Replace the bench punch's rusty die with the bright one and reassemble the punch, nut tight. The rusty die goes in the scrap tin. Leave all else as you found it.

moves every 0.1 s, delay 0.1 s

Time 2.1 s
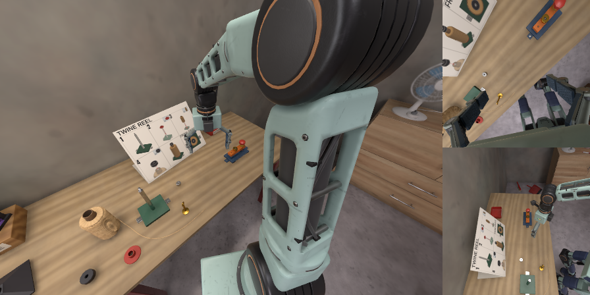C544 R494607360500600500599500517138e527505286

hold
B501499500
B503495500
B506491500
B509486500
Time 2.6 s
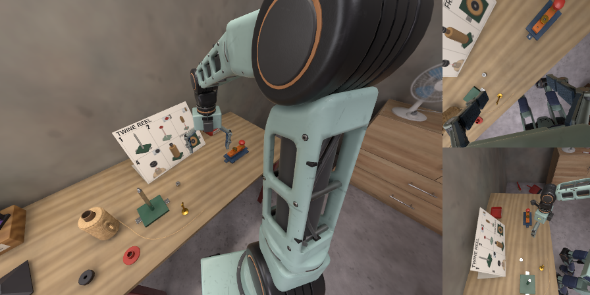C544 R494607360500600500599500517138e527505286

B512482500
B515477500
B517474500
B519471500
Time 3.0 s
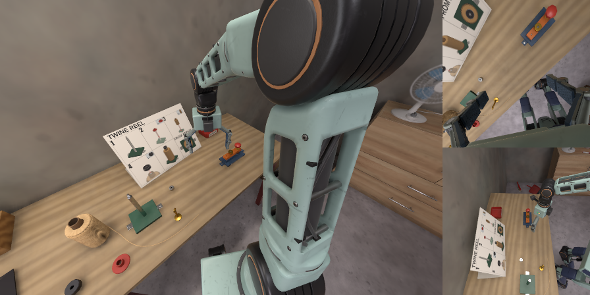C544 R494607360500600500599500517138e527505286

B521469500
B522466500
B523465499
B524463499
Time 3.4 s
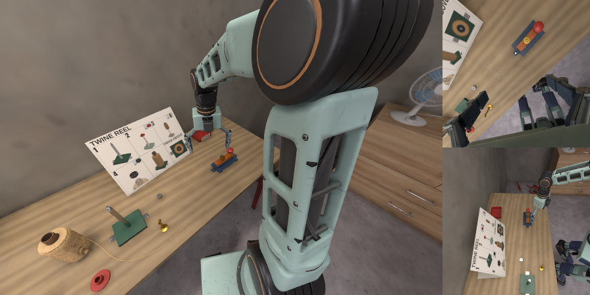C544 R494607360500600500599500517138e526505285

B525462500
B524463500
B524464500
B523465500
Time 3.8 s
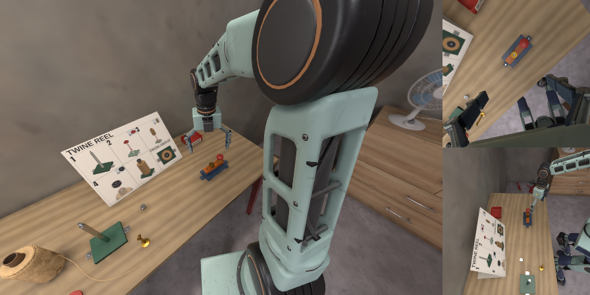C544 R494607360500600500599500517138e526505285

B522467500
B521468500
B519472500
B517475500
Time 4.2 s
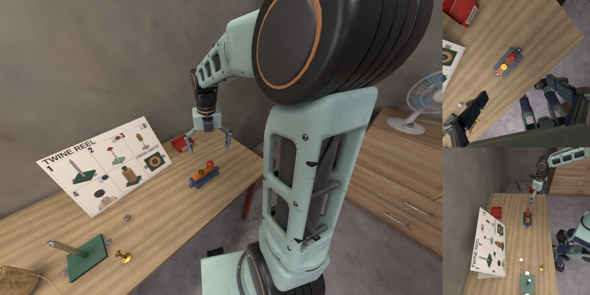C544 R494607360500600500599500517138e527505286

B514478500
B511482500
B508487500
B506491500
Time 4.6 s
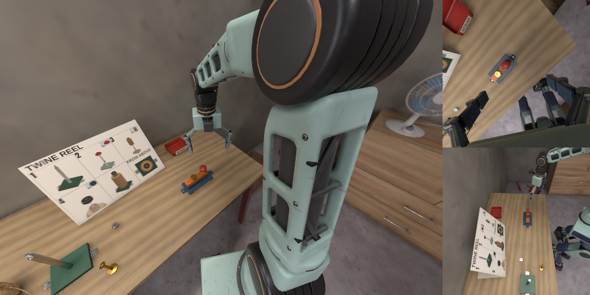C544 R494607360500600500599500517138e526505286

hold
hold
hold
hold
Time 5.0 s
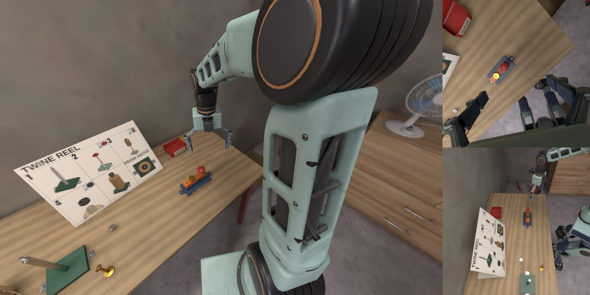C544 R494607360500600500599500517138e527505286

hold
R492506499500509500460
R484513497500519500460
R476519496500528500460
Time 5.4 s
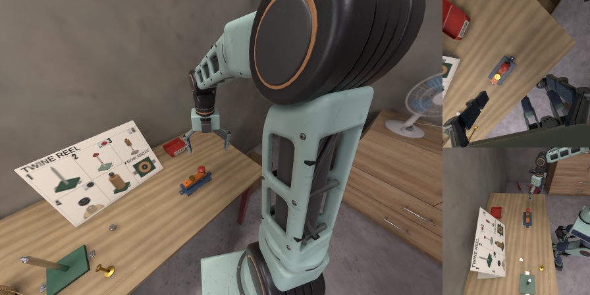C544 R492609360500600500600500508136e527505287

R472521495500533500460
R471523495500534500460
R472524495500535500460
R475525495501535501460
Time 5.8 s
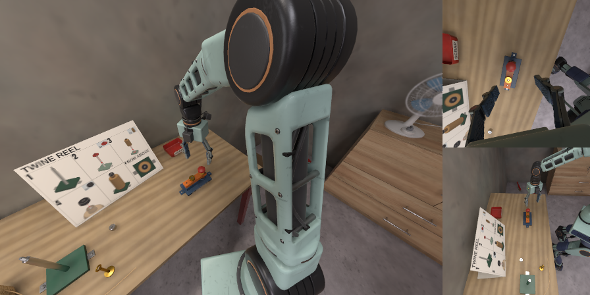C544 R480619358501600499591499460085e521508292

R478527496501534501472
R482533497500523501500
R487537498500510500500
R493531498
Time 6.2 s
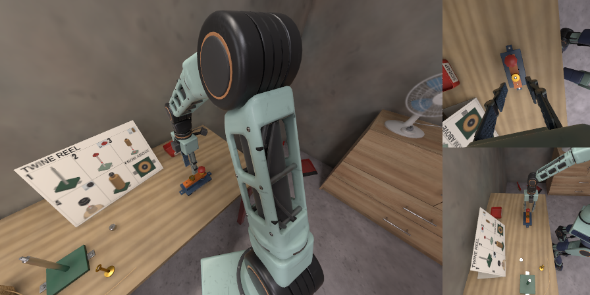C544 R470634356501600500567499426050e511513299

R497522499
R500510500
R501504500500500501500
R500500500
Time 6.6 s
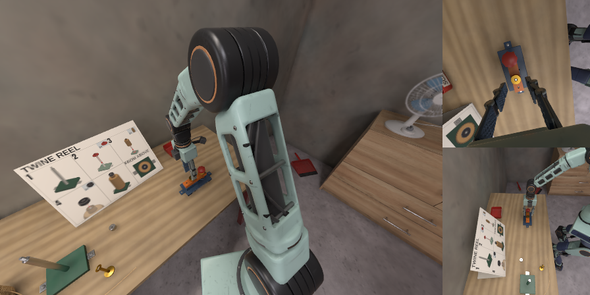C544 R470640356501600500567500426050e509515301

hold
hold
hold
R500510501500500500491
R501519501
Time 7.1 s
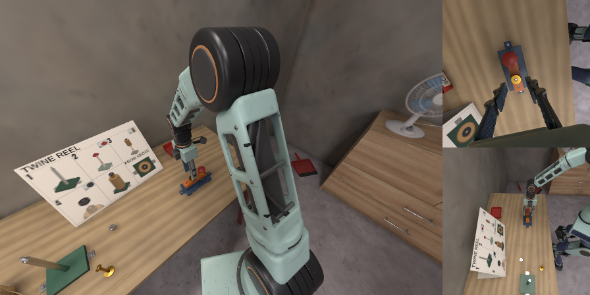C544 R470641356500600500567500426049e509515302

R501521501
R500517500
R500510500
hold
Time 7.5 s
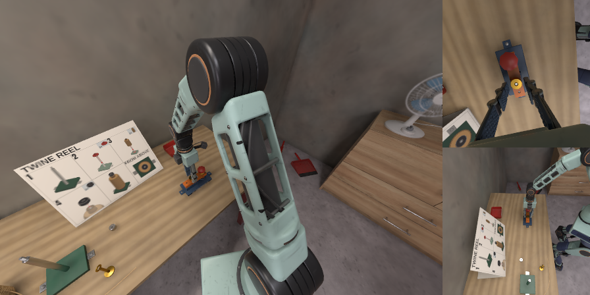C544 R470649356500600500567500426041e507518305

hold
hold
hold
R500500500500500500477
hold
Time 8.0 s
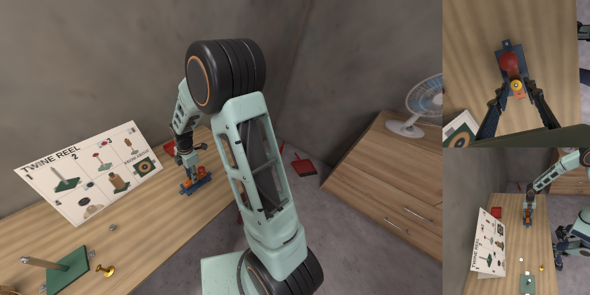C544 R470649356500600500567500426041e507518305

hold
hold
hold
hold
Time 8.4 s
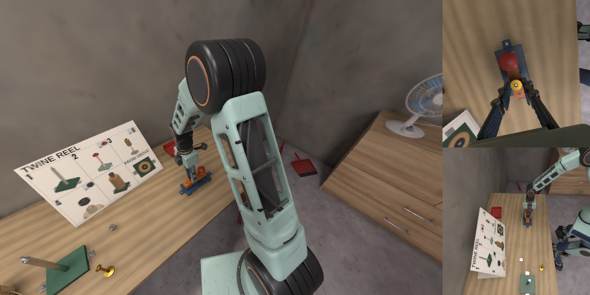C544 R470649356500600500567500426029e507518305

R500500500500487500500
R500500500500465500500
R500500500500450500500
R500500500500447500500
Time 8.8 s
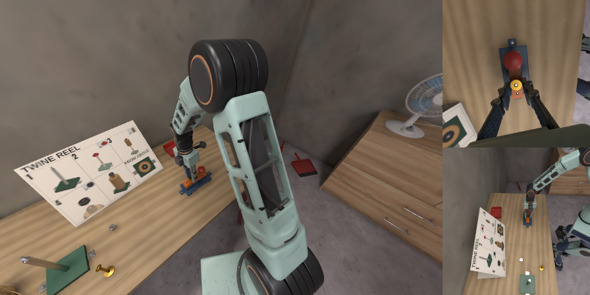C544 R470649356500600500588500453029e510518307

R499500501500445500500
R499500501500445500500
R499499501500444500500
R499499501501444500500e517503511
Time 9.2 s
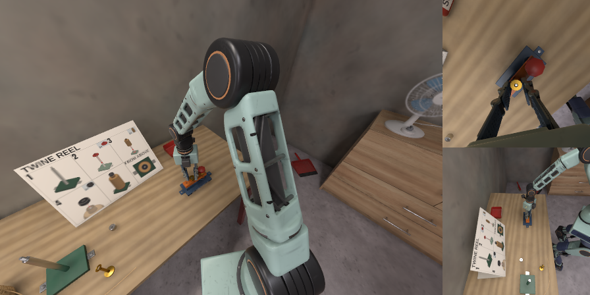C544 R470649356500600500595500532029e515519311

R499499501501445501500
R499499501500446501500
R499499501500446500500
R499499501500445500500
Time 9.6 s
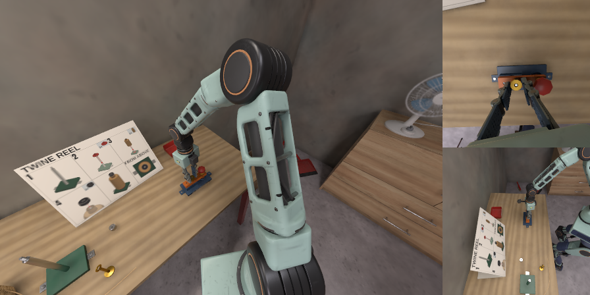C544 R470649356500600500549500587029e521521315

R499499501500445501500
R499499501500446501500
R499499501500445501500
R499499500501445501500
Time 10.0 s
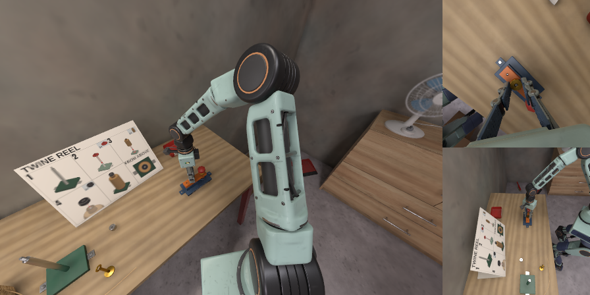C544 R470649356501600500468500595029e527523320

R499499500501445501500
R499498500501445501500
R499498500500445501500e518513513
R499498501500446501500
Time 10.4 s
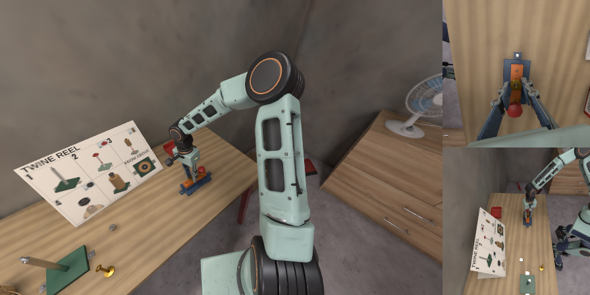C544 R470649356501600500408501539029e533528325

R500498501500445501500
R500498501501445501500
R500498501501457501500
R500498501500480501500
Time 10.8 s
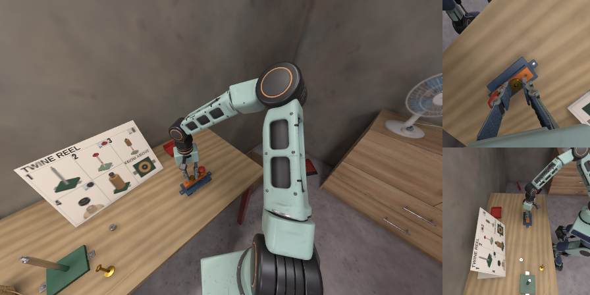C544 R470649356501600500409501459029e540534330

hold
hold
R500500500500500500500
hold
hold
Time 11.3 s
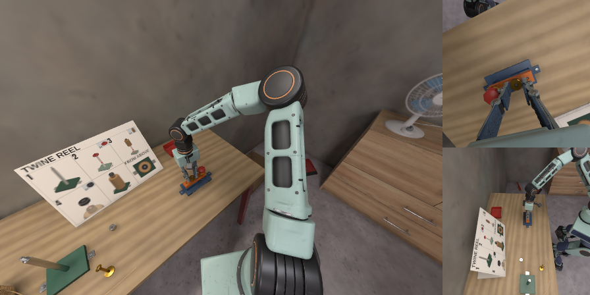C544 R470649356501600500418501443029e541535331

hold
R500499500500503500510
R500498501500509501508
R500498501500527501500
R501500499499545500500
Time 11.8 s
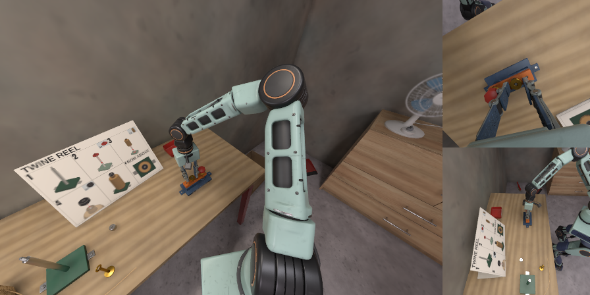C544 R470649357500600500412500452037e541534331

R500501499499553500500
R500500500500555500500
R500500500500555500500
R500500500499555500500
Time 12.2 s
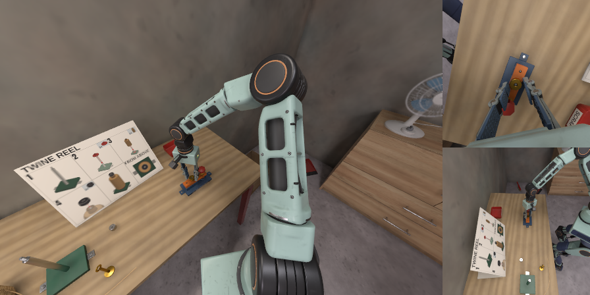C544 R470649357500600500408500539037e533527324

R500500500499555500500e486491490
R500500500500554499500
R500500499500554499500
R499500499500554500500
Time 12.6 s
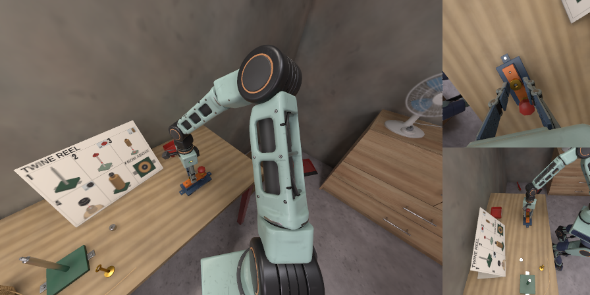C544 R470649356500600500468500595037e526523319

R500500500500555500500
R500500500499555500500
R500500500499555500500
R500500500500554500500
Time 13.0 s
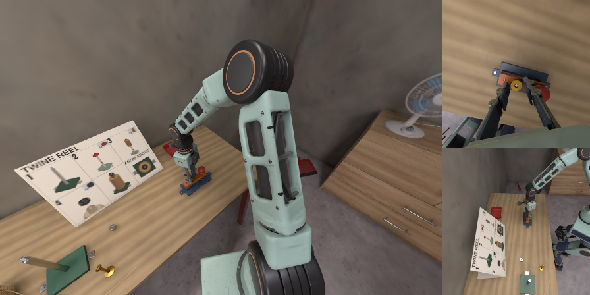C544 R470649356500600500540500592037e521521316

R500500500500554500500
R500500500500555500500e489497492
R500500500500556500500
R501500500500554500500
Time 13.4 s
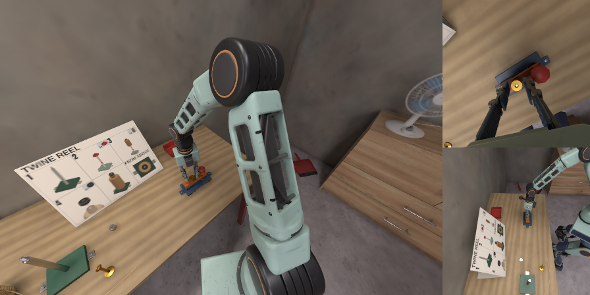C544 R470649356500600500597500523037e514519310

R500500500500556500500
R500500500500556500500
R500500500500555500500
R500500500499555500500
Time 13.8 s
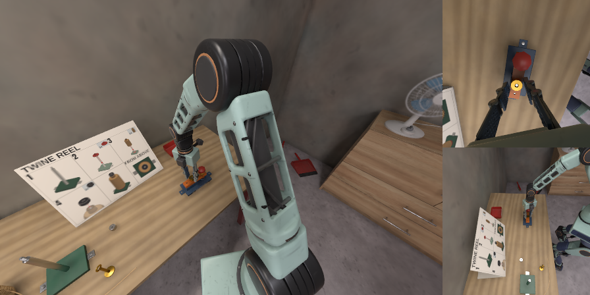C544 R470649356500600500582500442037e508518306

R500500500499554500500
R500501500500555500500
R500500499500555499500
R500500499500555499500
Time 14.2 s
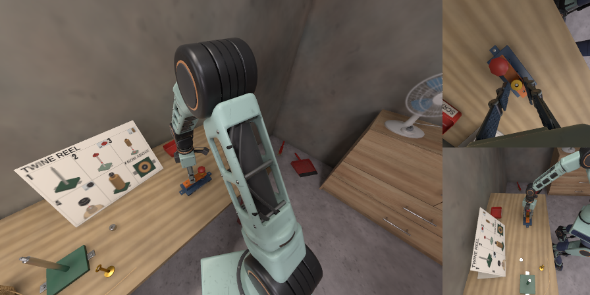C544 R470649356500600500514500401037e502518302

R500500500500556500500e489501492
R500500500500551500500
R501500500500531500500
R500500500500511500500
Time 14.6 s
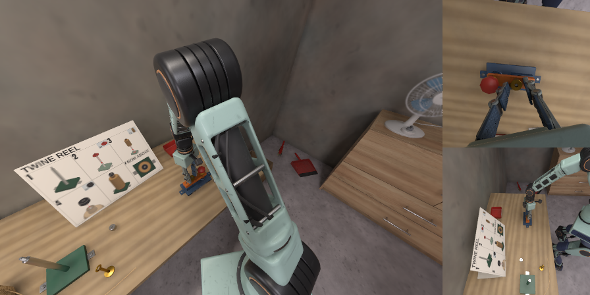C544 R470649356500600500449500414037e498519300

hold
hold
R500501500500497500487
R500500500500492500500
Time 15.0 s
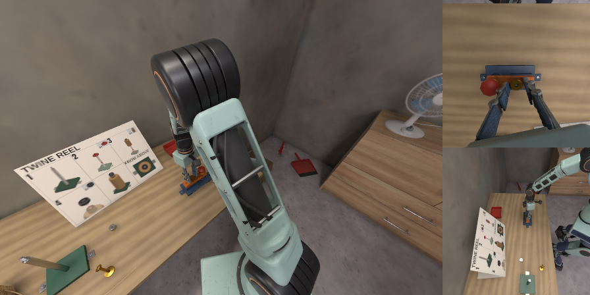C544 R470649356500600500447500415037e498519299

R500500500500474500500
R500500500501455500500
R500500500501446500500
R500499500500446500493
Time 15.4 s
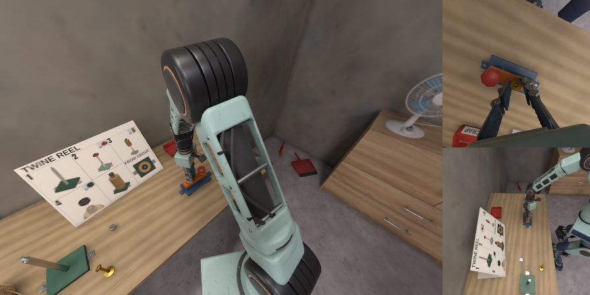C544 R470649356500600500491500400029e500518301

R500499500500445500504
R500499501500444500500
R500499501500445500500
R500499501500444500500
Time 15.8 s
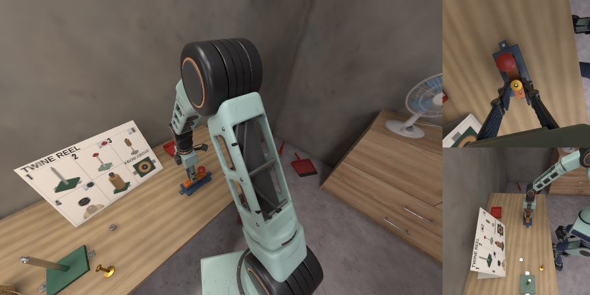C544 R470649356500600500575500434029e507518305

R500499501500444500500e516501511
R500499501500446500500
R500499501500445500500
R499499501500445500500
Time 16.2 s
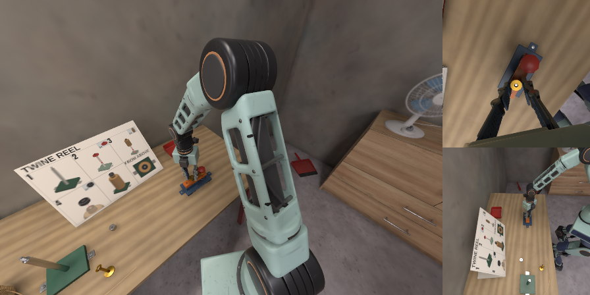C544 R470649356500600500600500502029e512518309

R499499501500445500500
R499499501500445500500
R499499501500446501500
R499499501500445501500
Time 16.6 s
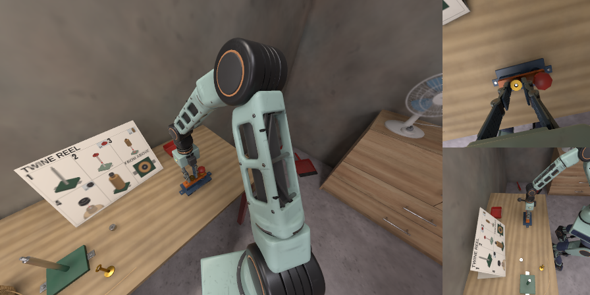C544 R470649356501600500558500581029e519520314

R499498501500445501500
R499498501500445501500
R499498501501445501500e518507512
R499498501501445501500
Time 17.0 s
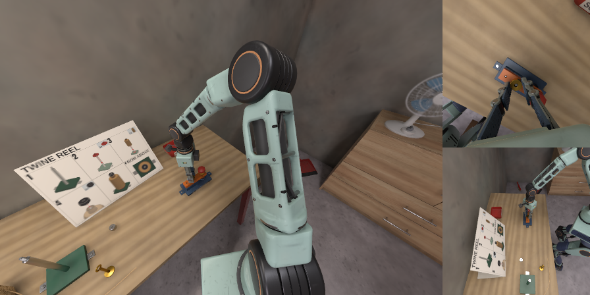C544 R470649356500600500479500598029e526523319

R499498501500445500500
R499498501500444500500
R499498501501445501500
R499498501500445501500
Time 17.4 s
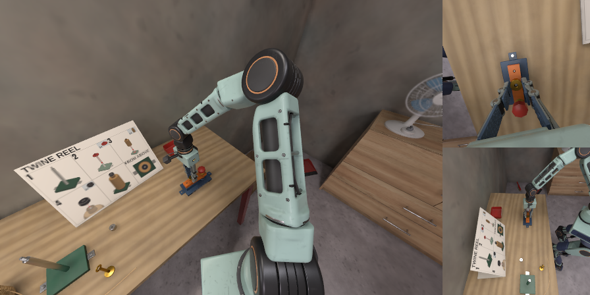C544 R470649356501600500419501558029e531526323

R499498501500445501500
R499498501501446501500
R500498501501445501500e518515512
R500498501500449501500
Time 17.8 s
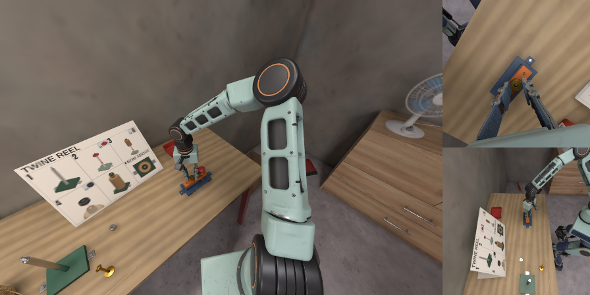C544 R470649356501600500405501469029e539532329

R500498501500467501500
hold
hold
hold
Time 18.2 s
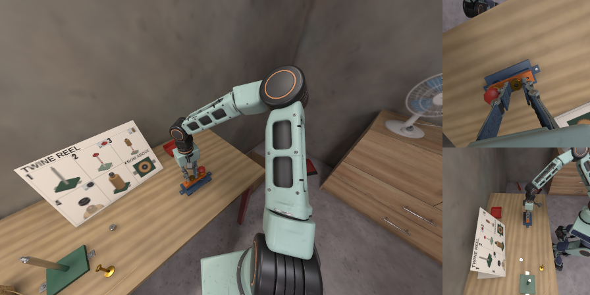C544 R470649356500600500418500443029e542535331

R500500500500500500500
hold
hold
hold
R500500500500500500500
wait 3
R500499500500503500510
R500498501500509500508
R500498501500527500500
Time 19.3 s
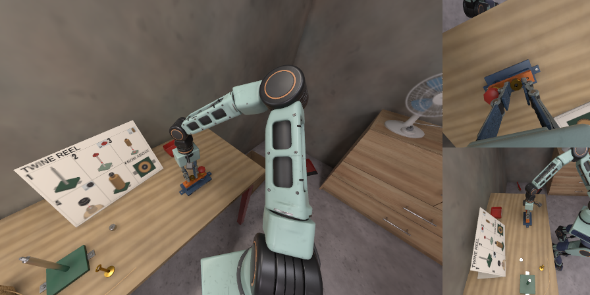C544 R470649356500600500417500444029e541535331

R500500500500545500500
R500500499500553500500
R500500499499554500500
R500500499499555500500
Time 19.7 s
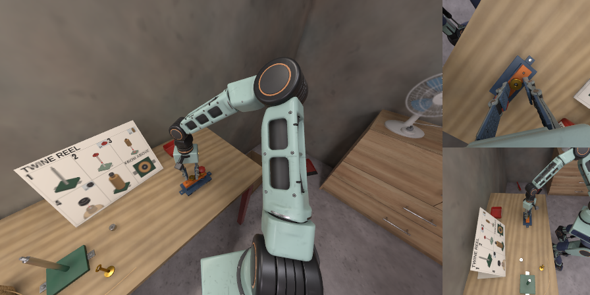C544 R470649356500600500400500499037e537530327

R499500500500556500500
R499500500500554500500e486491490
R500500500499555500500
R501501500499554500500
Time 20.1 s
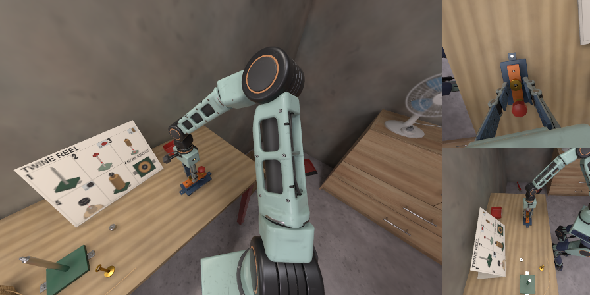C544 R470649356500600500440500580037e529524321

R500500500500555499500
R500500500500555500500
R500500500500555500500
R501500499499555500500
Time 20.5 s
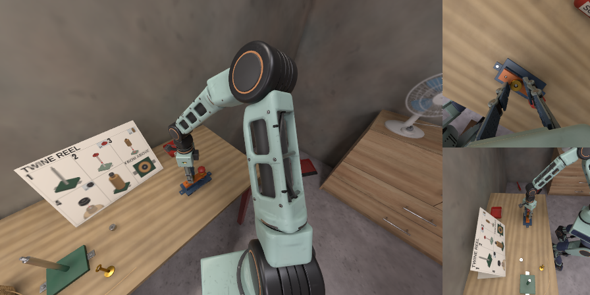C544 R470649356500600500519500598037e522521316

R499500500500555500500
R500500500500555500500
R500500500500556500500
R500500500499556500500
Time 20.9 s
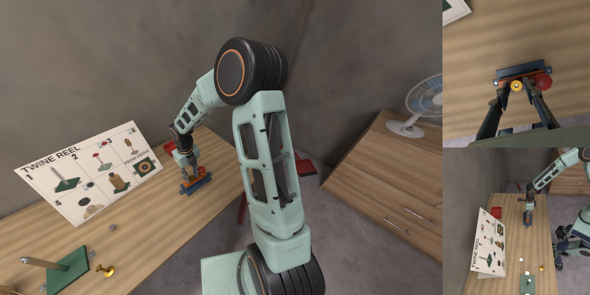C544 R470649356500600500586500551037e515519311

R500501500499554500500
R500501500500554500500e489499493
R500500500500555500500
R500500500500555500500
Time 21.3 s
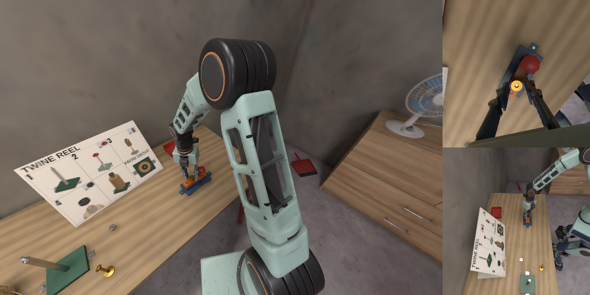C544 R470649356500600500598500481037e511518308

R500500500500555500500
R500500500500554500500
R500500500500555500500
R500500500499555500500
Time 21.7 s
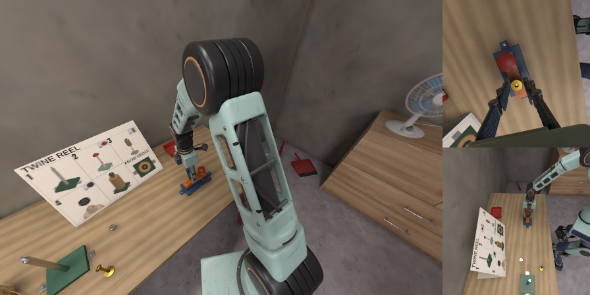C544 R470649356500600500552500414037e505518304

R500501499499554500500
R500501500500555499500
R500500500500551499500
R500500500500533500500
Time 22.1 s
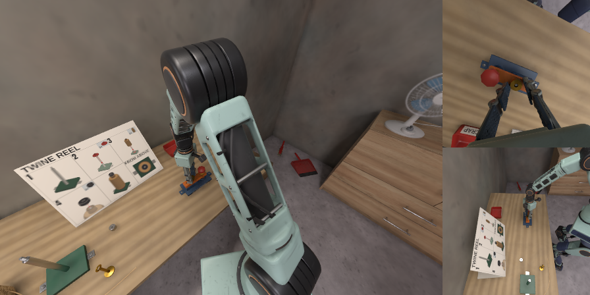C544 R470649356500600500463500407037e498519299

hold
hold
hold
R500500500500497500486
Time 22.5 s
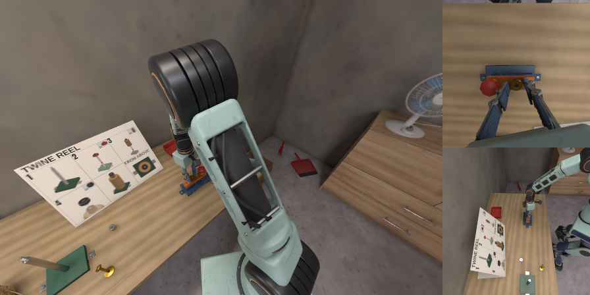C544 R470649356500600500445500416037e497519299

R500500500500492500500
R500499500500474500500e509498506
R500499500500455500500
R500499500500446500500
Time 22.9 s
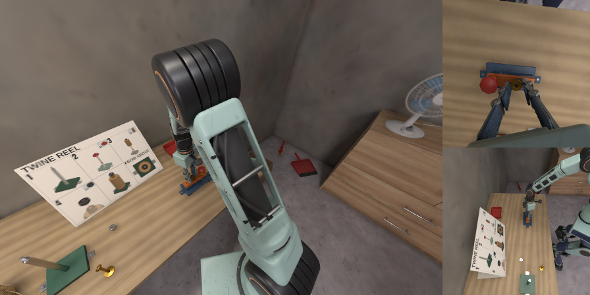C544 R470649356500600500462500407029e499519300

R500499500500445500493
R500499500500446500504
R500499500500446501500
R500499501500444501500
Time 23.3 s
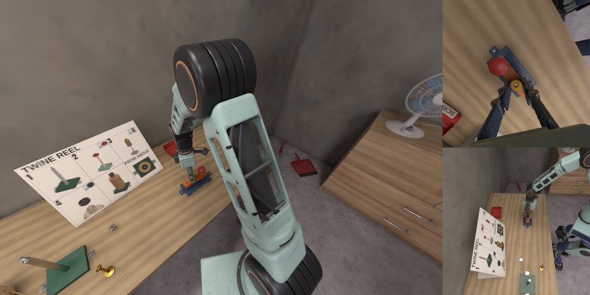C544 R470649356501600500551500414029e506518305

R500499501500444500500
R500499501501445500500
R500499501500446501500
R500499501500446500500
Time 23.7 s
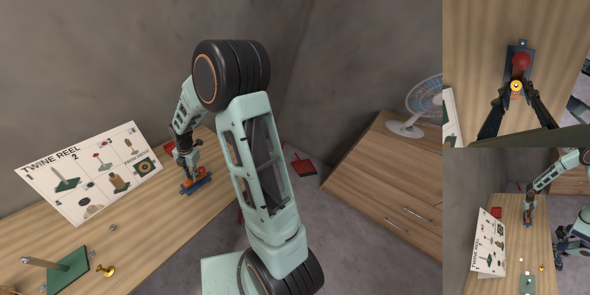C544 R470649356500600500598500481029e511519309

R499499501500446500500e517503510
R499498501500444501500
R499498501500444501500
R499498501501444501500
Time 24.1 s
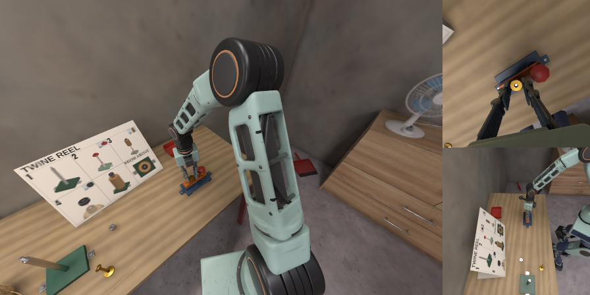C544 R470649356501600500580500560029e518520313

R499498501501445501500
R499498501500444501500
R499498501500446500500
R499498501501445500500
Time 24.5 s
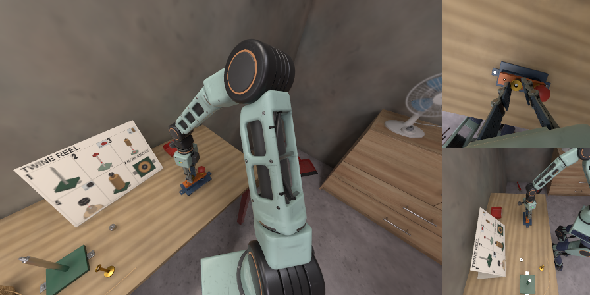C544 R470649356500600500520500598029e523521316

R499498501501444501500
R499498501500445501500
R499498501500445501500
R499498500501445501500e518510513
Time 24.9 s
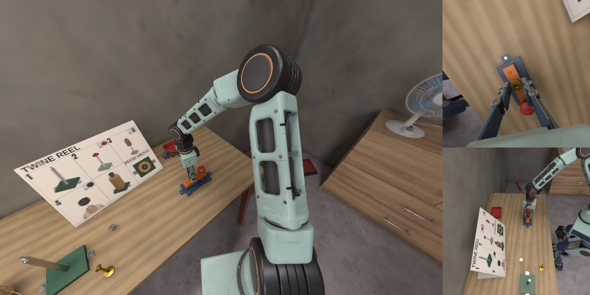C544 R470649356501600500441501581029e529524321

R499498500501446501500
R499498501500445501500
R499497501500444500500
R499497501501445501500
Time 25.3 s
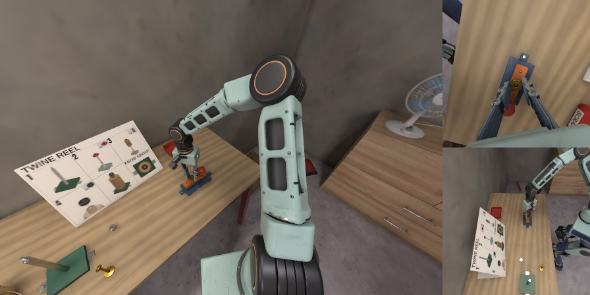C544 R470649356501600499400501499029e537531328

R500497501501450501500
R500497501500469501500
R500497501500488500500
hold
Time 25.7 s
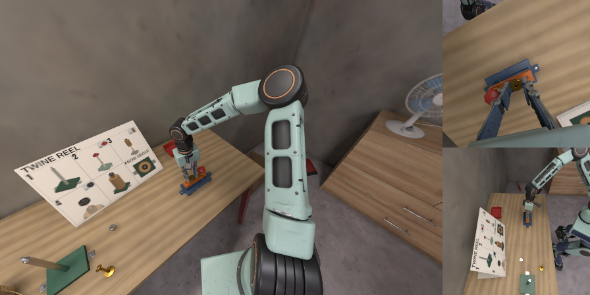C544 R470649356500600500417500444029e541535331

hold
R500500500500500500500
hold
hold
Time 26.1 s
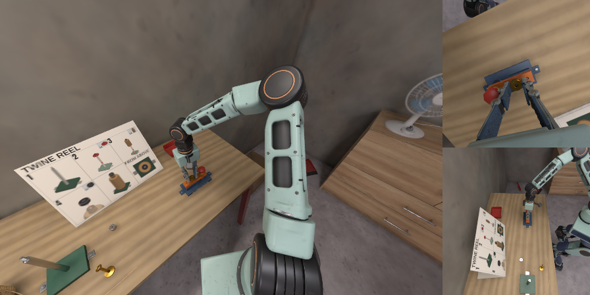C544 R470649356500600500419500442029e541535331

hold
R500500500500500500500
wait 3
R500500500500501500510
R500499500500504500508
R500498500500510500500
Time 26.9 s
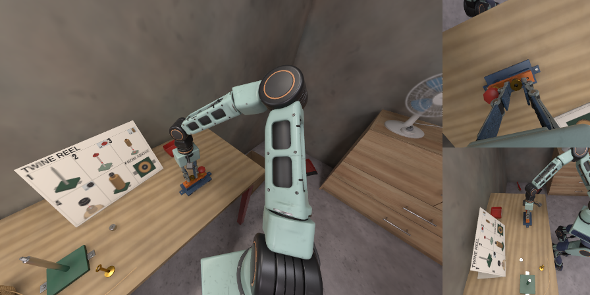C544 R470649356500600500418500443037e541535331

R500499499500527500500
R500500500500545500500
R500500499500554500500
R500500499499555500500
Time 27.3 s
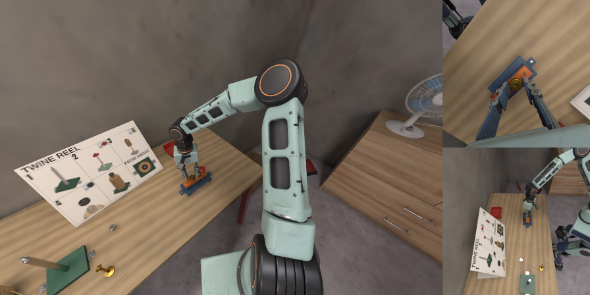C544 R470649357500600500401500488037e538531328

R500500500499555500500
R500500500500556500500
R500500500500555500500
R500500500499555500500e487492491
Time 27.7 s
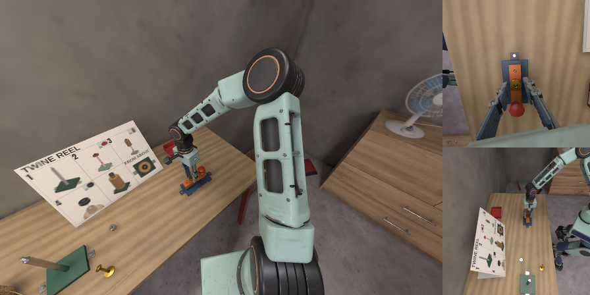C544 R470649356500600500425500567037e531525323

R500500500499554500500
R500500500500555499500
R500500499500555499500
R500499500500555500500
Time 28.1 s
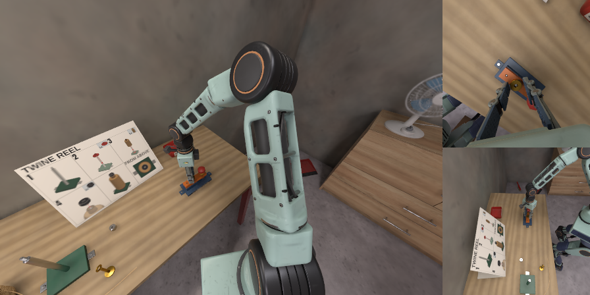C544 R470649356500600500510500600037e523521317

R500500500500554500500
R500500500500555500500
R500500500499555500500
R500500500500556500500
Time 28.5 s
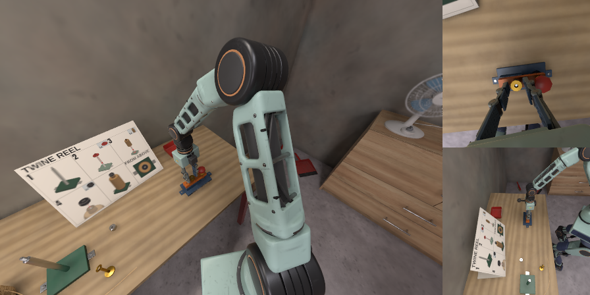C544 R470649356500600500573500568037e518520313

R500500500500556500500e489498491
R500500499500555500500
R501500500500554500500
R500500500500555500500
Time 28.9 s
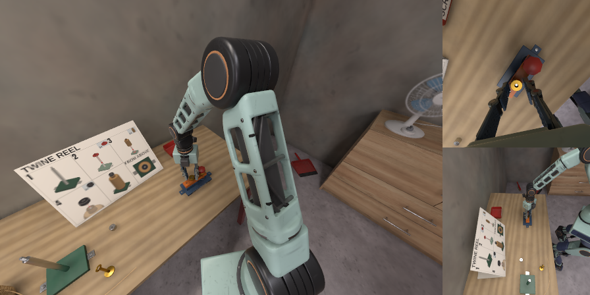C544 R470648356500600500600500492037e512518309

R500500500500555500500
R500500500500555500500
R500500500500554500500
R500500500500555500500
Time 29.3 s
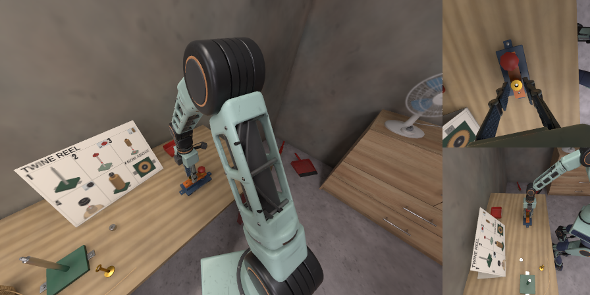C544 R470648356500600500552500414037e505518304

R500500500500555500500
R500500500500555500500
R500500500500555500500
R500500500500552500500e490501494
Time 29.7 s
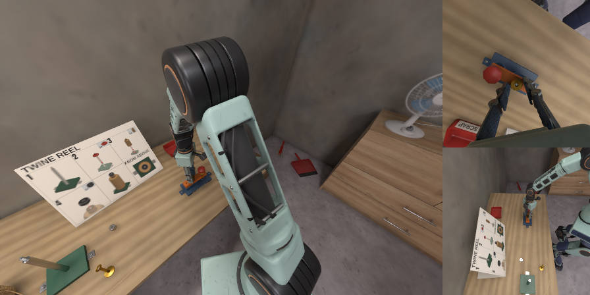C544 R470648356500600500481500402037e501518301

R500500500500531500500
hold
hold
hold
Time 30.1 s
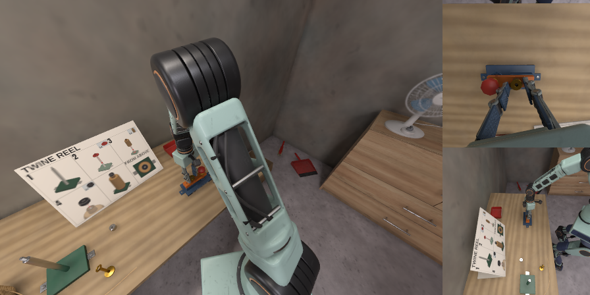C544 R470648357500600500445500416037e498518299

R500500499500498500487
R500500500500492500500
R500500500500474500500
R500500500500455500500
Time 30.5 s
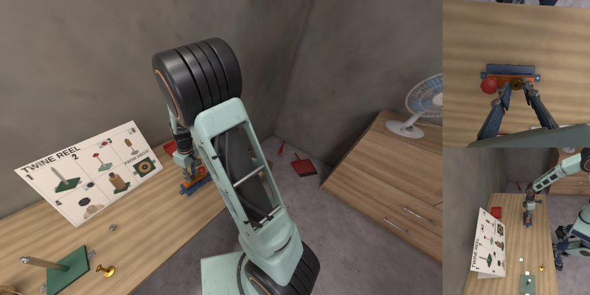C544 R470648356500600500455500411029e498518299

R500500500500446500500
R500500500500444500494
R500499500500444500500
R500499500500446500500
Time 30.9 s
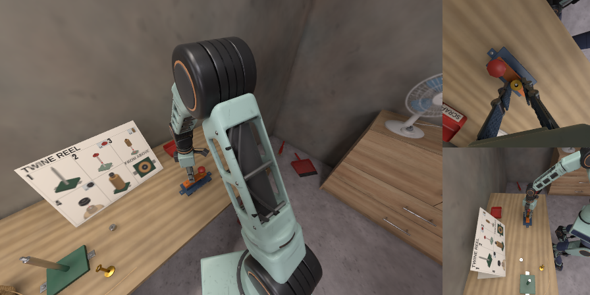C544 R470648356500600500532500405029e503518302

R500499501500445500500
R500499501500445500500
R500499501500445500500
R500499501500445500500
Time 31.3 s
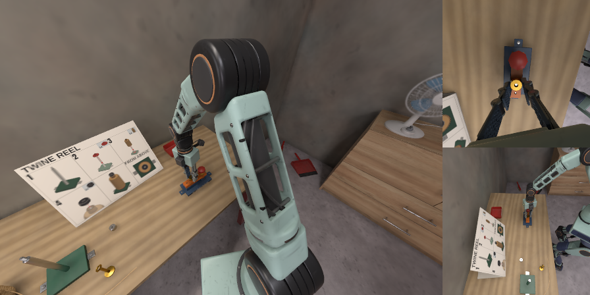C544 R470648356500600500592500461028e509518306

R499499501500445500500
R499499501500445501500
R499499501501446501500e517502510
R499499501501446501500
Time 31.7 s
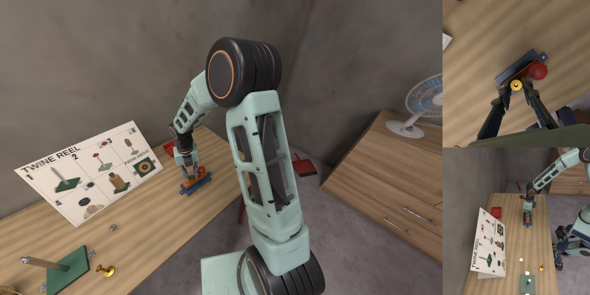C544 R470648356501600500586500550029e516519311

R499499501500444501500
R499499501500445500500
R499499501500444500500
R499498501500444501500
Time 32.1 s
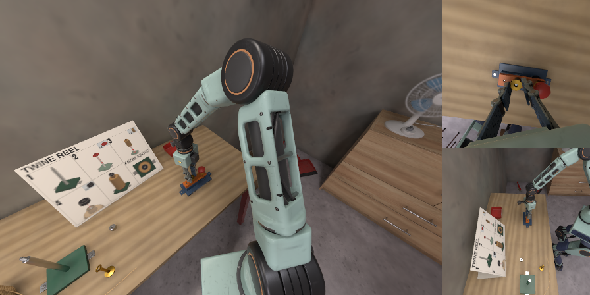C544 R470648356501600500530500595028e521520315

R499498501500446501500
R499498501501445501500
R499498501501444501500
R499498501500446500500
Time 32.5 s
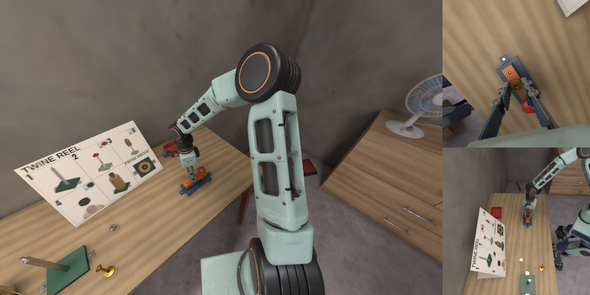C544 R470649356500600500441500581029e528524321

R499498501500445500500e518511513
R499498501501445501500
R499498501500445501500
R499498501500445501500
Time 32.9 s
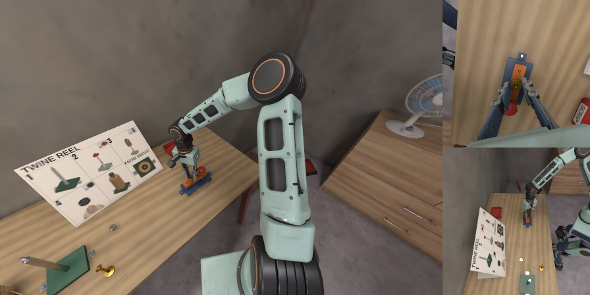C544 R470648356501600500402501520029e534528325

R499498501501446501500
R500498501501449501500
R500498501500468501500
hold
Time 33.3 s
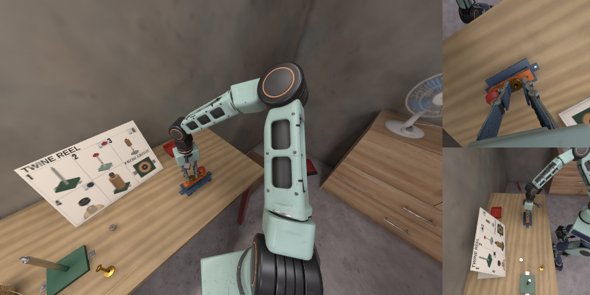C544 R470648356500600500417500444029e541534330

hold
hold
R500500500500500500500
hold
hold
hold
R500500500500500500500
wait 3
R500499500500503500510
R500498501500509500509
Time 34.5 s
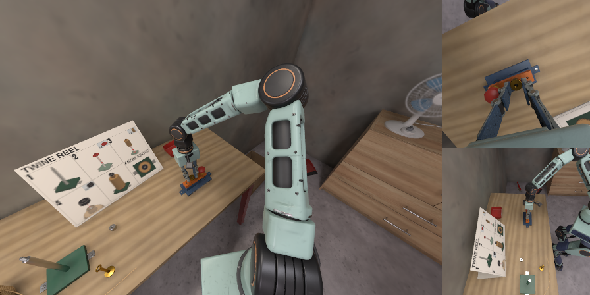C544 R470648356500600500418500443028e541534330

R500498501500527500500
R500500499500545500500
R499500499500553500500
R500500500500555500500
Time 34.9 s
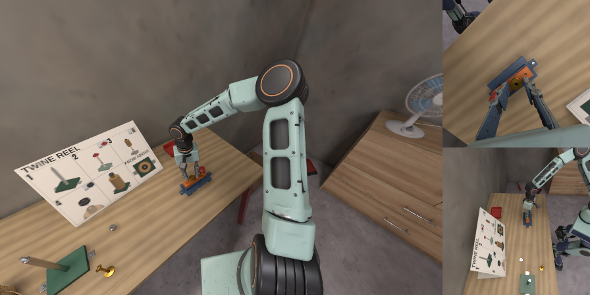C544 R470648356500600500401500488038e536529326

R500500500500556500500
R500500499499555500500
R500500500499555500500
R500500501500556500500
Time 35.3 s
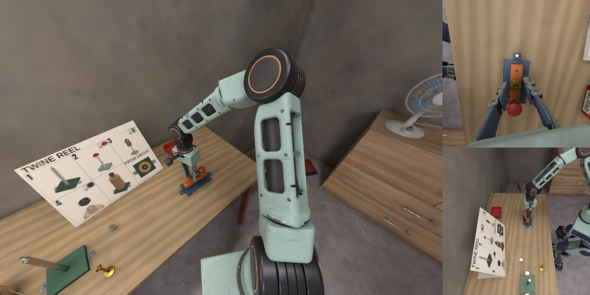C544 R470648356500600500418500557038e531525322

R500500500500555500500e487493490
R500500499499555500500
R500500500500554500500
R500500500500556500500
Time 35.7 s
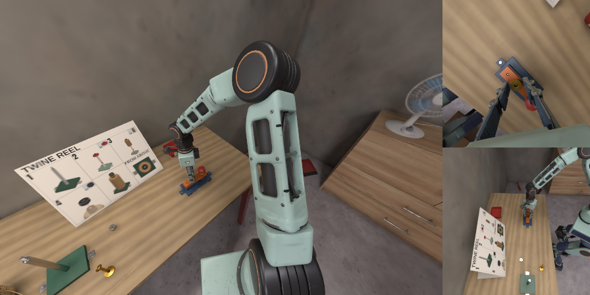C544 R470648356500600500487500599038e525522317

R500500500499554500500
R500501500499555500500
R500501500500555499500
R500500499500555499500
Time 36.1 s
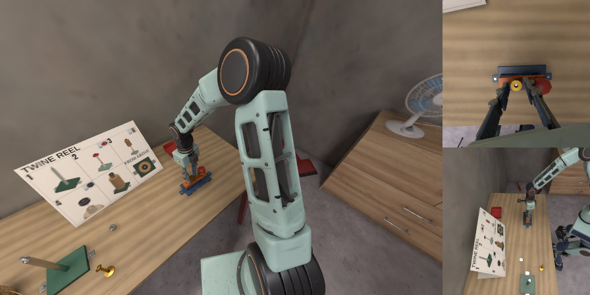C544 R470648356500600500573500568038e516519311

R500500500500555500500
R500500500500555500500
R500500500500554500500
R500500500500555500500
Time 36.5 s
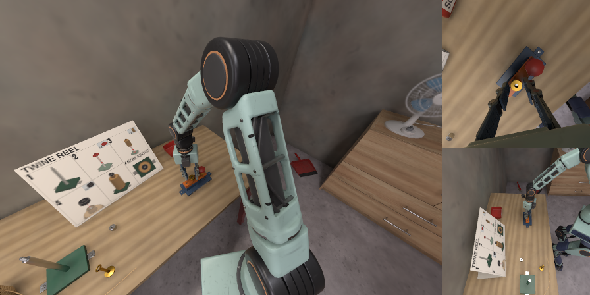C544 R470648356500600500600500502038e511518308

R500500500500555500500
R500500500500555500500e490499494
R500500500500554500500
R501501500500554500500
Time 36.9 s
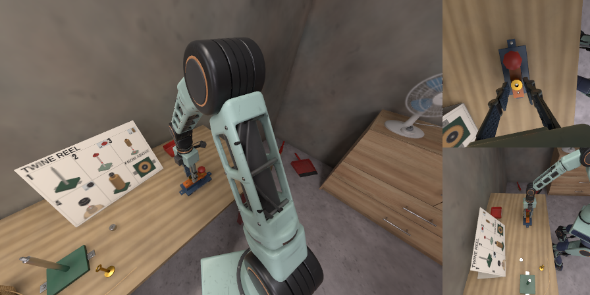C544 R470648357500600500568500427038e506518305

R500501499500556500500
R500500500500555500500
R500500500500555500500
R500500500500551500500
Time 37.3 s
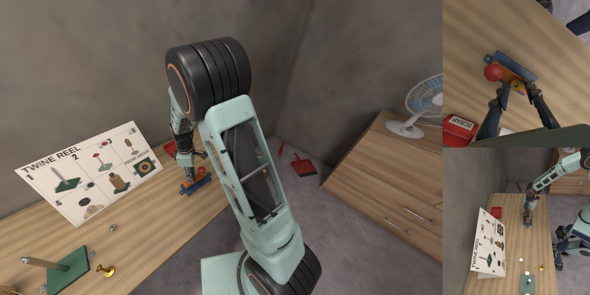C544 R470648356500600500482500402038e499518300

R500500500500532500500
R500500500500511500500
hold
hold
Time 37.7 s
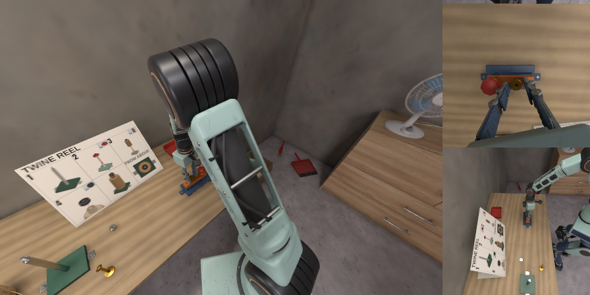C544 R470648356500600500445500416038e497519298

R500500500500497500480
R500500500500492500500
R500500500500476500500
R500500500500459500500
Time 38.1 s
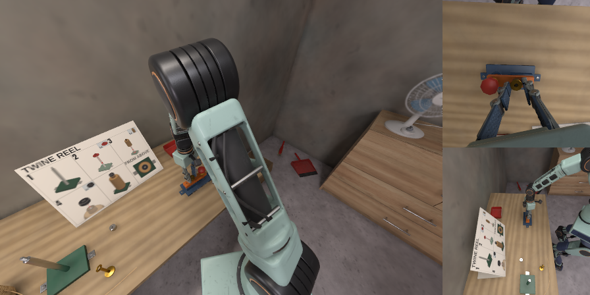C544 R470649356500600500454500411029e498518299

R500499500500451500500
R500499500500449500500
R500499500500449500500
R500498500500449500500
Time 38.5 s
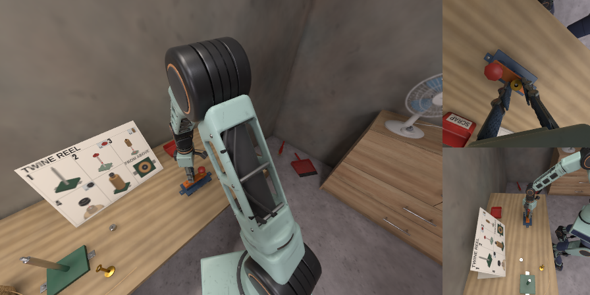C544 R470649356500600500526500403028e503518303

R500498501500450500500
R500498501500450500500
R500498501501449500500
R500497501501449500500e516500508
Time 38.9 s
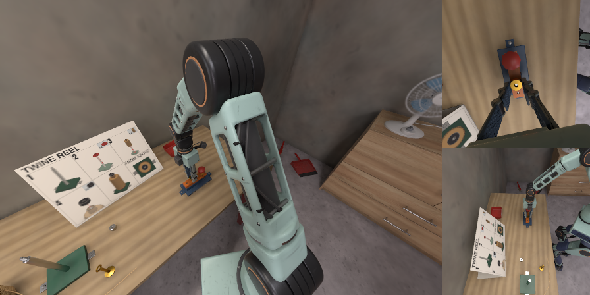C544 R470649356500600500585500447028e508518306

R500497501500450500500
R500497501500449501500
R499497501500450501500
R499496501500450500500
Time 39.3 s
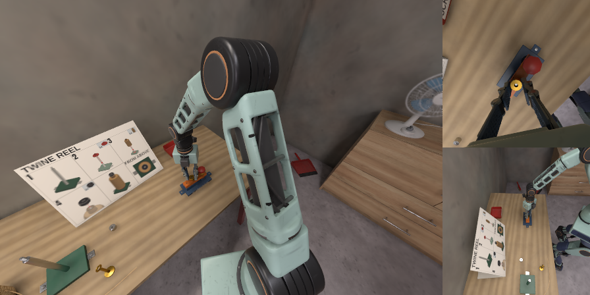C544 R470648356500600500598500522028e514519310

R499496501501450501500
R499496501501449501500
R499495501500450500500
R499495501500454501500
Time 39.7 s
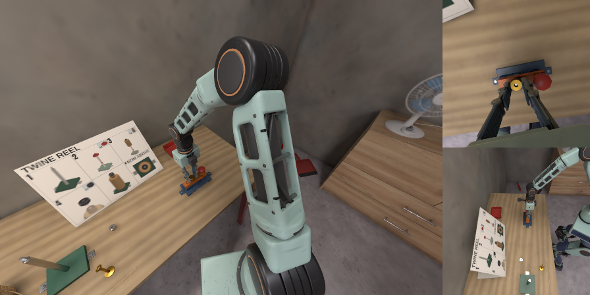C544 R470648356501600500563500578028e518519313

R499497501501471501500
hold
R499500500500499500500
hold
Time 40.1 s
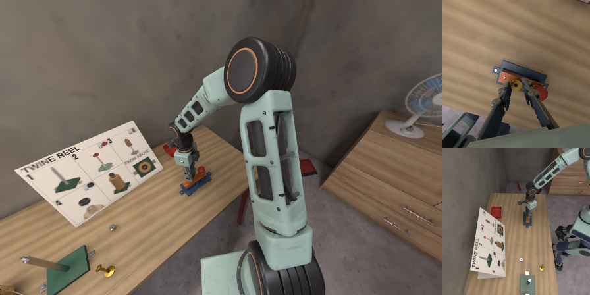C544 R470647356500600500523500597028e522520315

hold
R499492500500502500500
R498484498500504500500
R492481487500514500500
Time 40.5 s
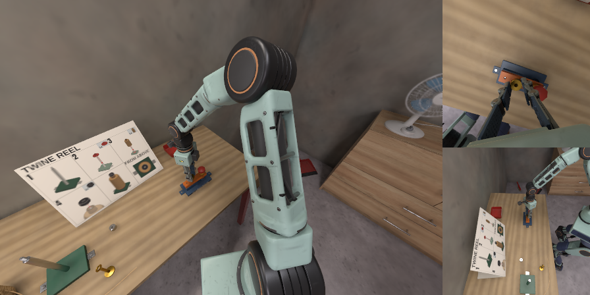C544 R470646356500600500523500597028e522520314

R486484474500523500500
R478491463500527500500
R474499456499530500500
R475511458499533500500
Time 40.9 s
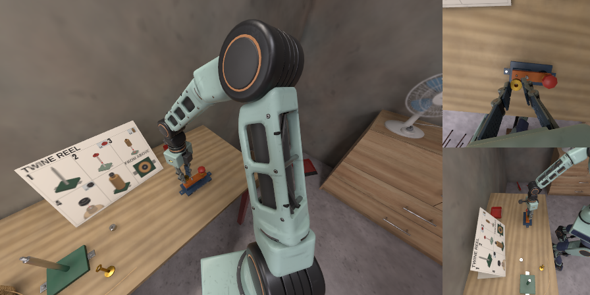C544 R464639347500600501550500587028e519514305

R480523466499534500500
R487535479499532500500
R495541491499528500500
R499535498500520501500
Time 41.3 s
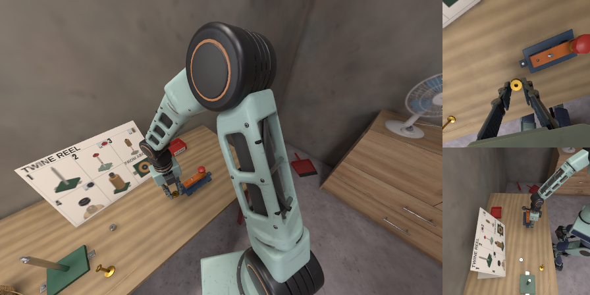C544 R455651332501600500588499548028e505518304

R500523499501512501500
R500514499500506500500
R501510500500502500500
R500505501
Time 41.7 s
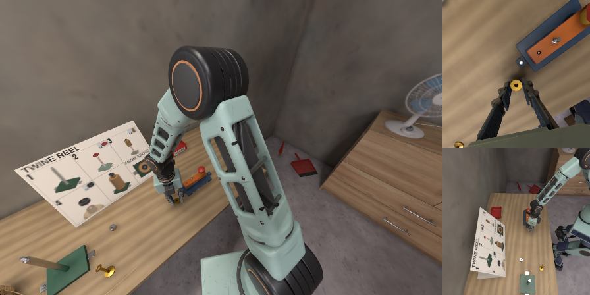C544 R455661331500600500595500533028e501521306

hold
R500500500
hold
R500500500500500500518
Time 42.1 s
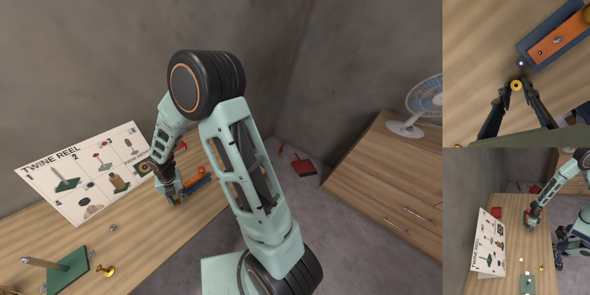C544 R455662332500600500594500533028e501521306

hold
hold
hold
R500498500
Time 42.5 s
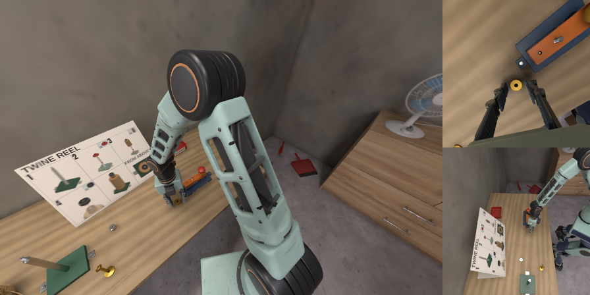C544 R455662332500600500594500533046e501521306

R500487500500503500500
R500473500500507500500
R501460500500516500500
R502453503500525500500e519481477
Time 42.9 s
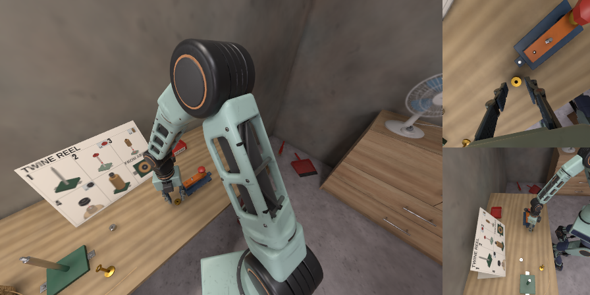C544 R455654332500600500597500525046e503518303

R508456513500531500500
R516467524499533500500
R523482535499532500500
R527494541500529499500
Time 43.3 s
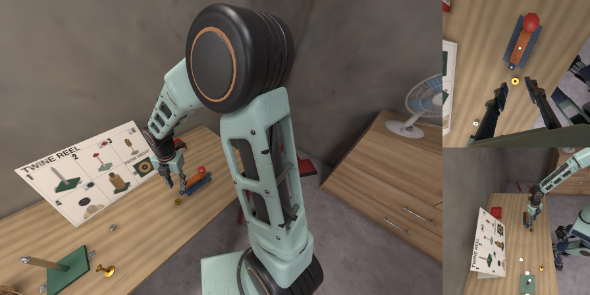C544 R460637339499600500598501479046e511511295

R530501545500529499500
R528505542500529500500
R521516531500528500500
R512527518500524500500
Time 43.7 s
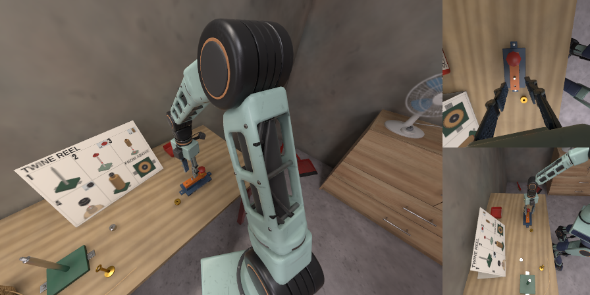C544 R472638357500600500579500439046e513513300

R504531507501514500500
R501529502501505500500
R500523500
R500518500
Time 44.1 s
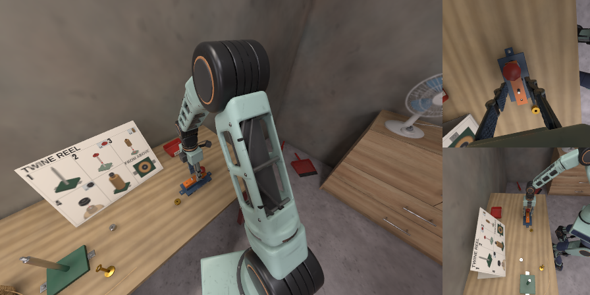C544 R474650360500600499567500426046e509519307

R500510499
hold
R500500500
hold
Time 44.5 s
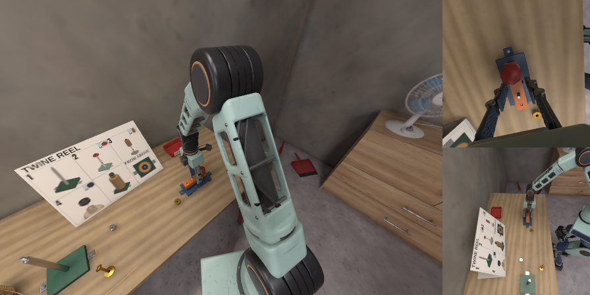C544 R474654360500600500567500426046e507521310

hold
hold
R500500500500500500472
hold
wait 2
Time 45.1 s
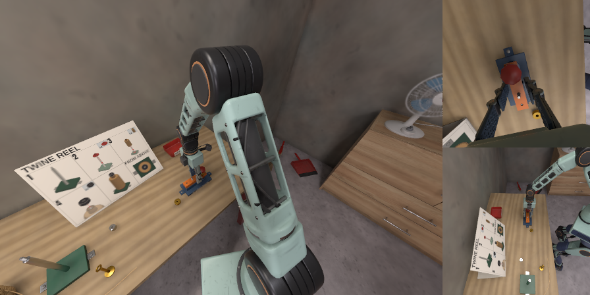C544 R474654360500600500567500426038e507521310

hold
hold
hold
hold
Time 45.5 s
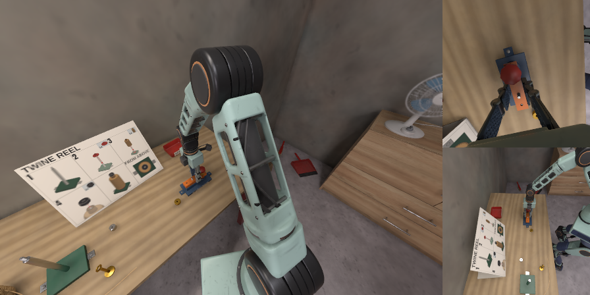C544 R474654360500600500567500426029e507521310

hold
hold
R500491500
R500483500
R499478500
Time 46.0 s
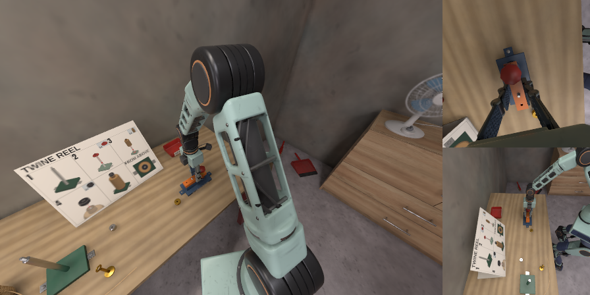C544 R474651360500600500567500426029e508519308

R501477499
R507474494
R516473486
R528484475
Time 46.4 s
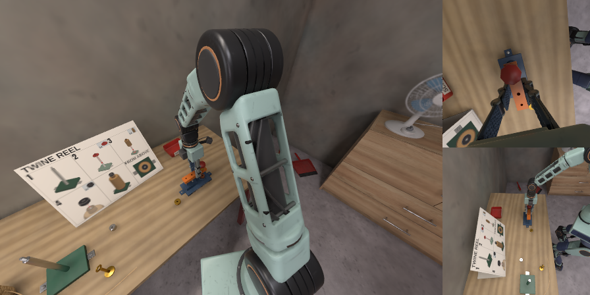C544 R477640357499600500567500426029e513513300

R536500468500500499500
R531521472
R521537480
R510541491
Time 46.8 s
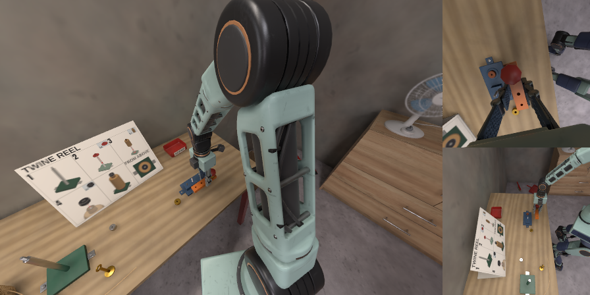C544 R490648346500600500567500426029e517510297

R503536497
R500526499
R500515500
R500509500
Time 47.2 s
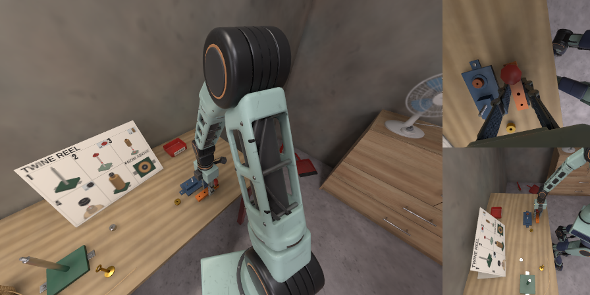C544 R491660345500600500567500426029e513515304

R500507500
R500504500
hold
hold
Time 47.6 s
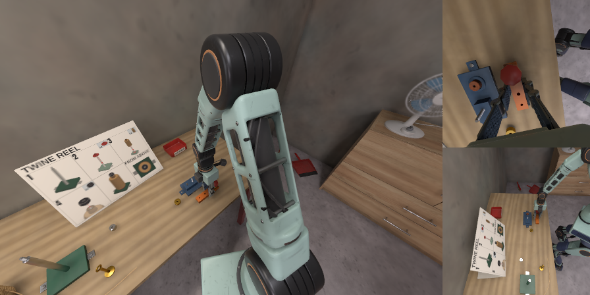C544 R491662345500600500567500426029e512516306

R500500500500500500513
hold
hold
hold
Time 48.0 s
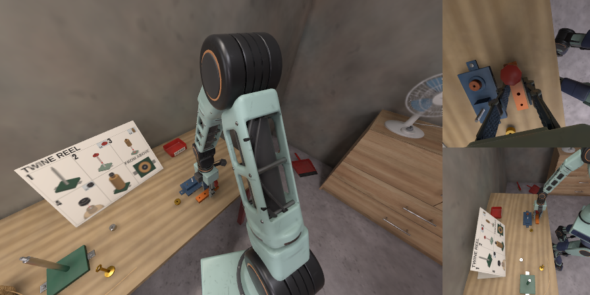C544 R491662345500600500567500426042e512516306

hold
hold
R500493500
R500481500
R499468504
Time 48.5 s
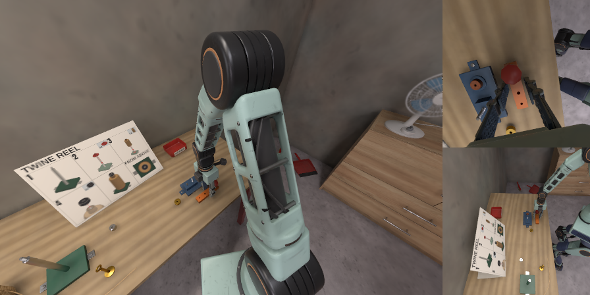C544 R491658345500600500567500426042e514514303

R496459510
R490464522
R483478536
R481496542e493515527
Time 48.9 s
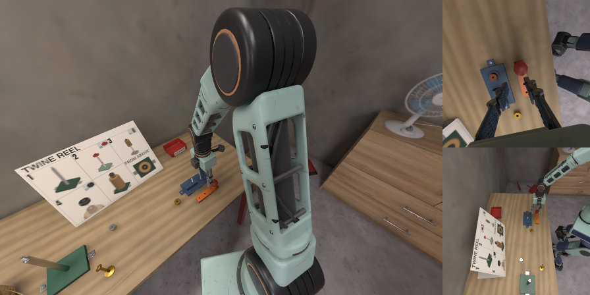C543 R487644352500600501567500426042e516511298

R483511538e490521532
R488520528
R494525513
R498525503
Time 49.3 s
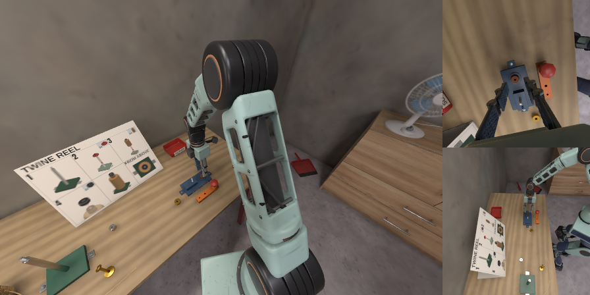C544 R481649366501600499567499426042e512519309

R500522500
R500515499
hold
R500501500
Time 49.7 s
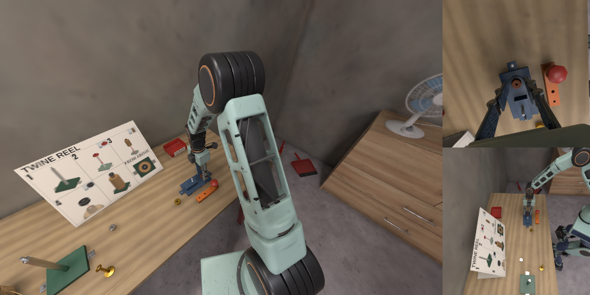C544 R481657366501600500567500426042e510523314

hold
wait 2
R500500500500500500470
hold
hold
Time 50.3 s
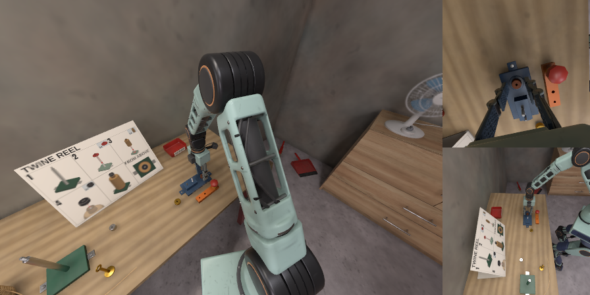C544 R481657366500600500567500426041e509523314

hold
hold
hold
hold
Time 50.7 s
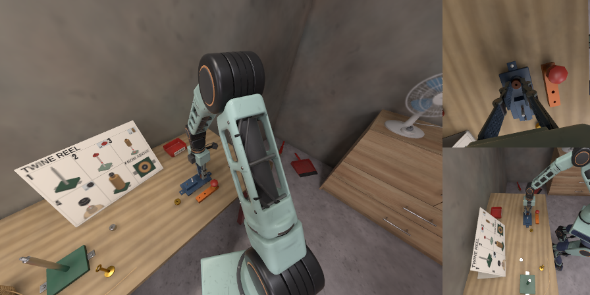C544 R481657366501600500567500426023e509523314

hold
hold
hold
R500493500
R500484500500497501500
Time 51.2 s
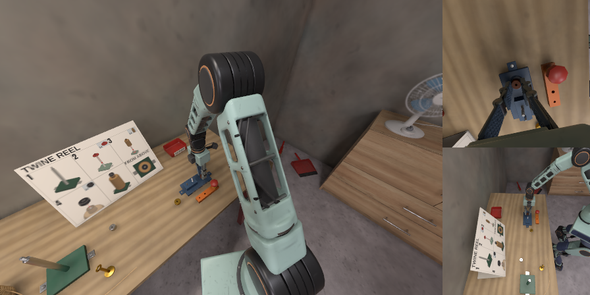C544 R481657366501600500567500426023e509523314

R500473500502490502500
R499465502503483502500
R491461510504475501500
R482465520506470501500
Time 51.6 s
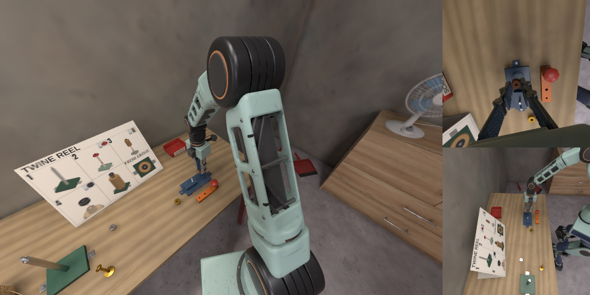C544 R480644367498600504580504440023e514518309

R473479529506471501500
R467491536506472501500
R465499539506473501500
R465500539507474500500
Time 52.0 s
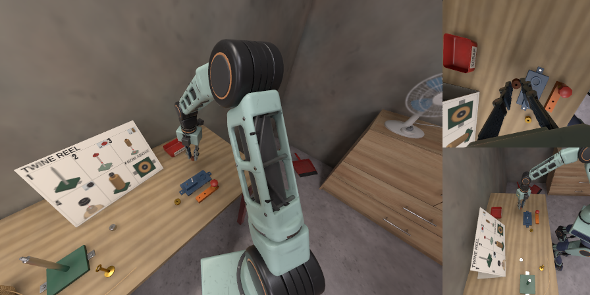C544 R468636380494599510598508481023e515519311

R464500539508475500500
R464501538508475500500
R465501539508475500500
R465500539508475499500
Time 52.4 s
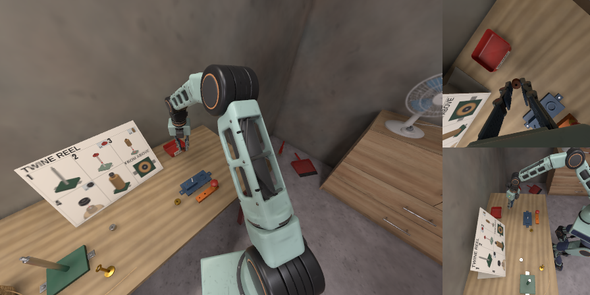C544 R453636397489598516598507520023e509530322

R464500539508475498500
R465501538509475498500
R469507534509475498500
R476514527509477497500
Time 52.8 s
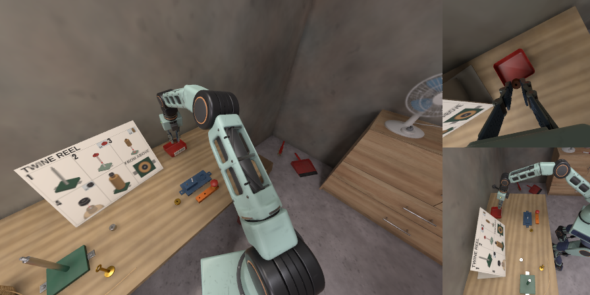C544 R437637414485596522583500556023e502546331

R485517517508482498500
R493516506505489499500
R499509501503495500500
R500503500
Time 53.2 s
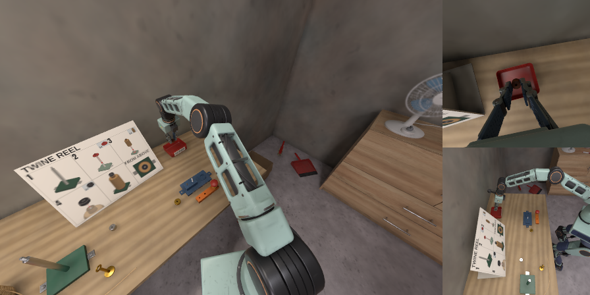C544 R432644420483595527567492573023e498556335

hold
R500500500500500500500
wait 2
R501510501
R502520502
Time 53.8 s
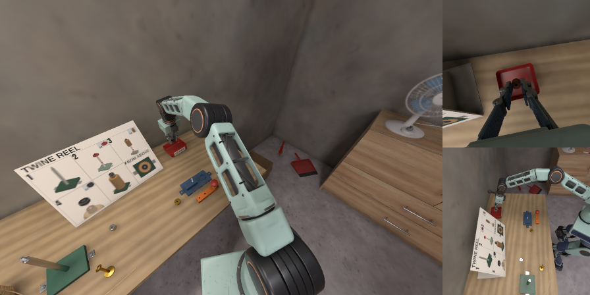C544 R432644420482594528567491574023e498556335

R502526503
R501525501
R500520500
R500513500
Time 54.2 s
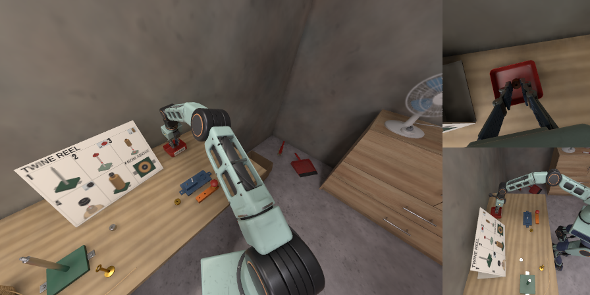C544 R432655420482595527567491574023e498560337

R500509500
R500507500
R500504500
R500501500
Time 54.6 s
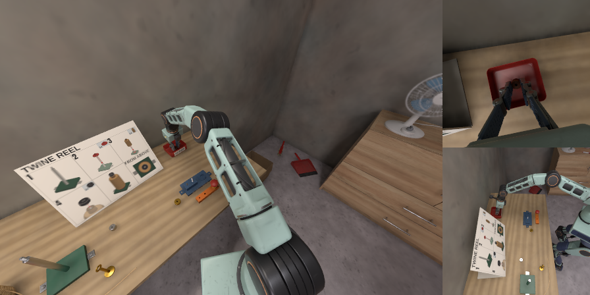C544 R433659421482595527567491574023e497563338

hold
hold
R500500500500500500519
hold
hold
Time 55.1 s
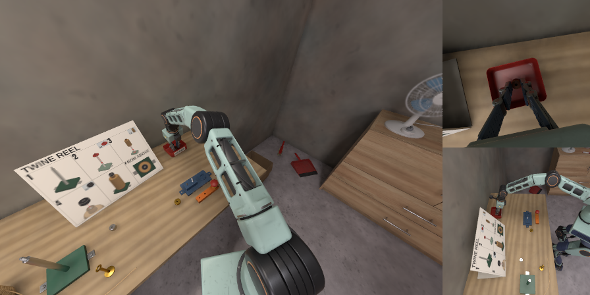C544 R432659421482595527567491574027e497563338

hold
hold
hold
R500493500
R500480500
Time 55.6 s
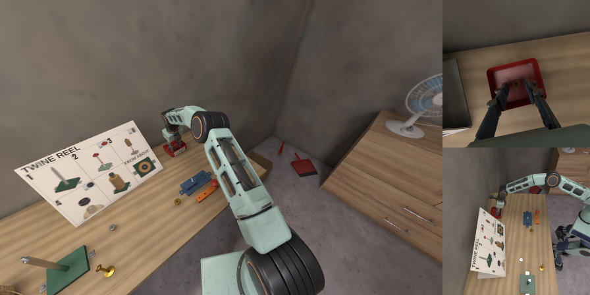C544 R432659421482595527567491574042e497563338

R501470495499500500500
R502469484498499499500
R503475471497499498500e509468488
R504487458497500498500e509464485
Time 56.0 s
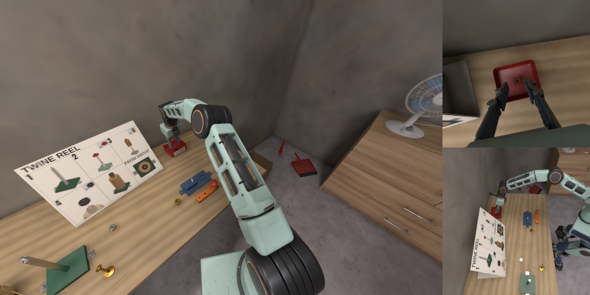C544 R433648418482595526567492574042e499555335

R505497451497500498500e507464481
R505500447497500498500e505467479
R503500448496500497500
R499499449496500497500
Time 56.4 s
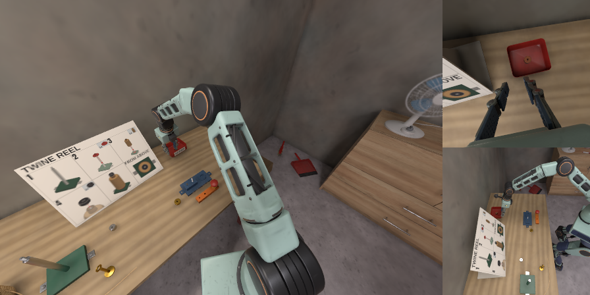C544 R435645397485596523567493574042e503539327

R494500448496500498500
R490500449496500498500
R485501451496500497500
R479501451496500497500
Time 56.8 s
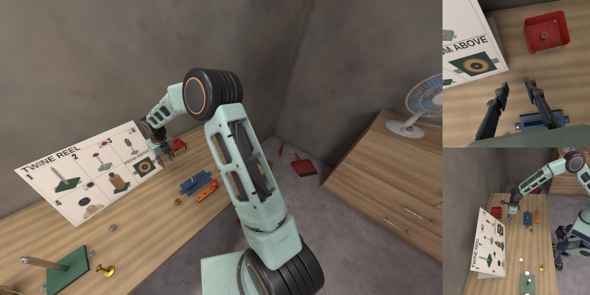C544 R433645372489598518566494575042e499529315

R476500454496500498500
R475500455496500498500
R474500456496500498500
R472501455496500498500
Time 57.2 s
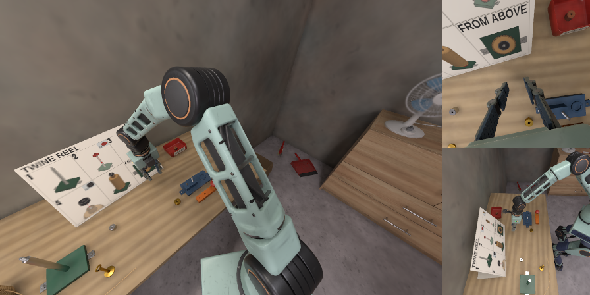C544 R424645354492599513566495575042e494528310

R472501455496500498500
R473501455497500498500
R473500455497500498500
R474500457497500498500
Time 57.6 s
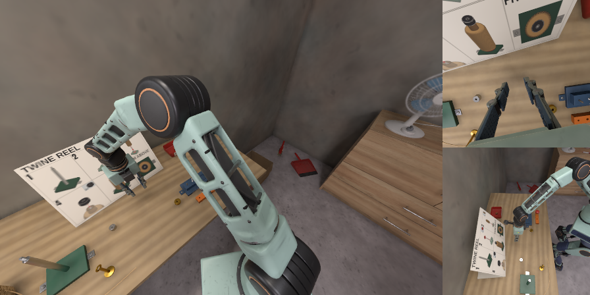C544 R412645334495600508566497575042e486529304

R473501455496499499500
R473501455496499499500
R474501457497500498500
R476503461497500498500
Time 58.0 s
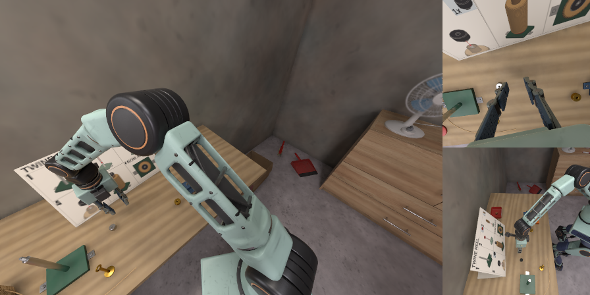C544 R400645315498600504566499575042e477533298

R482507471e485513495
R490512484498500500500
R497512495
R499506498499500500500
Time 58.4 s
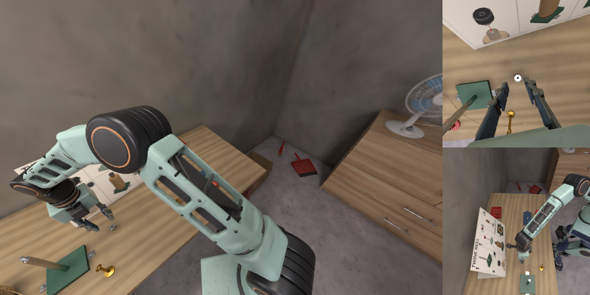C544 R393649302500600500566500575042e470539295

hold
hold
hold
hold
R502507503
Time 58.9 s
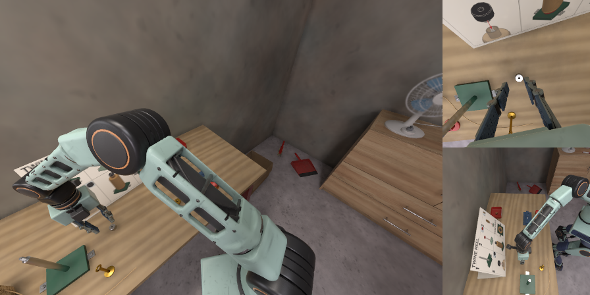C544 R392650302500600500566500575042e470539295

R505514505
R504519504
R502520502
R500517501
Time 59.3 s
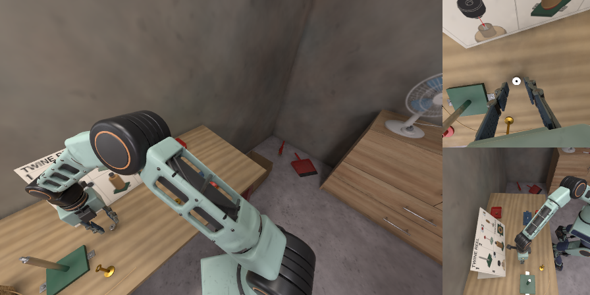C544 R394656303500600500566500575042e469541296

R500512500
R500506500
hold
hold
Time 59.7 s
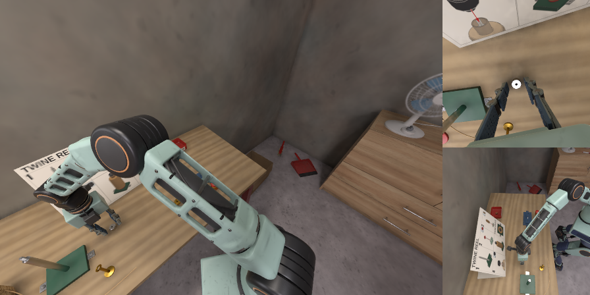C544 R394660303500600500566500575042e468543297

hold
hold
R500500500500500500471
hold
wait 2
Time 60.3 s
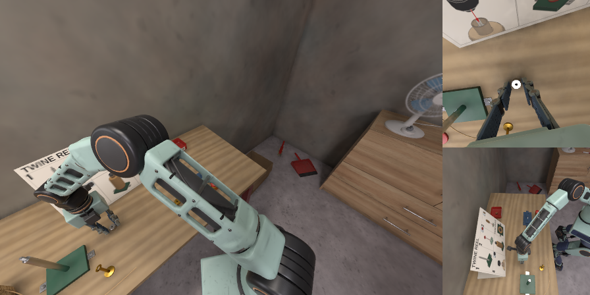C544 R394660303500600500566500575025e468543297

hold
hold
hold
hold
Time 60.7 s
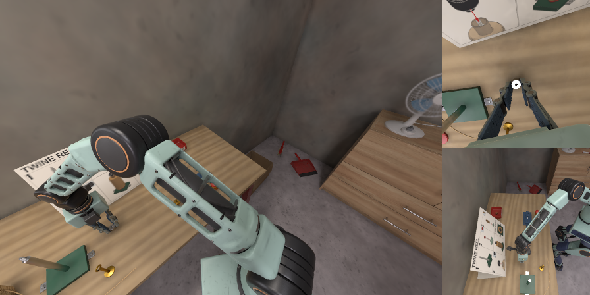C544 R394660303500600500566500575022e468543297

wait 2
R500486500500503500500
R500472500500507500500
R501459501500512500500
R504455503500516500500
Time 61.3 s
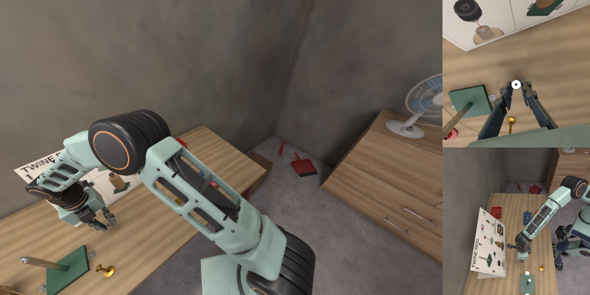C544 R394650303500600500573500568022e471538295

R512460508500518500500
R522473515500518499500
R532485524499519499500
R539494528499519499500
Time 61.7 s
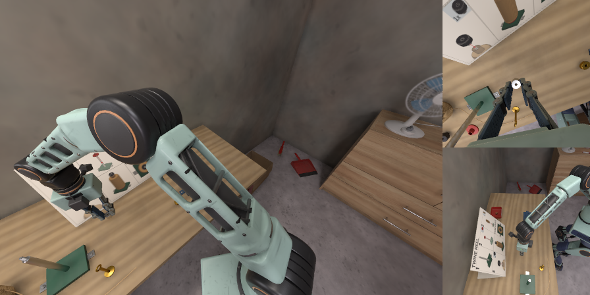C544 R401637308500600500588500548022e477530293

R542499530500519500500
R544500531500519500500
R543499531500518499500
R543500532500518499500
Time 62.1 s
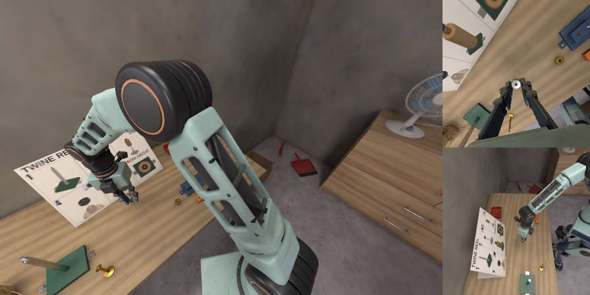C544 R422636323499600500598501518022e491520295

R544500532500519499500
R544500531500519499500
R543500531500518499500
R544500531500518499500
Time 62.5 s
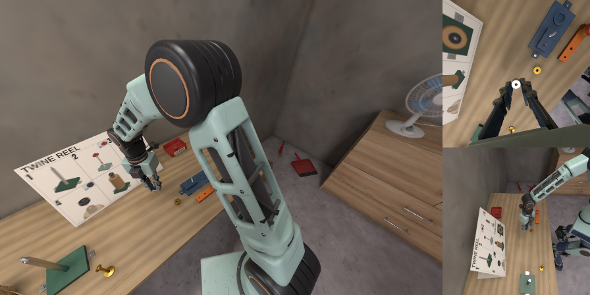C544 R441637337500600500599500489022e500516297

R544499532500519500500
R545500532501519500500
R544500532500519499500
R543500531500519499500
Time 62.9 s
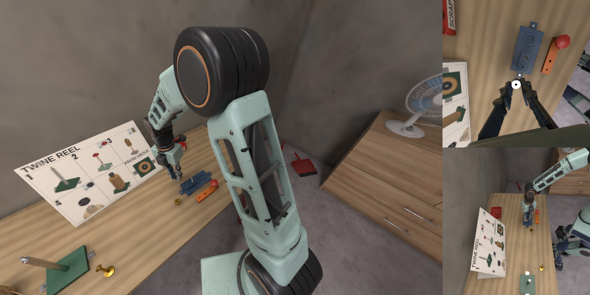C544 R458637349499600500594501465022e506514298

R543501531500518499500
R542503530501518500500
R535511525500519500500
R525521518500518499500e502508517
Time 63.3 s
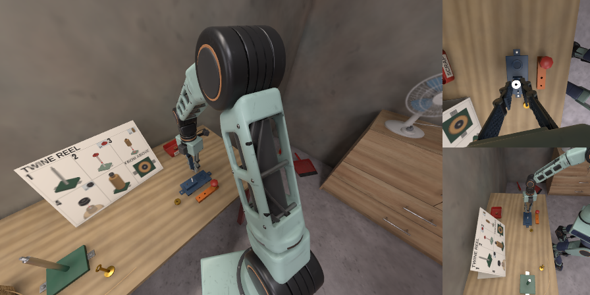C544 R477639364499600499578500437022e512515304

R514530510501514499500
R504532503501509500500
R501528500
R500520500500501500500
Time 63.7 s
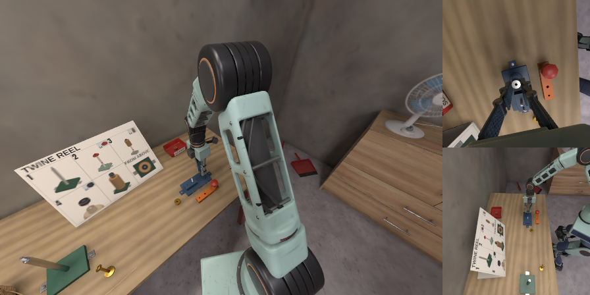C544 R481651366500600500567500426022e510519309

R500511500
hold
hold
hold
hold
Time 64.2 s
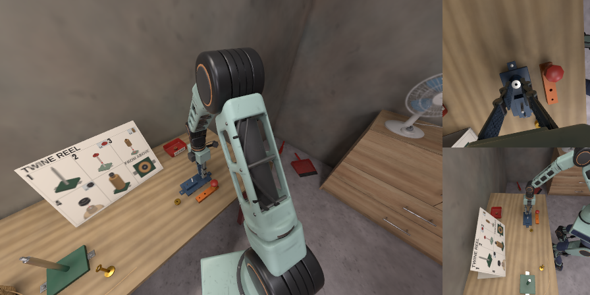C544 R481655366500600500567500426022e509522312

R499503500
R499506500
R499507500
R500506500
hold
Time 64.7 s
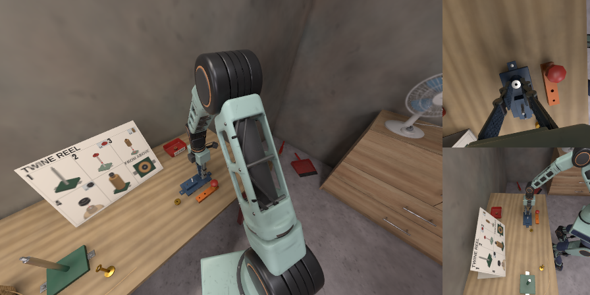C544 R481657366500600500567500426022e508523313

R500502500
hold
hold
R500500500
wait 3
R500500500500500500524
hold
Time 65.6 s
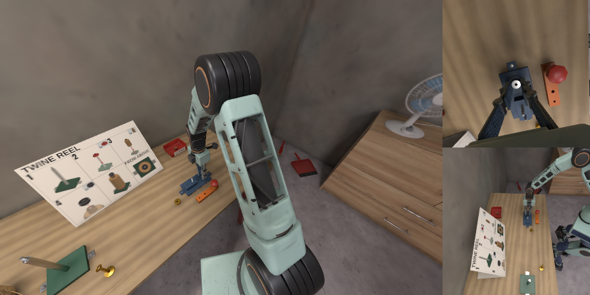C544 R481657366500600500567500426022e508523313

hold
hold
hold
hold
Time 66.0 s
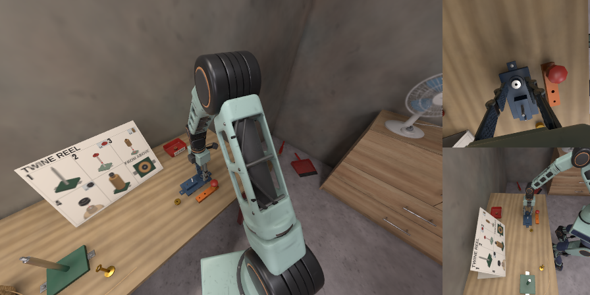C544 R481657366500600500567500426047e508523313

R500496500
R500486500
R502475497
R505466489
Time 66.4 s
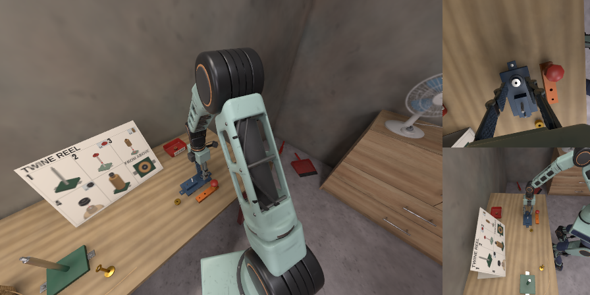C544 R481653366500600500567500426047e509522312

R510468478
R515480467
R518494461
R516504464
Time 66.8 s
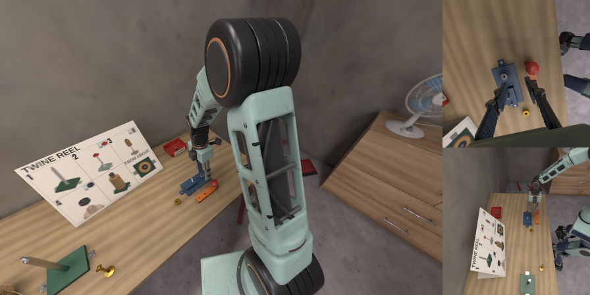C544 R487643353500600500567501426047e516511297

R512510472
R507513485
R502512495
R501507499
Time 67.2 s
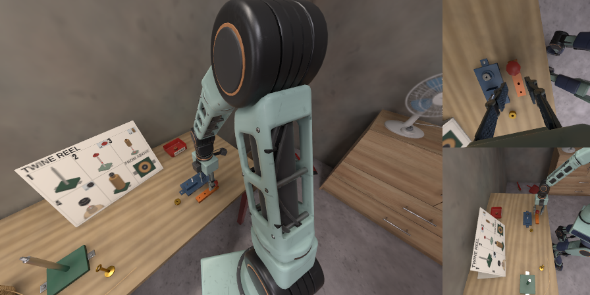C544 R491647345500600500567500426047e517510295

R500502500
hold
hold
hold
R500509500
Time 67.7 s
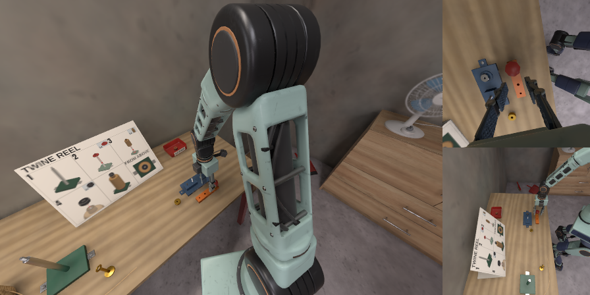C544 R491648345500600500567500426047e516510296

R500519500
R500524500
R500524500
R500521500
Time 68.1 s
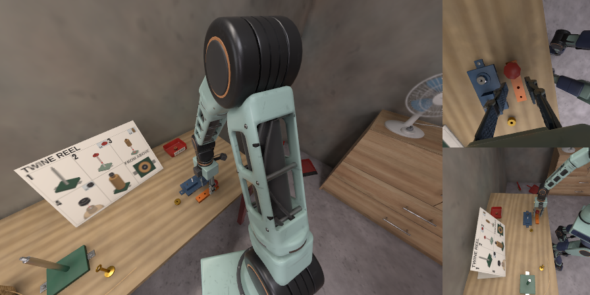C544 R491656345500600500567500426047e513514302

R500517500
R500509500
hold
R500500500
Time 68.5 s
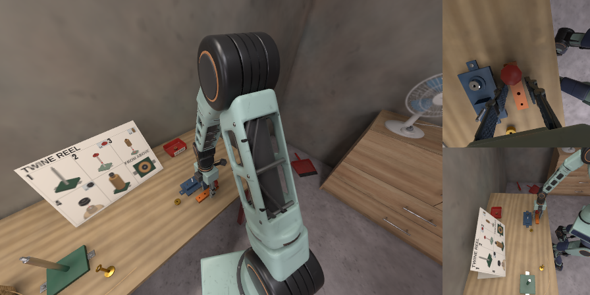C544 R491662345500600500567500426047e511517305

hold
hold
hold
R500500500500500500472
hold
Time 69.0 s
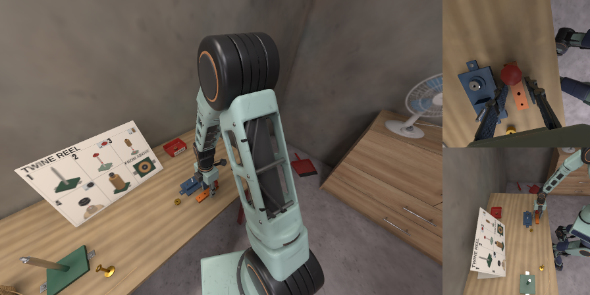C544 R491662345500600500567500426047e511517305

hold
hold
hold
hold
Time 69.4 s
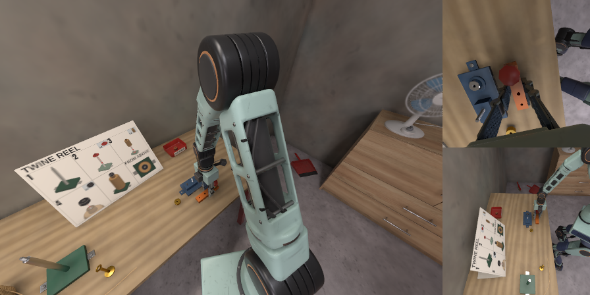C544 R491662345500600500567500426029e511517305

hold
hold
R500486500
R500471500
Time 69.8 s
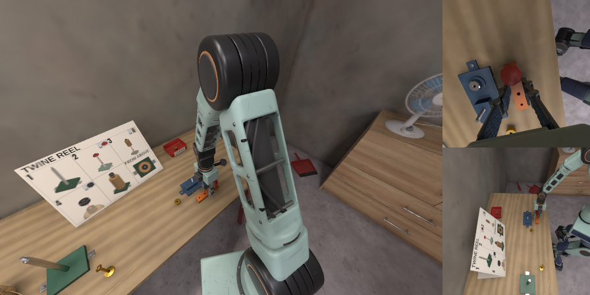C544 R491660345500600500567500426029e512515304

R500458501
R496453504
R485458513
R474469523
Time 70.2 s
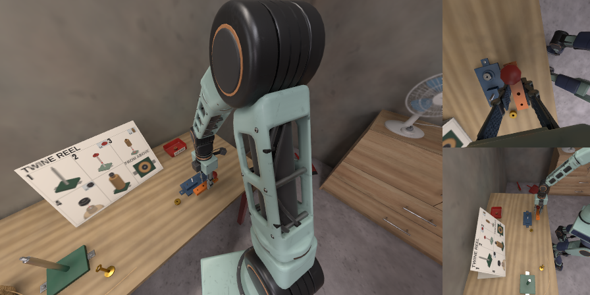C544 R488641348500600500567500425029e517509294

R467485529
R467498530
R477509522501500500500
R488516511
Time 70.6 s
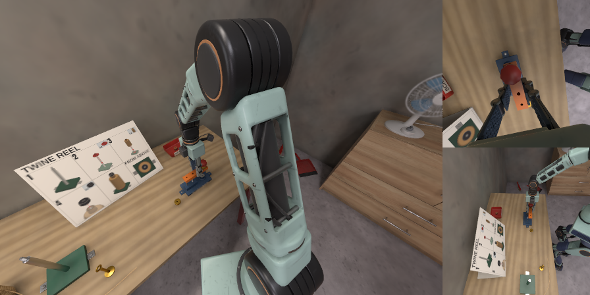C544 R476638358501600499567499426029e512513299

R496516504
R499512501
R501506499
hold
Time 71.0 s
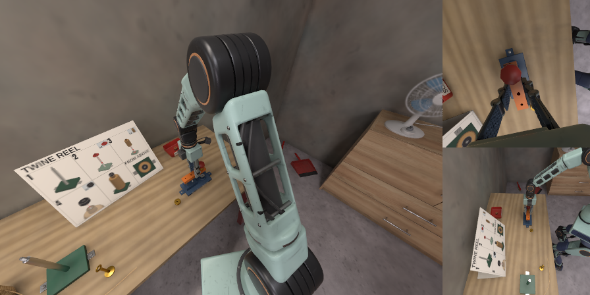C544 R474645360500600500567500426029e508517304

hold
hold
R500500500
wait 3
R500500500
R500502500
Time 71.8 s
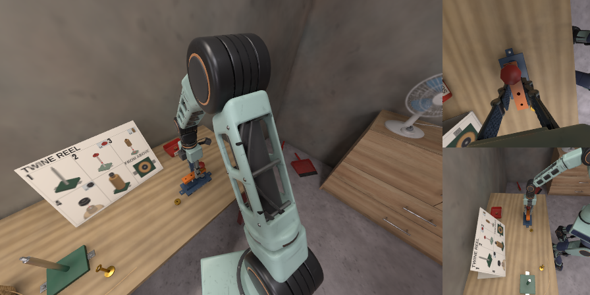C544 R474645360500600500567500426029e508517304

R499504500
R499505500
R500505500
R500505500
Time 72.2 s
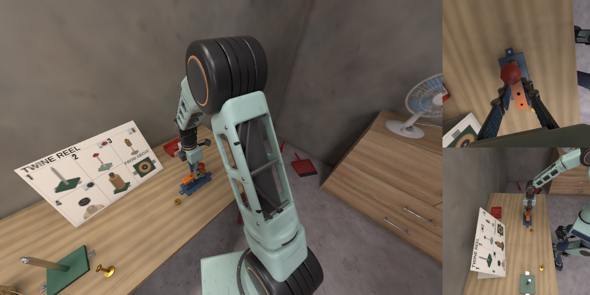C544 R474647360500600500567500426029e507517305

R500504500
R500504500
R500504500
R500505500
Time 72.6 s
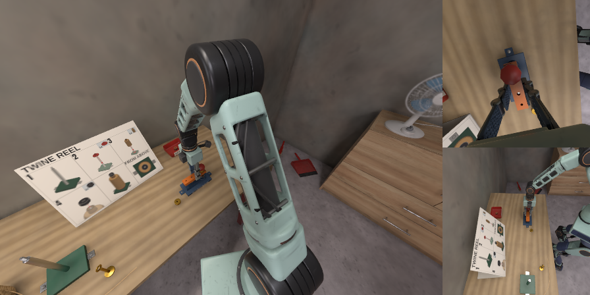C544 R474649360500600500567500426029e507518306

R500505500
R500505500
R500504500
R500504500
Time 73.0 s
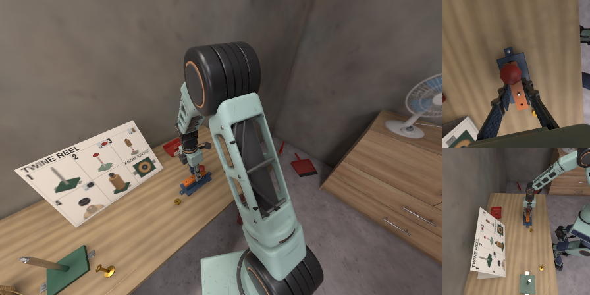C544 R474652360500600500567500426029e506519307

R500504500
R500505500
R500503500
R500501500
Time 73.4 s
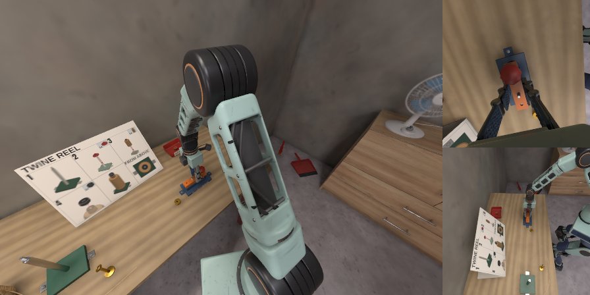C544 R474654360500600500567500426029e505520308

hold
hold
R500500500500500500517
hold
hold
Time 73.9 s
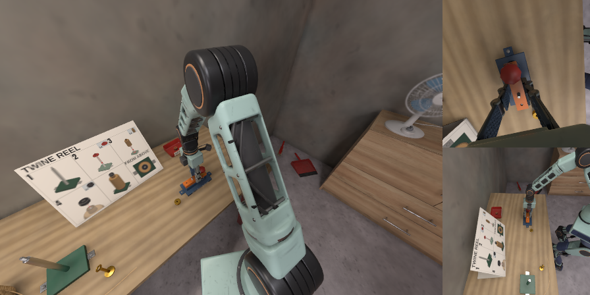C544 R474654360500600500567500426033e505521308

hold
hold
hold
R500494500
R500482500
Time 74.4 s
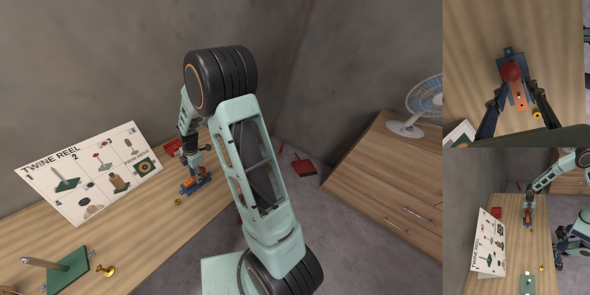C544 R474654360500600500567500426046e505521308

R499470498500497500500
R497463494500491500500
R491466485500486500500
R483477474500484500500
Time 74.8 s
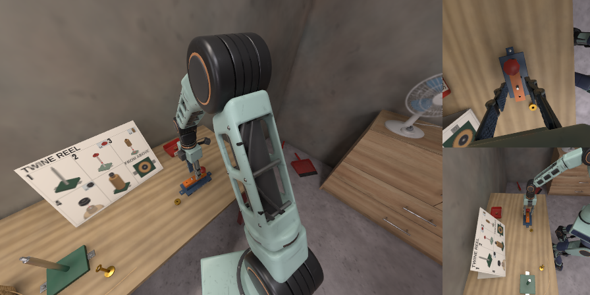C544 R473640358500600500573501432046e510514300

R476488464500484500500
R473496461500485499500
R473503461499484500500
R475510463499484500500
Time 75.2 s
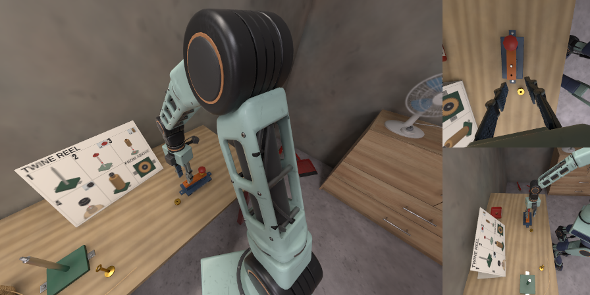C544 R463636343500600501587500451046e509511292

R480518471500484500500
R488527482500485500500
R495529491499488500500
R498524497499492501500
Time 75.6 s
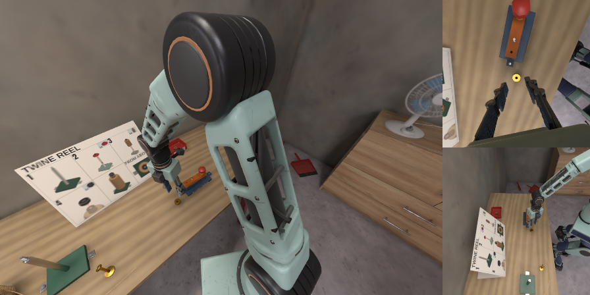C544 R456643333500600501596500471046e505512293

R499514500500496501500
hold
hold
R501499500500500500500
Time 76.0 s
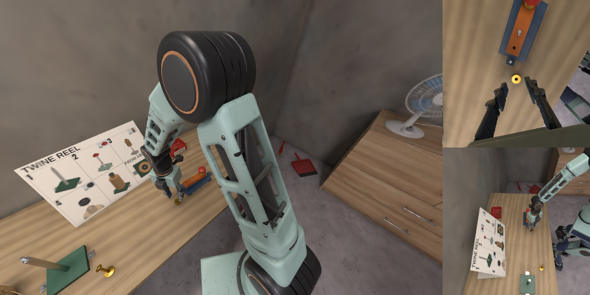C544 R455650331500600500598500478046e502515296

hold
R500500500
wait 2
R500508501
R500516501e495507511
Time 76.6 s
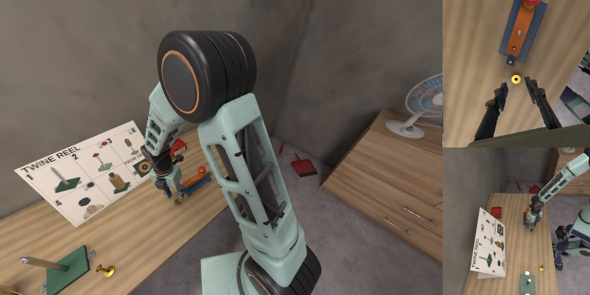C544 R455651332500600500598500479046e502515296

R500520500
R500520500
R500517499
R500512500
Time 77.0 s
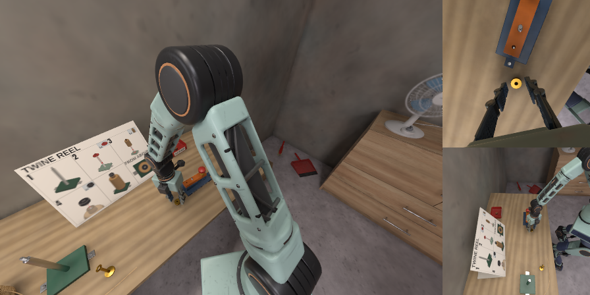C544 R455660332500600500598500479046e498520301

R500507500
hold
hold
hold
hold
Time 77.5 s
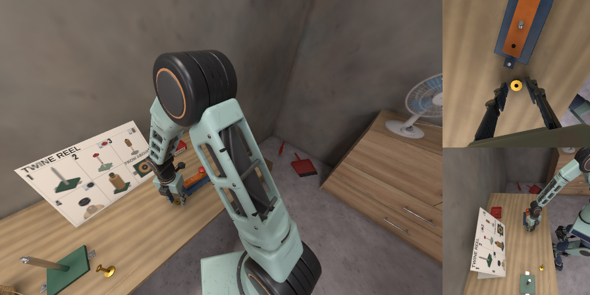C544 R455662332500600500598500479046e497521302

R500500500500500500472
hold
hold
hold
hold
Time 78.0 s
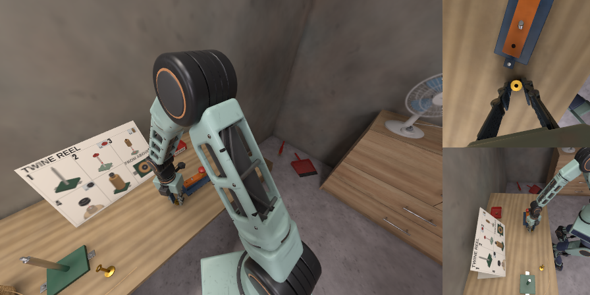C544 R455662332500600500598500479029e497521302

hold
hold
hold
R501487500500499500500
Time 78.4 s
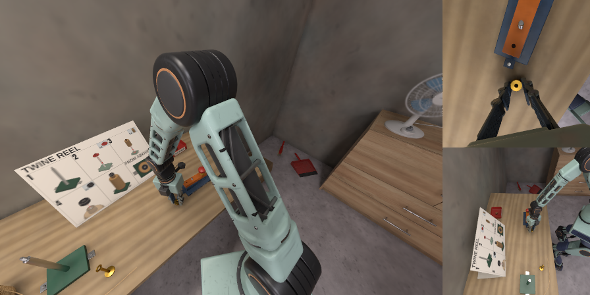C544 R455662332500600500598500479028e497521302

R501473500500498500500
R500460501500494500500
R501455503500490500500
R508457513500488500500
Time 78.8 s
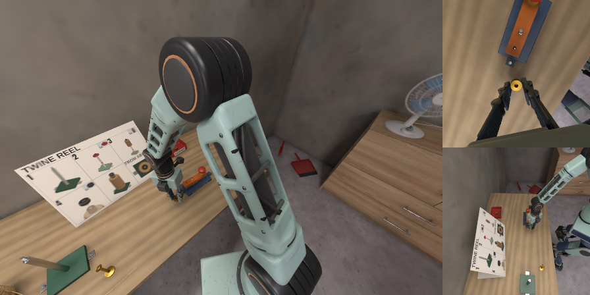C544 R455651332500600500599500483028e503516298

R515465524500486500500
R521481535499487499500
R524493541499488499500
R524503540500489500500
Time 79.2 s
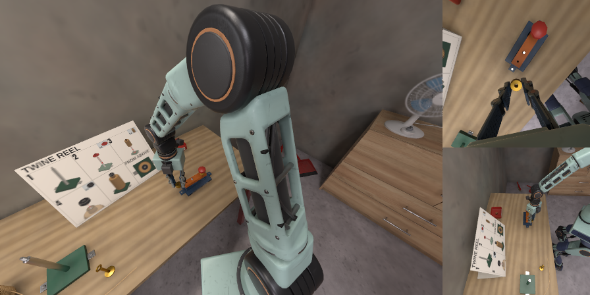C544 R461636341500600500600500503028e512511296

R522507535501490500500
R514512522501492500500
R506516510501494500500
R501516502
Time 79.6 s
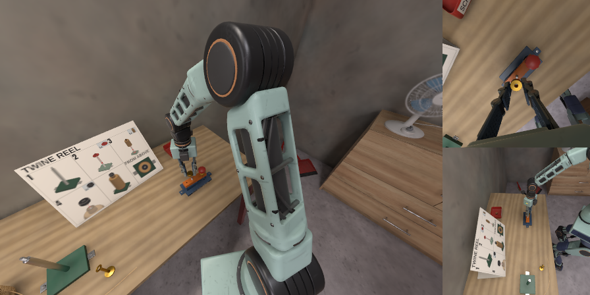C544 R470640356500600499598500518028e514515305

R500512500
R500506500
hold
hold
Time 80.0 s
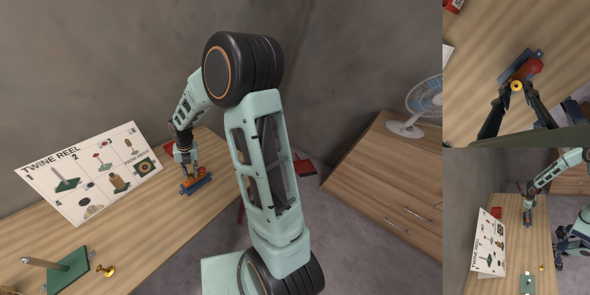C544 R470645356500600500598500520028e513517306

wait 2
R499501500
R499503500
R499504500
R500505499
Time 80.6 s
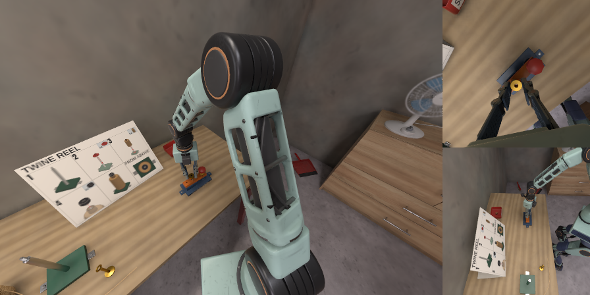C544 R470645356500600500598500520028e513517307

R500505499
R500505500
R500505500
R500504500
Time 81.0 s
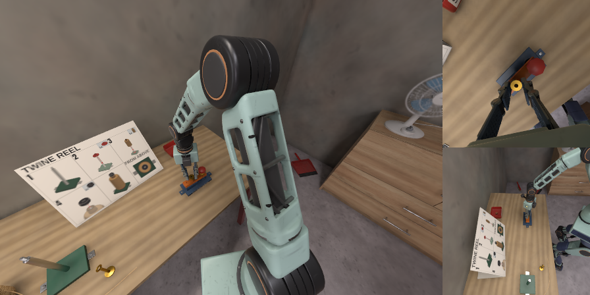C544 R470648356500600500598500520028e512518308

R500503500
hold
hold
R500501500500521500500
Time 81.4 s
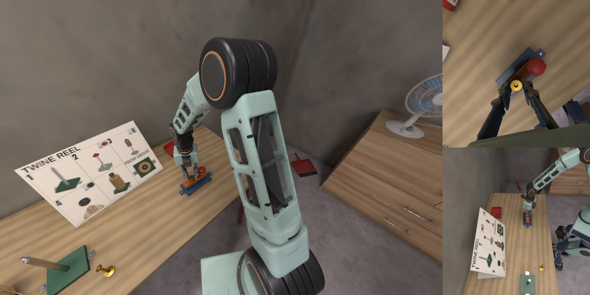C544 R470649356500600500598500520028e512518308

R500501500500543500500
R500501500500552500500
R500501500500552500500
R500502500500552500500
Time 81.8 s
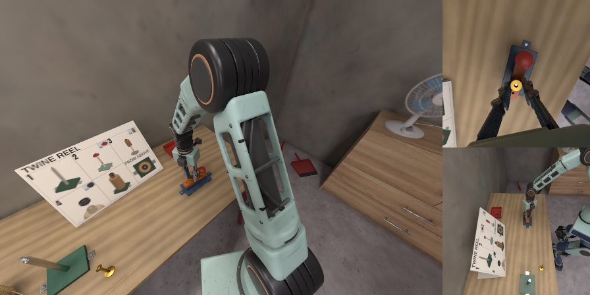C544 R470648356500600500588500452028e507518305

R500502500499551500500
R500502500499551500500
R500502499500552500500
R500502499500550500500
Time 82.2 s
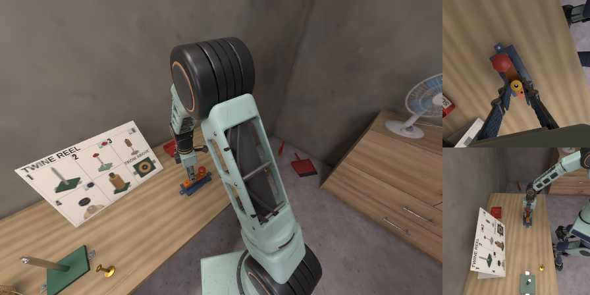C544 R470648356500600500530500404028e501518301

R500502500500552500500
R500502500500551500500e489503494
R500502500499548500500
R500502500499530500500
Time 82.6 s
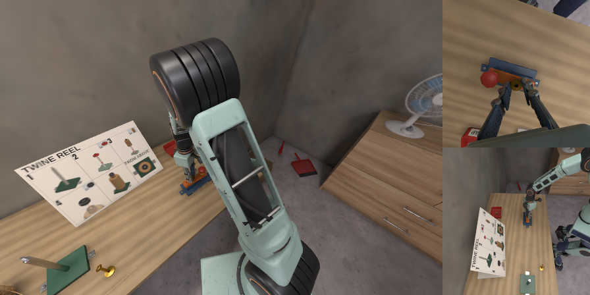C544 R470648356500600500463500407028e498518299

R500502499500510500500
hold
hold
R500500500500500500500
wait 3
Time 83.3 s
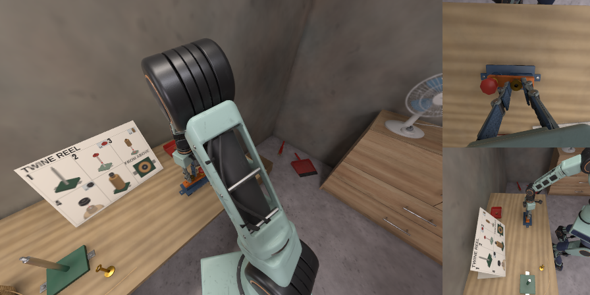C544 R470648356500600500447500415028e496519297

R500501500500497500510
R500502500500492500509
R500501500500474500500
R500500500500455500500
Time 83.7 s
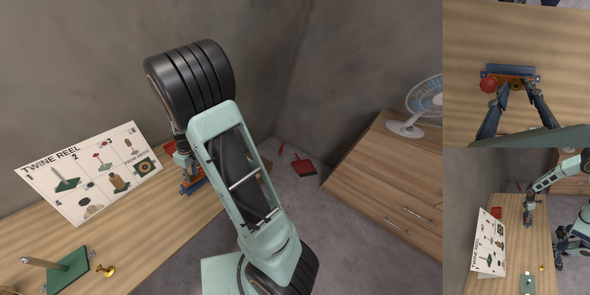C544 R470649356500600500464500407037e497519298

R500500500500446500500
R500500500500444500500
R500499500500445500500
R500499500500444500500
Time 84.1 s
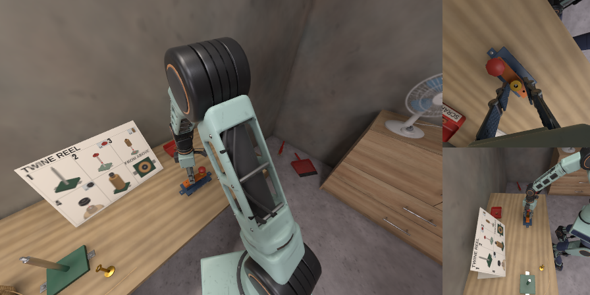C544 R470649356500600500544500410037e503518302

R500499500500444500500
R500500500500446500500
R500500500500445500500
R500500500500444500500
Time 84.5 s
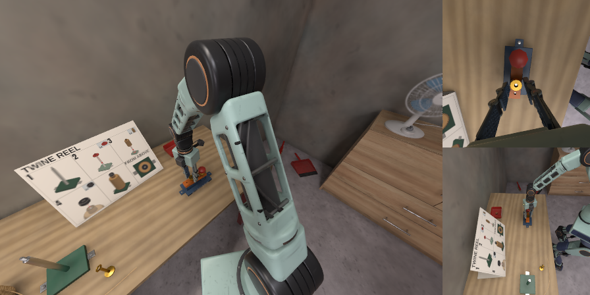C544 R470649356500600500593500463037e507518305

R500500500500445500500
R500500500500445500500
R500500500500446500500
R500499500500444500500
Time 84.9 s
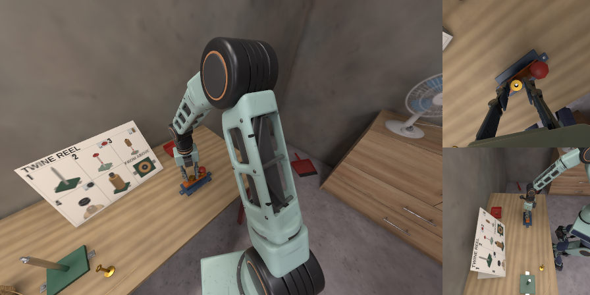C544 R470649356500600500590500544037e512518309

R500499500500445500500
R500500500500446500500
R500500500500446500500e517505512
R500500501500445500500
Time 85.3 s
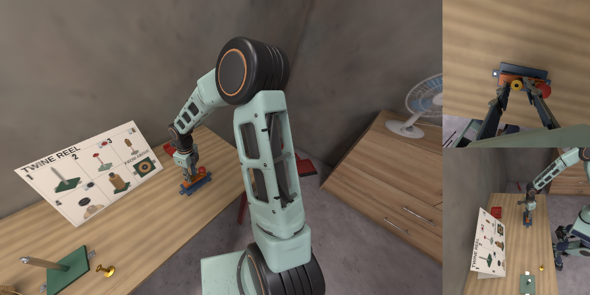C544 R470648356500600500527500596037e518519313

R500500501500446500500
R499500500500446500500
R500499500500446500500
R500500500500446501500
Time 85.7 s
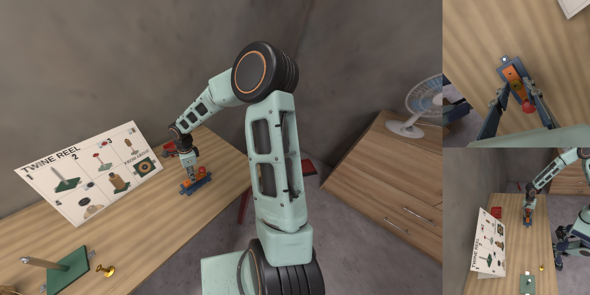C544 R470648356501600500447500585037e525522318

R500500500500445501500
R501500500501445500500
R500500500501445500500
R500500500500445500500
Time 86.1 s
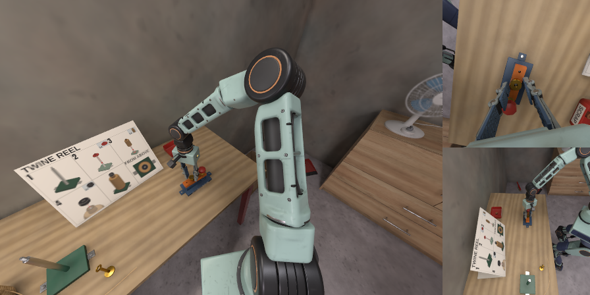C544 R470648356500600500400500507037e533527324

R500500500500445500500
R500499500501448500500
R500500500500468500500
R500500500500489500500
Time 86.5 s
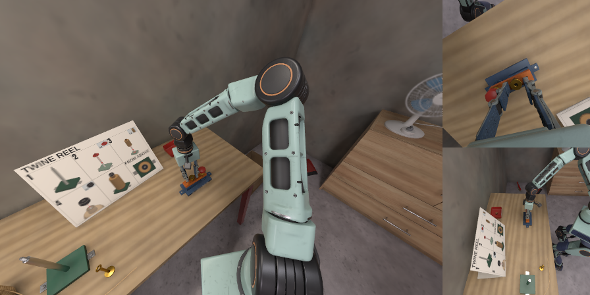C544 R470648356500600500419500442037e539531329

hold
hold
R500500500500503500486
R500501500500508500500
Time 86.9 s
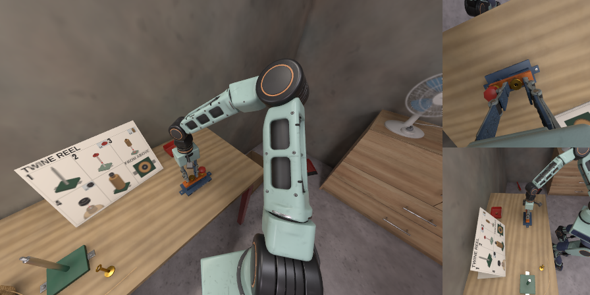C544 R470648356500600500418500442037e539531328

R500500500499526500500e495496497
R500500500499545500500
R500500500500553500500
R499500500500556500494
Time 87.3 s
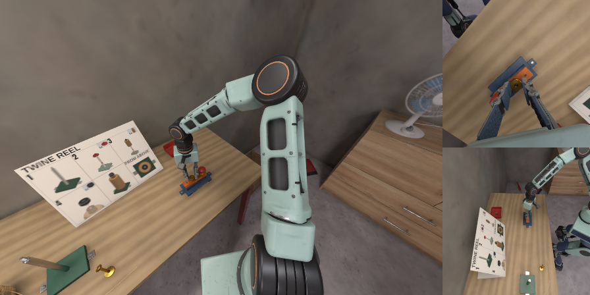C544 R470648356500600500400500496029e534528325

R499500500500555500500
R499500500500556500500
R499500500500554500500
R499501500500554500500
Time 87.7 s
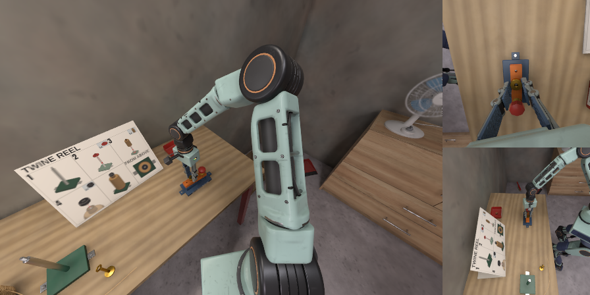C544 R470648356500600500423500564029e529524321

R499501500499555500500
R499501500499554500500
R499501500500554500500
R499501500500555500500
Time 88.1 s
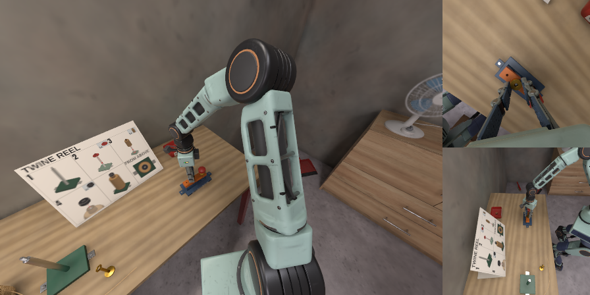C544 R470648356500600500496500600029e522521316

R499501500499555500500e488497492
R499501500500554500500
R499501500500554500500
R499501500499555500500
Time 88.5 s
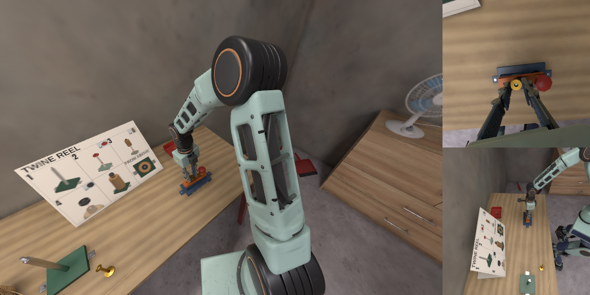C544 R470648356500600500571500571029e516519311

R499501500499556500500
R499501500500555500500
R500501500500555500500
R500501500500555500500
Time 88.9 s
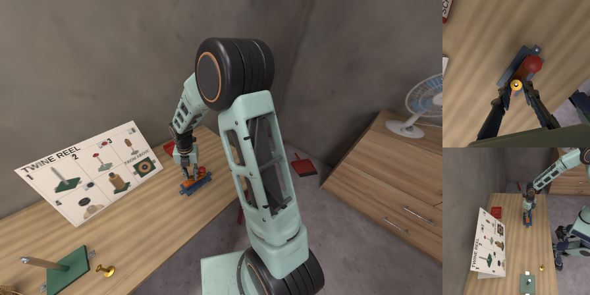C544 R470648356500600500599500484029e509518306

R500502500500555500500
R500502500500555500500
R500502500500555500500
R500502500500556500500e489501493
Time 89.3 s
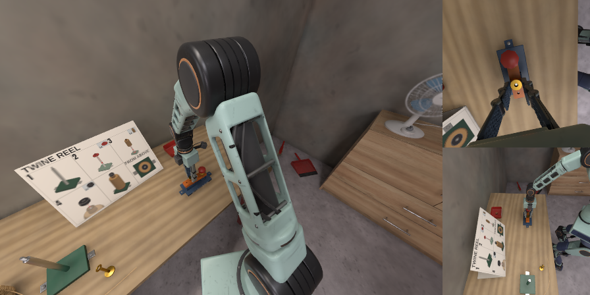C544 R470648356500600500563500422029e505518303

R500502500500555500500
R500502500500555500500
R500502499500555500500
R500502499499550500500
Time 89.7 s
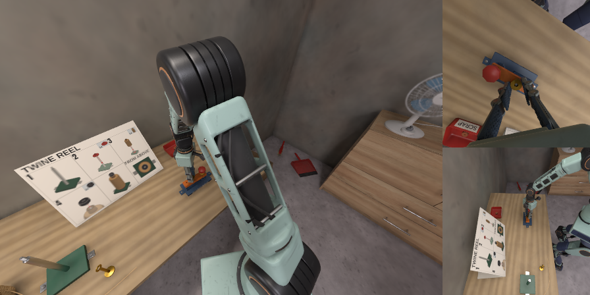C544 R470648356500600500484500401029e499518300

R500502499499532500500
R500502499500511499500
hold
hold
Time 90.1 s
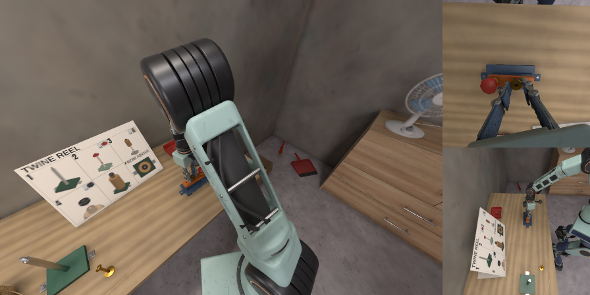C544 R470648356500600500447500415029e496519297

R500502499500497500510
R500502499500491500508
R500501500499473500500
R501500500500455500500
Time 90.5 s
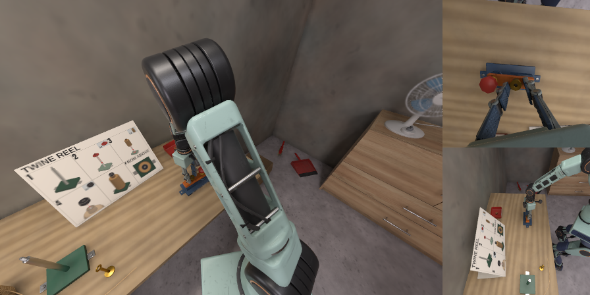C544 R470648356500600500457500410037e496519297

R501500500500447500500
R500500499500445500500
R500500500500445500500
R500500500500446500500
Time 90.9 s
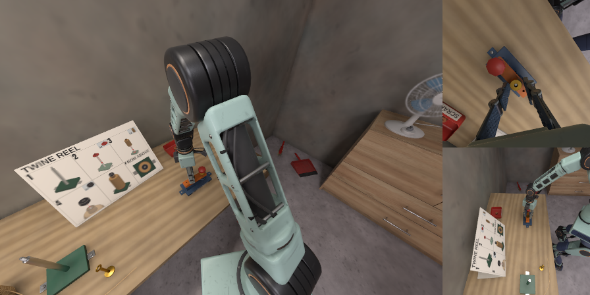C544 R470648356500600500535500406037e501518301

R500500500500445500500
R500500501500446500500
R500500500500445500500
R500500500500445500500
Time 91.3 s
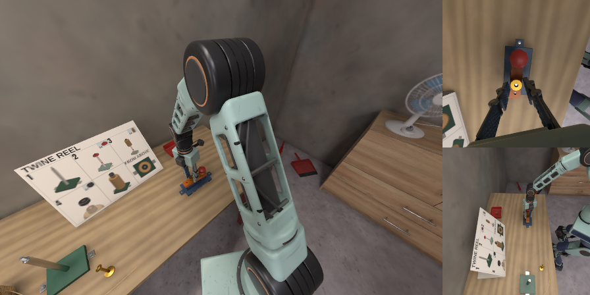C544 R470648356500600500593500462037e507518305

R500500500500444500500
R500500500500445500500e517502511
R500500500500445500500
R500500500500446500500
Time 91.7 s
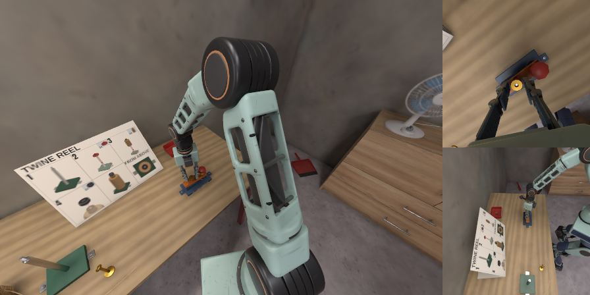C544 R470648356500600500590500544037e513518309

R500500500500445500500
R500501500500445500500
R500501500500445501500
R500500500500445500500
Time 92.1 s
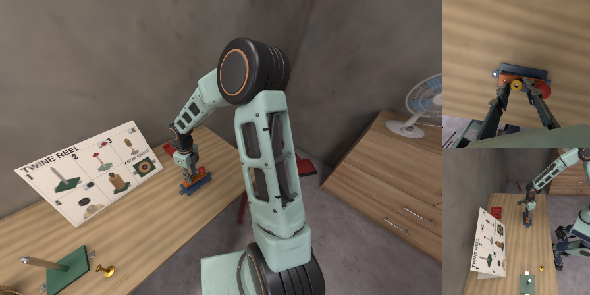C544 R470649356500600500527500596037e519520313

R501500500500446500500
R499500500500445500500
R500500500500445500500
R500500500500444500500
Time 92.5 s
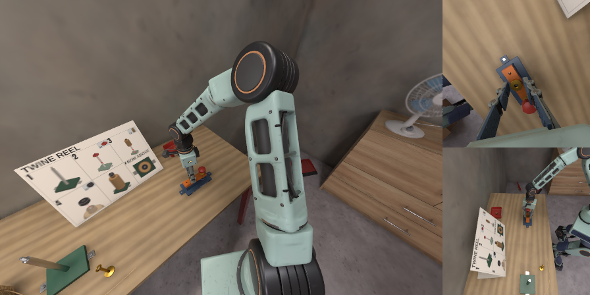C544 R470649356500600500448500585037e525522318

R500500501501444500500
R500500500501445500500
R500500500500446500500
R500500500500446500500e519514515
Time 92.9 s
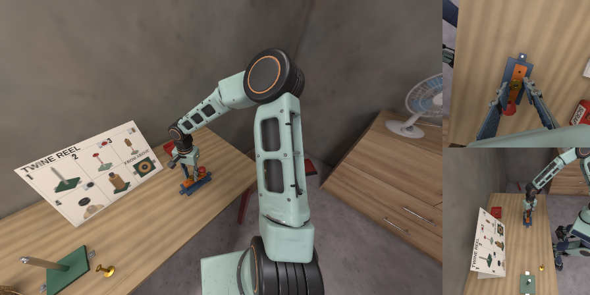C544 R470649356500600500401500517037e531526323

R500500500500446500500
R500500500500449500500
R500500500500469501500
R500500500500489501500
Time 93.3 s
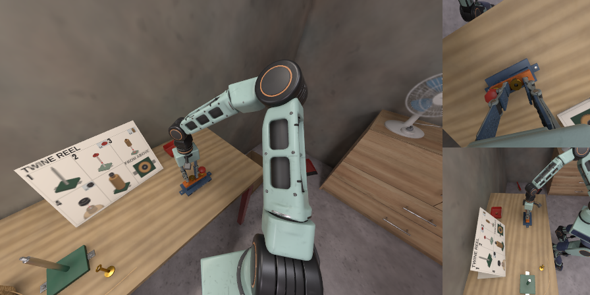C544 R470649356500600500417500444037e539532329

hold
hold
R500501500500503500487
R500500500500508500500
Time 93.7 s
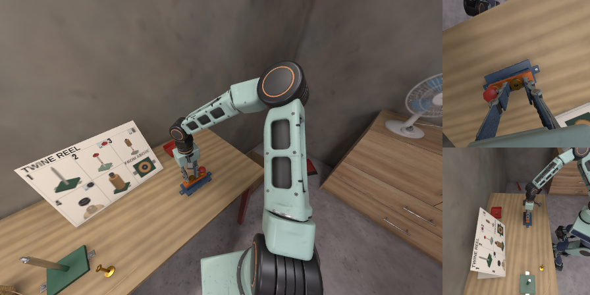C544 R470649356500600500418500442036e540532329

R500500500500526499500
R500500499499545500500
R500500499499553500500
R500500499500554500494
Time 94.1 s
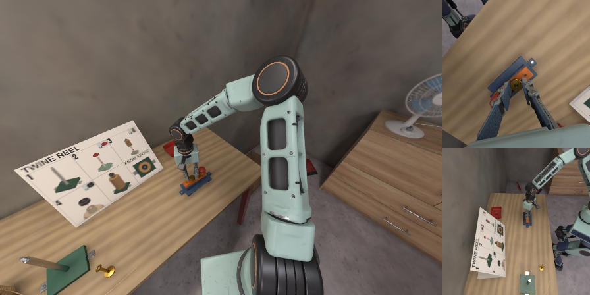C544 R470649356500600500400500496029e535528326

R499500499500555500500
R499500499499555500500
R499500499499556500500
R499501499499556500500
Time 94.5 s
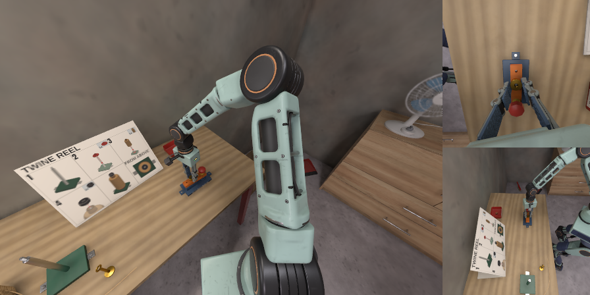C544 R470649356500600500422500563028e529524321

R499501499499556500500
R499501499499555500500
R499501499499556500500
R499501500499555500500
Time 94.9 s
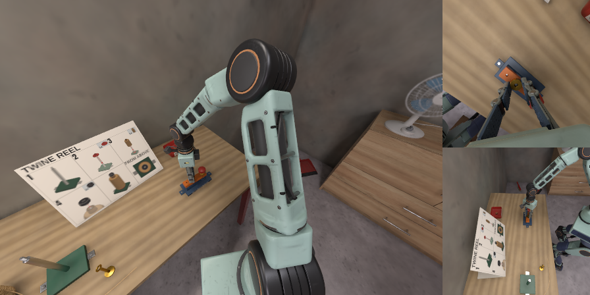C544 R470649356500600500496500600028e522521316

R499501500499555500500
R499501500499555500500
R499501500499555500500e488498493
R499501500499556500500
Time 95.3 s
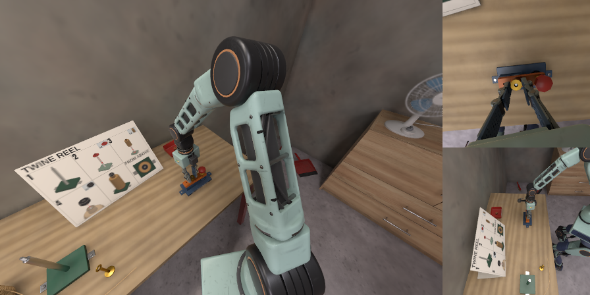C544 R470649356500600500578500563029e515519311

R499501500500556500500
R499501500500555500500
R499501500500556500500
R500501500500555500500
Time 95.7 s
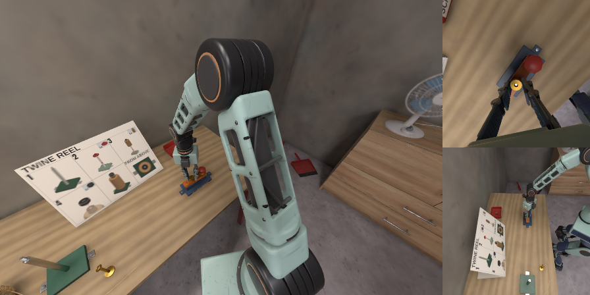C544 R470649356500600500599500484028e509518306

R500502500500555500500
R500502500500556500500
R500502500500554500500
R500502500500555500500
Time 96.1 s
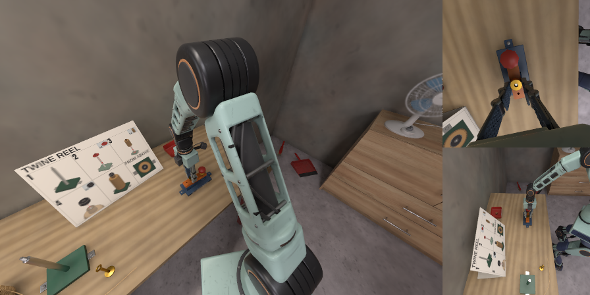C544 R470649356500600500563500422028e504518304

R500502500500555500500
R500502500500555500500e489502494
R501502500500555500500
R501502499500551500500
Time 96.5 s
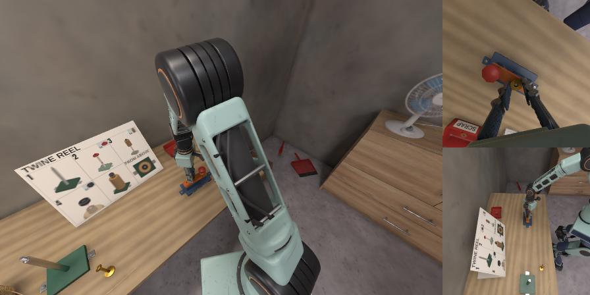C544 R470649356500600500474500403028e498519299

R501502499500532500500
hold
hold
hold
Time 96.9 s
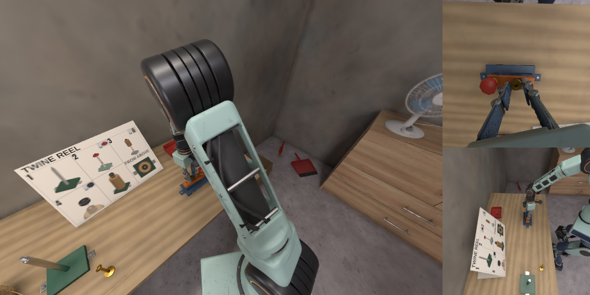C544 R470649356500600501448500415028e496519297

R500502499499497500510
R500502499499492500509
R500502499500473500500
R501500500500454500500
R501499500500446500500
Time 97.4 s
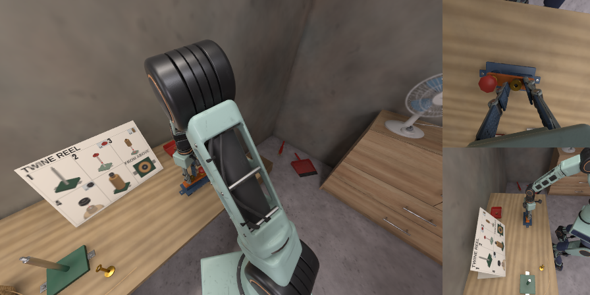C544 R470649356500600500473500404038e498519300

R500500500500445500500
R500500500500446500500
R500500501500445500500
R500500501500444500500
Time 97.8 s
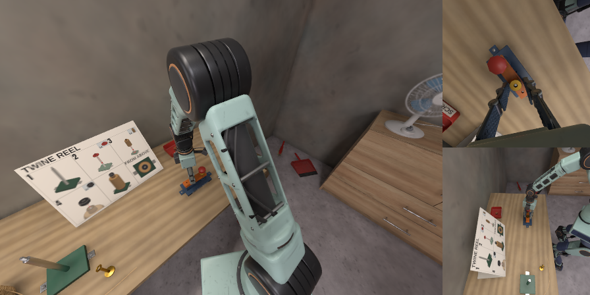C544 R470649356500600500544500410038e502518302

R500500500500444500500
R500500500500445500500
R500500500500445501500
R500500500500445501500
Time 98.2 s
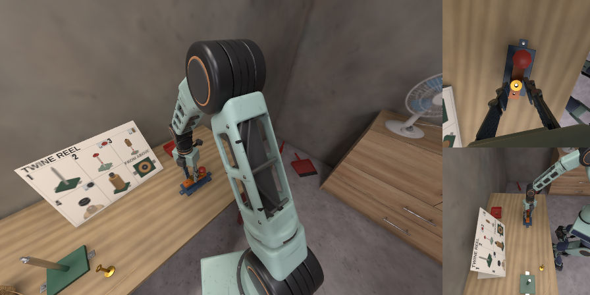C544 R470649356500600500599500483038e509518307

R500500500500446500500
R500500500500445500500
R500500500500445500500
R500500500500446500500
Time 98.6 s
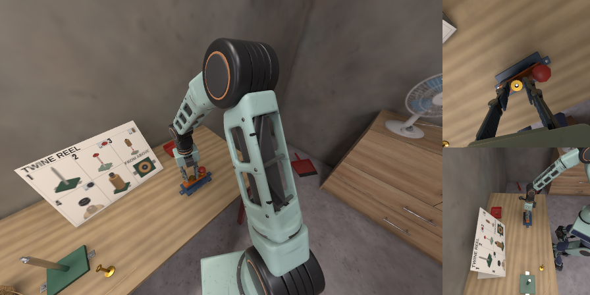C544 R470649356500600500584500554038e514519310

R500500500501445500500e517504511
R500500500501445500500
R500500500500446500500
R500500500500446500500
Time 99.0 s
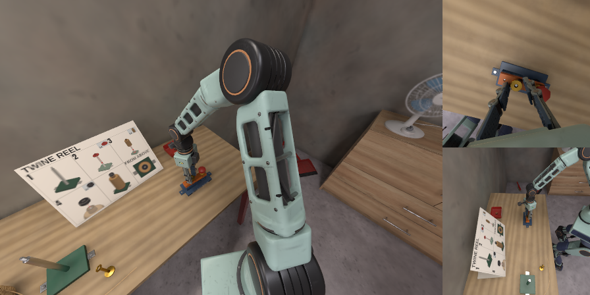C544 R470649356500600500507500600038e522521316

R500500500500444500500
R500500500500445500500
R500500500500445500500
R500500500500446500500
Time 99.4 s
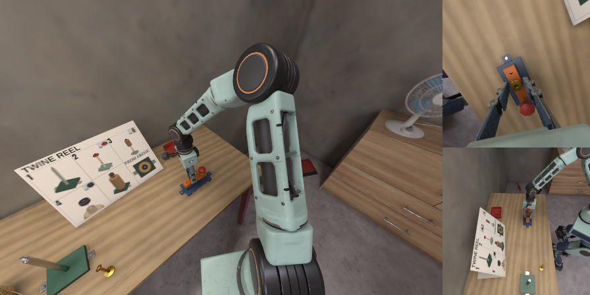C544 R470649356500600500438500578038e527523320

R500500500500446500500
R500500500501445500500
R501500500501445500500
R500500500500446500500
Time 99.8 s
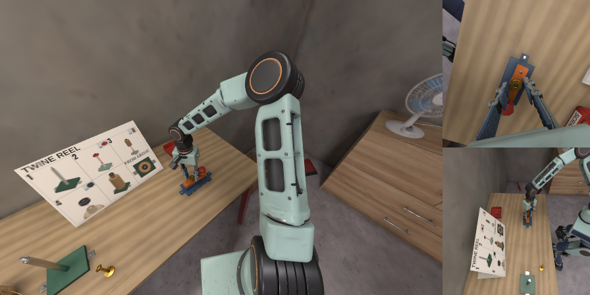C544 R470649356500600500400500507038e533528325

R500500500500449500500
R500500500500468500500
R500500500
hold
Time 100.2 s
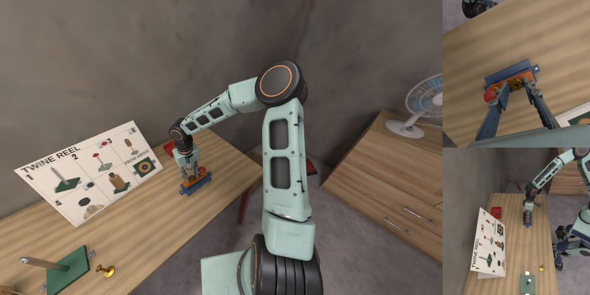C544 R470649356500600500419500441038e539532329

hold
R500500500500502500486
R500500500500508500500
R500500500500526500500e496495496
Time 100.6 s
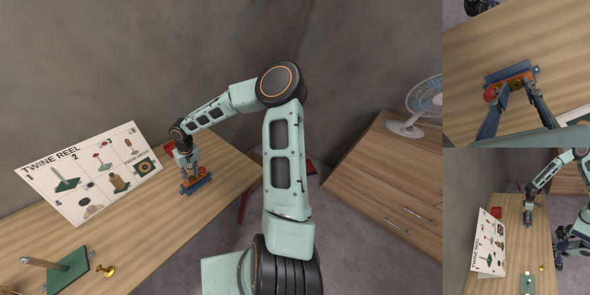C544 R470649356500600500418500443035e538532329

R500500499500545500500
R500500499499554500500
R500500499499555500494
R499501499500555500500
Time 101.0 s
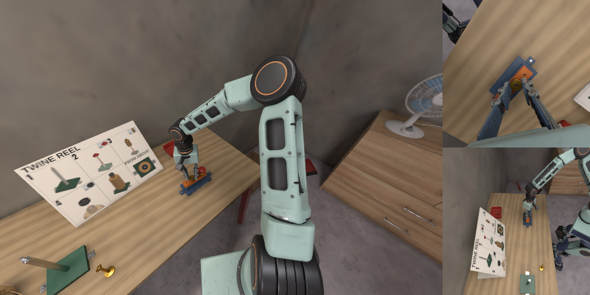C544 R470649356500600500400500507029e533527324

R499501499500554500500
R499501499500555500500
R499501499500556500500
R499501499499555500500
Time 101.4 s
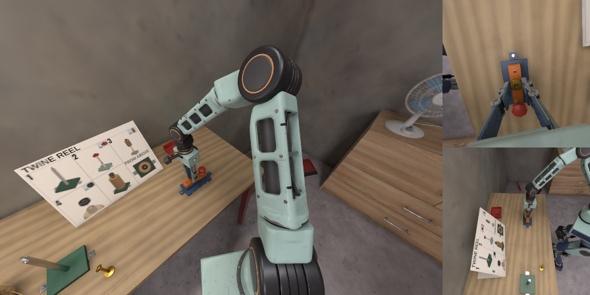C544 R470649356500600500438500579028e526523319

R499501499499554500500
R499501499500555500500
R499501500500555500500
R499501500499556500500
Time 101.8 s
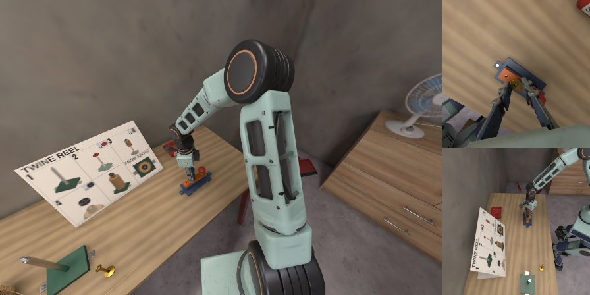C544 R470649356500600500505500600028e521521315

R499501500499555500500
R499501500500556500500
R499501500500554500500
R499501500500554500500
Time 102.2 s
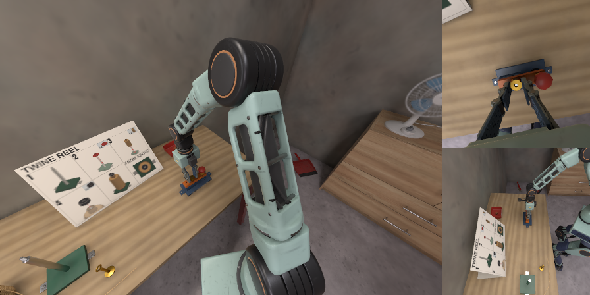C544 R470649356500600500579500562029e514519311

R499502500500554500500e490499493
R499502500500554500500
R500502500500555500500
R500502500500555500500
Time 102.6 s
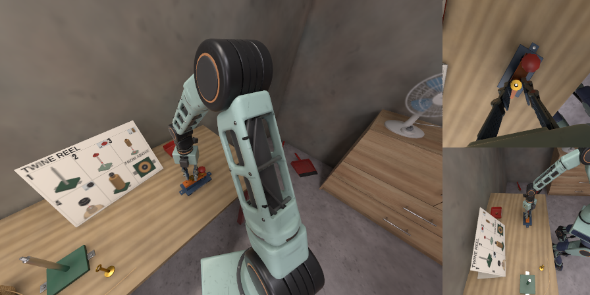C544 R470649356500600500599500484028e509518307

R500502500500555500500
R500502500500555500500
R500502500500555500500
R500502500500555500500
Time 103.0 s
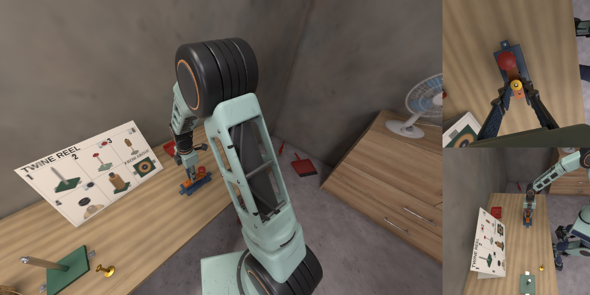C544 R470649356500600500554500416028e503518303

R500502500500554500500
R501502500500555500500
R501502499500552500500
R500502499500532500500
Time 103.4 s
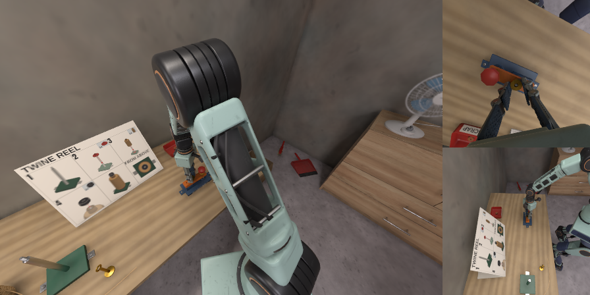C544 R470649356500600500464500407029e496519298

hold
hold
hold
R500502499499497500510
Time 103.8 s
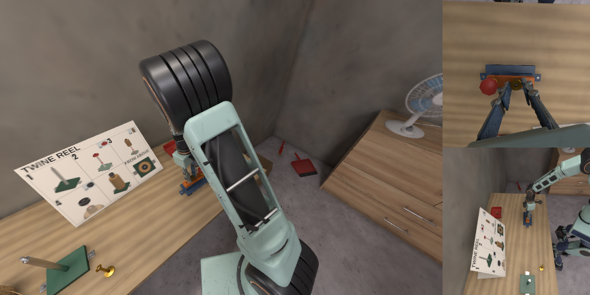C544 R470649356500600501447500415028e495519297

R500502499499492500509
R500502499500473499500
R501501500500454500500
R501500500500446500500
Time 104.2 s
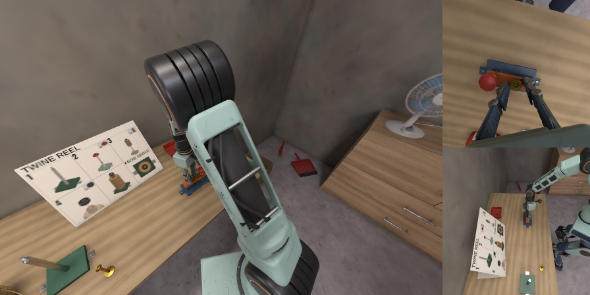C544 R470649356500600500484500401038e498519300

R501499501500445500500
R500499500500444500500
R500500500500445500500
R500500500500445500500
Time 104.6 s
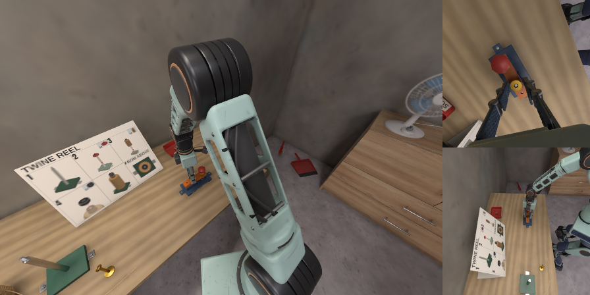C544 R470649356500600500554500416038e502518302

R499500500500445500500e517500511
R500499500500444501500
R500500500500444501500
R500500500500445500500
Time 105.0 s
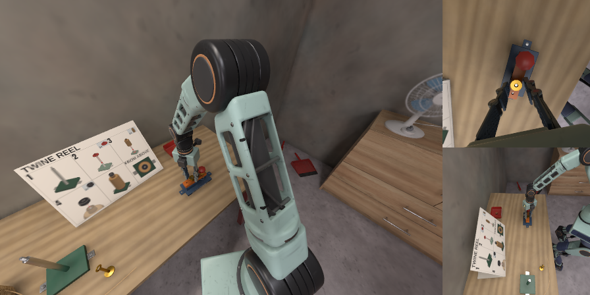C544 R470649356500600500600500493038e510518308

R500500500500445500500
R500500500500445500500
R500500500500444500500
R500500500500445500500
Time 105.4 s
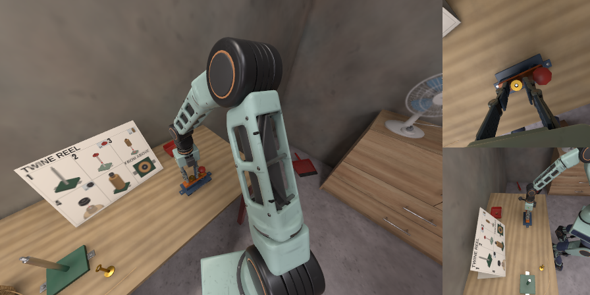C544 R470649356500600500579500562038e514519311

R500500500500445500500
R500500500501445500500
R500500500501445500500
R500500500500445500500
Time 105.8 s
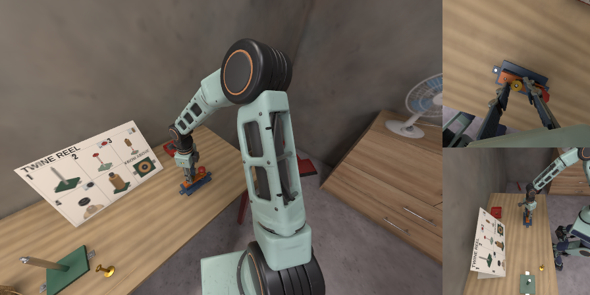C544 R470649356500600501506499600038e520520315

R500500500500446500500
R500500500500444500500
R500500500500445500500
R500499501500445500500
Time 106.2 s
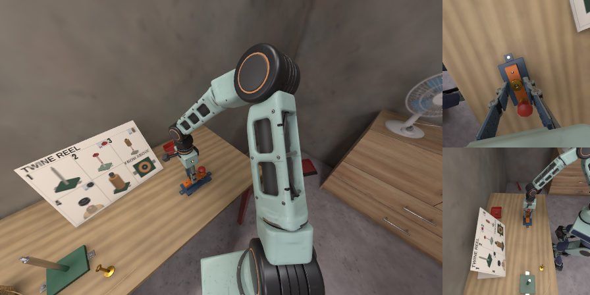C544 R470649356500600500430500572038e526523320

R500499500500446500500
R500500500501444500500e519512514
R500500500501444500500
R501500500500446500500
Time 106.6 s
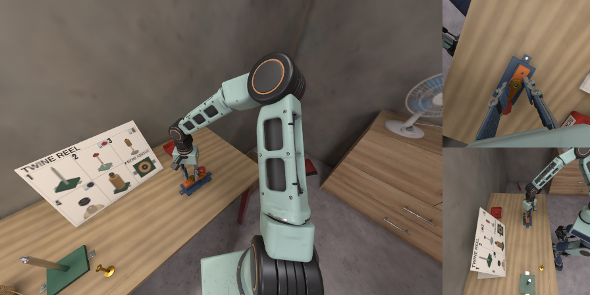C544 R470649356500600500400500497038e534528325

R500500500500449500500
R500500500500468500500
R500500500500489500500
hold
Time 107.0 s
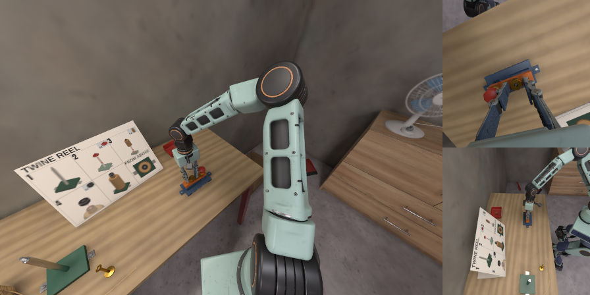C544 R470649356500600500419500441038e539533329

hold
R500500500500502500480
R500500500500508500500
R500501500500526500500
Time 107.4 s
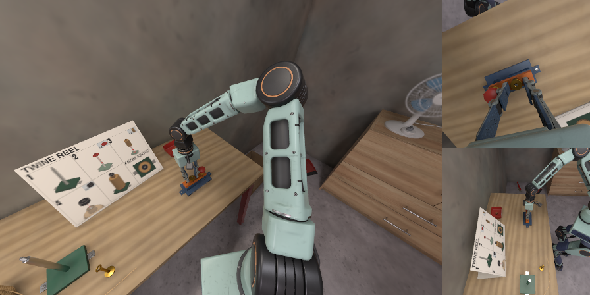C544 R470649356500600500416500445029e539532329

R500501500499544500500
R500501499499553500500
R500501499500554500500
R499501499500555500500
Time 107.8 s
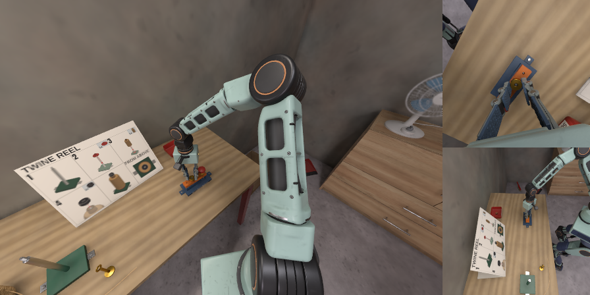C544 R470649356500600500401500516028e533527324

R499501499500554500500
R499501499500554500500
R499501499499555500500
R499501499499555500500
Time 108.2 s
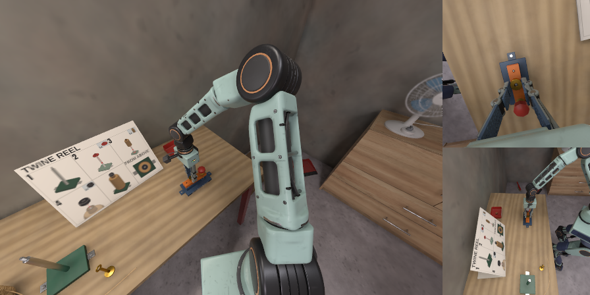C544 R470649356500600500437500578028e528524320

R499501499499554500500
R499501499499554500500
R499501500499555500500
R499501500499554500500
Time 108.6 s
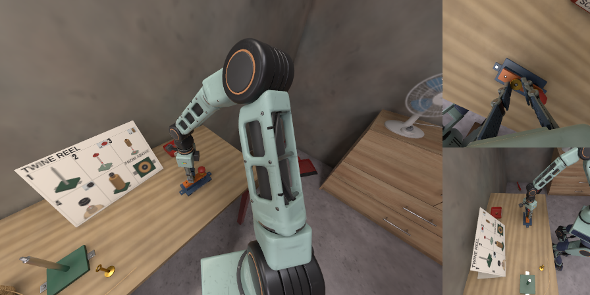C544 R470649356500600500514500599028e521520315

R499502500499554500500e488498494
R499502500499555500500
R499502500499556500500
R499502500499554500500
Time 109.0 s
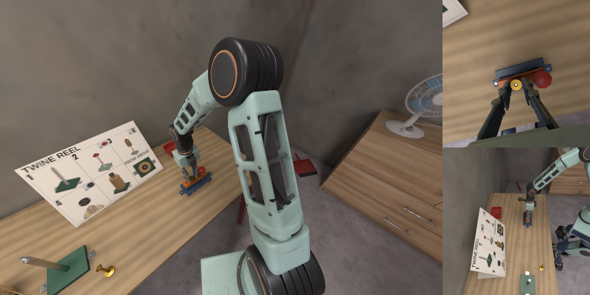C544 R470649356500600500588500548028e514519310

R499502500500554500500
R499502500500555500500
R500502500500555500500
R500502500500555500500
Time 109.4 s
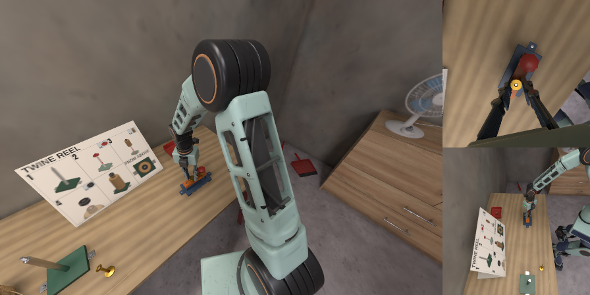C544 R470649356500600500597500478028e509518307

R500502500500554500500
R500502500500555500500
R500502500500552500500
R500502500500539500500
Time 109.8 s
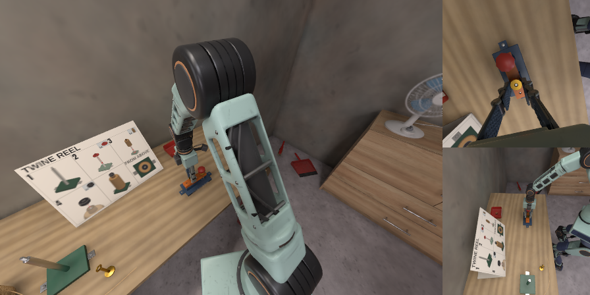C544 R470649356500600500542500409028e502518302

R500502500500523500500
R501502500500515500500
R501502500500514500500
R501502500500514500500
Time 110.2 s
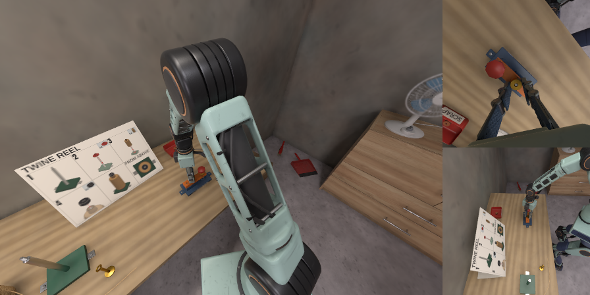C544 R470649356500600500517500401028e500518301

R501502500500514500500
R501502500500514500500
R501502499500514500500
R501502499500514500500e500501500
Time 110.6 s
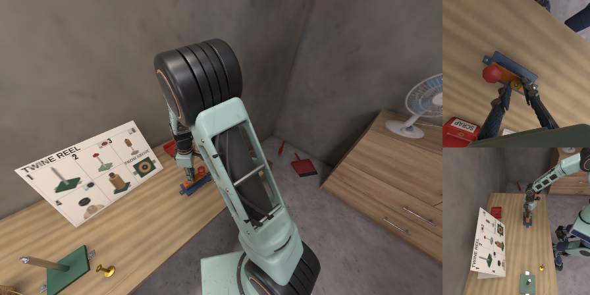C544 R470649356500600500495500400028e499519300

R501502499500514500500
R501502499500514500500
R501502499500514500500
R501502499500514500500
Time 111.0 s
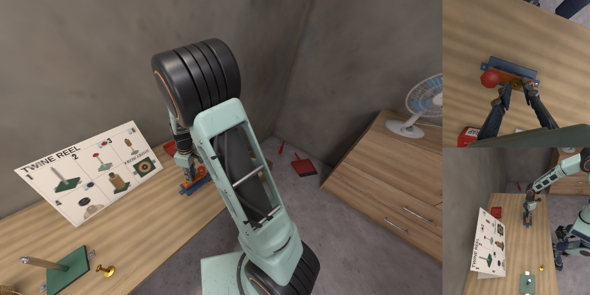C544 R470649356500600500470500404028e498519299

R501502499500514500500
R501502499500514500500
R501502499499514499500
R500500500500498500500
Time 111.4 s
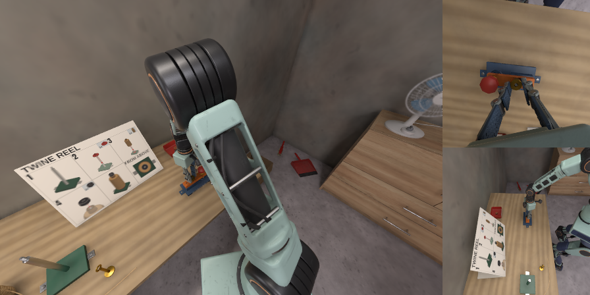C544 R470649356500600500451500413028e496519298

hold
hold
hold
hold
R500500500500499500512
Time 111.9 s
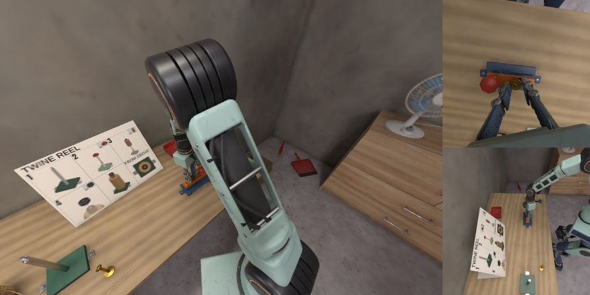C544 R470649356499600501456500410028e497519298

hold
hold
hold
R500499500
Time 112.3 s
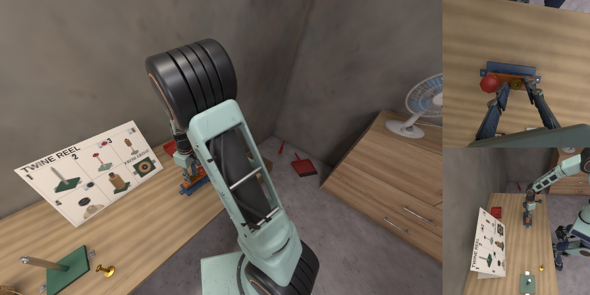C544 R470649356499600501457500410040e497519298

R500490500
R500479500500500499500
R501467499
R502460497
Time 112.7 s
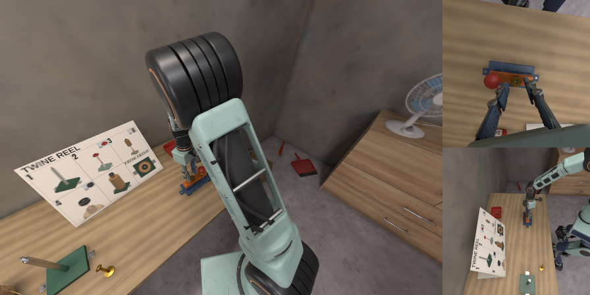C544 R470640356500600501457501410040e500515294

R506456492
R510459486
R512465482
R512472482
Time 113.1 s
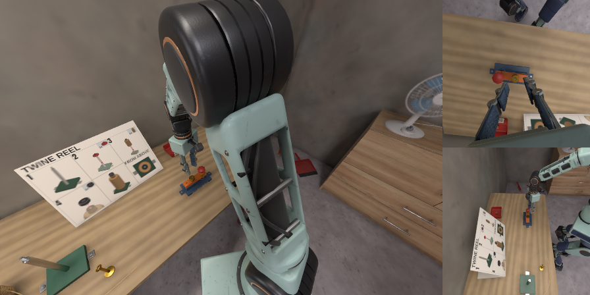C544 R474623351500600501457501410040e510508284

R510480485
R507487490
R504494495
hold
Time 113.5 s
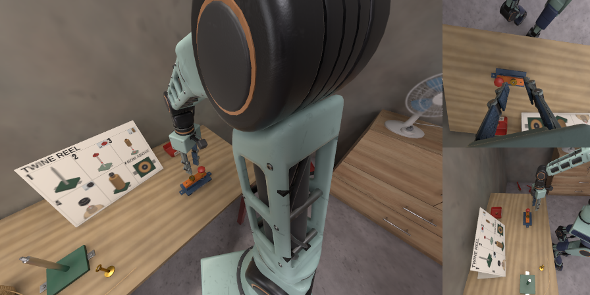C544 R477616346500600501457501410040e516505279

hold
hold
hold
hold
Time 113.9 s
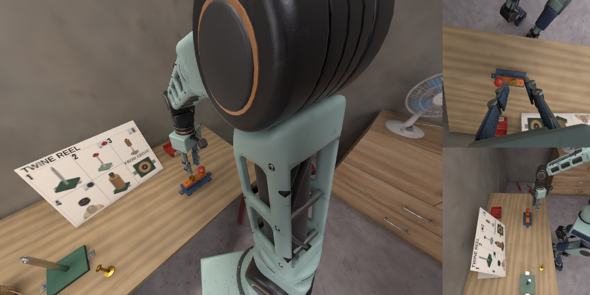C544 R477616346500600500457500410040e516505279

hold
hold
hold
hold
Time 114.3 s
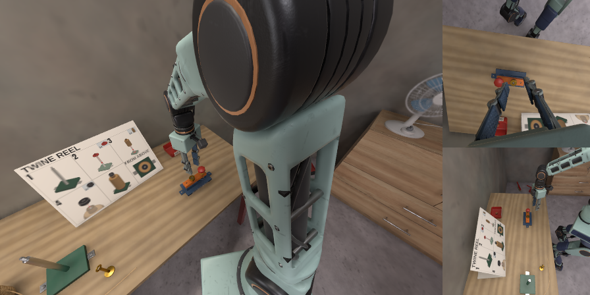C544 R477616346500600500457500410040e516505279

hold
hold
hold
hold
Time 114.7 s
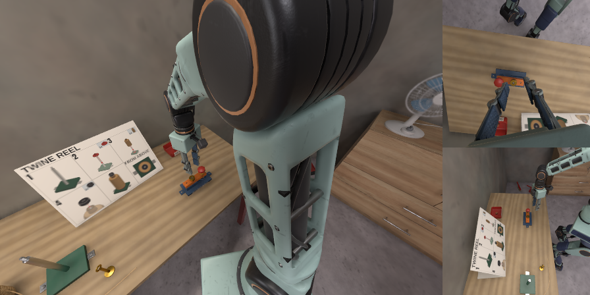C544 R477616346500600500457500410040e516505279

done
